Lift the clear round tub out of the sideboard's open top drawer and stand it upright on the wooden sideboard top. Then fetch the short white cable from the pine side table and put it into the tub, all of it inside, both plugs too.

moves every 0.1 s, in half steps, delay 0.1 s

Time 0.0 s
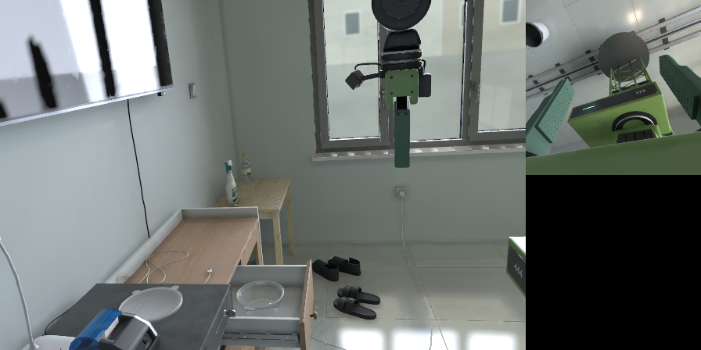C515 R557543428500600500529500596104e627390405

hold
B500498500
B500493499
B500486498
B500479496
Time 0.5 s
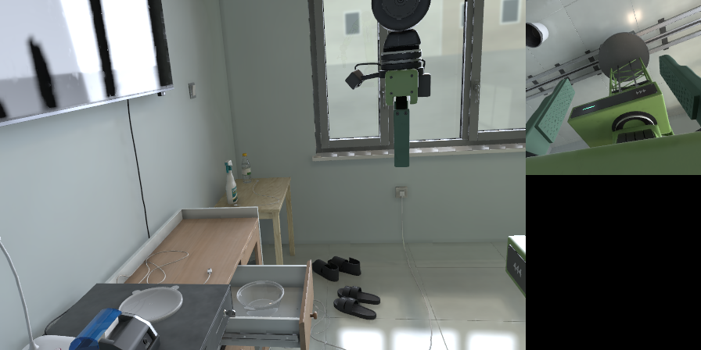C515 R557543429501600500530500596104e627390406

B501472495
B501466494
B500460493
B501454492
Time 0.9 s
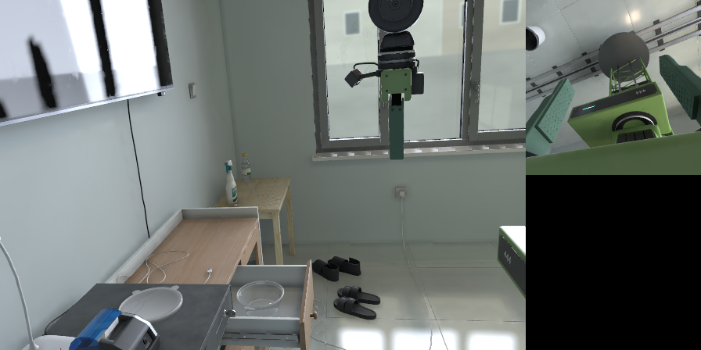C515 R560543443501600500531500595104e629390418

B502449491
B502445491
B503441490
B504437489
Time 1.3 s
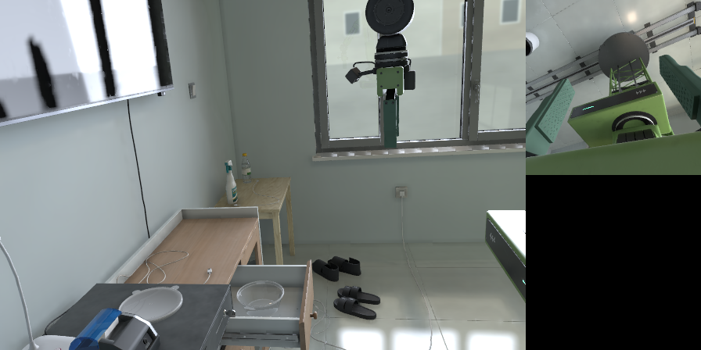C515 R565543468500600500534500594104e633390439

B504435489
B504433489
B505432488
B506431488
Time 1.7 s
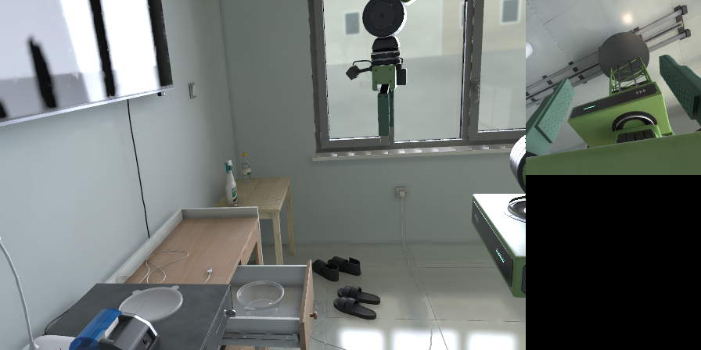C515 R570543499500600500537500593104e637390468

B506431488
B507433489
B508435489
B508437489
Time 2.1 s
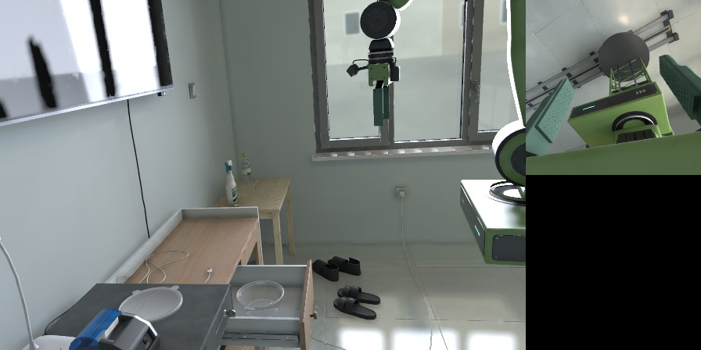C515 R576543531500600500540500592104e643390498

B508439489
B507443490
B507447491
B508453492
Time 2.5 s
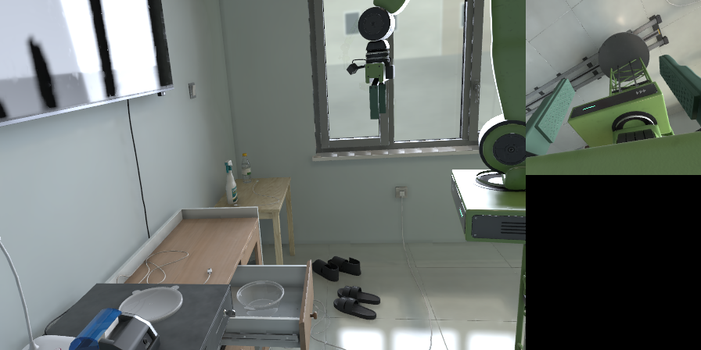C515 R582543560500600500543500590104e647390525

B507458492
B506463493
B505469495
B504476496
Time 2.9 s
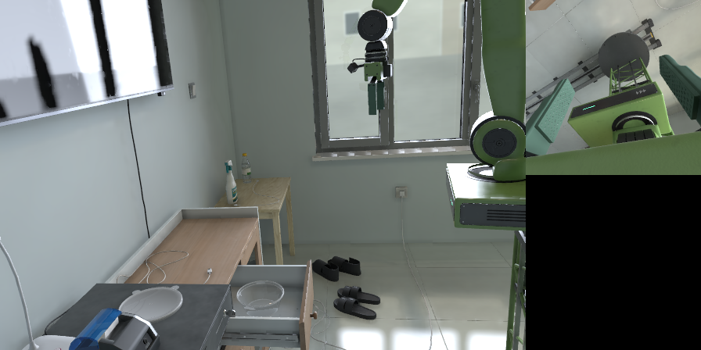C515 R586543579500600500545500589104e650390544

B504482497
B502489498
hold
hold
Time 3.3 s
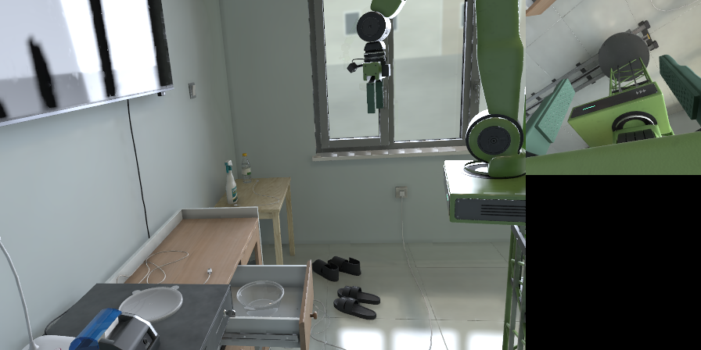C515 R587543587501600500546500589104e652390552

hold
hold
hold
hold
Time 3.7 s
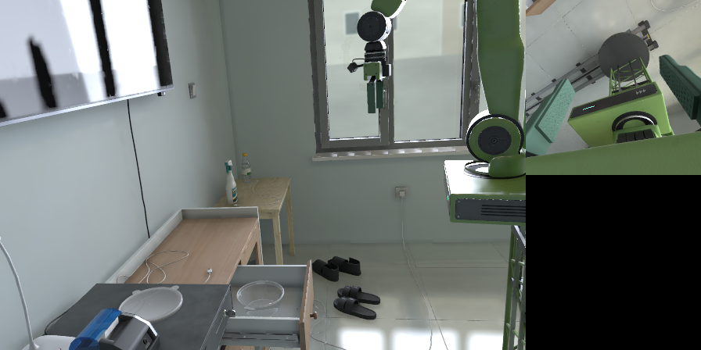C515 R587543586500600500546500589104e652390552

hold
hold
R480514500501502502497
R457532501502504504493
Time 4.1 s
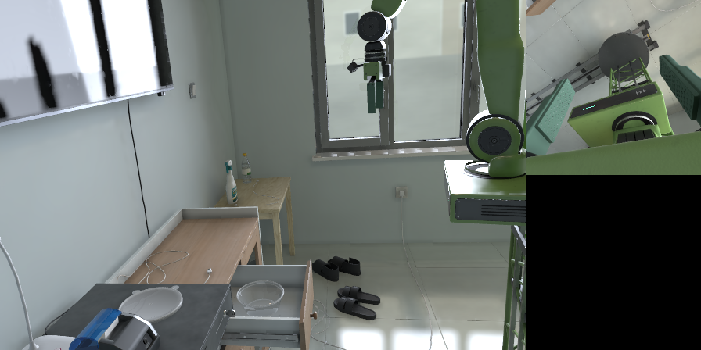C515 R587543586500600500546500589104e652390552

R434550504502506504500
R425560503502508506495
R418566502503510507500
R416566501501512508495
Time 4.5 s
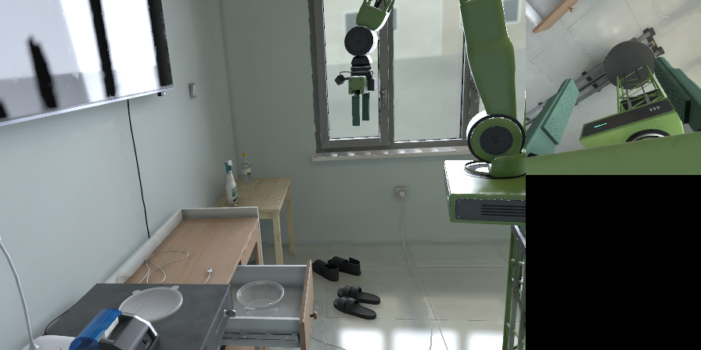C515 R573554587497600502550500586092e634393560

R418568502502512510500
R420570501502514510495
R421572499501514508500
R422574500501514508496
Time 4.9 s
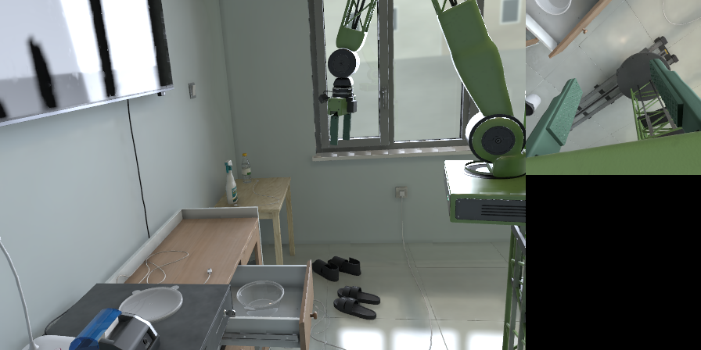C515 R555569586492600503558502581082e609399567

R426574499500516511500
R428576498500516511495
R429580497499516509500
R432582498499516509495
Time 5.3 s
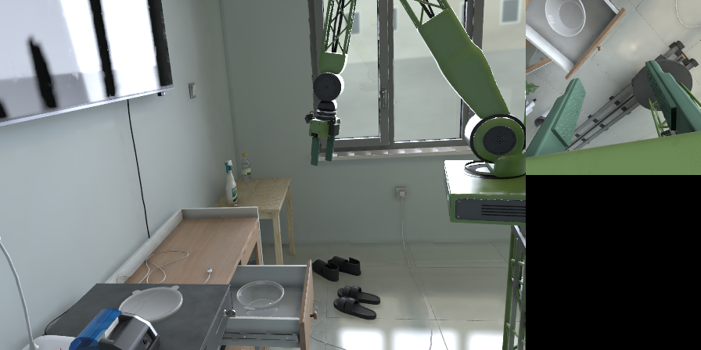C515 R540585586486599505567506574073e584410572

R438584496499516509500
R443586494498516510496
R445590493498518512500
R449592493498518512495
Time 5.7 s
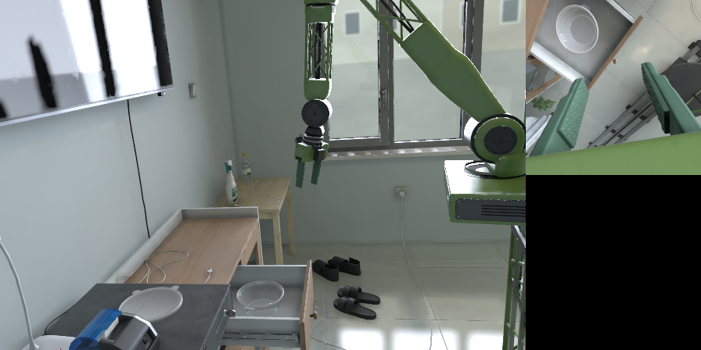C515 R526604585480598505575512565063e560426576

R456592493498518510500
R461596490498518510496
R469598489498518510500
R476600489496516510496
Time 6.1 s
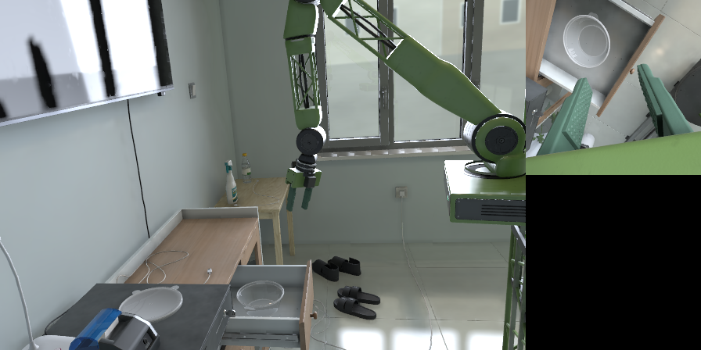C515 R517625583474596507582518554054e538445578

R478600490495516509500
R477600488495516509496
R477600488495516509500
R480600489495516509500
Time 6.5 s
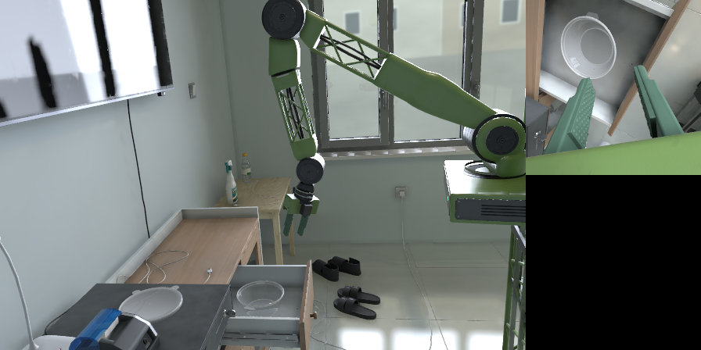C515 R513643580470595507586524544046e520468579

R477602492497514508497
R475600493497512508496
R474596496496510506500
R475588498498506505500
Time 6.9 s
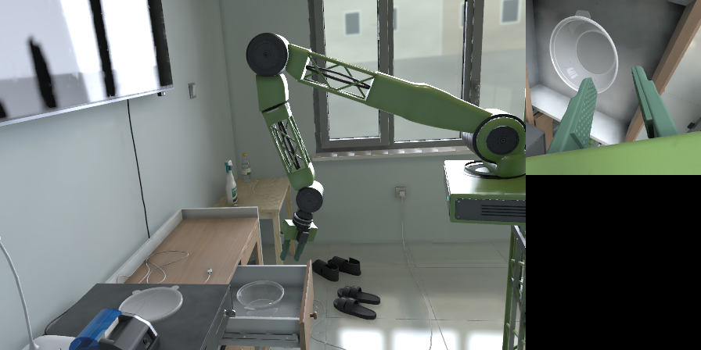C515 R507668578465593507589531533042e506493579

R478568500
R484544503
R490520502500500500500
hold
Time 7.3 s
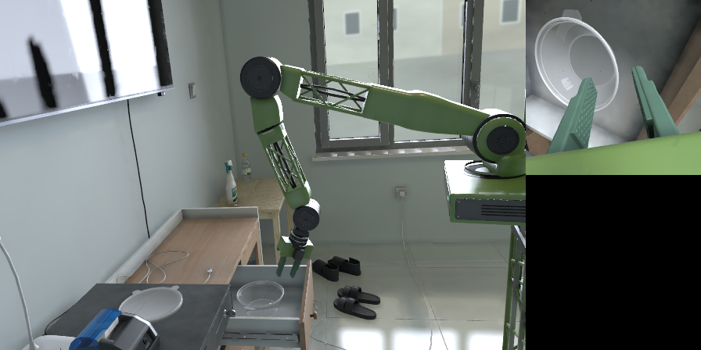C515 R503681578464593507589533531042e500509579

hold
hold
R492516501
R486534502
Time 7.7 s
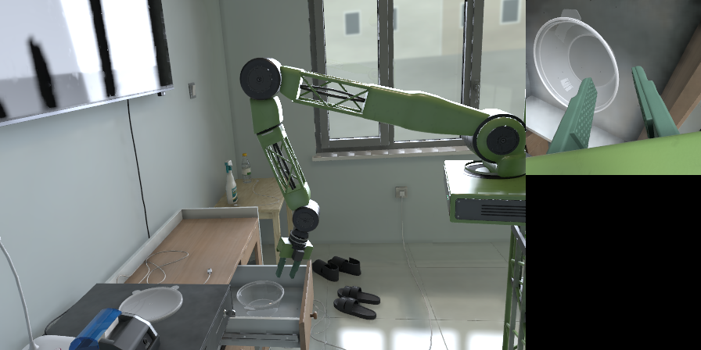C515 R503681578464593507589533531042e500510579

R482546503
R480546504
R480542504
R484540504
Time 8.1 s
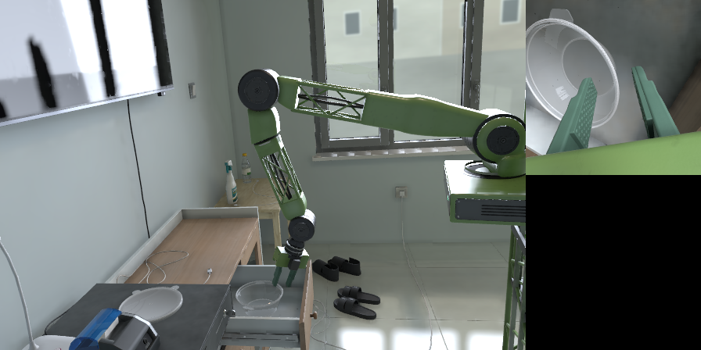C515 R498691579464593507589533531042e497518579

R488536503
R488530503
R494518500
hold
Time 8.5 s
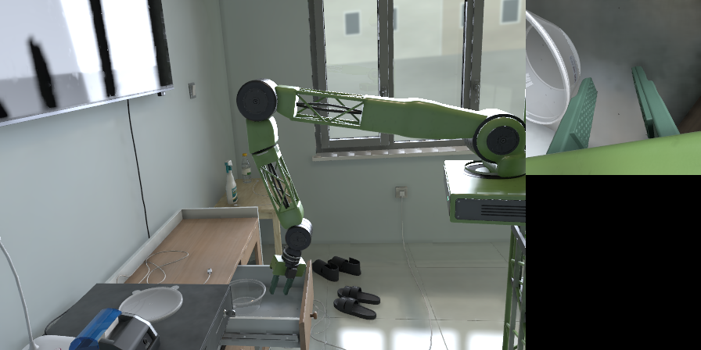C515 R496698579464593507589532531042e496525580

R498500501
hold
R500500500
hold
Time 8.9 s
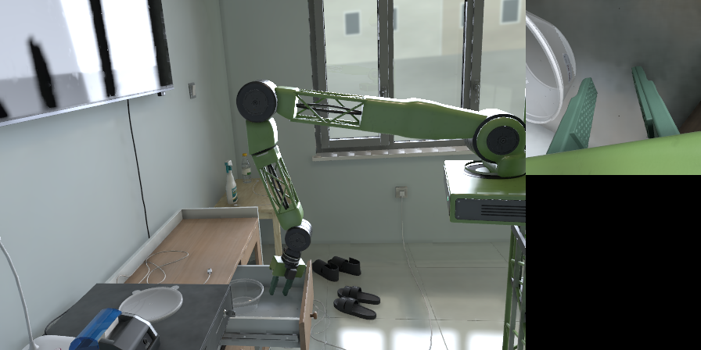C515 R495698580464593507589533531042e495526580

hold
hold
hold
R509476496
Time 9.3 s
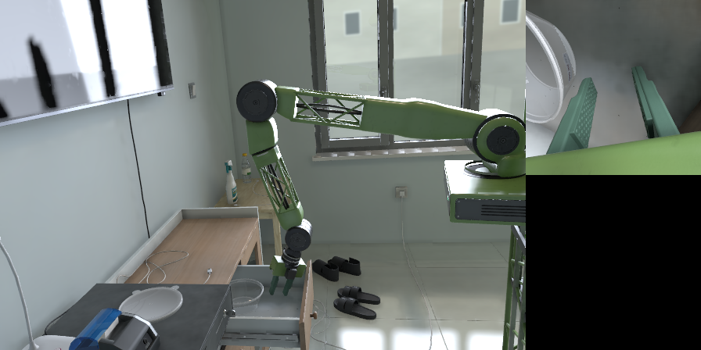C515 R496698579464593507589533531042e495526580

R516452496
R510436498500502500500
R493440505497504499500
R462458512497508499500
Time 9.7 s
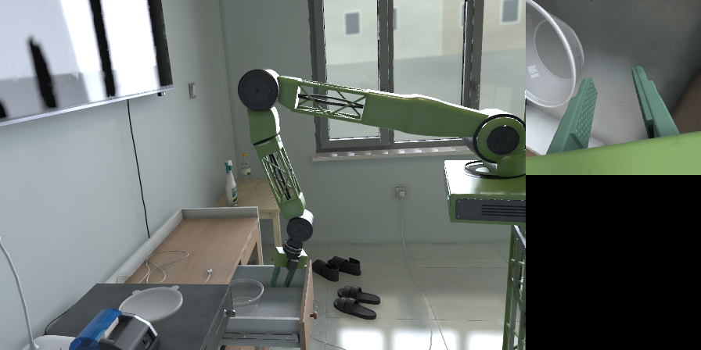C515 R497688579464593507590533530042e497518579

R434482519496510500500
R435498516497508497500
R452498516497506499500
R474496506498504501500
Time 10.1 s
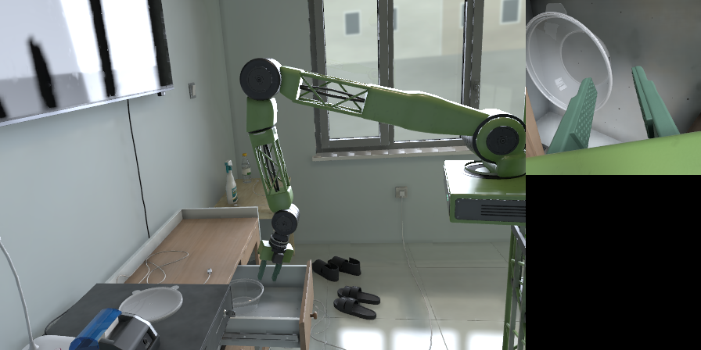C515 R486684582465594507592532524042e500510579

hold
R500500500
hold
hold
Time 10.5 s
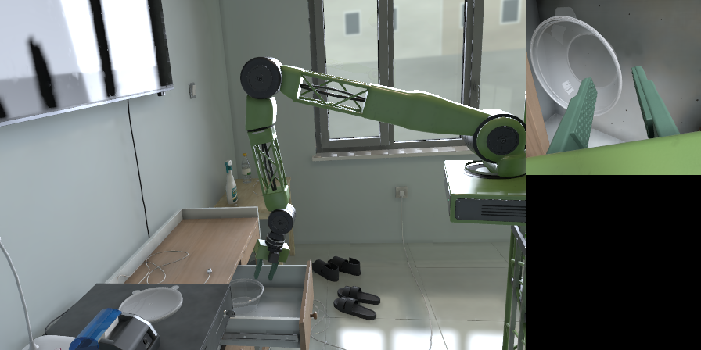C515 R483684583465593507592533523042e500509580

hold
R494520500
R488540503
R484550504
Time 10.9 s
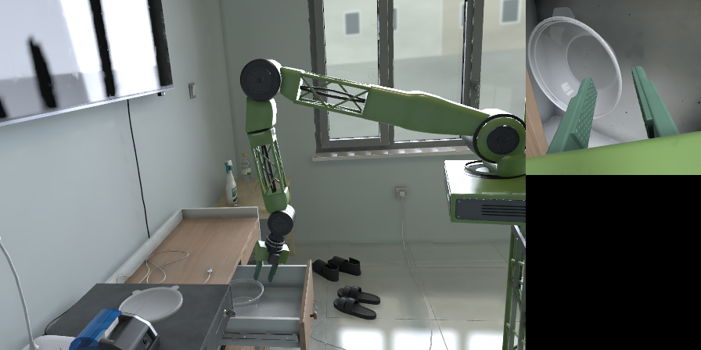C515 R483687583465593507592533523042e500511580

R484546504
R484542504
R488536503
R492520501
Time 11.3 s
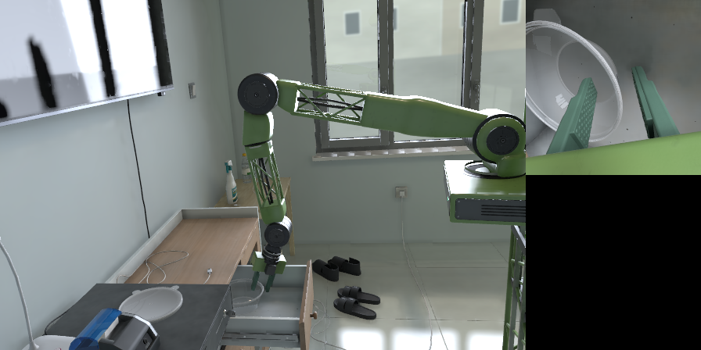C515 R479697584465593507592533523042e497521581

hold
hold
hold
R500500500500500500460
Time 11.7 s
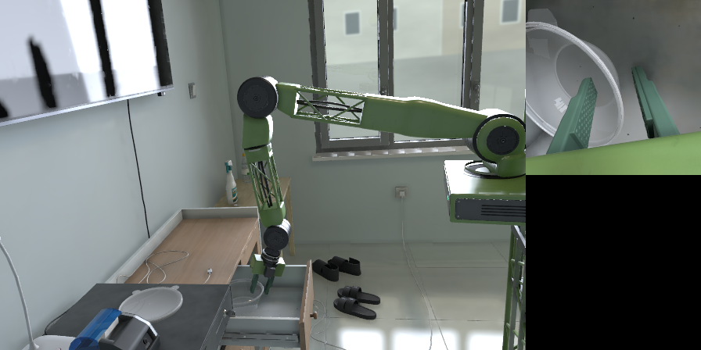C515 R479698584465593507592533523042e496523581

R500500500500500500460
R500500500500500500460
R500500500500500500467
hold
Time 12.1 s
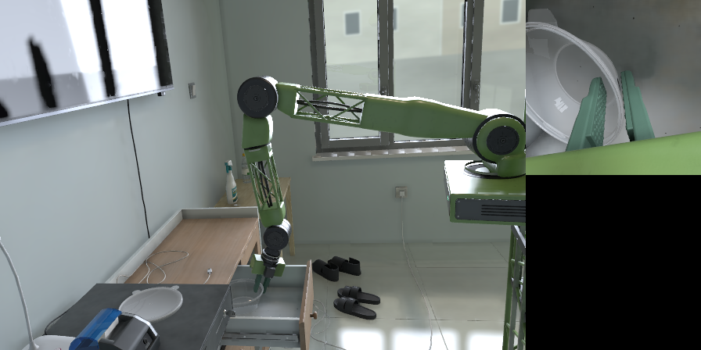C515 R479698584465593507592533523012e496523581

hold
hold
hold
hold
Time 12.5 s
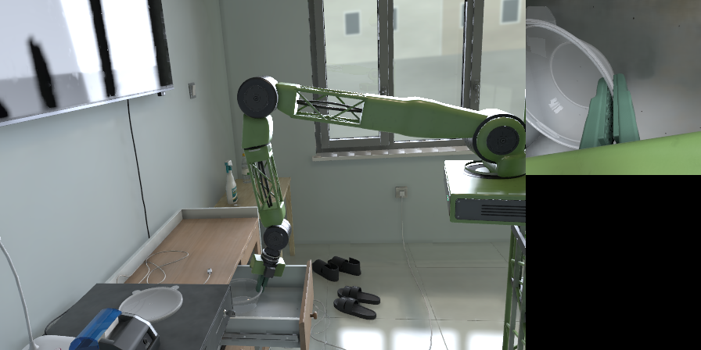C515 R479698584465593507592533523004e496523581

hold
R518490497
R536482493
R550482490
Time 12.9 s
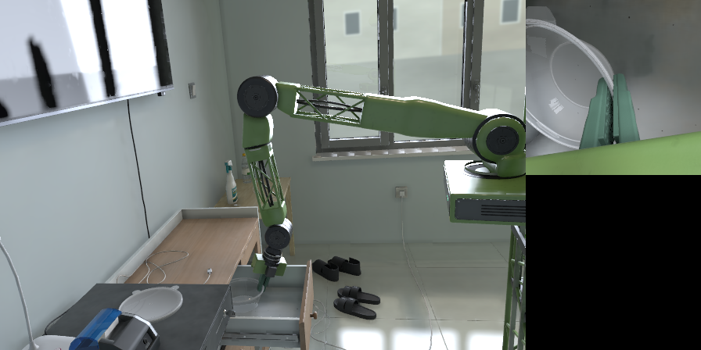C515 R481697583465593507592533523004e496523581

R556488489
R560490488
R558484488
R546458491
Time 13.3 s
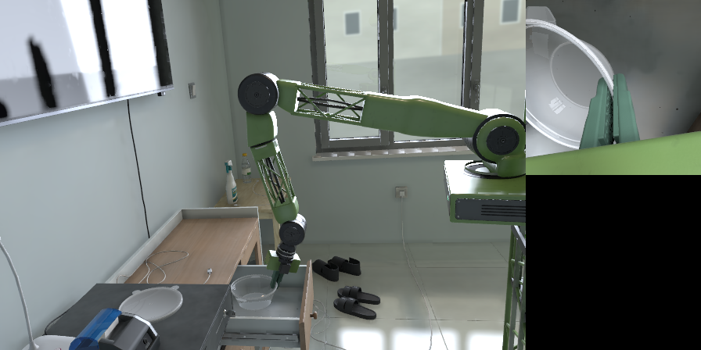C515 R493694581465593507592533523004e497521581

R528430495
R514408498
R504402500
R499400503
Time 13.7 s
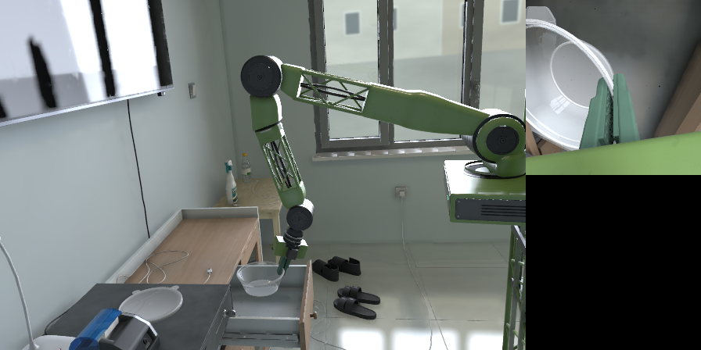C515 R499678580465593507592533523004e501508580

R495402509500502500500
R487420536500506500500
R479440568500512500500
R472470592500514500500
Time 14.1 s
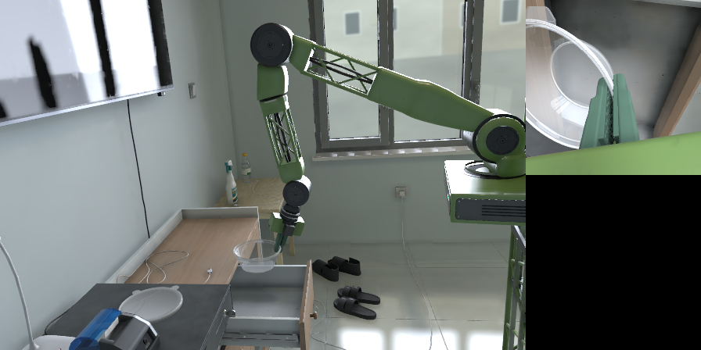C515 R498661583465593508592533521004e510487581

R467490603500514500500
R465500608500514500500
R465500608500514500500
R466500605501514502500
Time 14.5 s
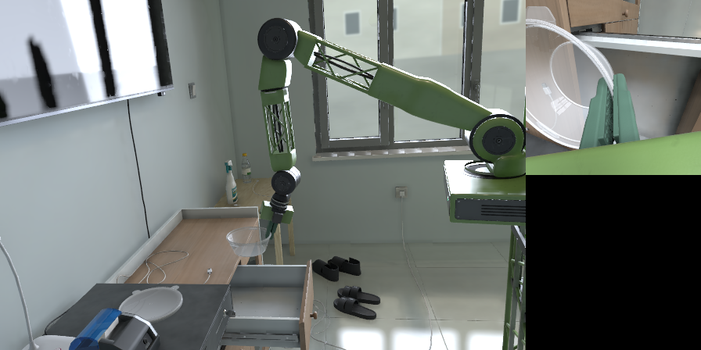C515 R490657608467594511594532510004e516482596

R466500605501514502500
R466500605502512499500
R466498605502512499500
R466500605501512502500
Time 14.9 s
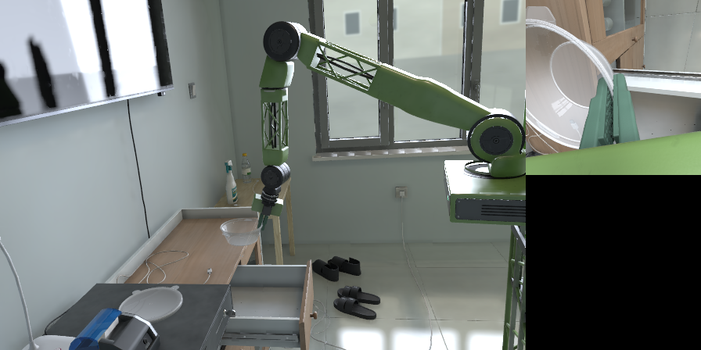C515 R482657630468594515595532501004e521484610

R467500607501512502500
R467498607501510502500
R466498605500510500500
R466500605500510500500
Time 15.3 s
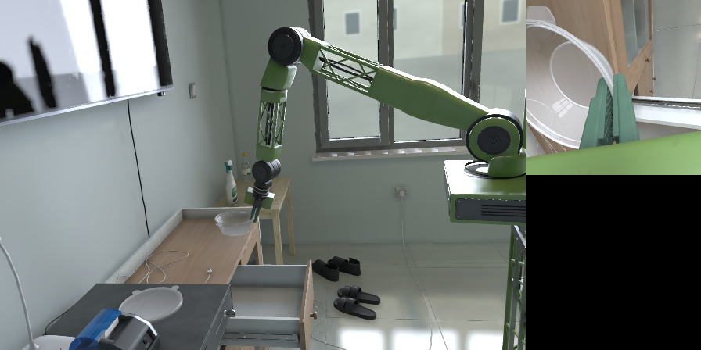C515 R475657653469594517594532493004e525487623

R466500605501510502500
R466500605501508502500
R468500605501508502500
R469508596501508502500
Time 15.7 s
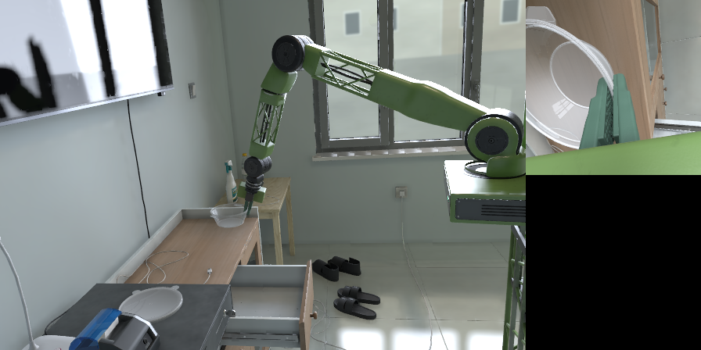C515 R467657675471594519594532486004e528493634

R474516583501506502500
R484528550
R493532520
R498520505
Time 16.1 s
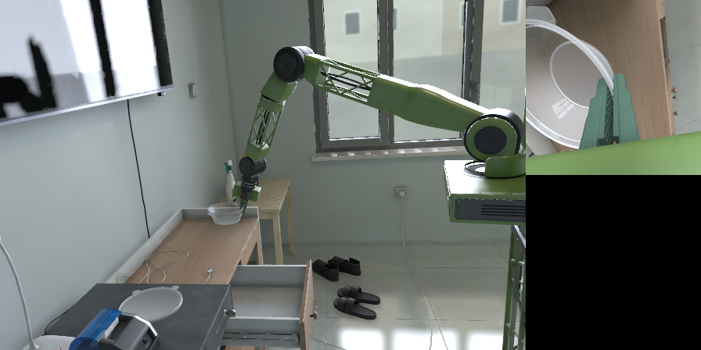C515 R462661690471593520593533483004e530502642

hold
R500500500
hold
hold
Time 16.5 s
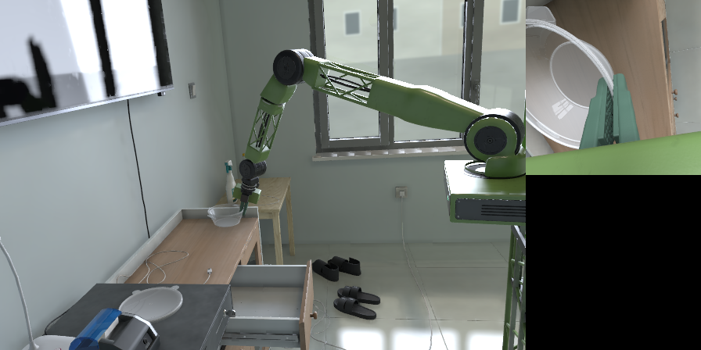C515 R462663690471593521593533483004e529505642

hold
R500510500
R500522500
R500526500
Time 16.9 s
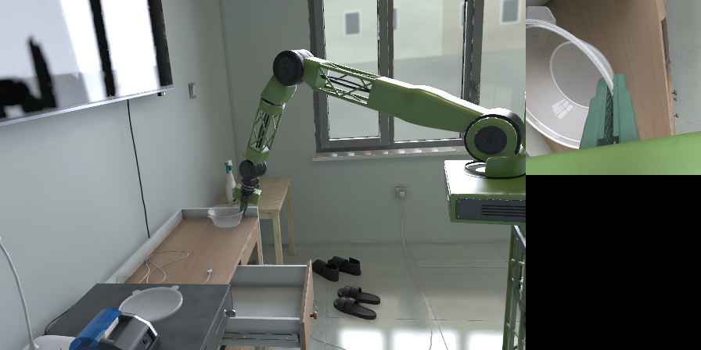C515 R462665690471593521593533483004e529505642

R500522500500500500534
hold
hold
hold
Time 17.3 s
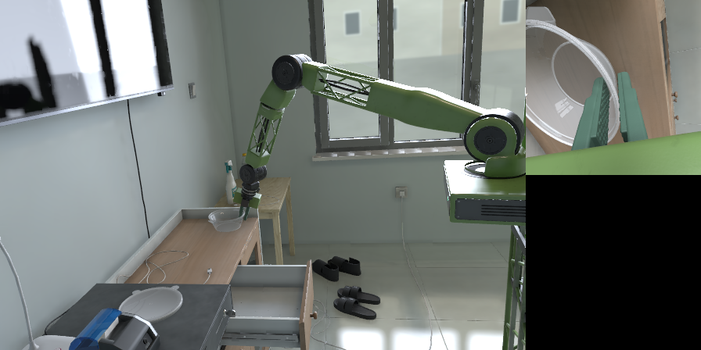C515 R462668690471593521593533483019e528509643

R500500500
hold
hold
hold
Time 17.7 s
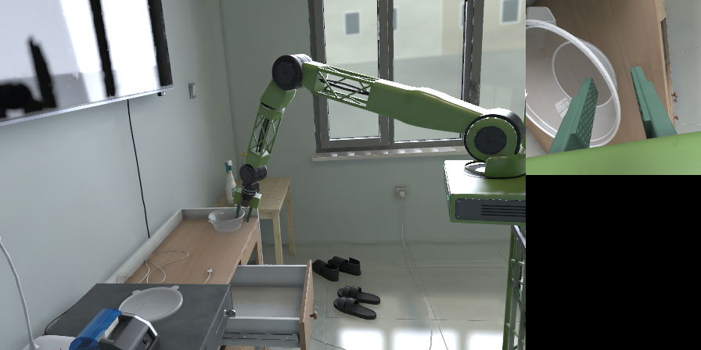C515 R462668690471593521593533483040e528509643

R507478495
R515454489
R521432483502498499500
R525426481504494498500
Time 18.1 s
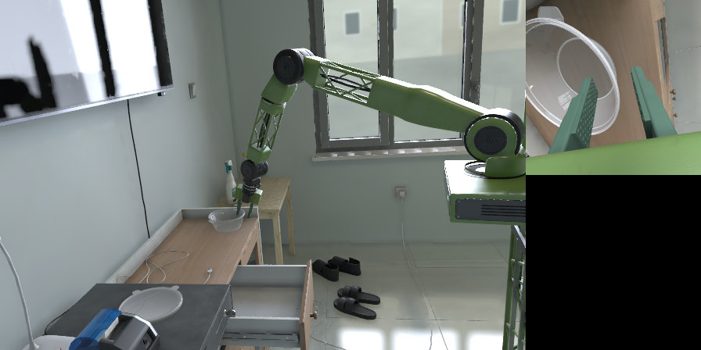C515 R464663689471593521593533483040e529504642

R525428481506484498500
R523436484509474496500
R520450485511468495500
R517460489513468495500
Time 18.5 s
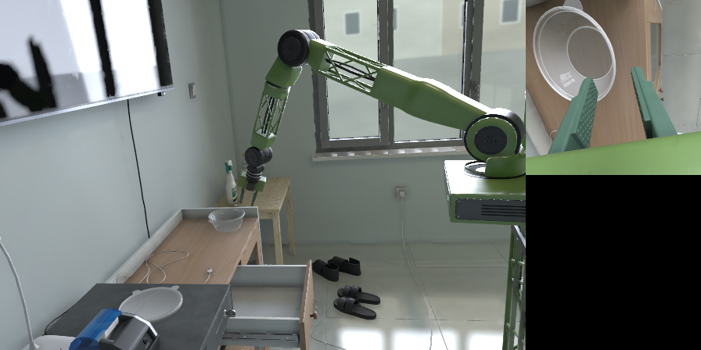C515 R469647685469593522595532499040e534489638

R515462489513468495500
R515464489513468495500
R515464489513470495500
R515468489511474495500
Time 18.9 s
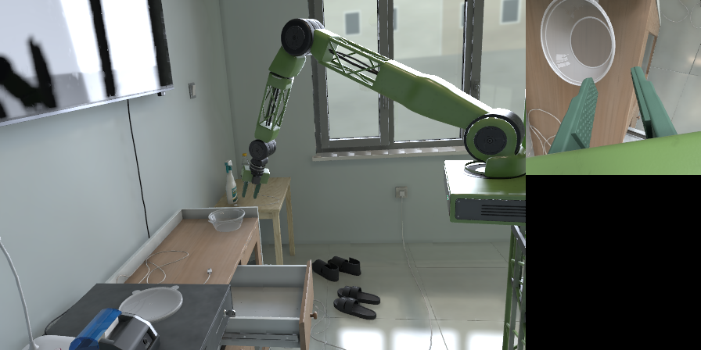C515 R473639682467591523593527524040e538480636

R509476492509480496500
R508484492507486497500
R503492497504492498500
hold
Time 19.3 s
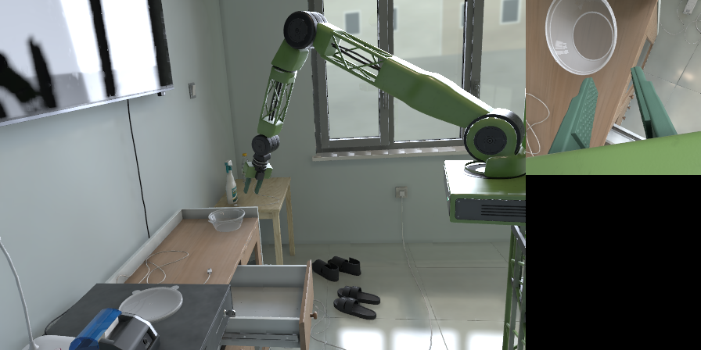C515 R475634681466591524589523539040e540475634

hold
hold
hold
B501498496
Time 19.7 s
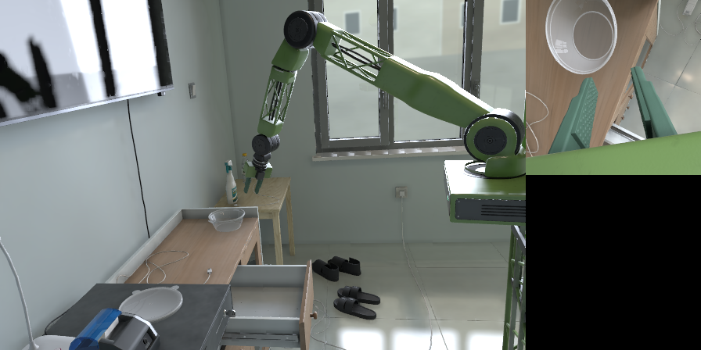C515 R475634681466591524589523539040e540474634

B502493485
B503484470
R502500504 B505476455
B507470442
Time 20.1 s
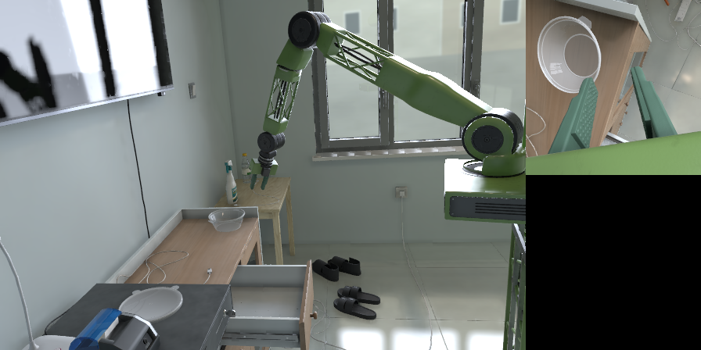C515 R484634697467591526591523534040e545475643

B509466434
B511464430
B513465430
B514469433
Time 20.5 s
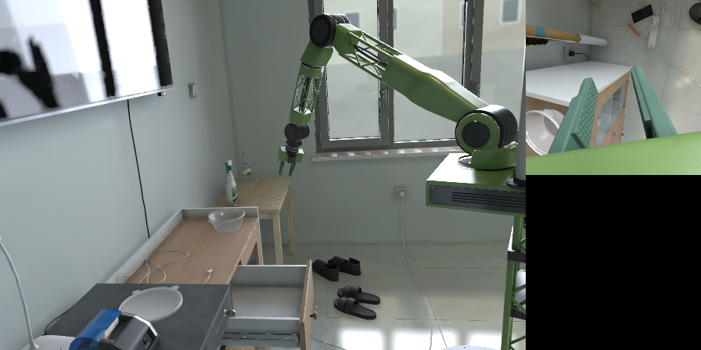C515 R520634747473591532596523515040e568474680

B513474441
B511480453
R500498500502500499500 B509487467
B504494483
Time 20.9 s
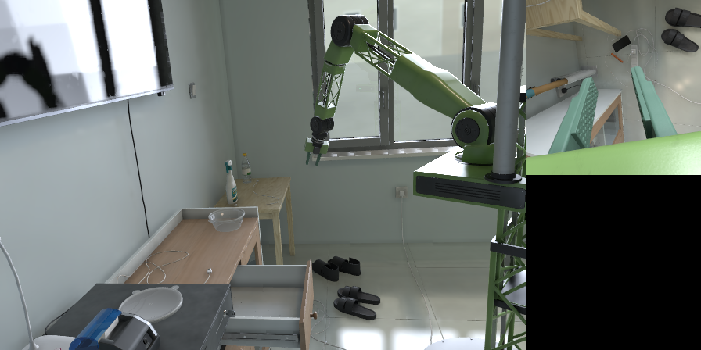C515 R554634782478591536597523499040e593475710

hold
hold
hold
hold
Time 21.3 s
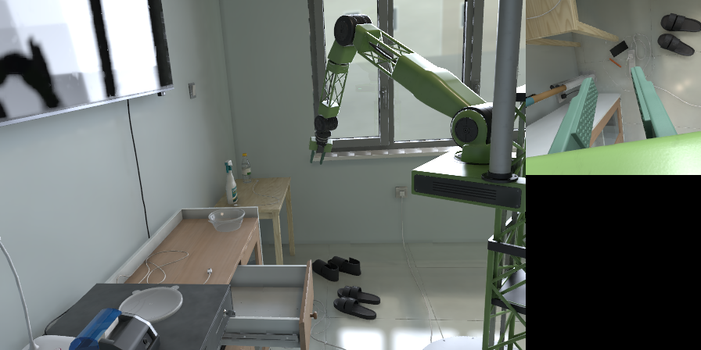C515 R558634785479591537597523498040e598474715

hold
hold
hold
hold
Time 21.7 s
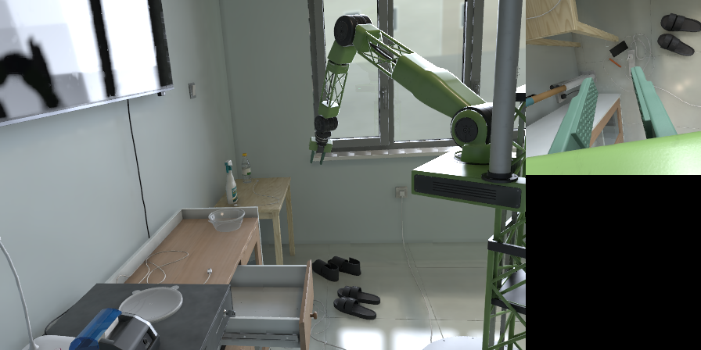C515 R558634785479591537597523498040e598474715

hold
R500506500
R500514500e500514500
R500524500e502524499
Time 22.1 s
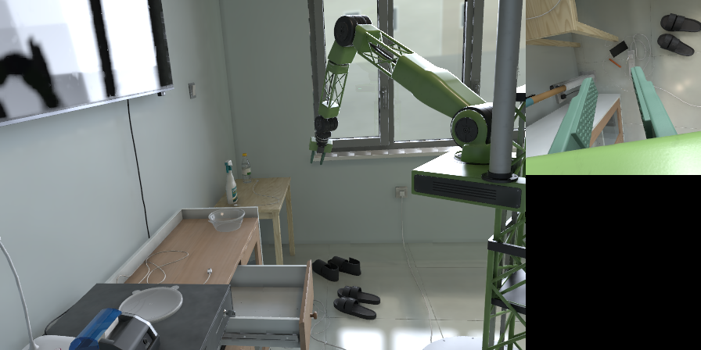C515 R558635785479591537597523498040e598475715

R500532500e502532499
R500538500e500538500
R500548500e499546503
R500552500e500550504
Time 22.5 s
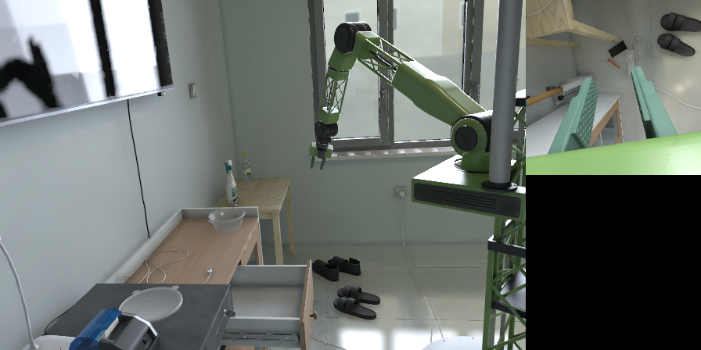C515 R558643785479591537597523498040e597482715

R500546500e501546502
R500544500e500544500
R500542500e500542500
R500542500e501542502
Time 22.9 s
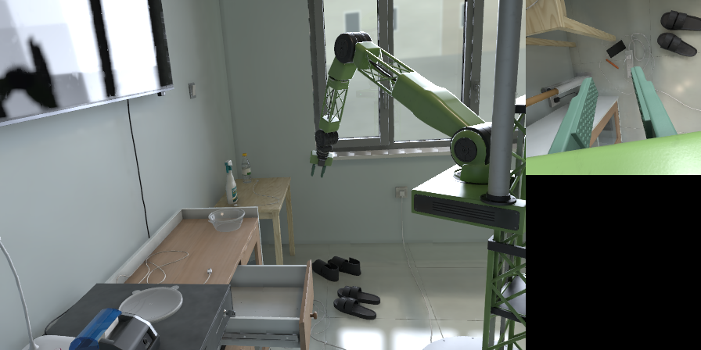C515 R558653785479591537597523498040e597492715

R500540500e500540500
R500542500e500542500
R500540500e502540499
R500542500e500542500
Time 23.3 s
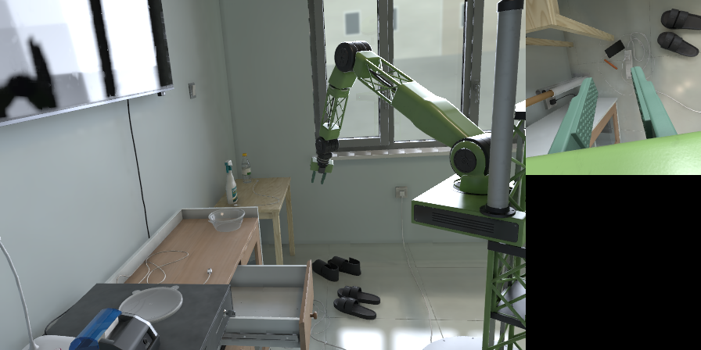C515 R558662785479591537597523498040e597501715

R500540500e500540500
R500540500e500540500
R500536500e502538499
R500540500e502540499
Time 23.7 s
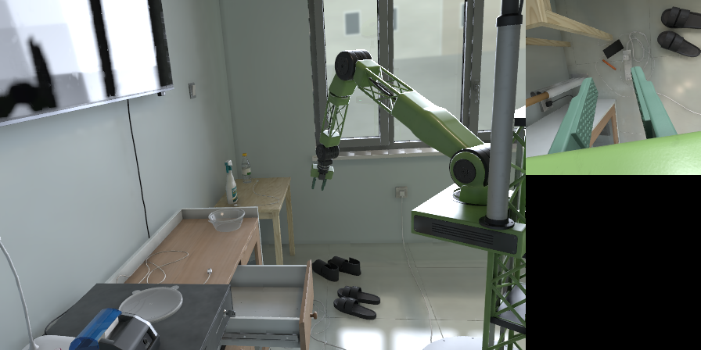C515 R558671785479591537597523498040e597510715

R500544500e500544500
R500544500e500544500
R500542500e500542500
R500540500e500540500
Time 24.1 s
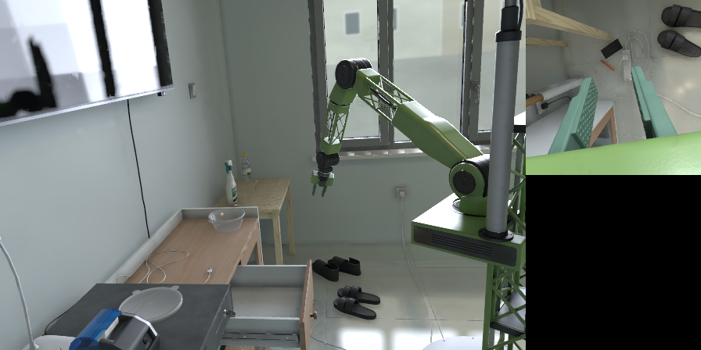C515 R558680785479591537597523498040e597519715

R500540500e500540500
R500540500e500540500
R500540500e500540500
R500540500e500540500
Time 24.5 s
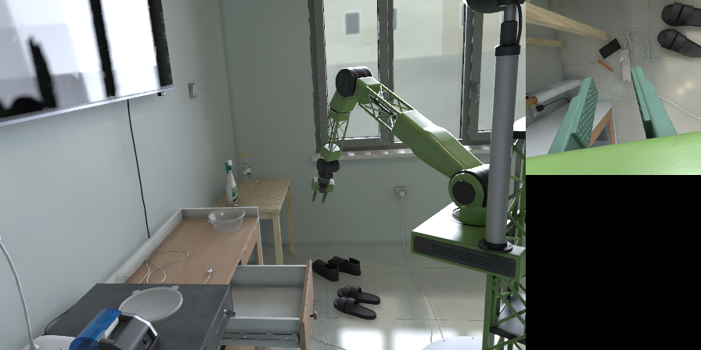C515 R558689785479591537597523498040e597527715

R500540500e502540499
R500538500e502538499
R500530500e503534497
R500522500e503526497
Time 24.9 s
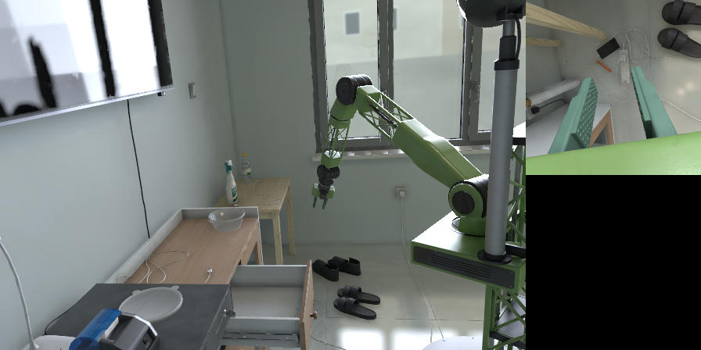C515 R558697785479591537597523498040e597536715

R500514500e501516497
hold
hold
R485500521503498501500
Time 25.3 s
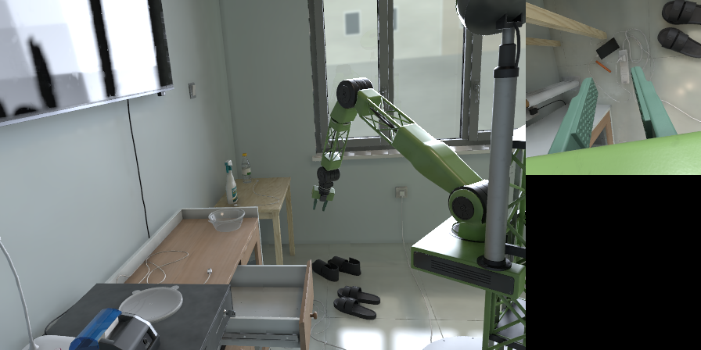C515 R558699785479591537597523498040e598539714

R469498546505496502500
R455494567507492501500
R446490582509490501500
R440492588510488498500
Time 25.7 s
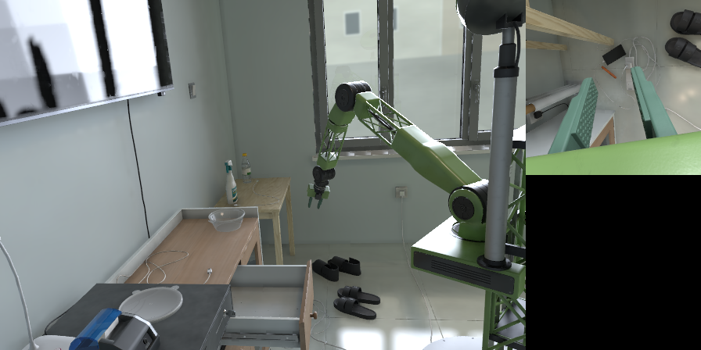C515 R551698796477589540597524503040e596543716

R440492590510486498500
R440490590509484496500
R440490590511484495500
R440492588512484493500
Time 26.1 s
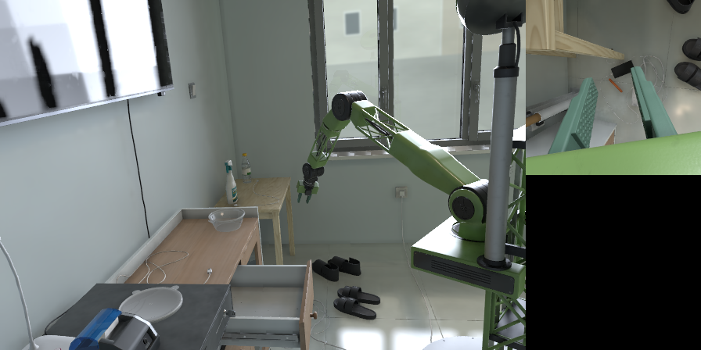C515 R538696815475587543597520514040e592553720

R440490588514486492500
R439494591516488491500
R441496592518490490500
R442500594519492490500
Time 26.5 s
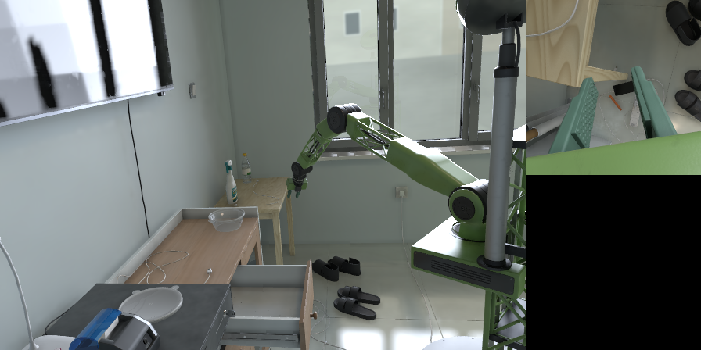C515 R524694834476584549596512525040e587568724

R445504595522494491500
R448512594524496494500
R454518587523496497500
R465520567519498499500
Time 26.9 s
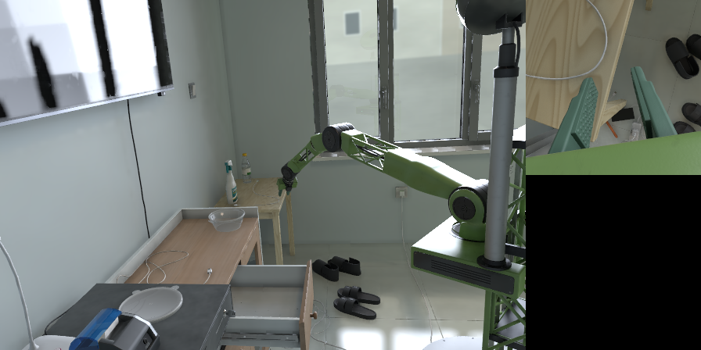C515 R513695853479577560595503530040e581590728

R476518545513500501500
R486508523
R495504509504500500500
hold
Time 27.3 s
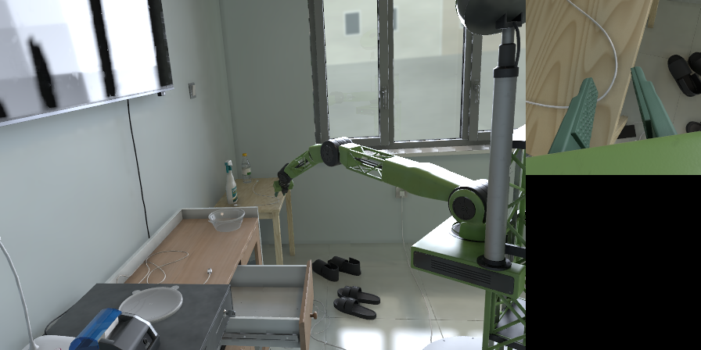C515 R508698862479573565595500531040e579607730

R500500500
hold
hold
hold
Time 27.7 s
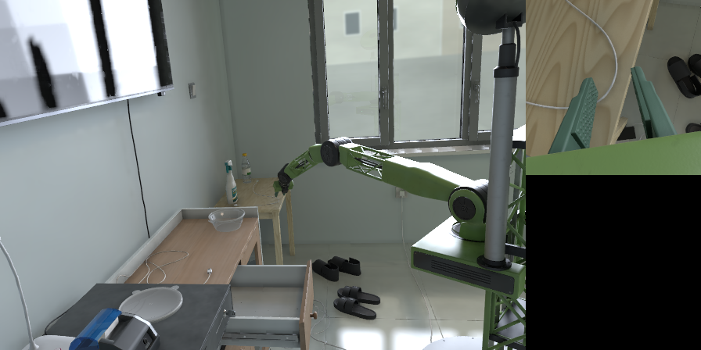C515 R508698862479572566595500531040e579607730

R501502502
hold
hold
hold
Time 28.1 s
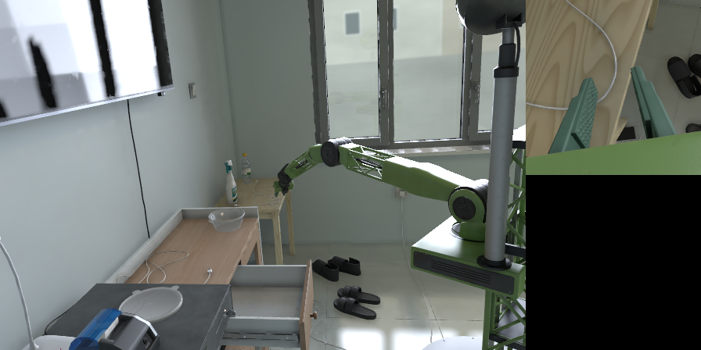C515 R509698862479572566595500531040e579607730

R494508518510500504488
R491520534518500507482
R490534537518500506500
R490534533515500505500
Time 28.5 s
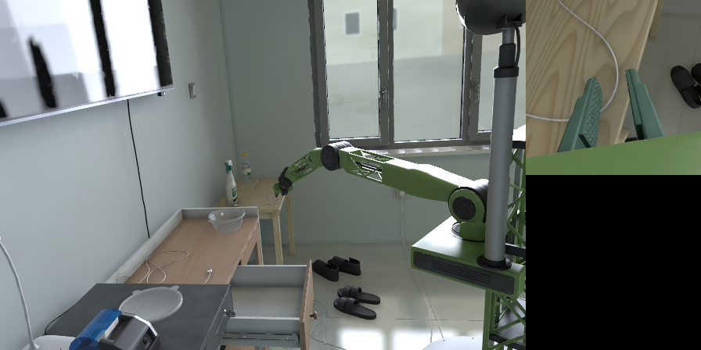C515 R507701866477566571595500531023e579612731

R491532525
R494528518
R496514510
hold
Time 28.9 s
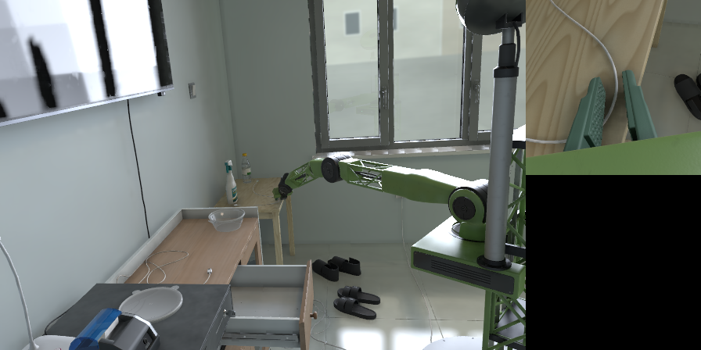C515 R506707871476562575595500531022e579627732

hold
hold
R503504503
R509504505
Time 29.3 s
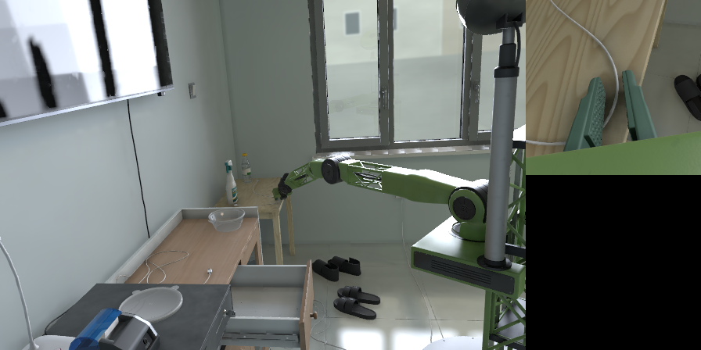C515 R506707871476562575595500531022e579629732

R520504511500502500500
R534504518
R554504529500504500500
R569504536500506500500
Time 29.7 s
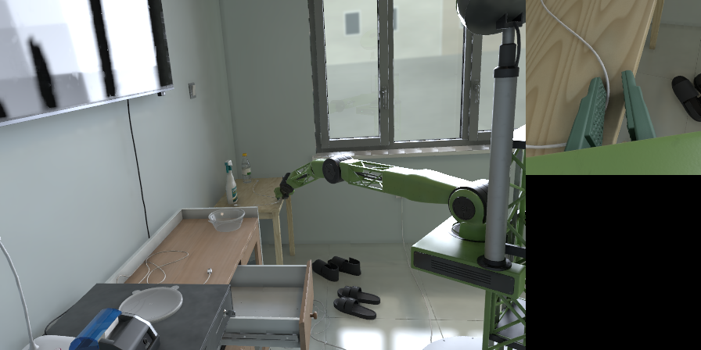C515 R510707873476562575595500530021e580628733

R572504537500508500500
R559506532500506500512
R525500513
R497496499
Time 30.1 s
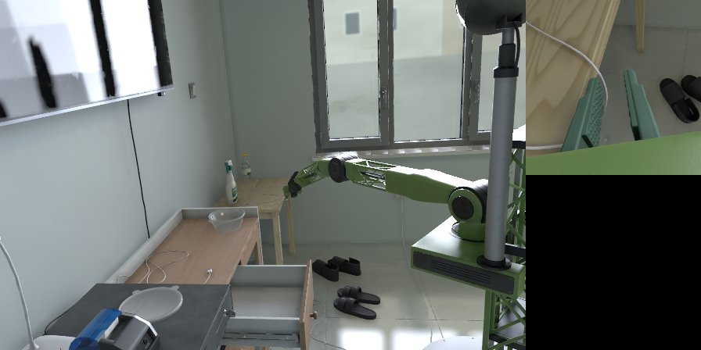C515 R524708881480562576597500525030e588629737

R487502495
R492508497
R497516499
R499518498
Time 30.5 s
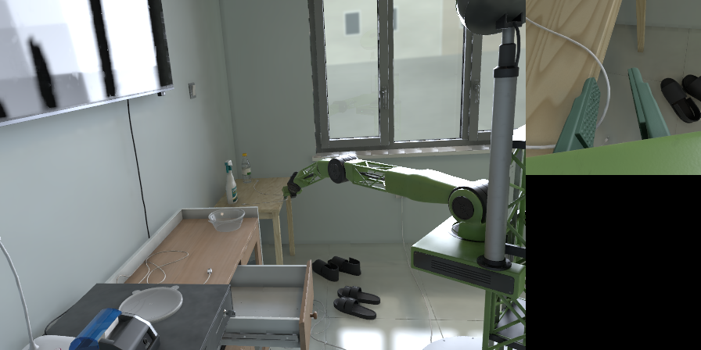C515 R522709880480562576597500526034e587630737

R500514500
hold
hold
hold
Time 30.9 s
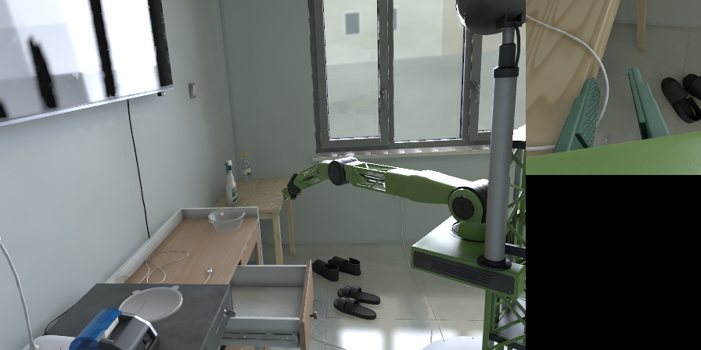C515 R522711880480562576597500526034e587633736

R500500500500500500466
hold
hold
hold
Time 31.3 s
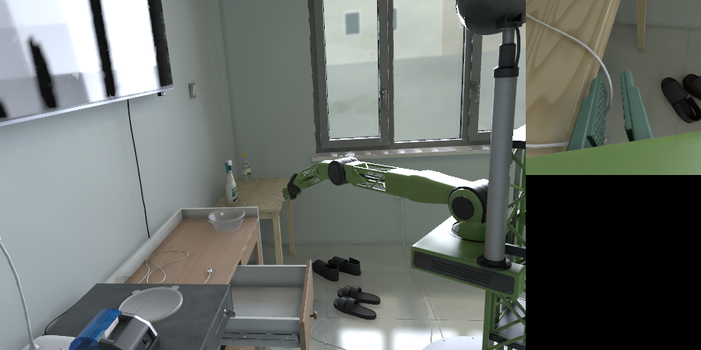C515 R522711880480562576597500526011e587633736

hold
hold
hold
hold
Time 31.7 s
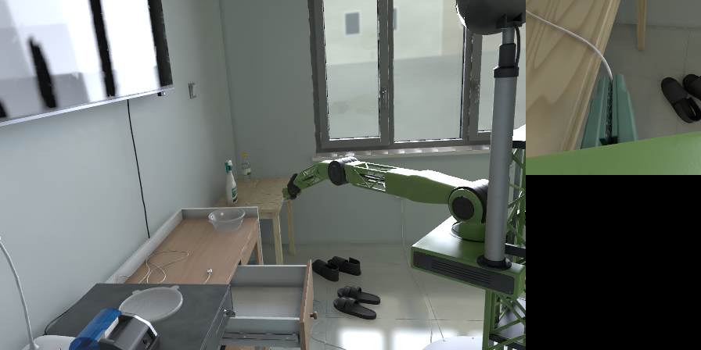C515 R522711880480562576597500526002e587633736

R500498500
R500492500e500492500
R500482500e500482500
R500472500e502472499
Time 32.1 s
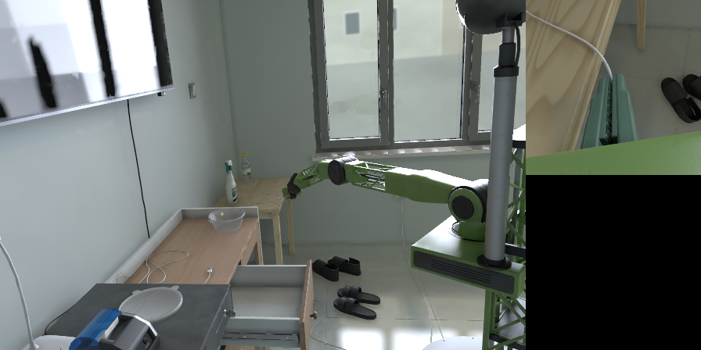C515 R521709880480562576597500526002e587632736

R500466500e501462502
R500458500e502458499
R500452500e501448502
R500446500e499444503
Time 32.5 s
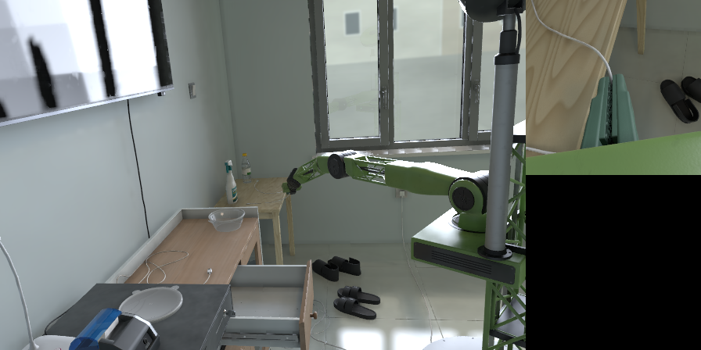C515 R522701880480562576597500526002e587624736

R500448500e503450501
R500456500e501454502
R500462500e503460501
R500458500e501458502
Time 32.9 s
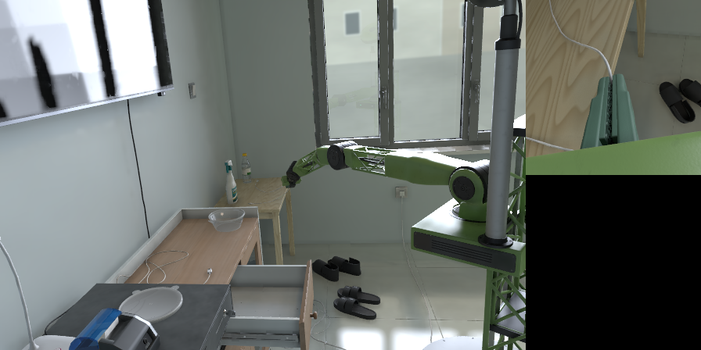C515 R522690880480562576597500526002e587613736

R500462500e503462501
R500458500e502458499
R500458500e503454501
R500456500e500454500
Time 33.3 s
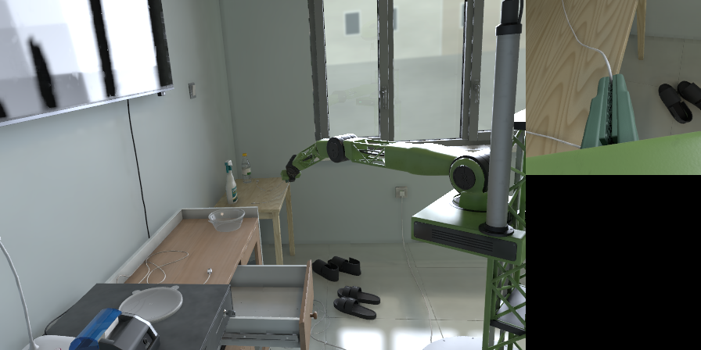C515 R522682880480562576597500526002e587604736

R500460500e500462500
R500462500e500462500
R500468500e502468499
R500462500e500460500
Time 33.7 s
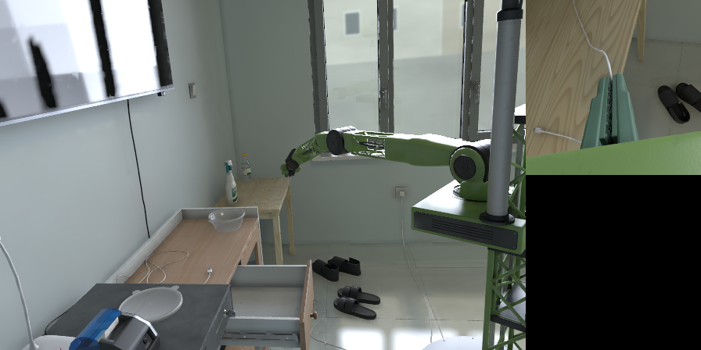C515 R522673880480562576597500526002e587596736

R500456500e500456500
R500452500e499454503
R500456500e500456500
R500456500e500456500
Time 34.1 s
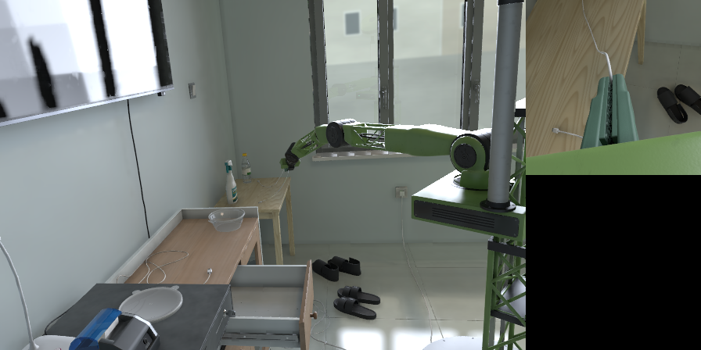C515 R522664880480562576597500526002e587587736

R500454500e501452502
R500456500e500456500
R500454500e500454500
R500456500e498454501
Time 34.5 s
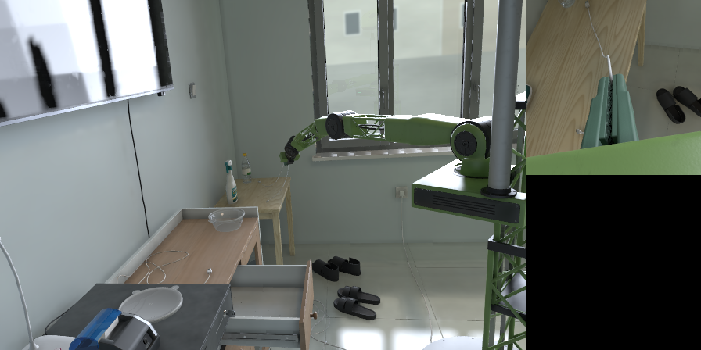C515 R522654880480562576597500526002e587577736

R500462500e502462499
R500472500e500472500
R500480500e500480500
hold
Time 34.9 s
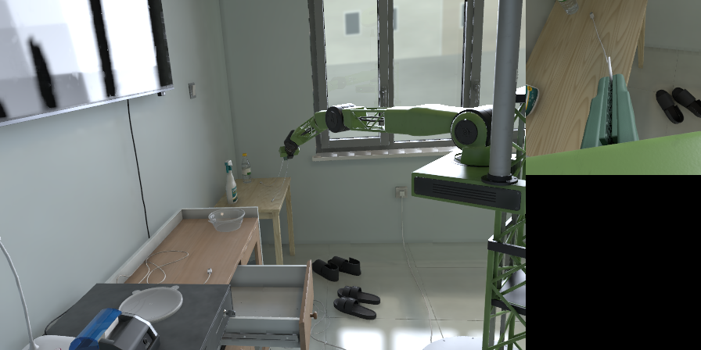C515 R522647880480562576597500526002e587569736

hold
hold
hold
hold
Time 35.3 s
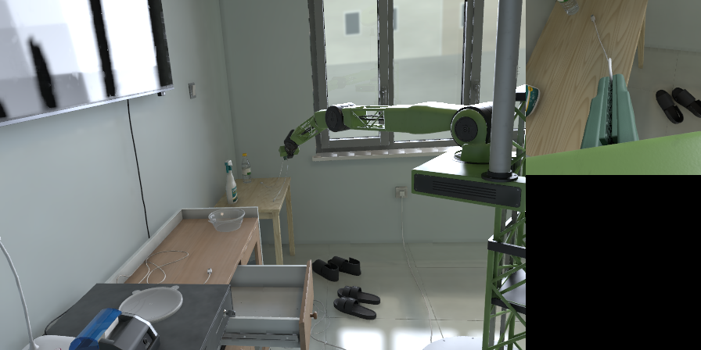C515 R522646880480562576597500526002e587568736

R500498500
hold
hold
hold
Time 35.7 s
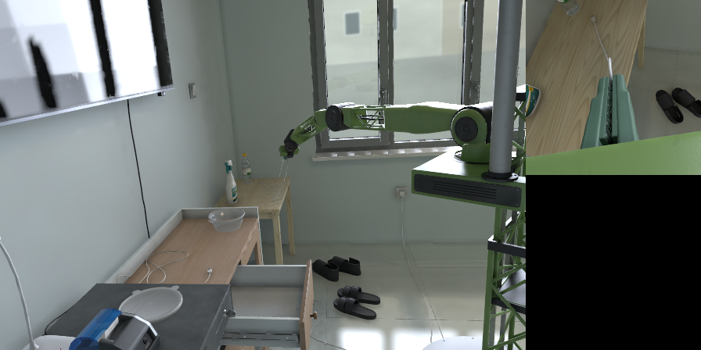C515 R522646880480562576597500526002e587567736

hold
hold
hold
hold
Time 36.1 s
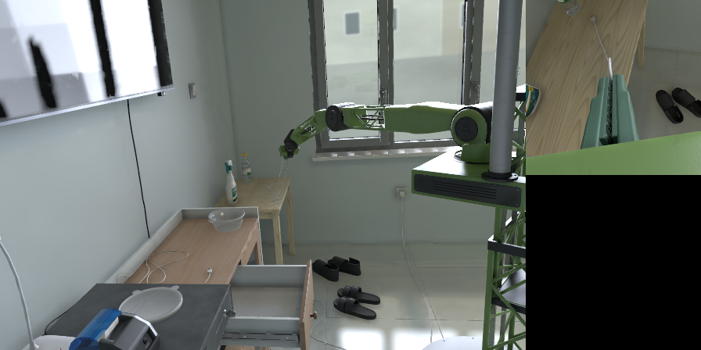C515 R522646880480562576597500526002e587567736

hold
hold
hold
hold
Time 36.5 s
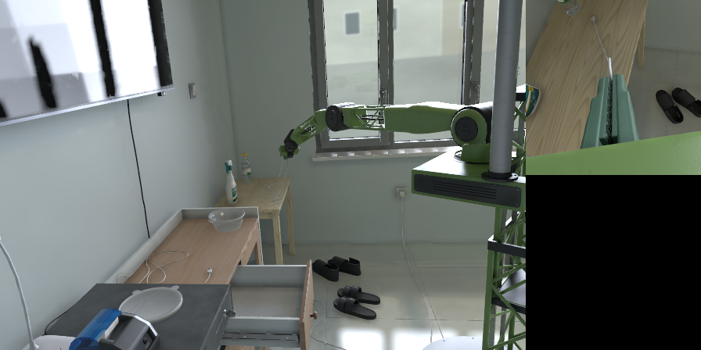C515 R522646880480562576597500526002e587567736

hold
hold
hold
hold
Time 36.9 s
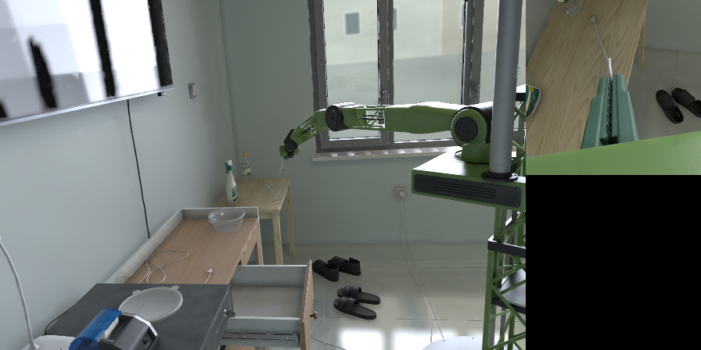C515 R522646880480562576597500526002e587567736

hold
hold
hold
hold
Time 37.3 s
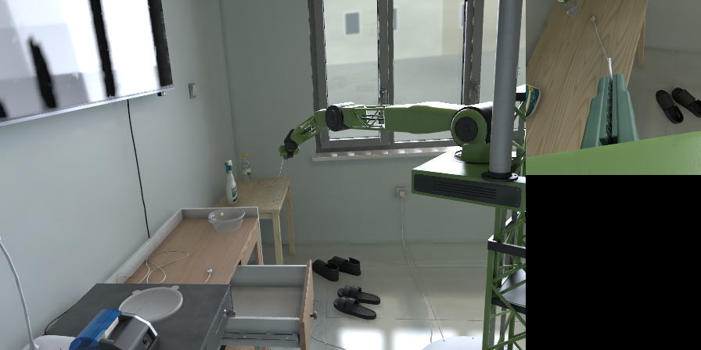C515 R522646880480562576597500526002e587567736

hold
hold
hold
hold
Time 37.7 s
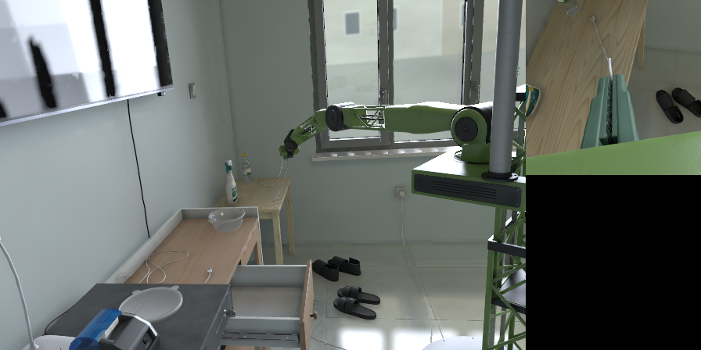C515 R522646880480562576597500526002e587567736

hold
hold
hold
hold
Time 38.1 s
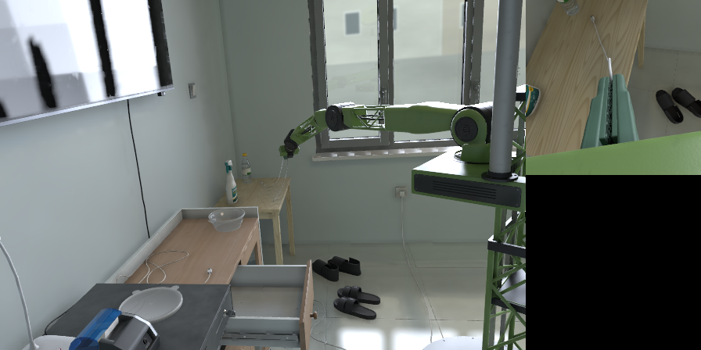C515 R522646880480562576597500526002e587567736

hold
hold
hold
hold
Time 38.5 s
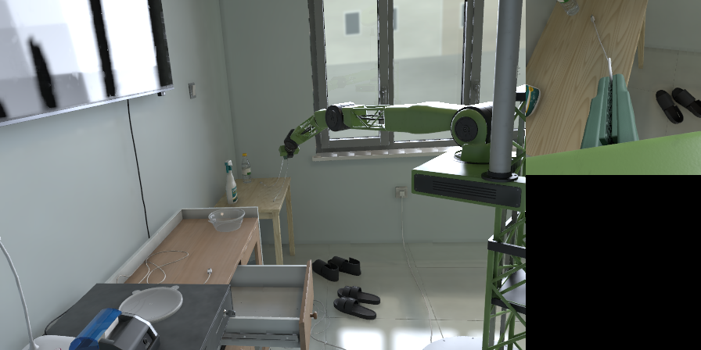C515 R522646880480562576597500526002e587567736

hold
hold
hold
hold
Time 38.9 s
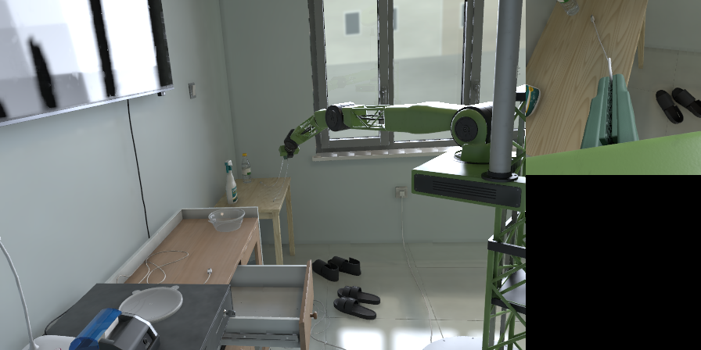C515 R522646880480562576597500526002e587567736

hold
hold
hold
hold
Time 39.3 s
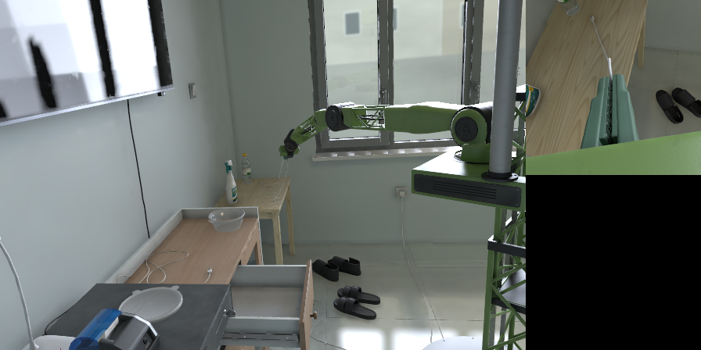C515 R522646880480562576597500526002e587567736

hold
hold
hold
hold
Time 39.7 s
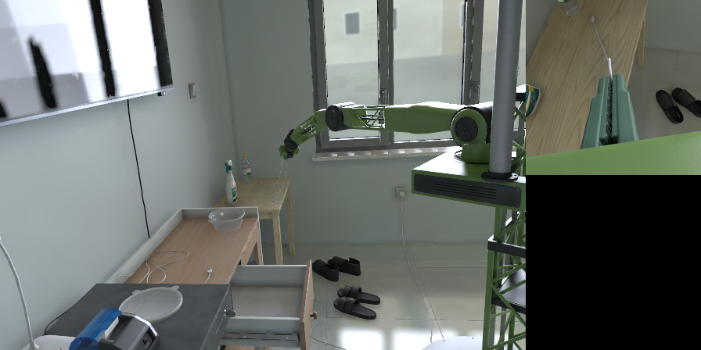C515 R522646880480562576597500526002e587567736

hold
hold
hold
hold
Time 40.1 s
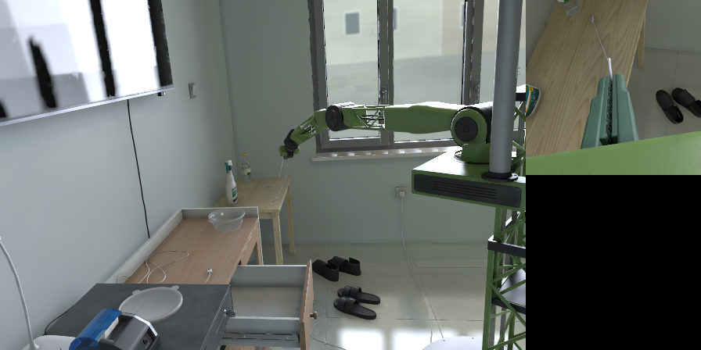C515 R522646880480562576597500526002e587567736

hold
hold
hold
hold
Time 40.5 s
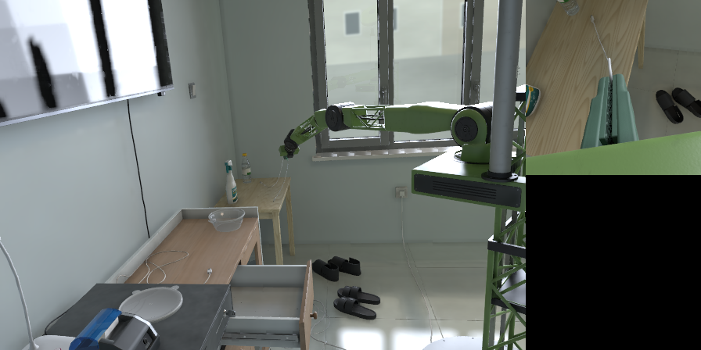C515 R522646880480562576597500526002e587567736

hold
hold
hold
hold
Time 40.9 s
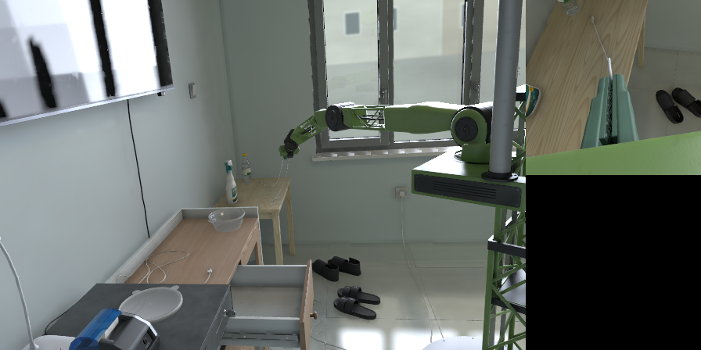C515 R522646880480562576597500526002e587567736

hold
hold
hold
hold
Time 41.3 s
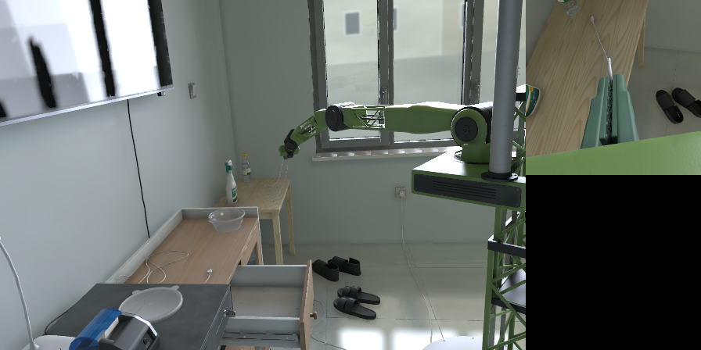C515 R522646880480562576597500526002e587567736

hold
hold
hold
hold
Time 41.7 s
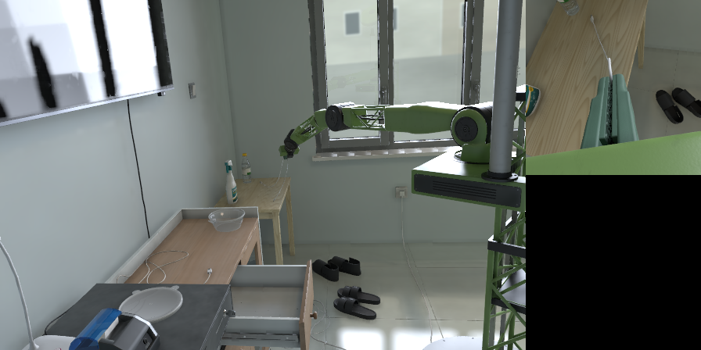C515 R522646880480562576597500526002e587567736

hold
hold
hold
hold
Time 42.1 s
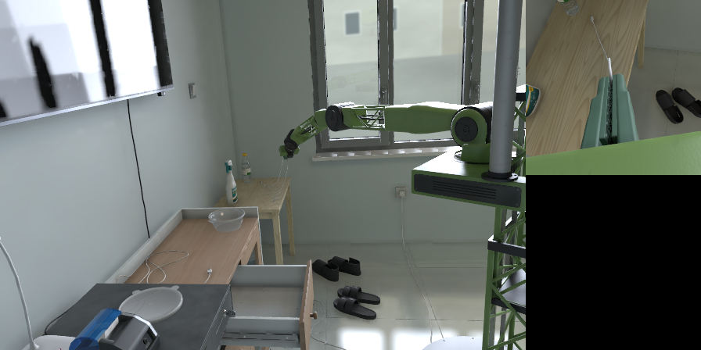C515 R522646880480562576597500526002e587567736

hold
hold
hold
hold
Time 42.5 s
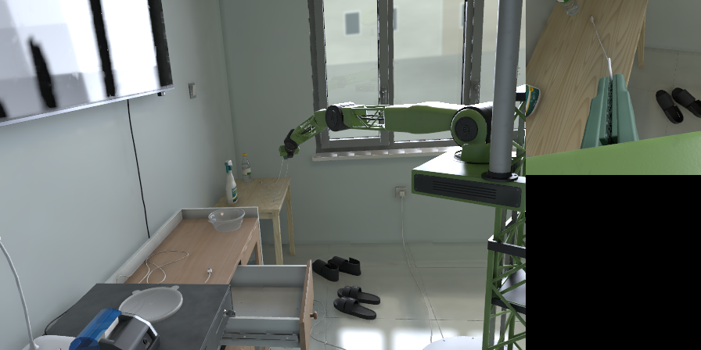C515 R522646880480562576597500526002e587567736

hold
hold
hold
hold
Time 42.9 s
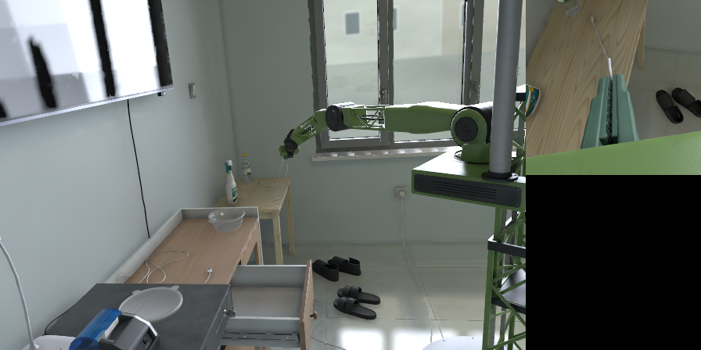C515 R522646880480562576597500526002e587567736

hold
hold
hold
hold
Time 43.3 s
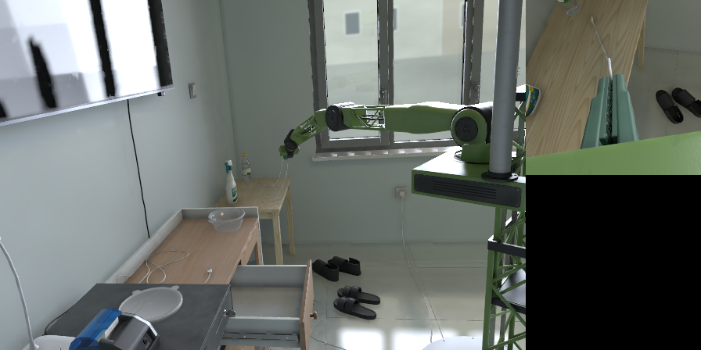C515 R522646880480562576597500526002e587567736

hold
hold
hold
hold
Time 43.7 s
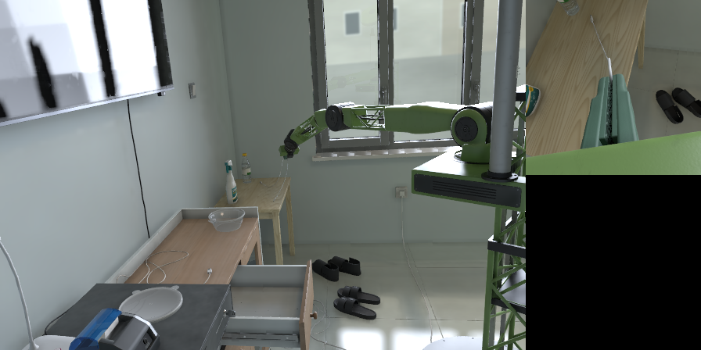C515 R522646880480562576597500526002e587567736

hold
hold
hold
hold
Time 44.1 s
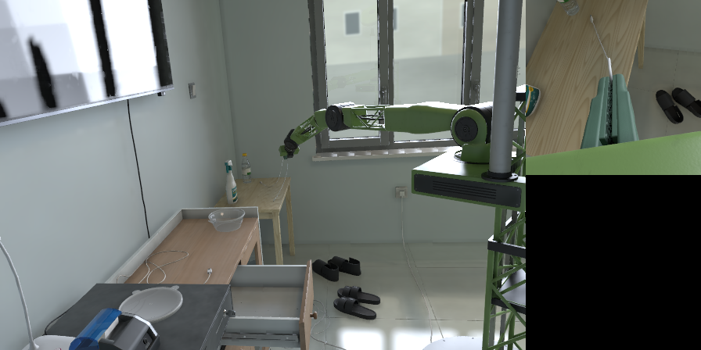C515 R522646880480562576597500526002e587567736

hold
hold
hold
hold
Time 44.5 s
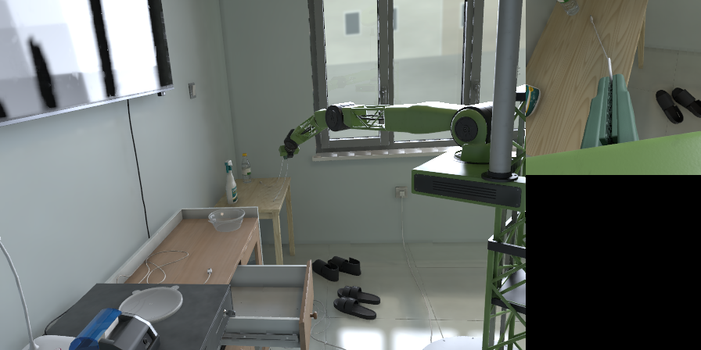C515 R522646880480562576597500526002e587567736

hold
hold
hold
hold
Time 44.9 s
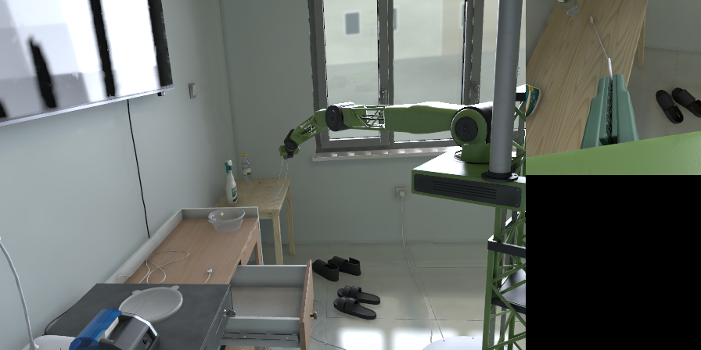C515 R522646880480562576597500526002e587567736

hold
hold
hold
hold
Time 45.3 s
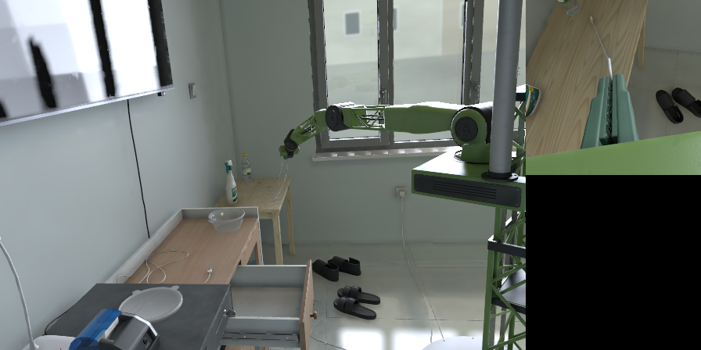C515 R522646880480562576597500526002e587567736

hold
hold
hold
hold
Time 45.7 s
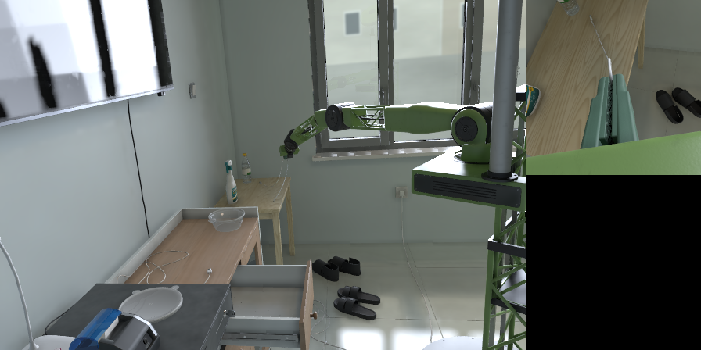C515 R522646880480562576597500526002e587567736

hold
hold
R496482495497498503500
R493462490494496507500
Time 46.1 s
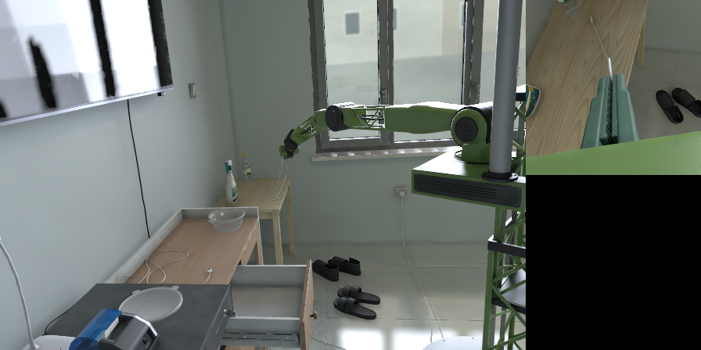C515 R522646880479562576597501526002e587567736

R493444483491496510500
R492442482491496515500
R490438481490496517500
R490436481491498519500
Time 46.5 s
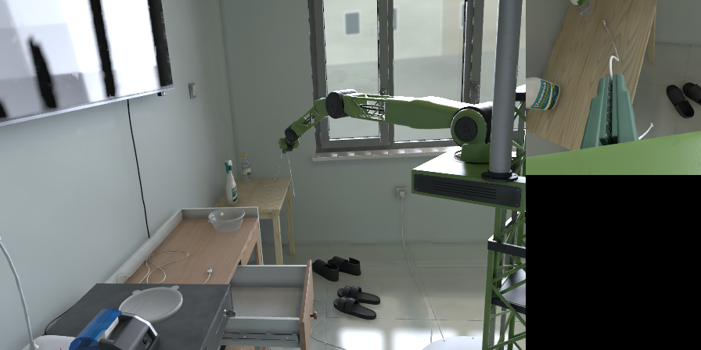C515 R520634877472564572595511528002e588553737

R490434481491500521500
R490432481493502520500
R490428481493502520500
R488426481491504521500
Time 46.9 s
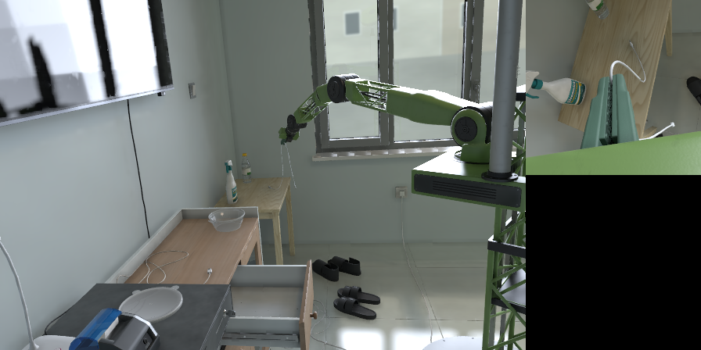C515 R518620872463563568593526527002e590535736

R490424481491504521500
R489422479493504520500
R487420479494504522500
R487420479494506522500
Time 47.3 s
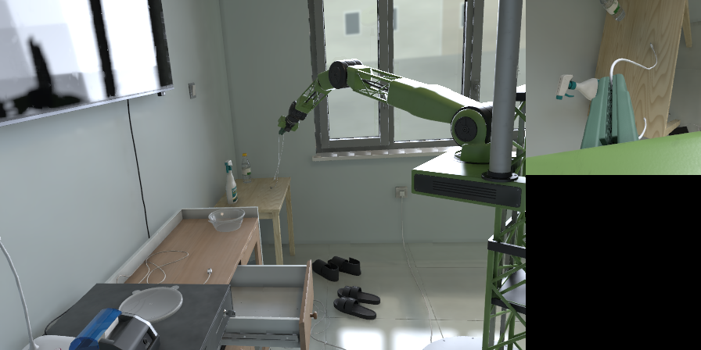C515 R515603868455560566588541522002e592519733

R489418479494506522500
R489416479494506522500
R490418481497508523500
R490420481497508523500
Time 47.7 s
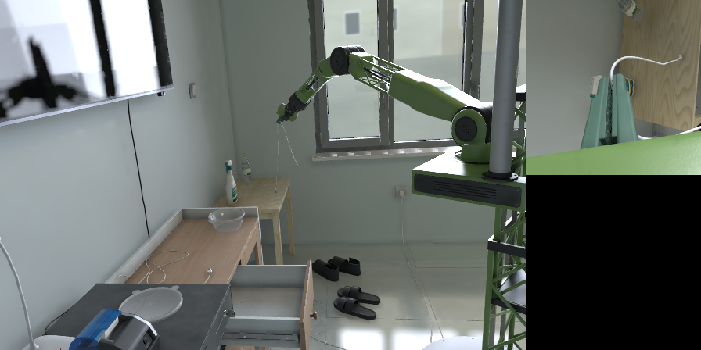C515 R513588864450556566582554517002e594505729

R489416479497508523500
R489414479498508520500
R489422479500510520500
R486424478500510520500
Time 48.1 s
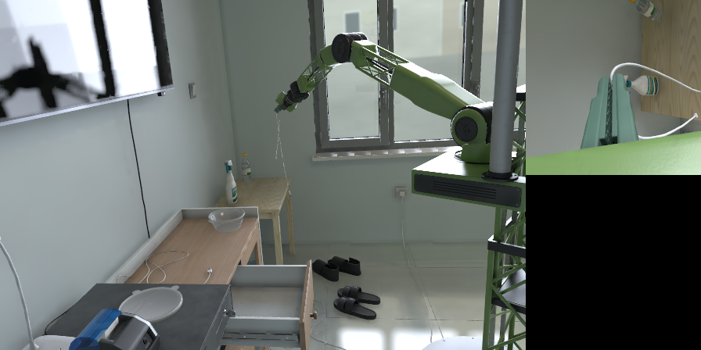C515 R511568859445548568572568510002e596492724

R487418475498512520500
R488422471497512519500
R485430469498510516500
R483428464498510516500
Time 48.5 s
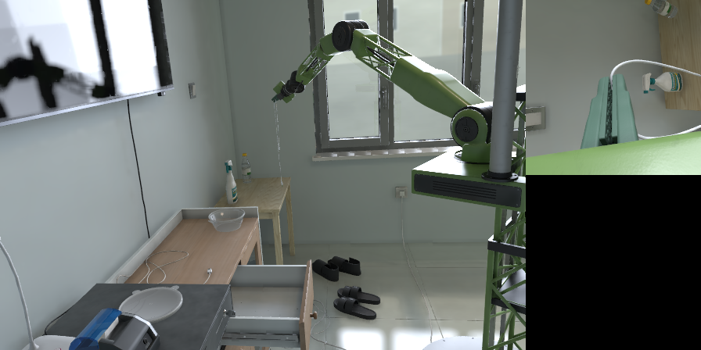C515 R508552853445541572563578504002e595480717

R481422454499510513500
R475422446498508510500
R472430438492508506500
R471438432481512506500
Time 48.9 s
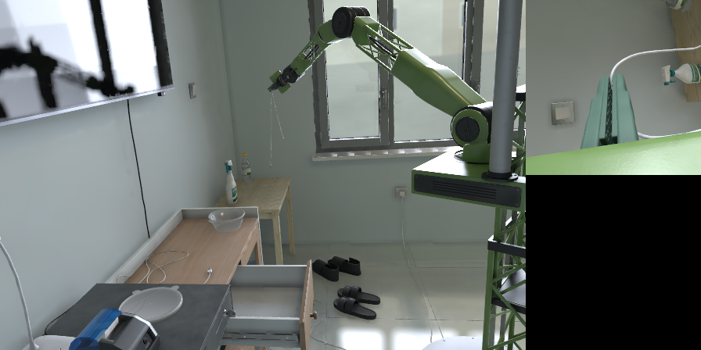C515 R504536843446538575556583498002e594467708

R469444426466520512500
R471460432460524519500
R477476445465526519500
R483484455468528518500
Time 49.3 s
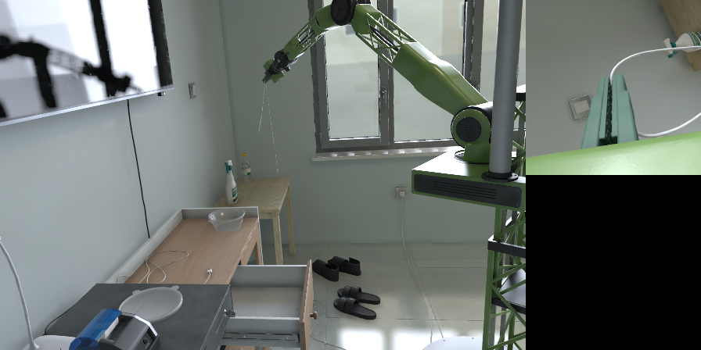C515 R498525828452550572545585471002e592455696

R483486459470528517500
R484486457468530518500
R481488449465536519500
R478490442461542521500
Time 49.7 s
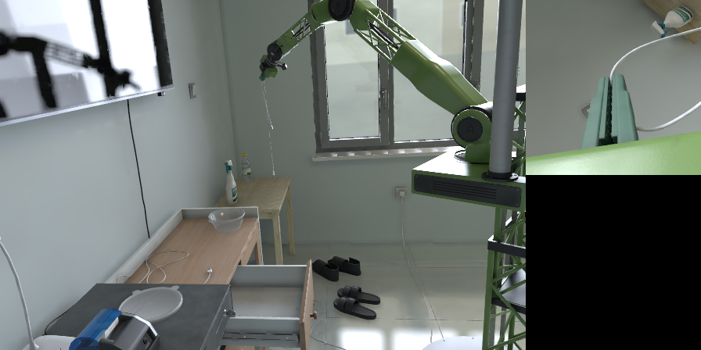C515 R495522819460561568524579444002e589451689

R476492438462546523500
R475496435462552523500
R473496431464556522500
R471500427467558525500
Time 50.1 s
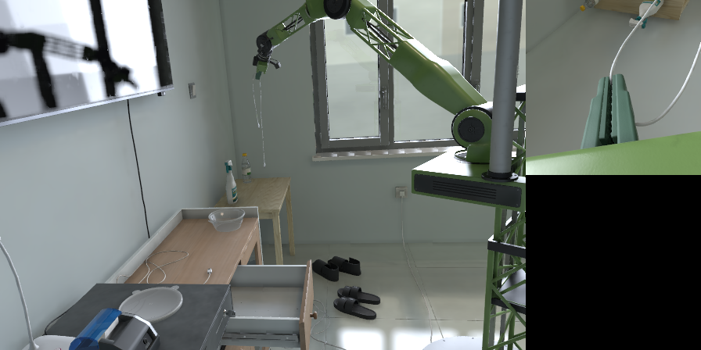C515 R490521805472574561488560421002e584450683

R471502427468562527500
R471504426471562530500
R466506425476562532500
R467502423480562535500
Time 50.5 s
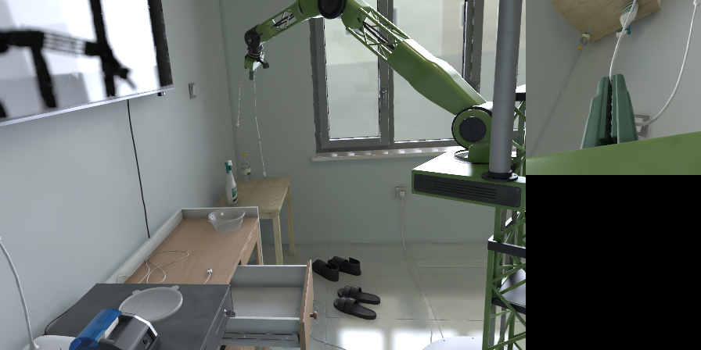C515 R483522789482583553442535426002e577449677

R467500423481562536500
R467504423481560538500
R465506423483560537500
R465504423482560536500
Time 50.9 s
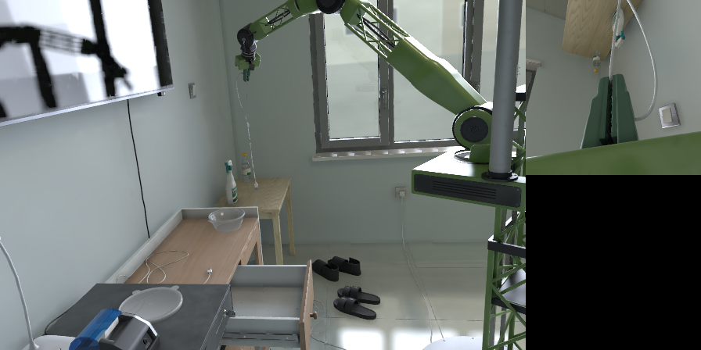C515 R477522772483585549410506458002e574446669

R464502424482562536500
R466502425484562535500
R465504423484562535500
R465504423482562536500
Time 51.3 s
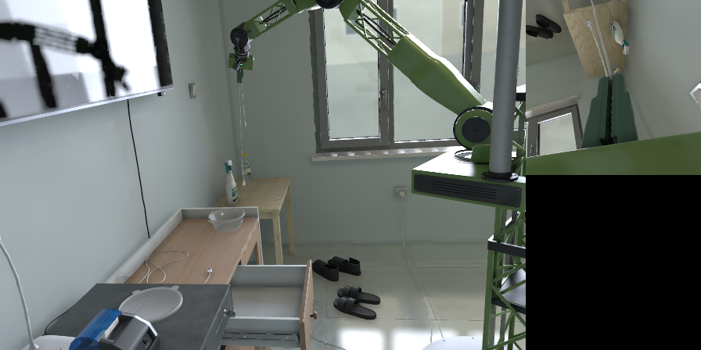C515 R469523756482587547402478503002e571442660

R465504423482560536500
R466502425483560537500
R465502423483560537500
R465502423483560537500
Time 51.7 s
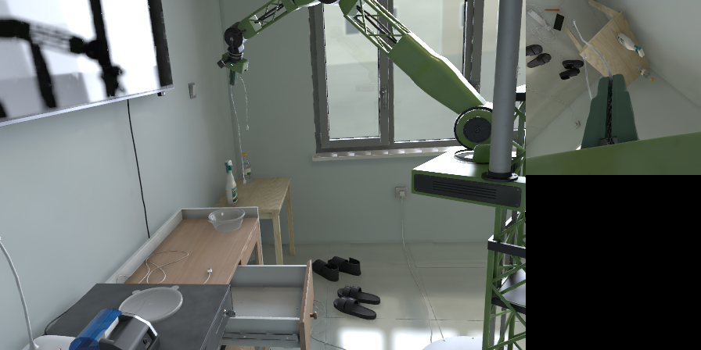C515 R462523740479587544423457548002e569439652

R464504424481560538500
R464502426480558541500
R465502428480558541500
R470502434479556537500
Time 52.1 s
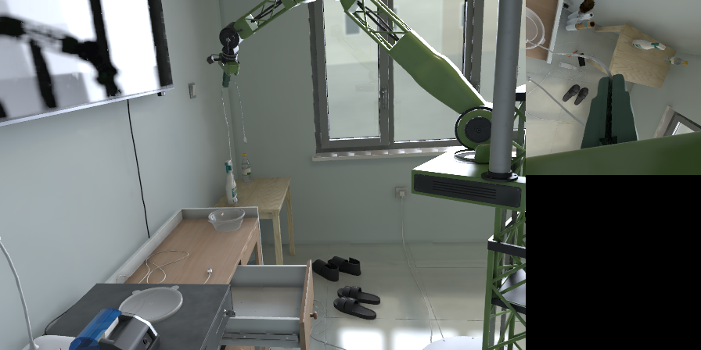C515 R455524723473586543466450579002e568435643

R471504443479550533500
R479502457485536526500
R487500469492522517500
R493498483495510509500
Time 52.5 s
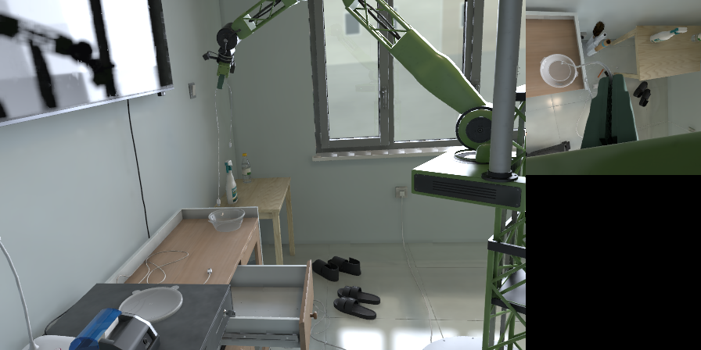C515 R450525712468585541503457590002e568433637

hold
R501500502
hold
R501500502
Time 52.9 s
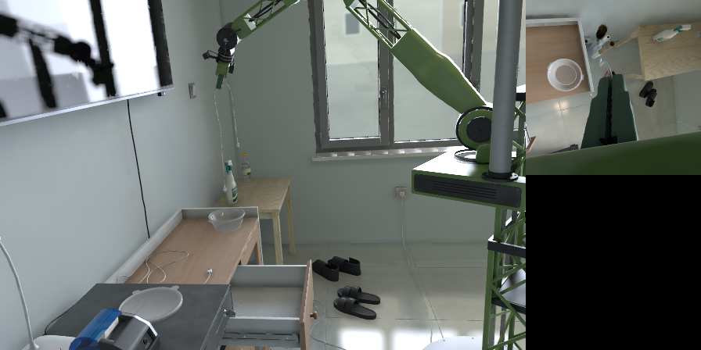C515 R449524711467585541507459591002e568433636

R506500508500502500500 B500500502
R512500519 B500500505
R520500531500504500500 B500500509
R529500542500506500500 B500500513
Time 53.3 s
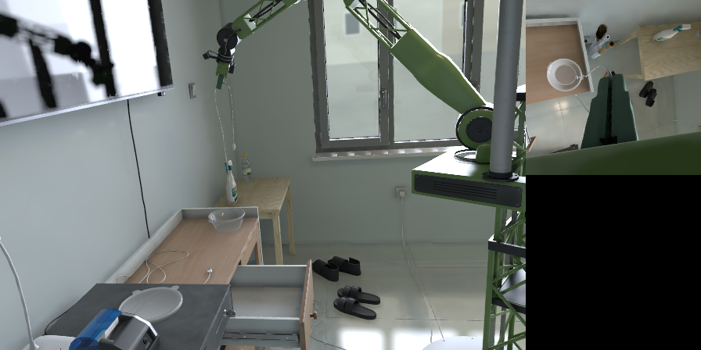C515 R450525711467585541507459591002e568433636

R534500551502506499500 B500500517
R538500560502508499500 B500500519
R541500565500508500500 B500500521
R543500566500508500500 B500500521
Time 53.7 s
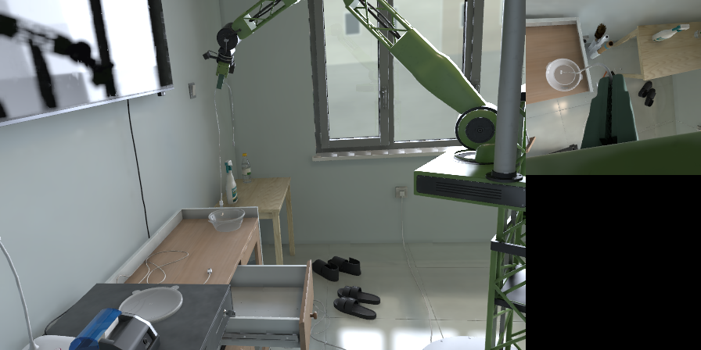C515 R450524711467585541507459591002e568432636

R543500566500508500500 B500500521
R540500563500508500500 B500500520
R536500559500508500500 B500500519
R532500550500508500500 B500500516
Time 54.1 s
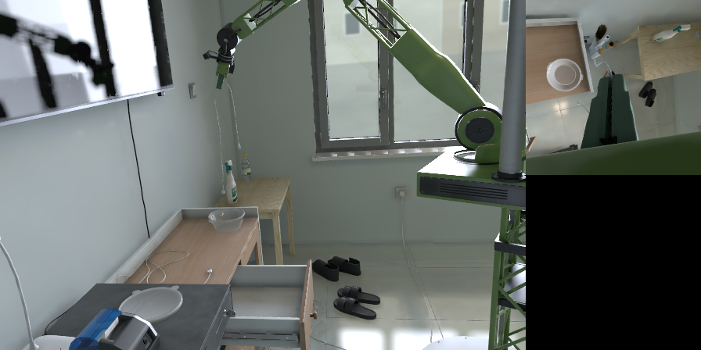C515 R450525711467585541507459591002e568432636

R525500539 B500500513
R518500527499504498500 B500500509
R511500515 B500500505
hold
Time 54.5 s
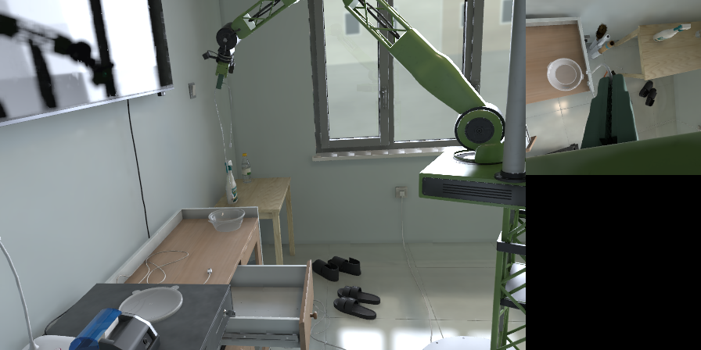C515 R449524711467585541507459591002e567432635

R501500502
hold
hold
hold
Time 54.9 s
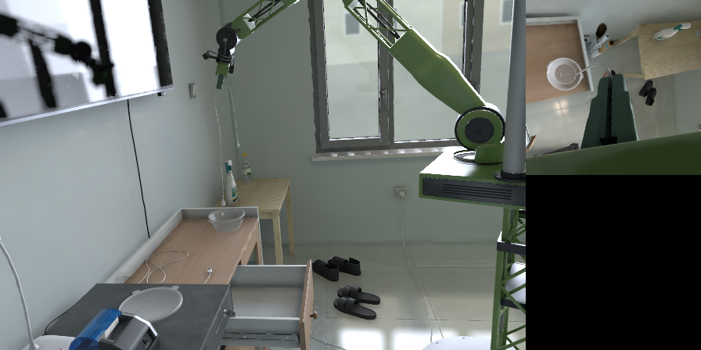C515 R450525711468585541507459591002e567432635

R500500500
hold
hold
hold
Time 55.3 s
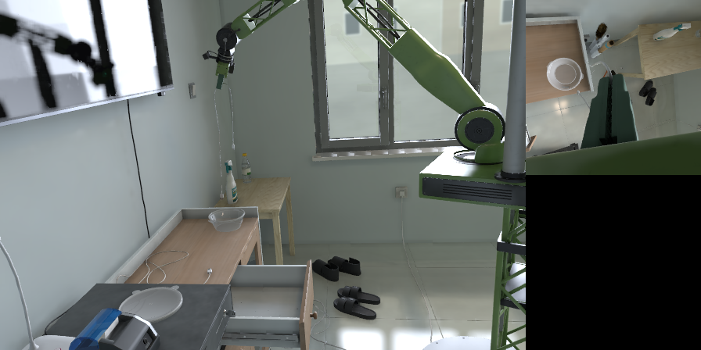C515 R450525711468585541507459591002e567432635

hold
hold
hold
hold
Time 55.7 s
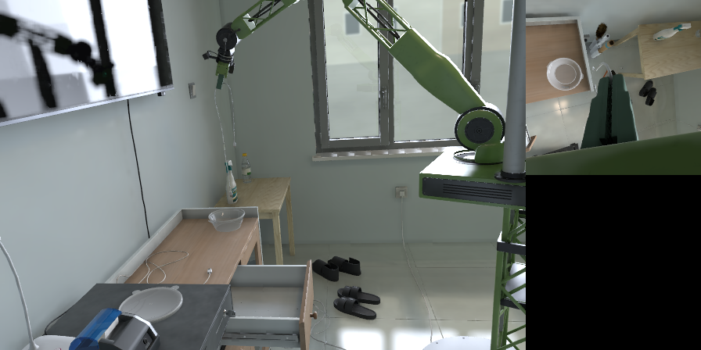C515 R450525711468585541507459591002e567432635

hold
hold
hold
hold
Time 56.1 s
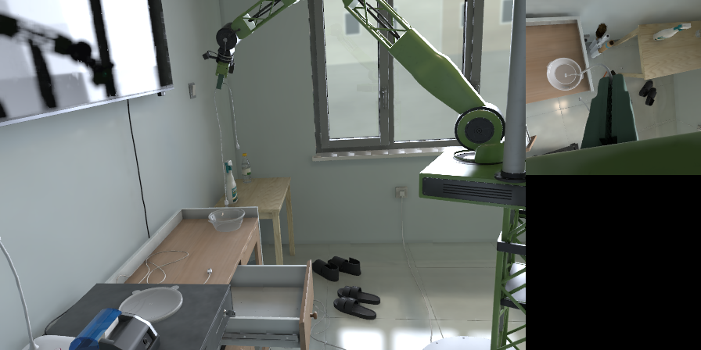C515 R450525711468585541507459591002e567432635

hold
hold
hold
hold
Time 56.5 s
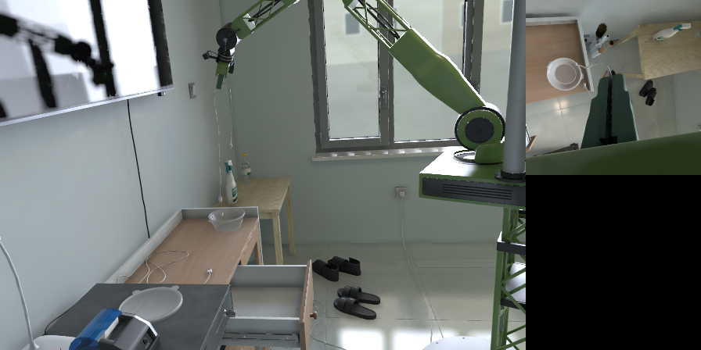C515 R450525711468585541507459591002e567432635

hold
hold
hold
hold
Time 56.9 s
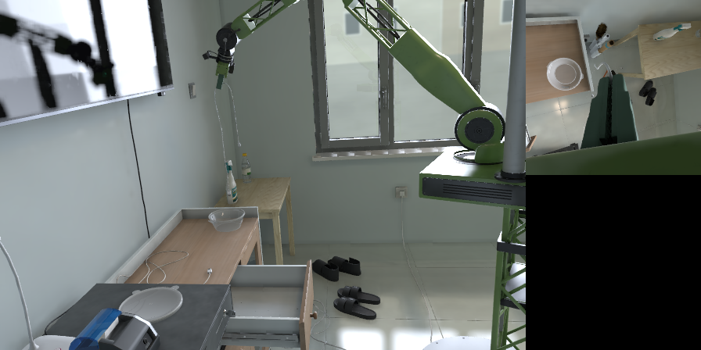C515 R450525711468585541507459591002e567432635

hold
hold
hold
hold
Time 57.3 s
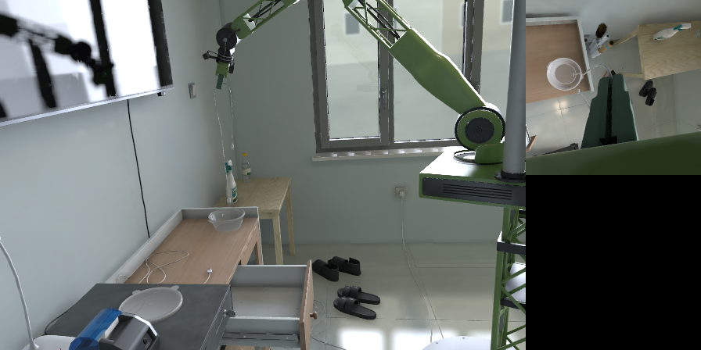C515 R450525711468585541507459591002e567432635

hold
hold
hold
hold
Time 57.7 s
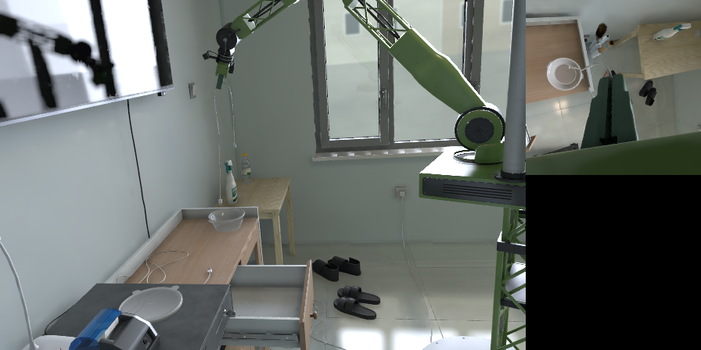C515 R450525711468585541507459591002e567432635

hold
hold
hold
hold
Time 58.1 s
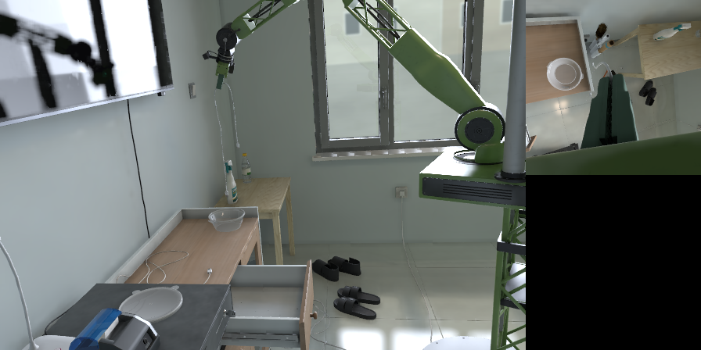C515 R450525711468585541507459591002e567432635

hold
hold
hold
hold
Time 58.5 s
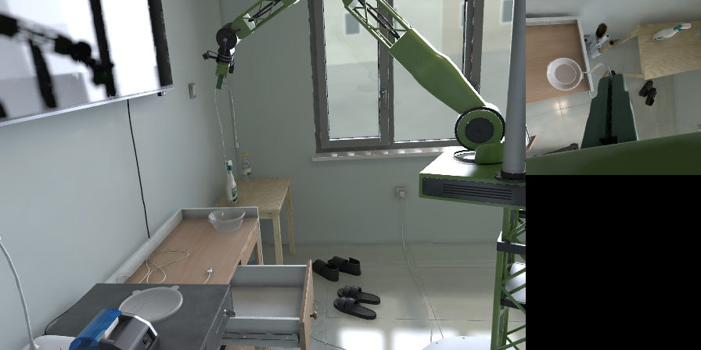C515 R450525711468585541507459591002e567432635

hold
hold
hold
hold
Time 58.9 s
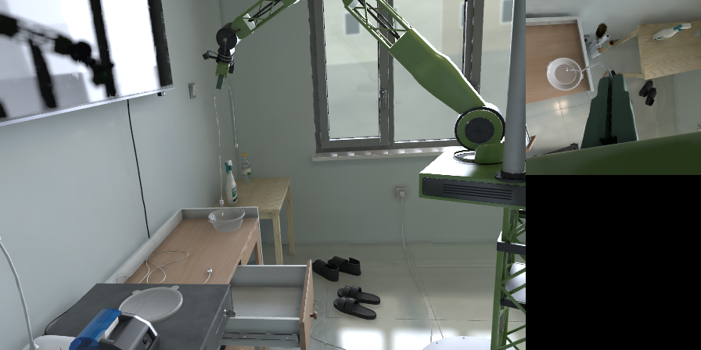C515 R450525711468585541507459591002e567432635

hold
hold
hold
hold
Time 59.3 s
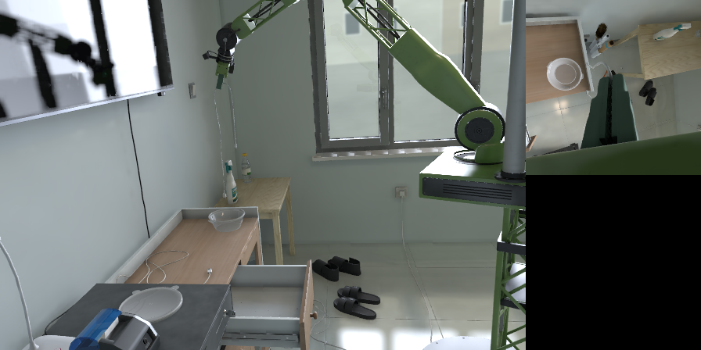C515 R450525711468585541507459591002e567432635

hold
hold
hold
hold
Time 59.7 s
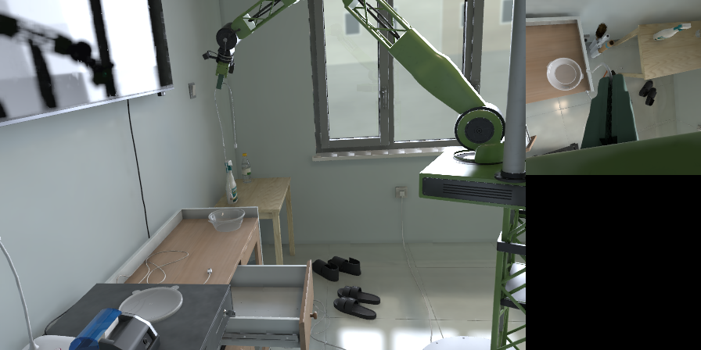C515 R450525711468585541507459591002e567432635

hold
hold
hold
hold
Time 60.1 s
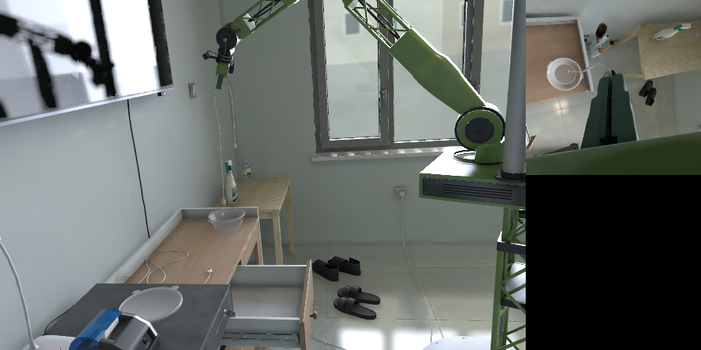C515 R450525711468585541507459591002e567432635

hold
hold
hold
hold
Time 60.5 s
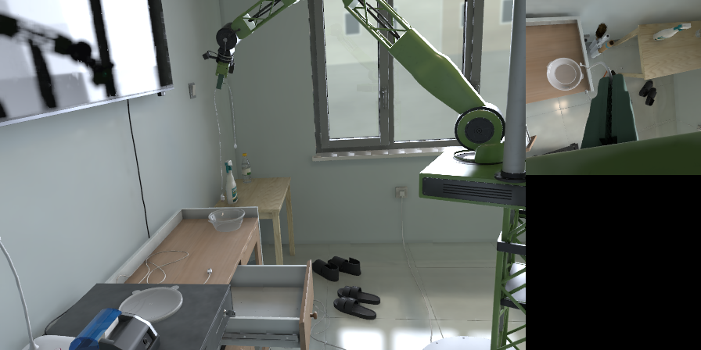C515 R450525711468585541507459591002e567432635

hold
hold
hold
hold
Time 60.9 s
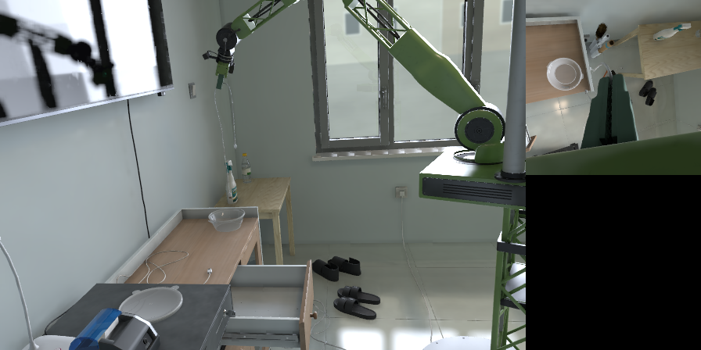C515 R450525711468585541507459591002e567432635

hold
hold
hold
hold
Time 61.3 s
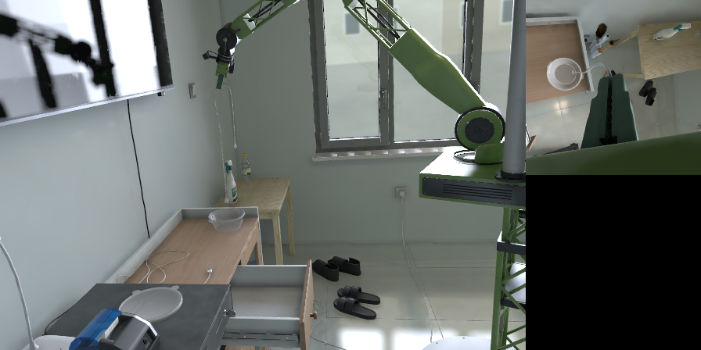C515 R450525711468585541507459591002e567432635

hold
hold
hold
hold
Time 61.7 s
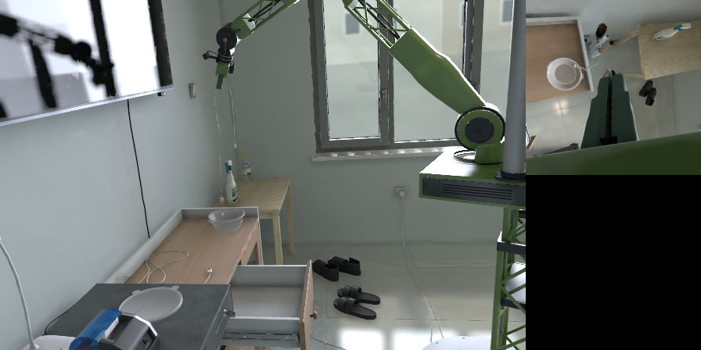C515 R450525711468585541507459591002e567432635

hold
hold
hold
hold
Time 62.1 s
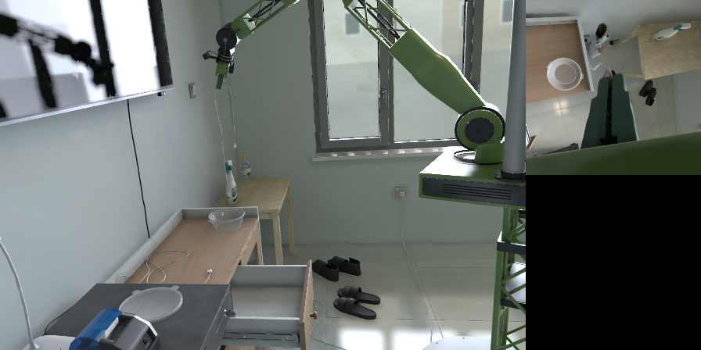C515 R450525711468585541507459591002e567432635

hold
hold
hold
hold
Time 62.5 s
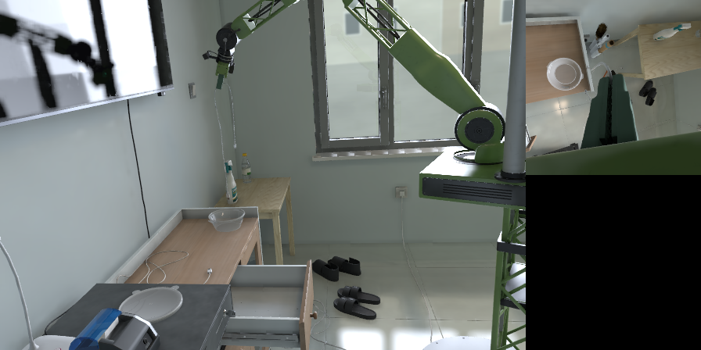C515 R450525711468585541507459591002e567432635

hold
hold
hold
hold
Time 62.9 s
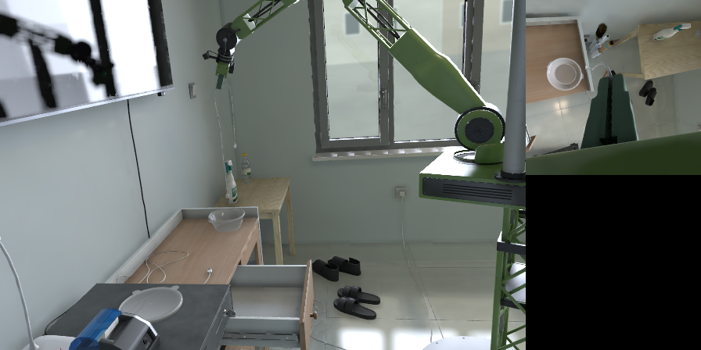C515 R450525711468585541507459591002e567432635

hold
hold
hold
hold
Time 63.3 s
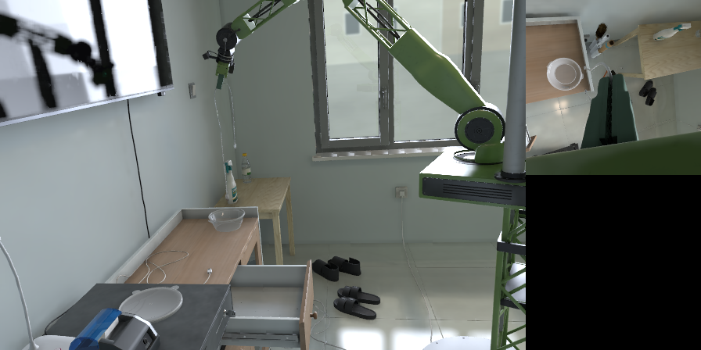C515 R450525711468585541507459591002e567432635

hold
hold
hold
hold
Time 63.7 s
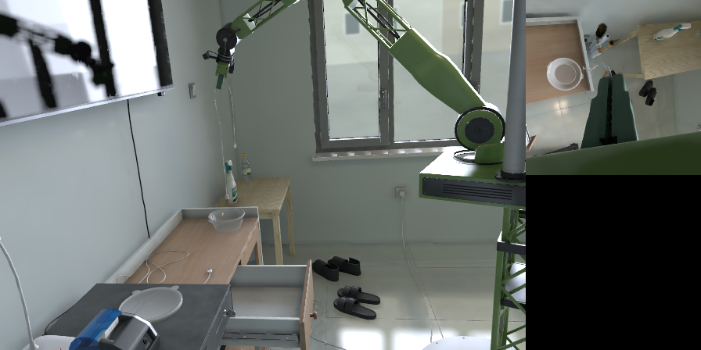C515 R450525711468585541507459591002e567432635

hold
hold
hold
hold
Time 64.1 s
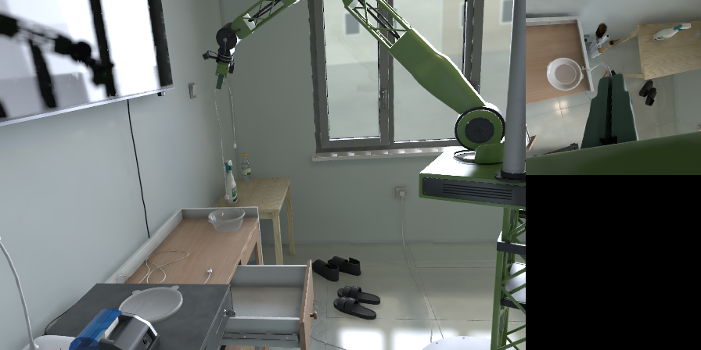C515 R450525711468585541507459591002e567432635

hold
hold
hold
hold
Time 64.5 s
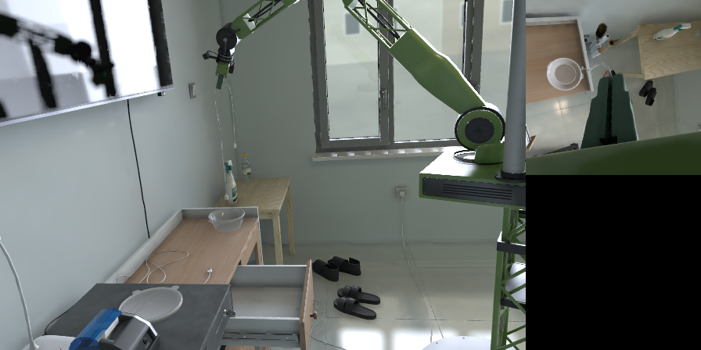C515 R450525711468585541507459591002e567432635

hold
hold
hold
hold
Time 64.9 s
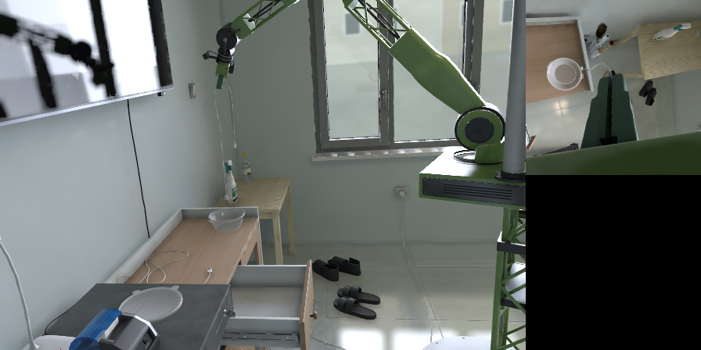C515 R450525711468585541507459591002e567432635

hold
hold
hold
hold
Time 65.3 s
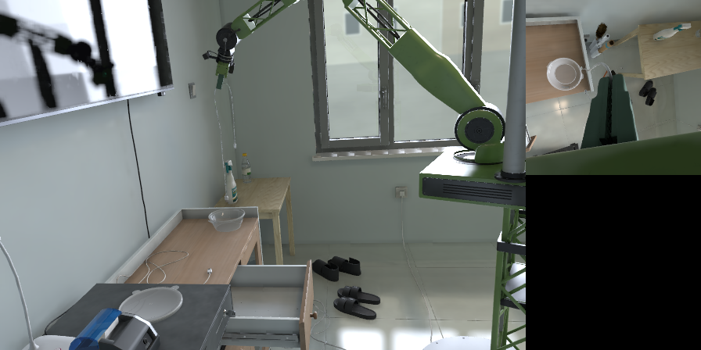C515 R450525711468585541507459591002e567432635

R501500493
R500500485499502498500
R501500476498500496500
R501500471
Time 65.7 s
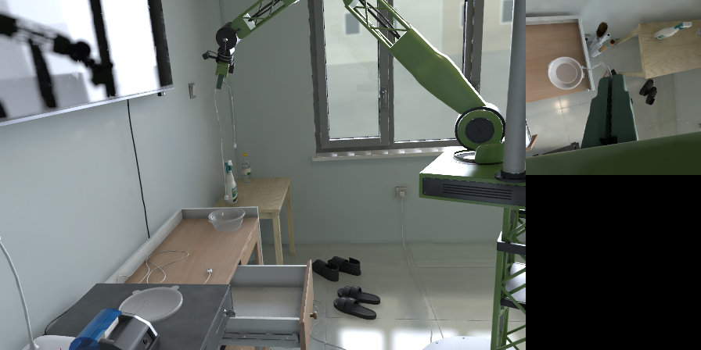C515 R450524709469586541507459591002e567432634

R505500470498498496500
R504500468498498494500
R500502470498498494500
R500500470498498496500
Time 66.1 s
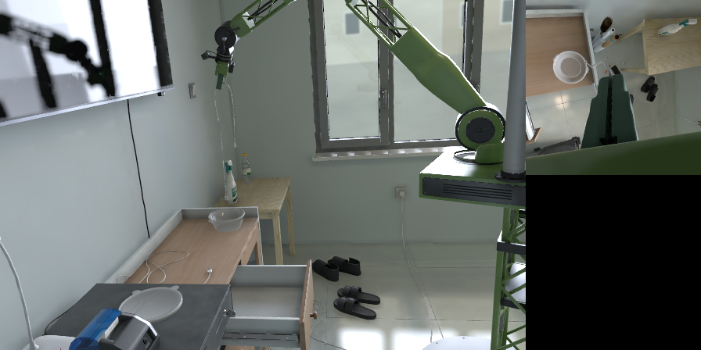C515 R450525702471587539504460592002e567431631

R503498471499498498500
R503500471499496498500
R500506470
R500510470499496498500
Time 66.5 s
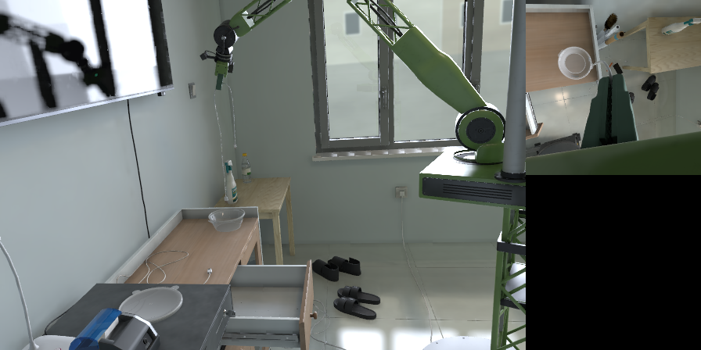C515 R451525697471588538502461592002e568429628

R502520473499496498500
R500530480497496499500
R500536489497498499500
R501538497497498499500
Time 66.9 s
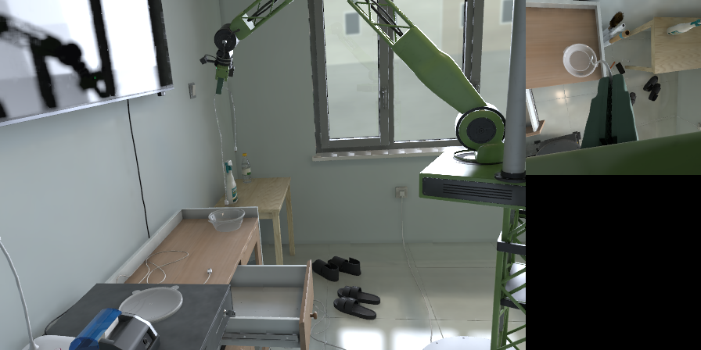C515 R451530691471589536499462592002e568429626

R500540500
R500538500
R500532500498498501500
R500526500498496501500
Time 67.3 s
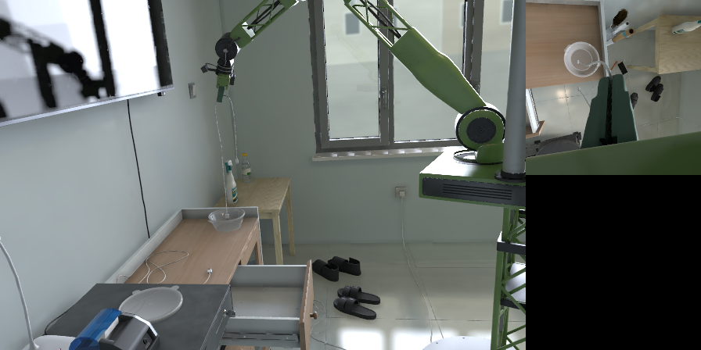C515 R451538690471589535498462593002e565431627

R498516501502488499500
R494506496507480497500
R487498490512468493500
R481496482516456487500
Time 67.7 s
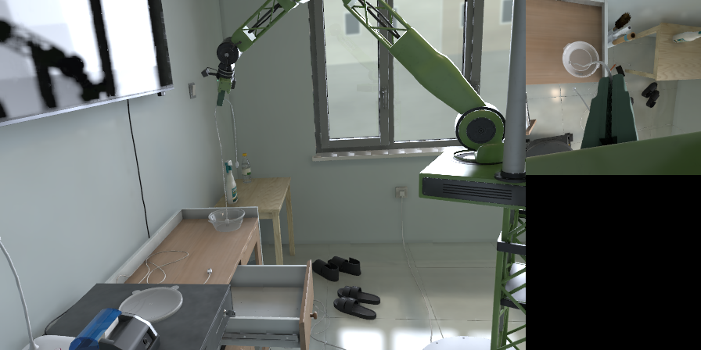C515 R450541690468588535487460591002e565432628

R478502479518446481500
R479508476521440478500
R485512474521438478500
R488516471521436478500
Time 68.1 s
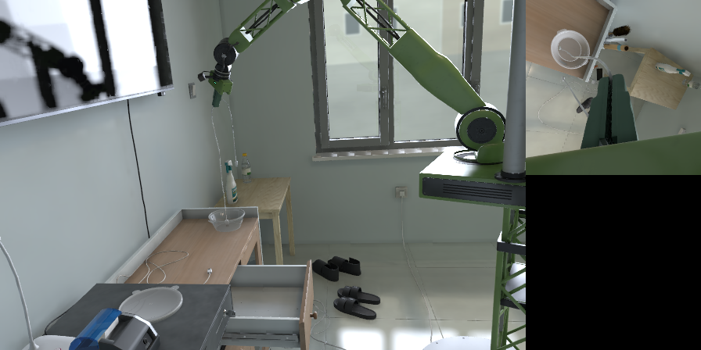C515 R446542685467588534447453570002e563433626

R497516473521436478500
R505514476521438478500
R516514480520438476500
R522516484522436475500
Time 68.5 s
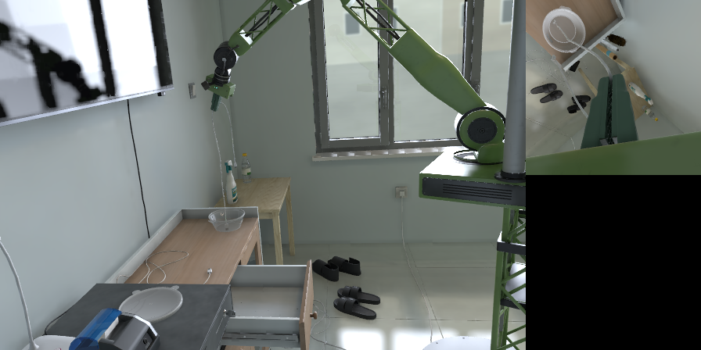C515 R446545680465588532415456530002e562433624

R528524484521434474500
R532532484521432472500
R537536491522430471500
R542538497523428473500
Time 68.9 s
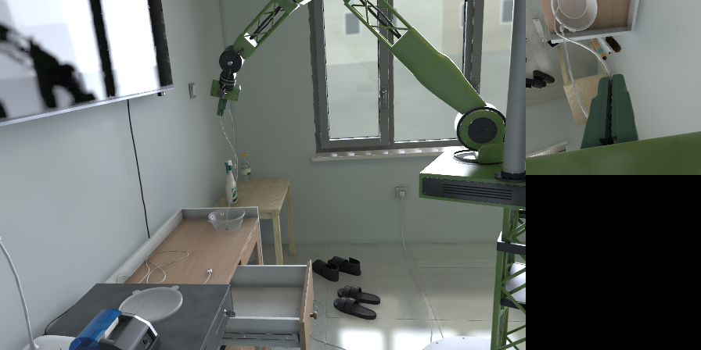C515 R452551677467590530406473478002e563431623

R545536505523426473500
R544534512521428474500
R543534521522428475500
R543532525522430475500
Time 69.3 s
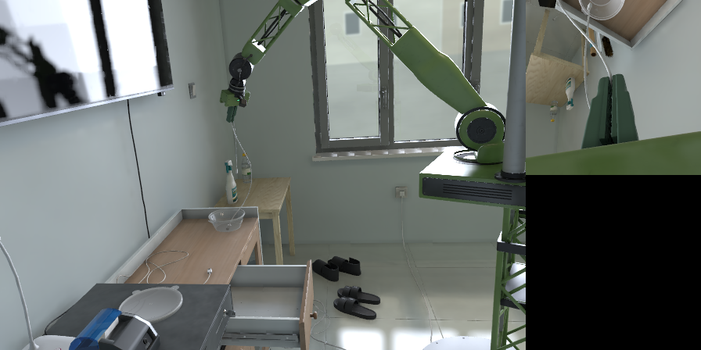C515 R461558678469591529429498430002e565430625

R542532532522430475500
R537534541523430477500
R530534550524432479500
R522532556524434479500
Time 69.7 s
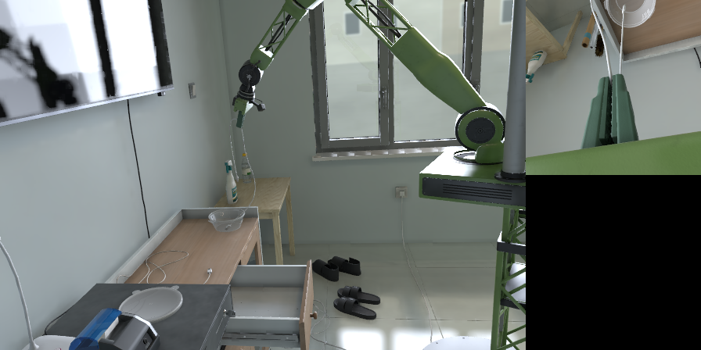C515 R470565686469591528475521405002e567431630

R512532560524434479500
R500532563525434481500
R486528560526434485500
R474528557529434486500
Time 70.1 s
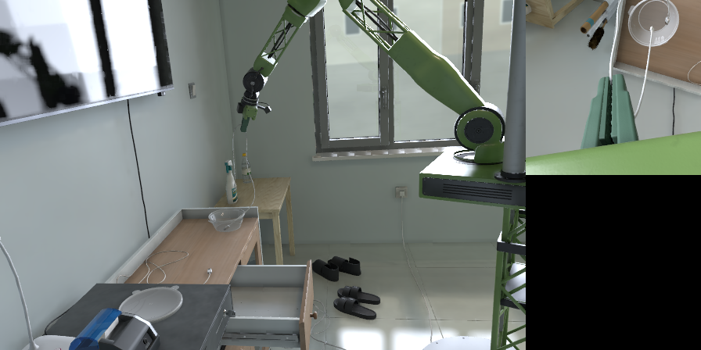C515 R471572699468590529525538411002e566435639

R462528549529434486500
R452528540529434486500
R445528530531434485500
R441528520533434486500
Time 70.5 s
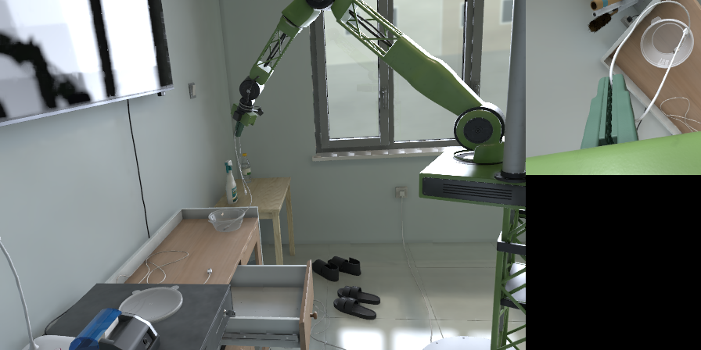C515 R462578709463587531567549444002e560443646

R440526512533432486500
R440528502532432484500
R440528491533434486500
R445528482531440487500
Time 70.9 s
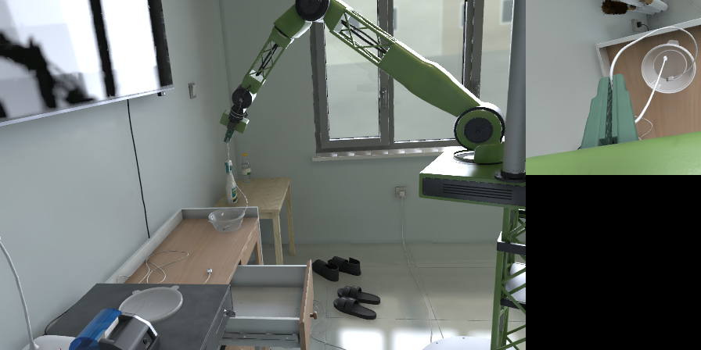C515 R449584710456584532588547496002e553452649

R456522477528448488500
R465518474523454488500
R467516473521458489500
R468518470521458487500
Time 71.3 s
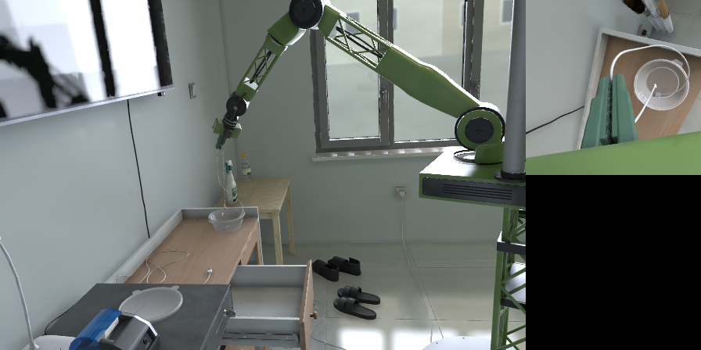C515 R440589705452582531585536538002e547458647

R473520466522458486500
R478520464522458486500
R479518461524460485500
R482518462522464486500
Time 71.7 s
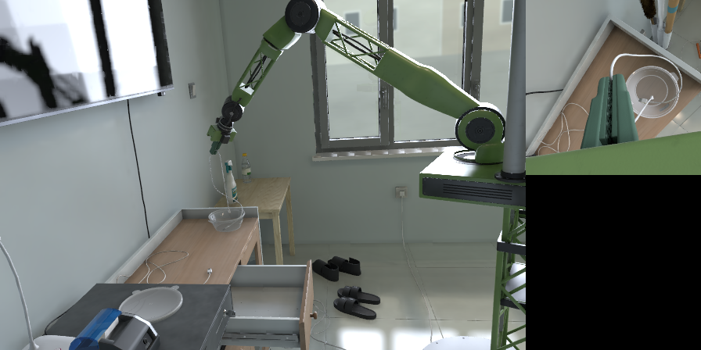C515 R435593699451582529574522564002e542461644

R487516464518470490500
R494512470514472492500
R495514472514472492500
R496514469515472489500
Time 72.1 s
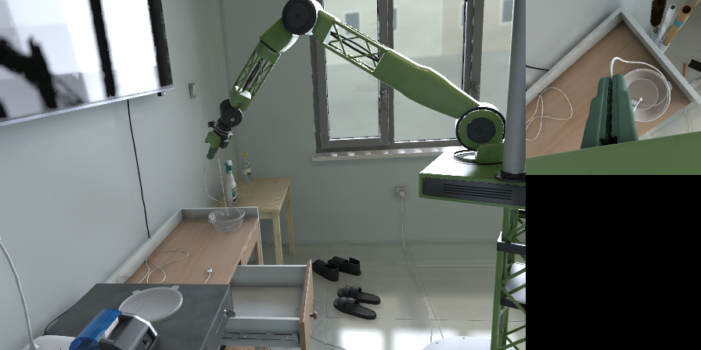C515 R432596691450582529555504584002e539463640

R498514468518474486500
R499510477514480487500
R500506489506490493500
hold
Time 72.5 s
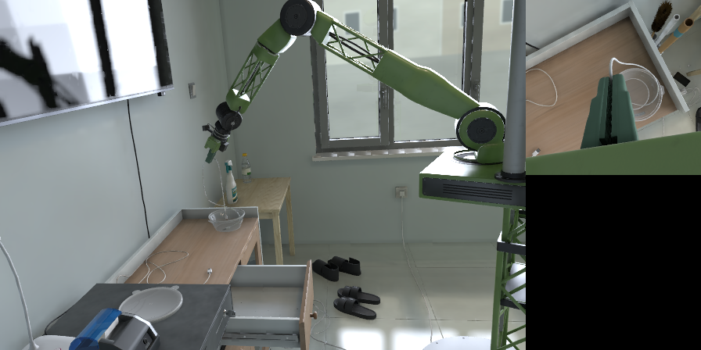C515 R432599685452582529540491591002e537464636

R500500500500500500500
hold
hold
hold
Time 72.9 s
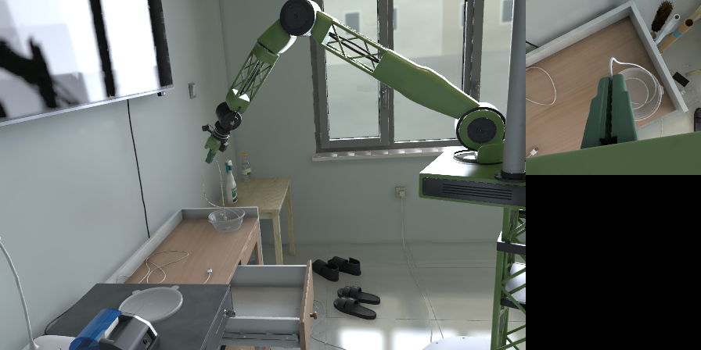C515 R432599685452583529539490592002e537464636

R505514470515472489500
R511528439530444479500
R520534429537434474500
R531534439534436473500
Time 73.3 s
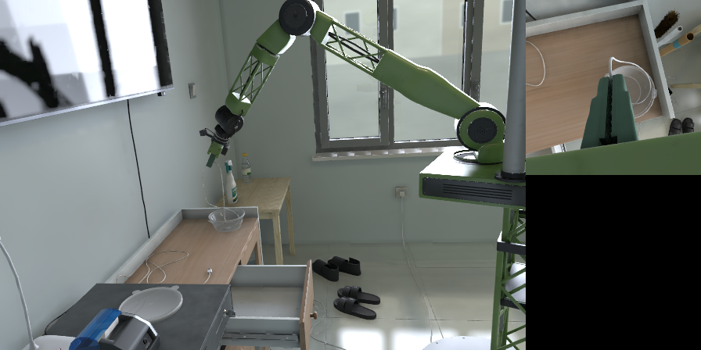C515 R433603677452583529512474596002e536464633

R539534449532436473500
R547534458532436473500
R554536468530438474500
R558536484527440476500
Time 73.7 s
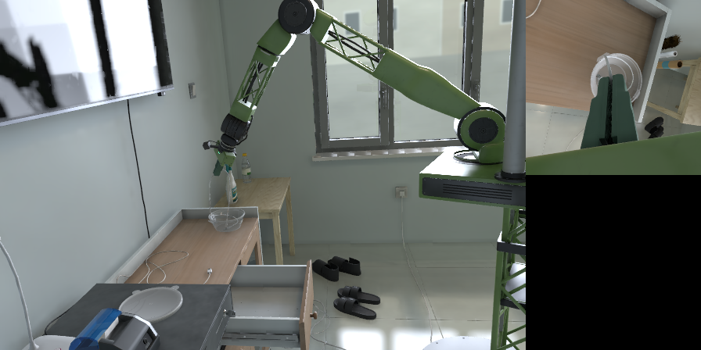C515 R442610667455585528462454580002e535463628

R560536498525442476500
R560534509523444477500
R557534522522446480500
R555536533522448480500
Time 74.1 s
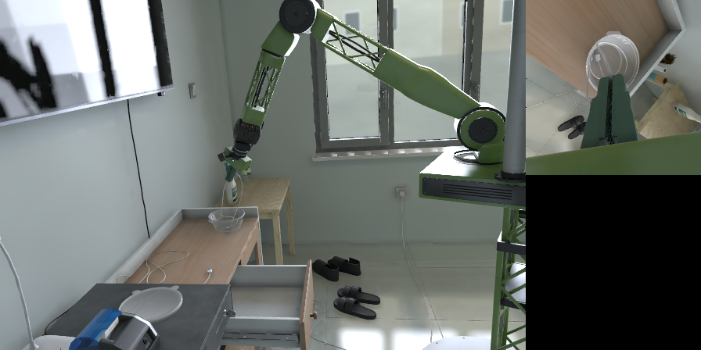C515 R454617667458587525427451547002e536462630

R549536544521448483500
R540534553520450485500
R534536560520448485500
R523536564521448487500
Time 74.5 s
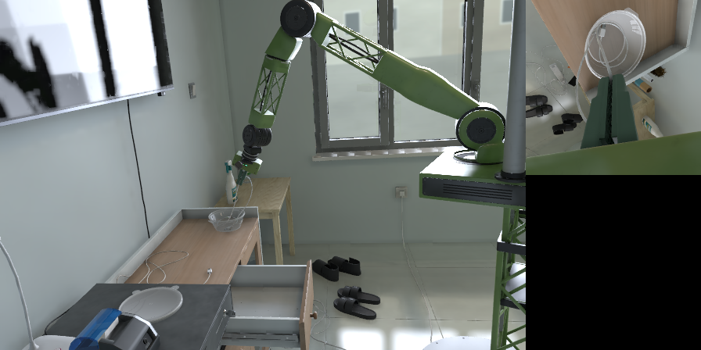C515 R464625677460588524410457508002e537465639

R513534566521446489500
R504534566523446488500
R492534562522448491500
R484532555523446492500
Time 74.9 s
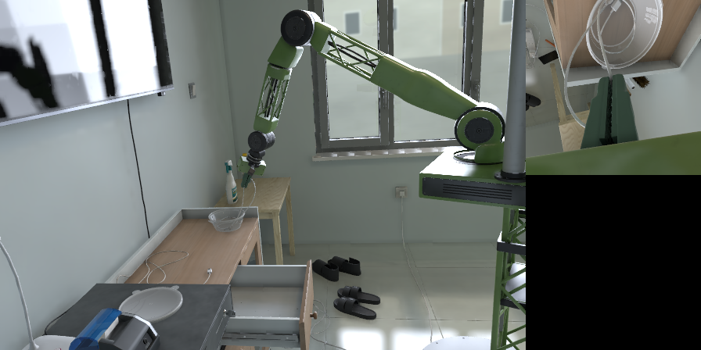C515 R466632691459588522412467466002e538472652

R475532550523446492500
R468532542523446492500
R462536533525444492500
R460540523525442492500
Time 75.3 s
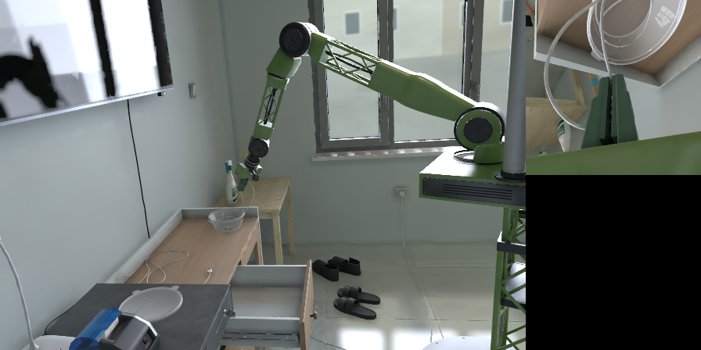C515 R460639701455587519432481430002e537481660

R456544510525442492500
R456546499525440492500
R460546489524440490500
R465544480523438488500
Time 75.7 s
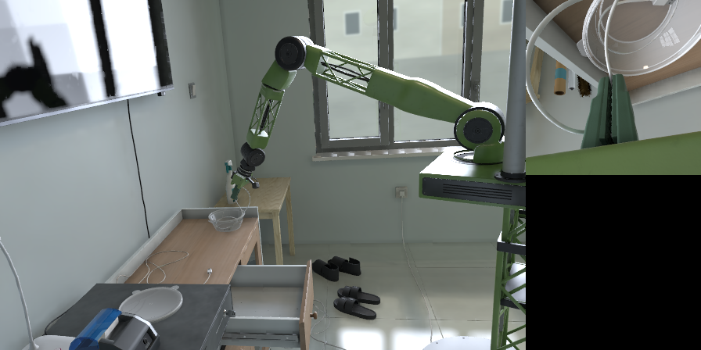C515 R451649702454587515468500405002e532493663

R471544473525438487500
R480546469527434486500
R485546469524434485500
R493544473524434485500
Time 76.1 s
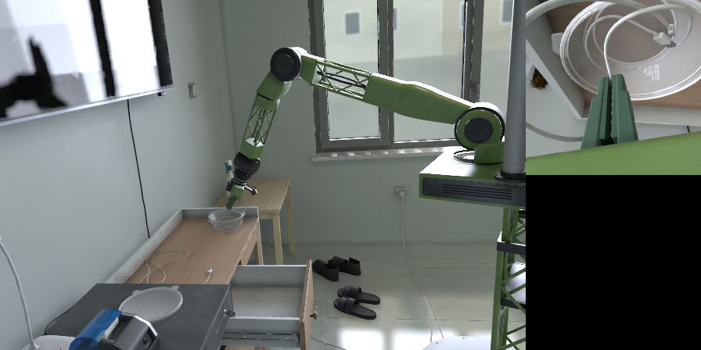C515 R446659696456589510515519403002e527502661

R497544477528430484500
R497544482528432484500
R501538487526434485500
R504536490527432486500
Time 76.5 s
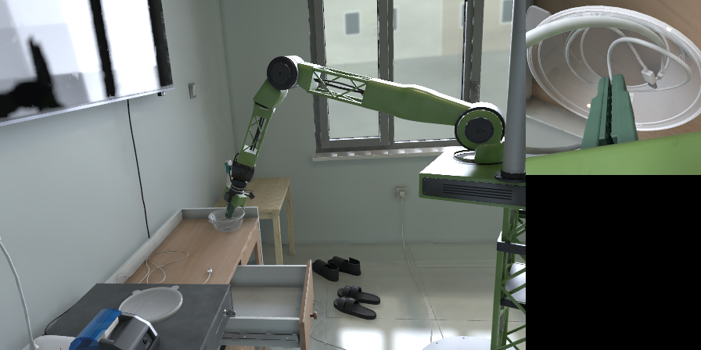C515 R445668692462592508561531427002e523510660

R506534493529428486500
R511530495530420483500
R513524501530420483500
R511512506523436488500
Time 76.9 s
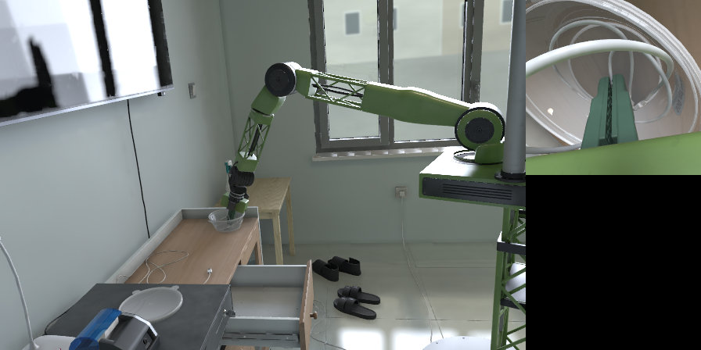C515 R447675691468594508592533479002e520515659

R508502508516450491500
R508500508515456494500
R508500508515458494500
R503500507511464495500
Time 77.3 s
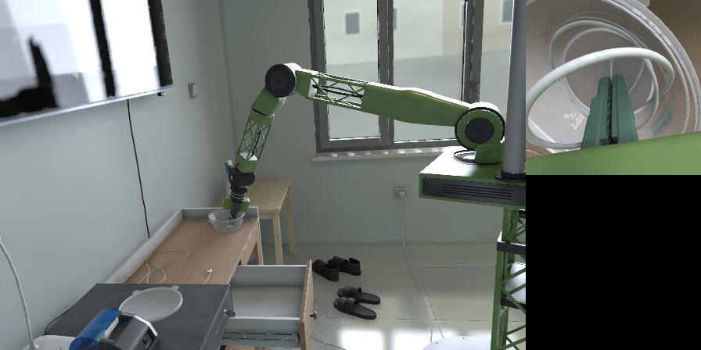C515 R448675692470595509595528515002e520516659

R499500509509466496500
R498500512510466498500
R494500511510470498500
R485500511506484500500
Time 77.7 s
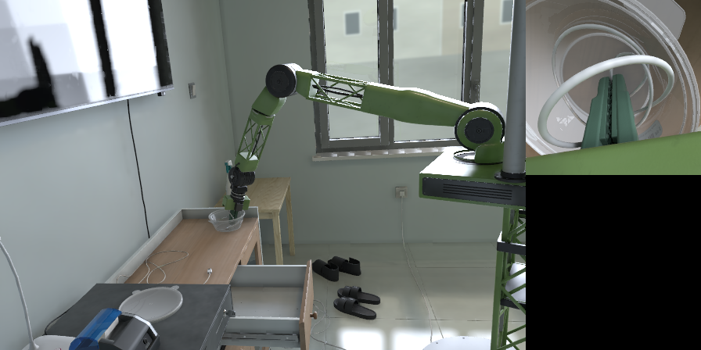C515 R448675694470595509586523545002e521517660

R479502507501500502500
R478502505495514504500
R479500502492524506500
R479500502492528506500
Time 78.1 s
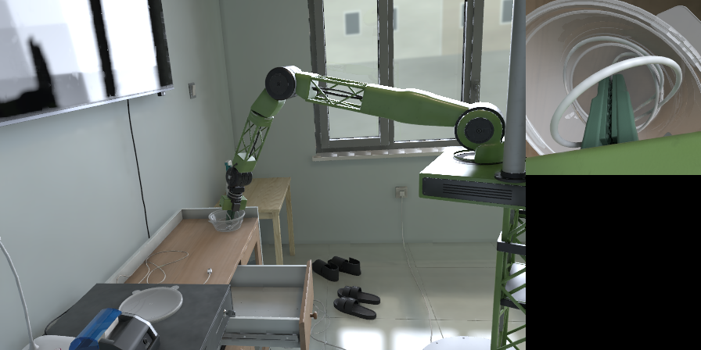C515 R444676696469595509587524543002e520519661

R479500502491532504500
R478500500485540506500
R481500497483546505500
R490502491482544503500
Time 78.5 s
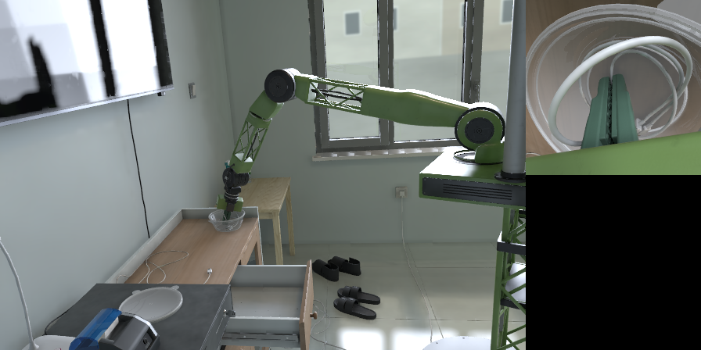C515 R440676696468594509594531516002e519521660

R499502487484540503500
R512502486487532501500
R519502488491522499500
R522502491497506497500
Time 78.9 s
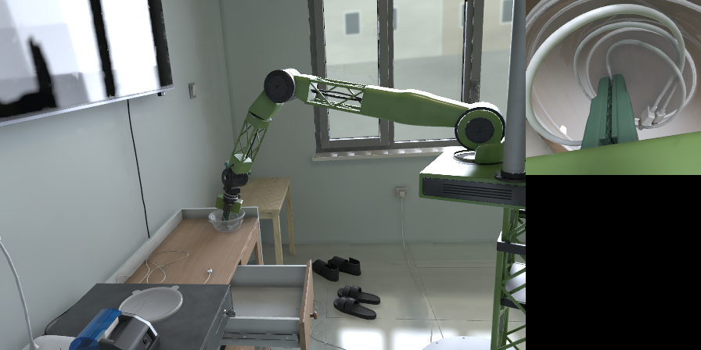C515 R441676693469595507594532487002e519521659

R521500493505488496500
R518500497513466495500
R513500499516456496500
R507500501510470498500
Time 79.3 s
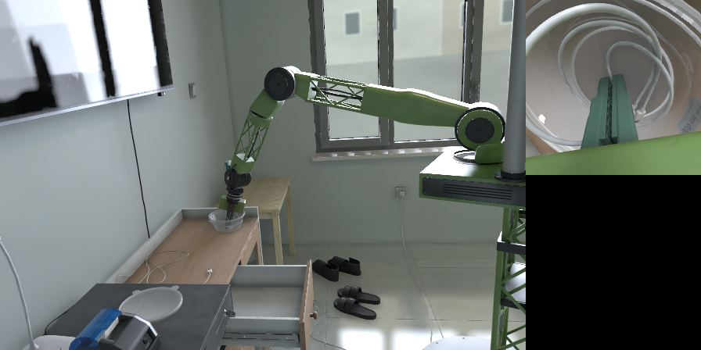C515 R445676692471595508596529502002e519519659

hold
hold
R500494500500500500518
R500486500500500500538
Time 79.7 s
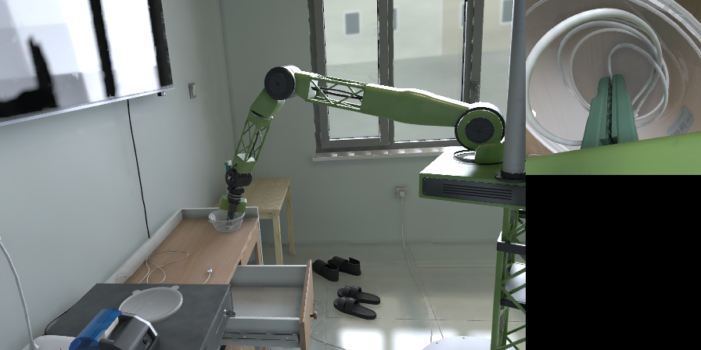C515 R445676692470595508595529511002e520519659

R500482500
R500484500500500500536
R500488500
R500490500
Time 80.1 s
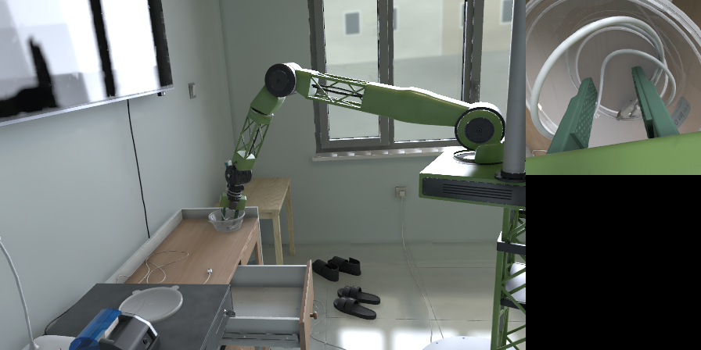C515 R445673692470595508595529511042e520516659

hold
hold
hold
R491502499500500500490
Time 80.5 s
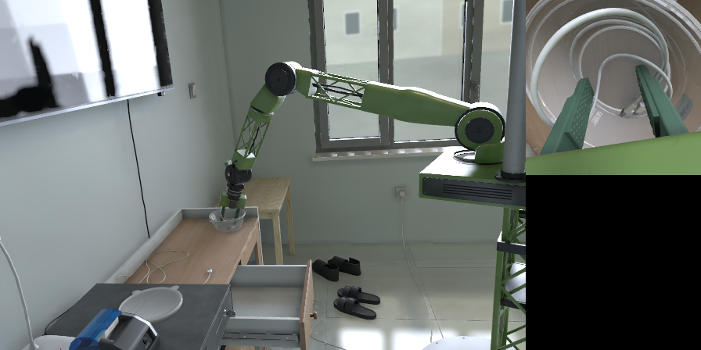C515 R445672692470595508595529511050e520515659

R484502498498500501490
R480504498498500501468
R480502500499500503460
R478502499
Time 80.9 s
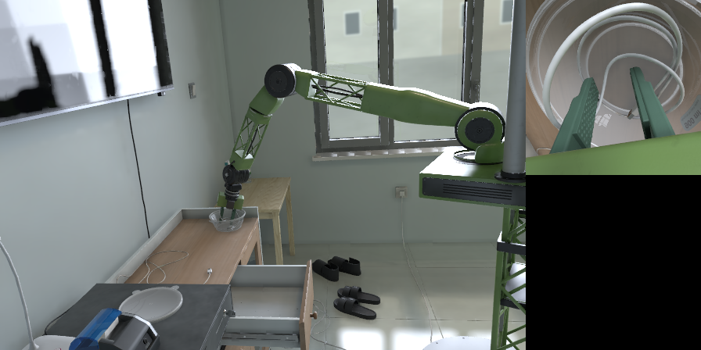C515 R442672692470595507595529511033e520517658

R480502500
R488502498
hold
hold
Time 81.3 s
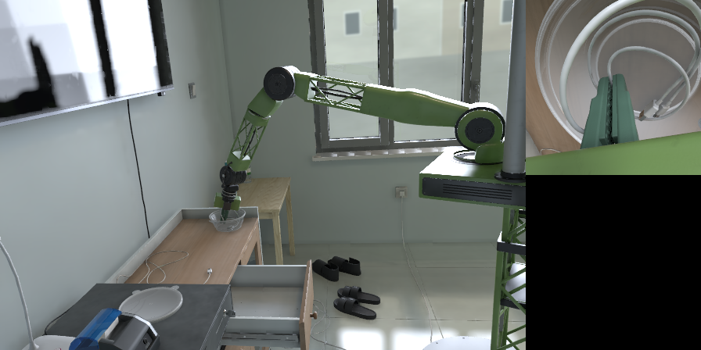C515 R439673692469595507595530511002e519519657

hold
R505500496493510499500
R509502490485520495500
R515504483477534488500
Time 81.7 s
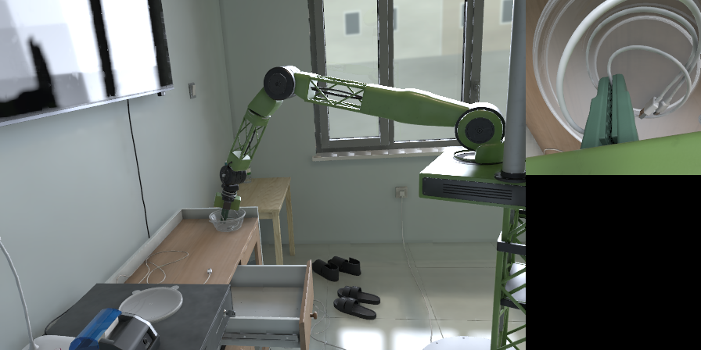C515 R439673691470595505595530505002e519519657

R519508479471546484500
R522508475465556480500
R521508474464562476500
R521508474467564473500
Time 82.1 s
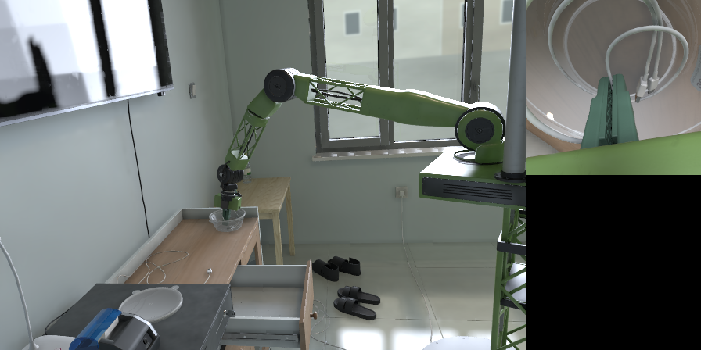C515 R443674686482598492593514466002e519521658

R520506476470564471500
R517502480474558470500
R515498483479552470500
R512498486485544474500
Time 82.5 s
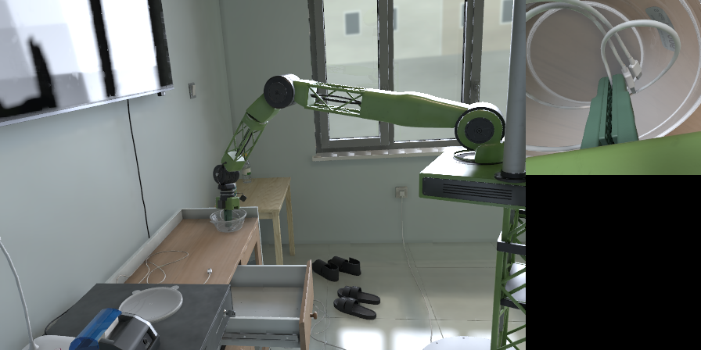C515 R448675682497597477568485428002e518527661

R511500489489536479500
R506500493493520488500
hold
hold
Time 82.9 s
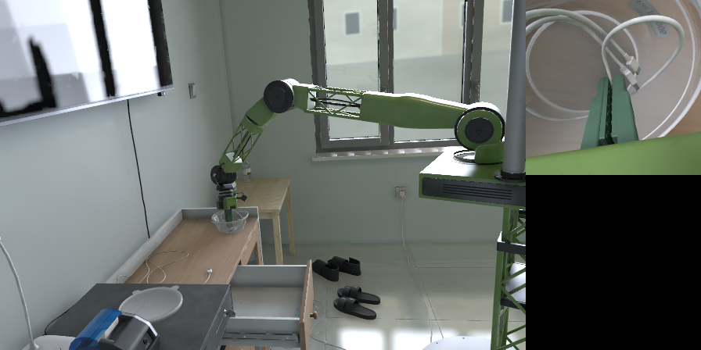C515 R449675680504595470549472417002e518531662

R500500500500500500500
R498500501500500500512
R497498503
R495496509500500500521
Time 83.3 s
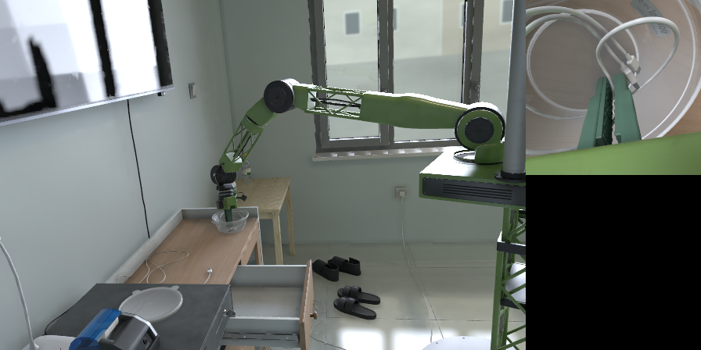C515 R449675680504595470549472417011e518531662

R494494511
R494494511500500500513
R497496508
R498498505
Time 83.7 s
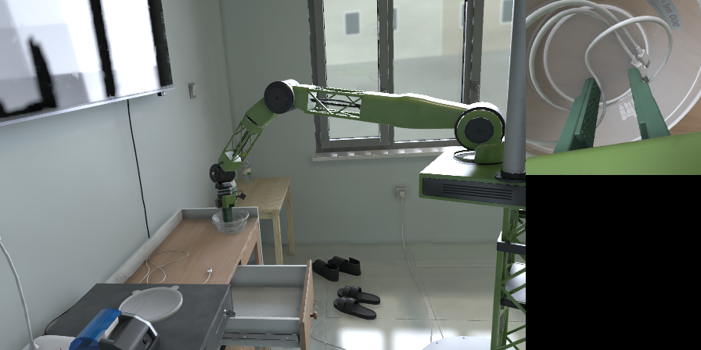C515 R448673682504595470549472417035e518532663

hold
R498500501
hold
hold
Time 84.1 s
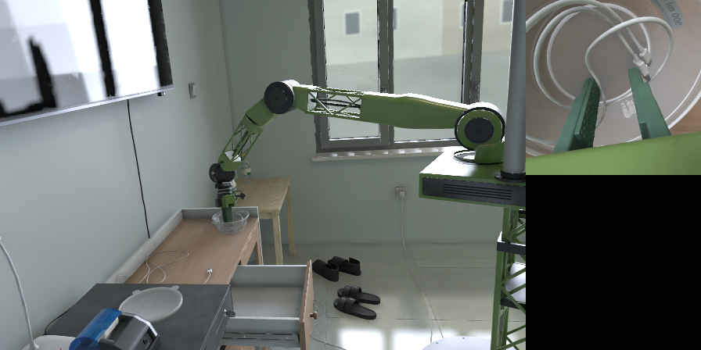C515 R448673682504595470549472417035e518532663

hold
hold
hold
hold
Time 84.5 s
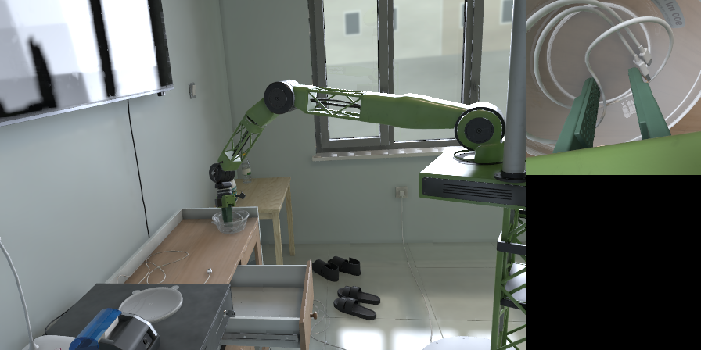C515 R448673682504595470549472417035e518532663

hold
R499500503
R497498508
R496496510
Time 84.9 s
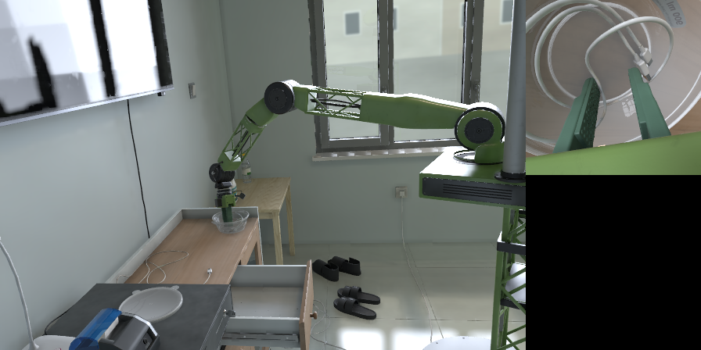C515 R447673683504595470549472417035e518532663

R496490510
R497482512
R495470515
R496460517
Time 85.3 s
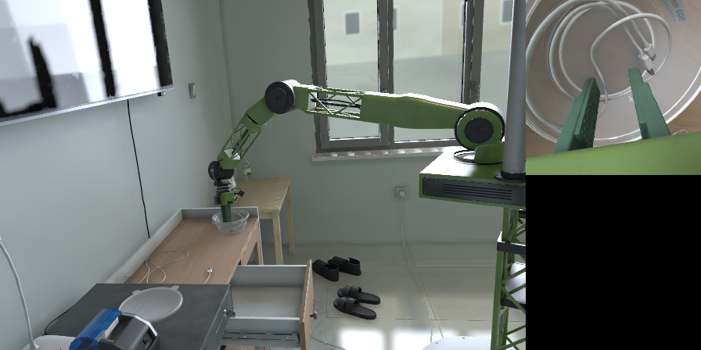C515 R446670685504595470549472417035e519532664

R498450516
R500446515
R499446513
R499454509
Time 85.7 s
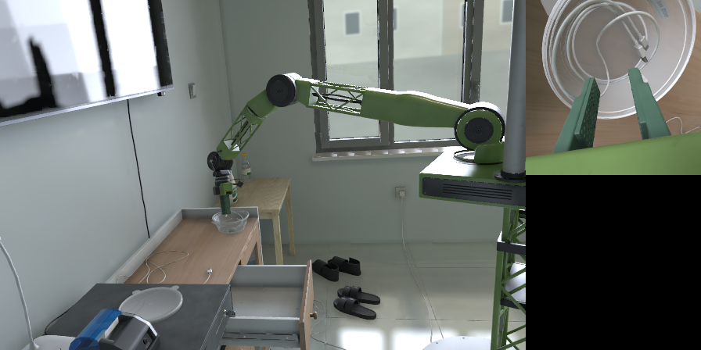C515 R446660689504595470549472417035e521526665

R500462506
R502478504
R499488503
hold
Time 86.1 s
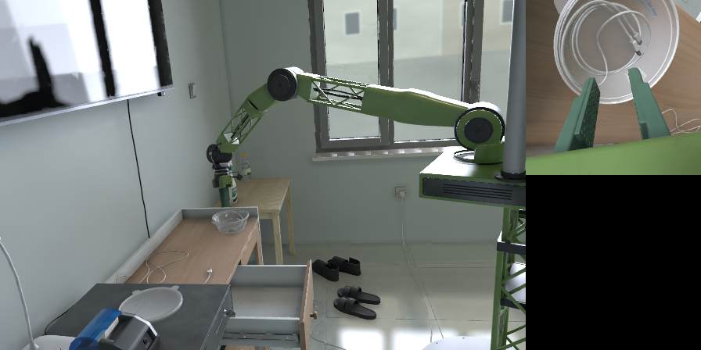C515 R446653690504595470549472417035e522520665

hold
hold
R496492502500500500505
R493482505501500502519
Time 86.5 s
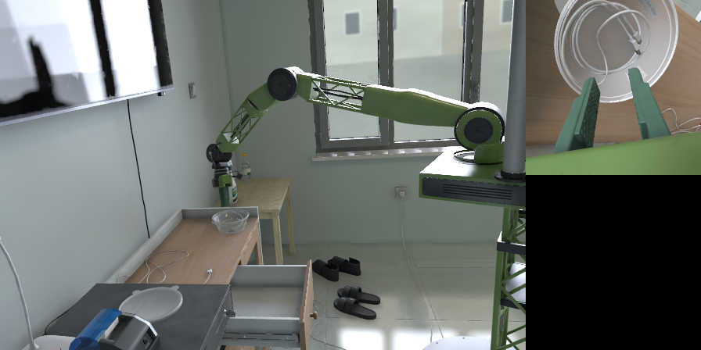C515 R446652690504595470549472417035e522520665

R490466507502500504500
R486454508500502504526
R482444508500502504500
R482444510502500506500
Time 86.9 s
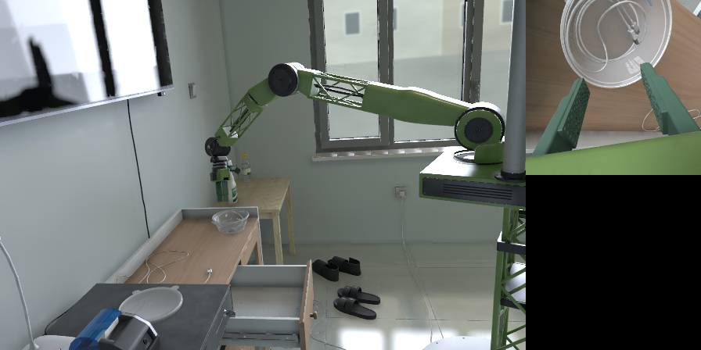C515 R443644692501595470549473417067e523516665

R484444509502500506500
R486452508502500504500
R488468507501500502500
R493480503501500502500
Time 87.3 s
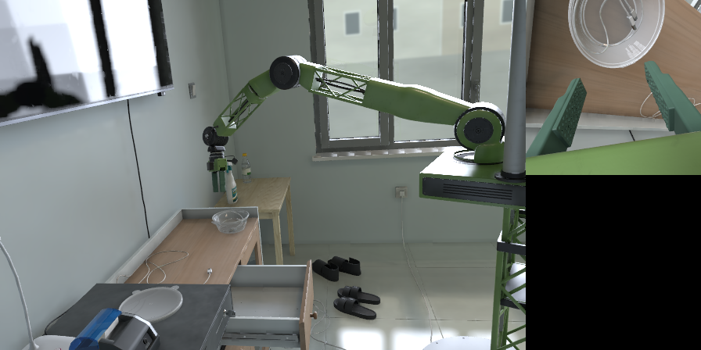C515 R440633693498596472550476417070e525510664

R496488502
hold
hold
hold
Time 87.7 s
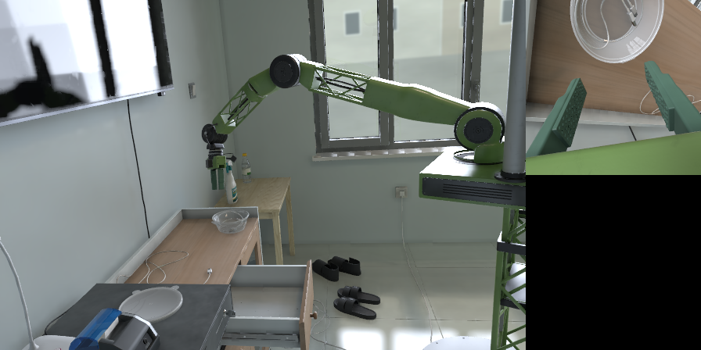C515 R439631694498596472550477416070e526508664

hold
hold
hold
hold
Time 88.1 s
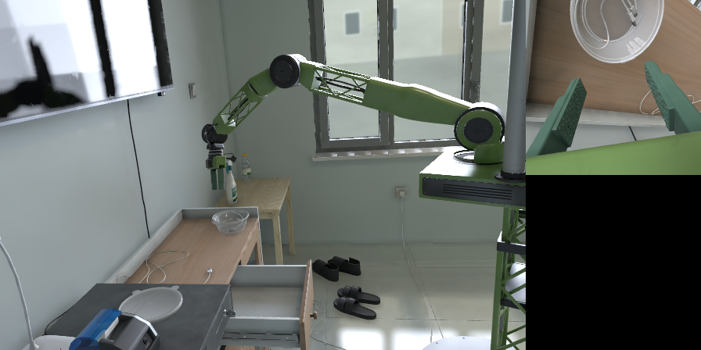C515 R439631694498596472550477416070e525508664

hold
hold
hold
hold
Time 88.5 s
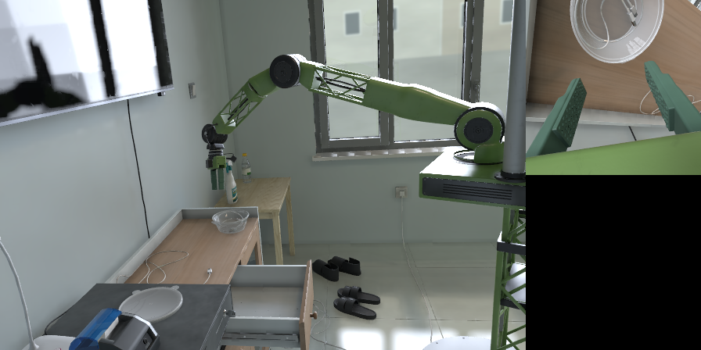C515 R439631694498596472550477416070e525508664

hold
hold
hold
hold
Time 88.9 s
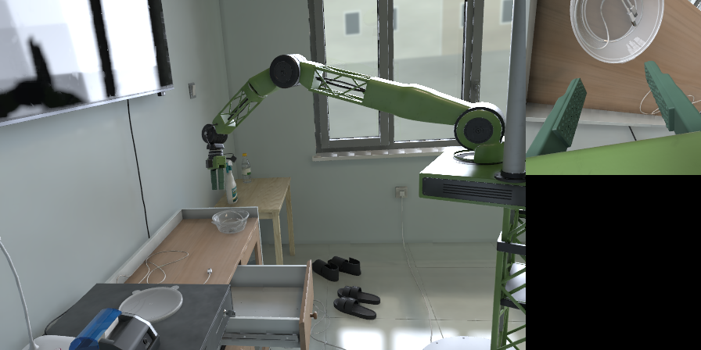C515 R439631694498596472550477416070e525508664

done
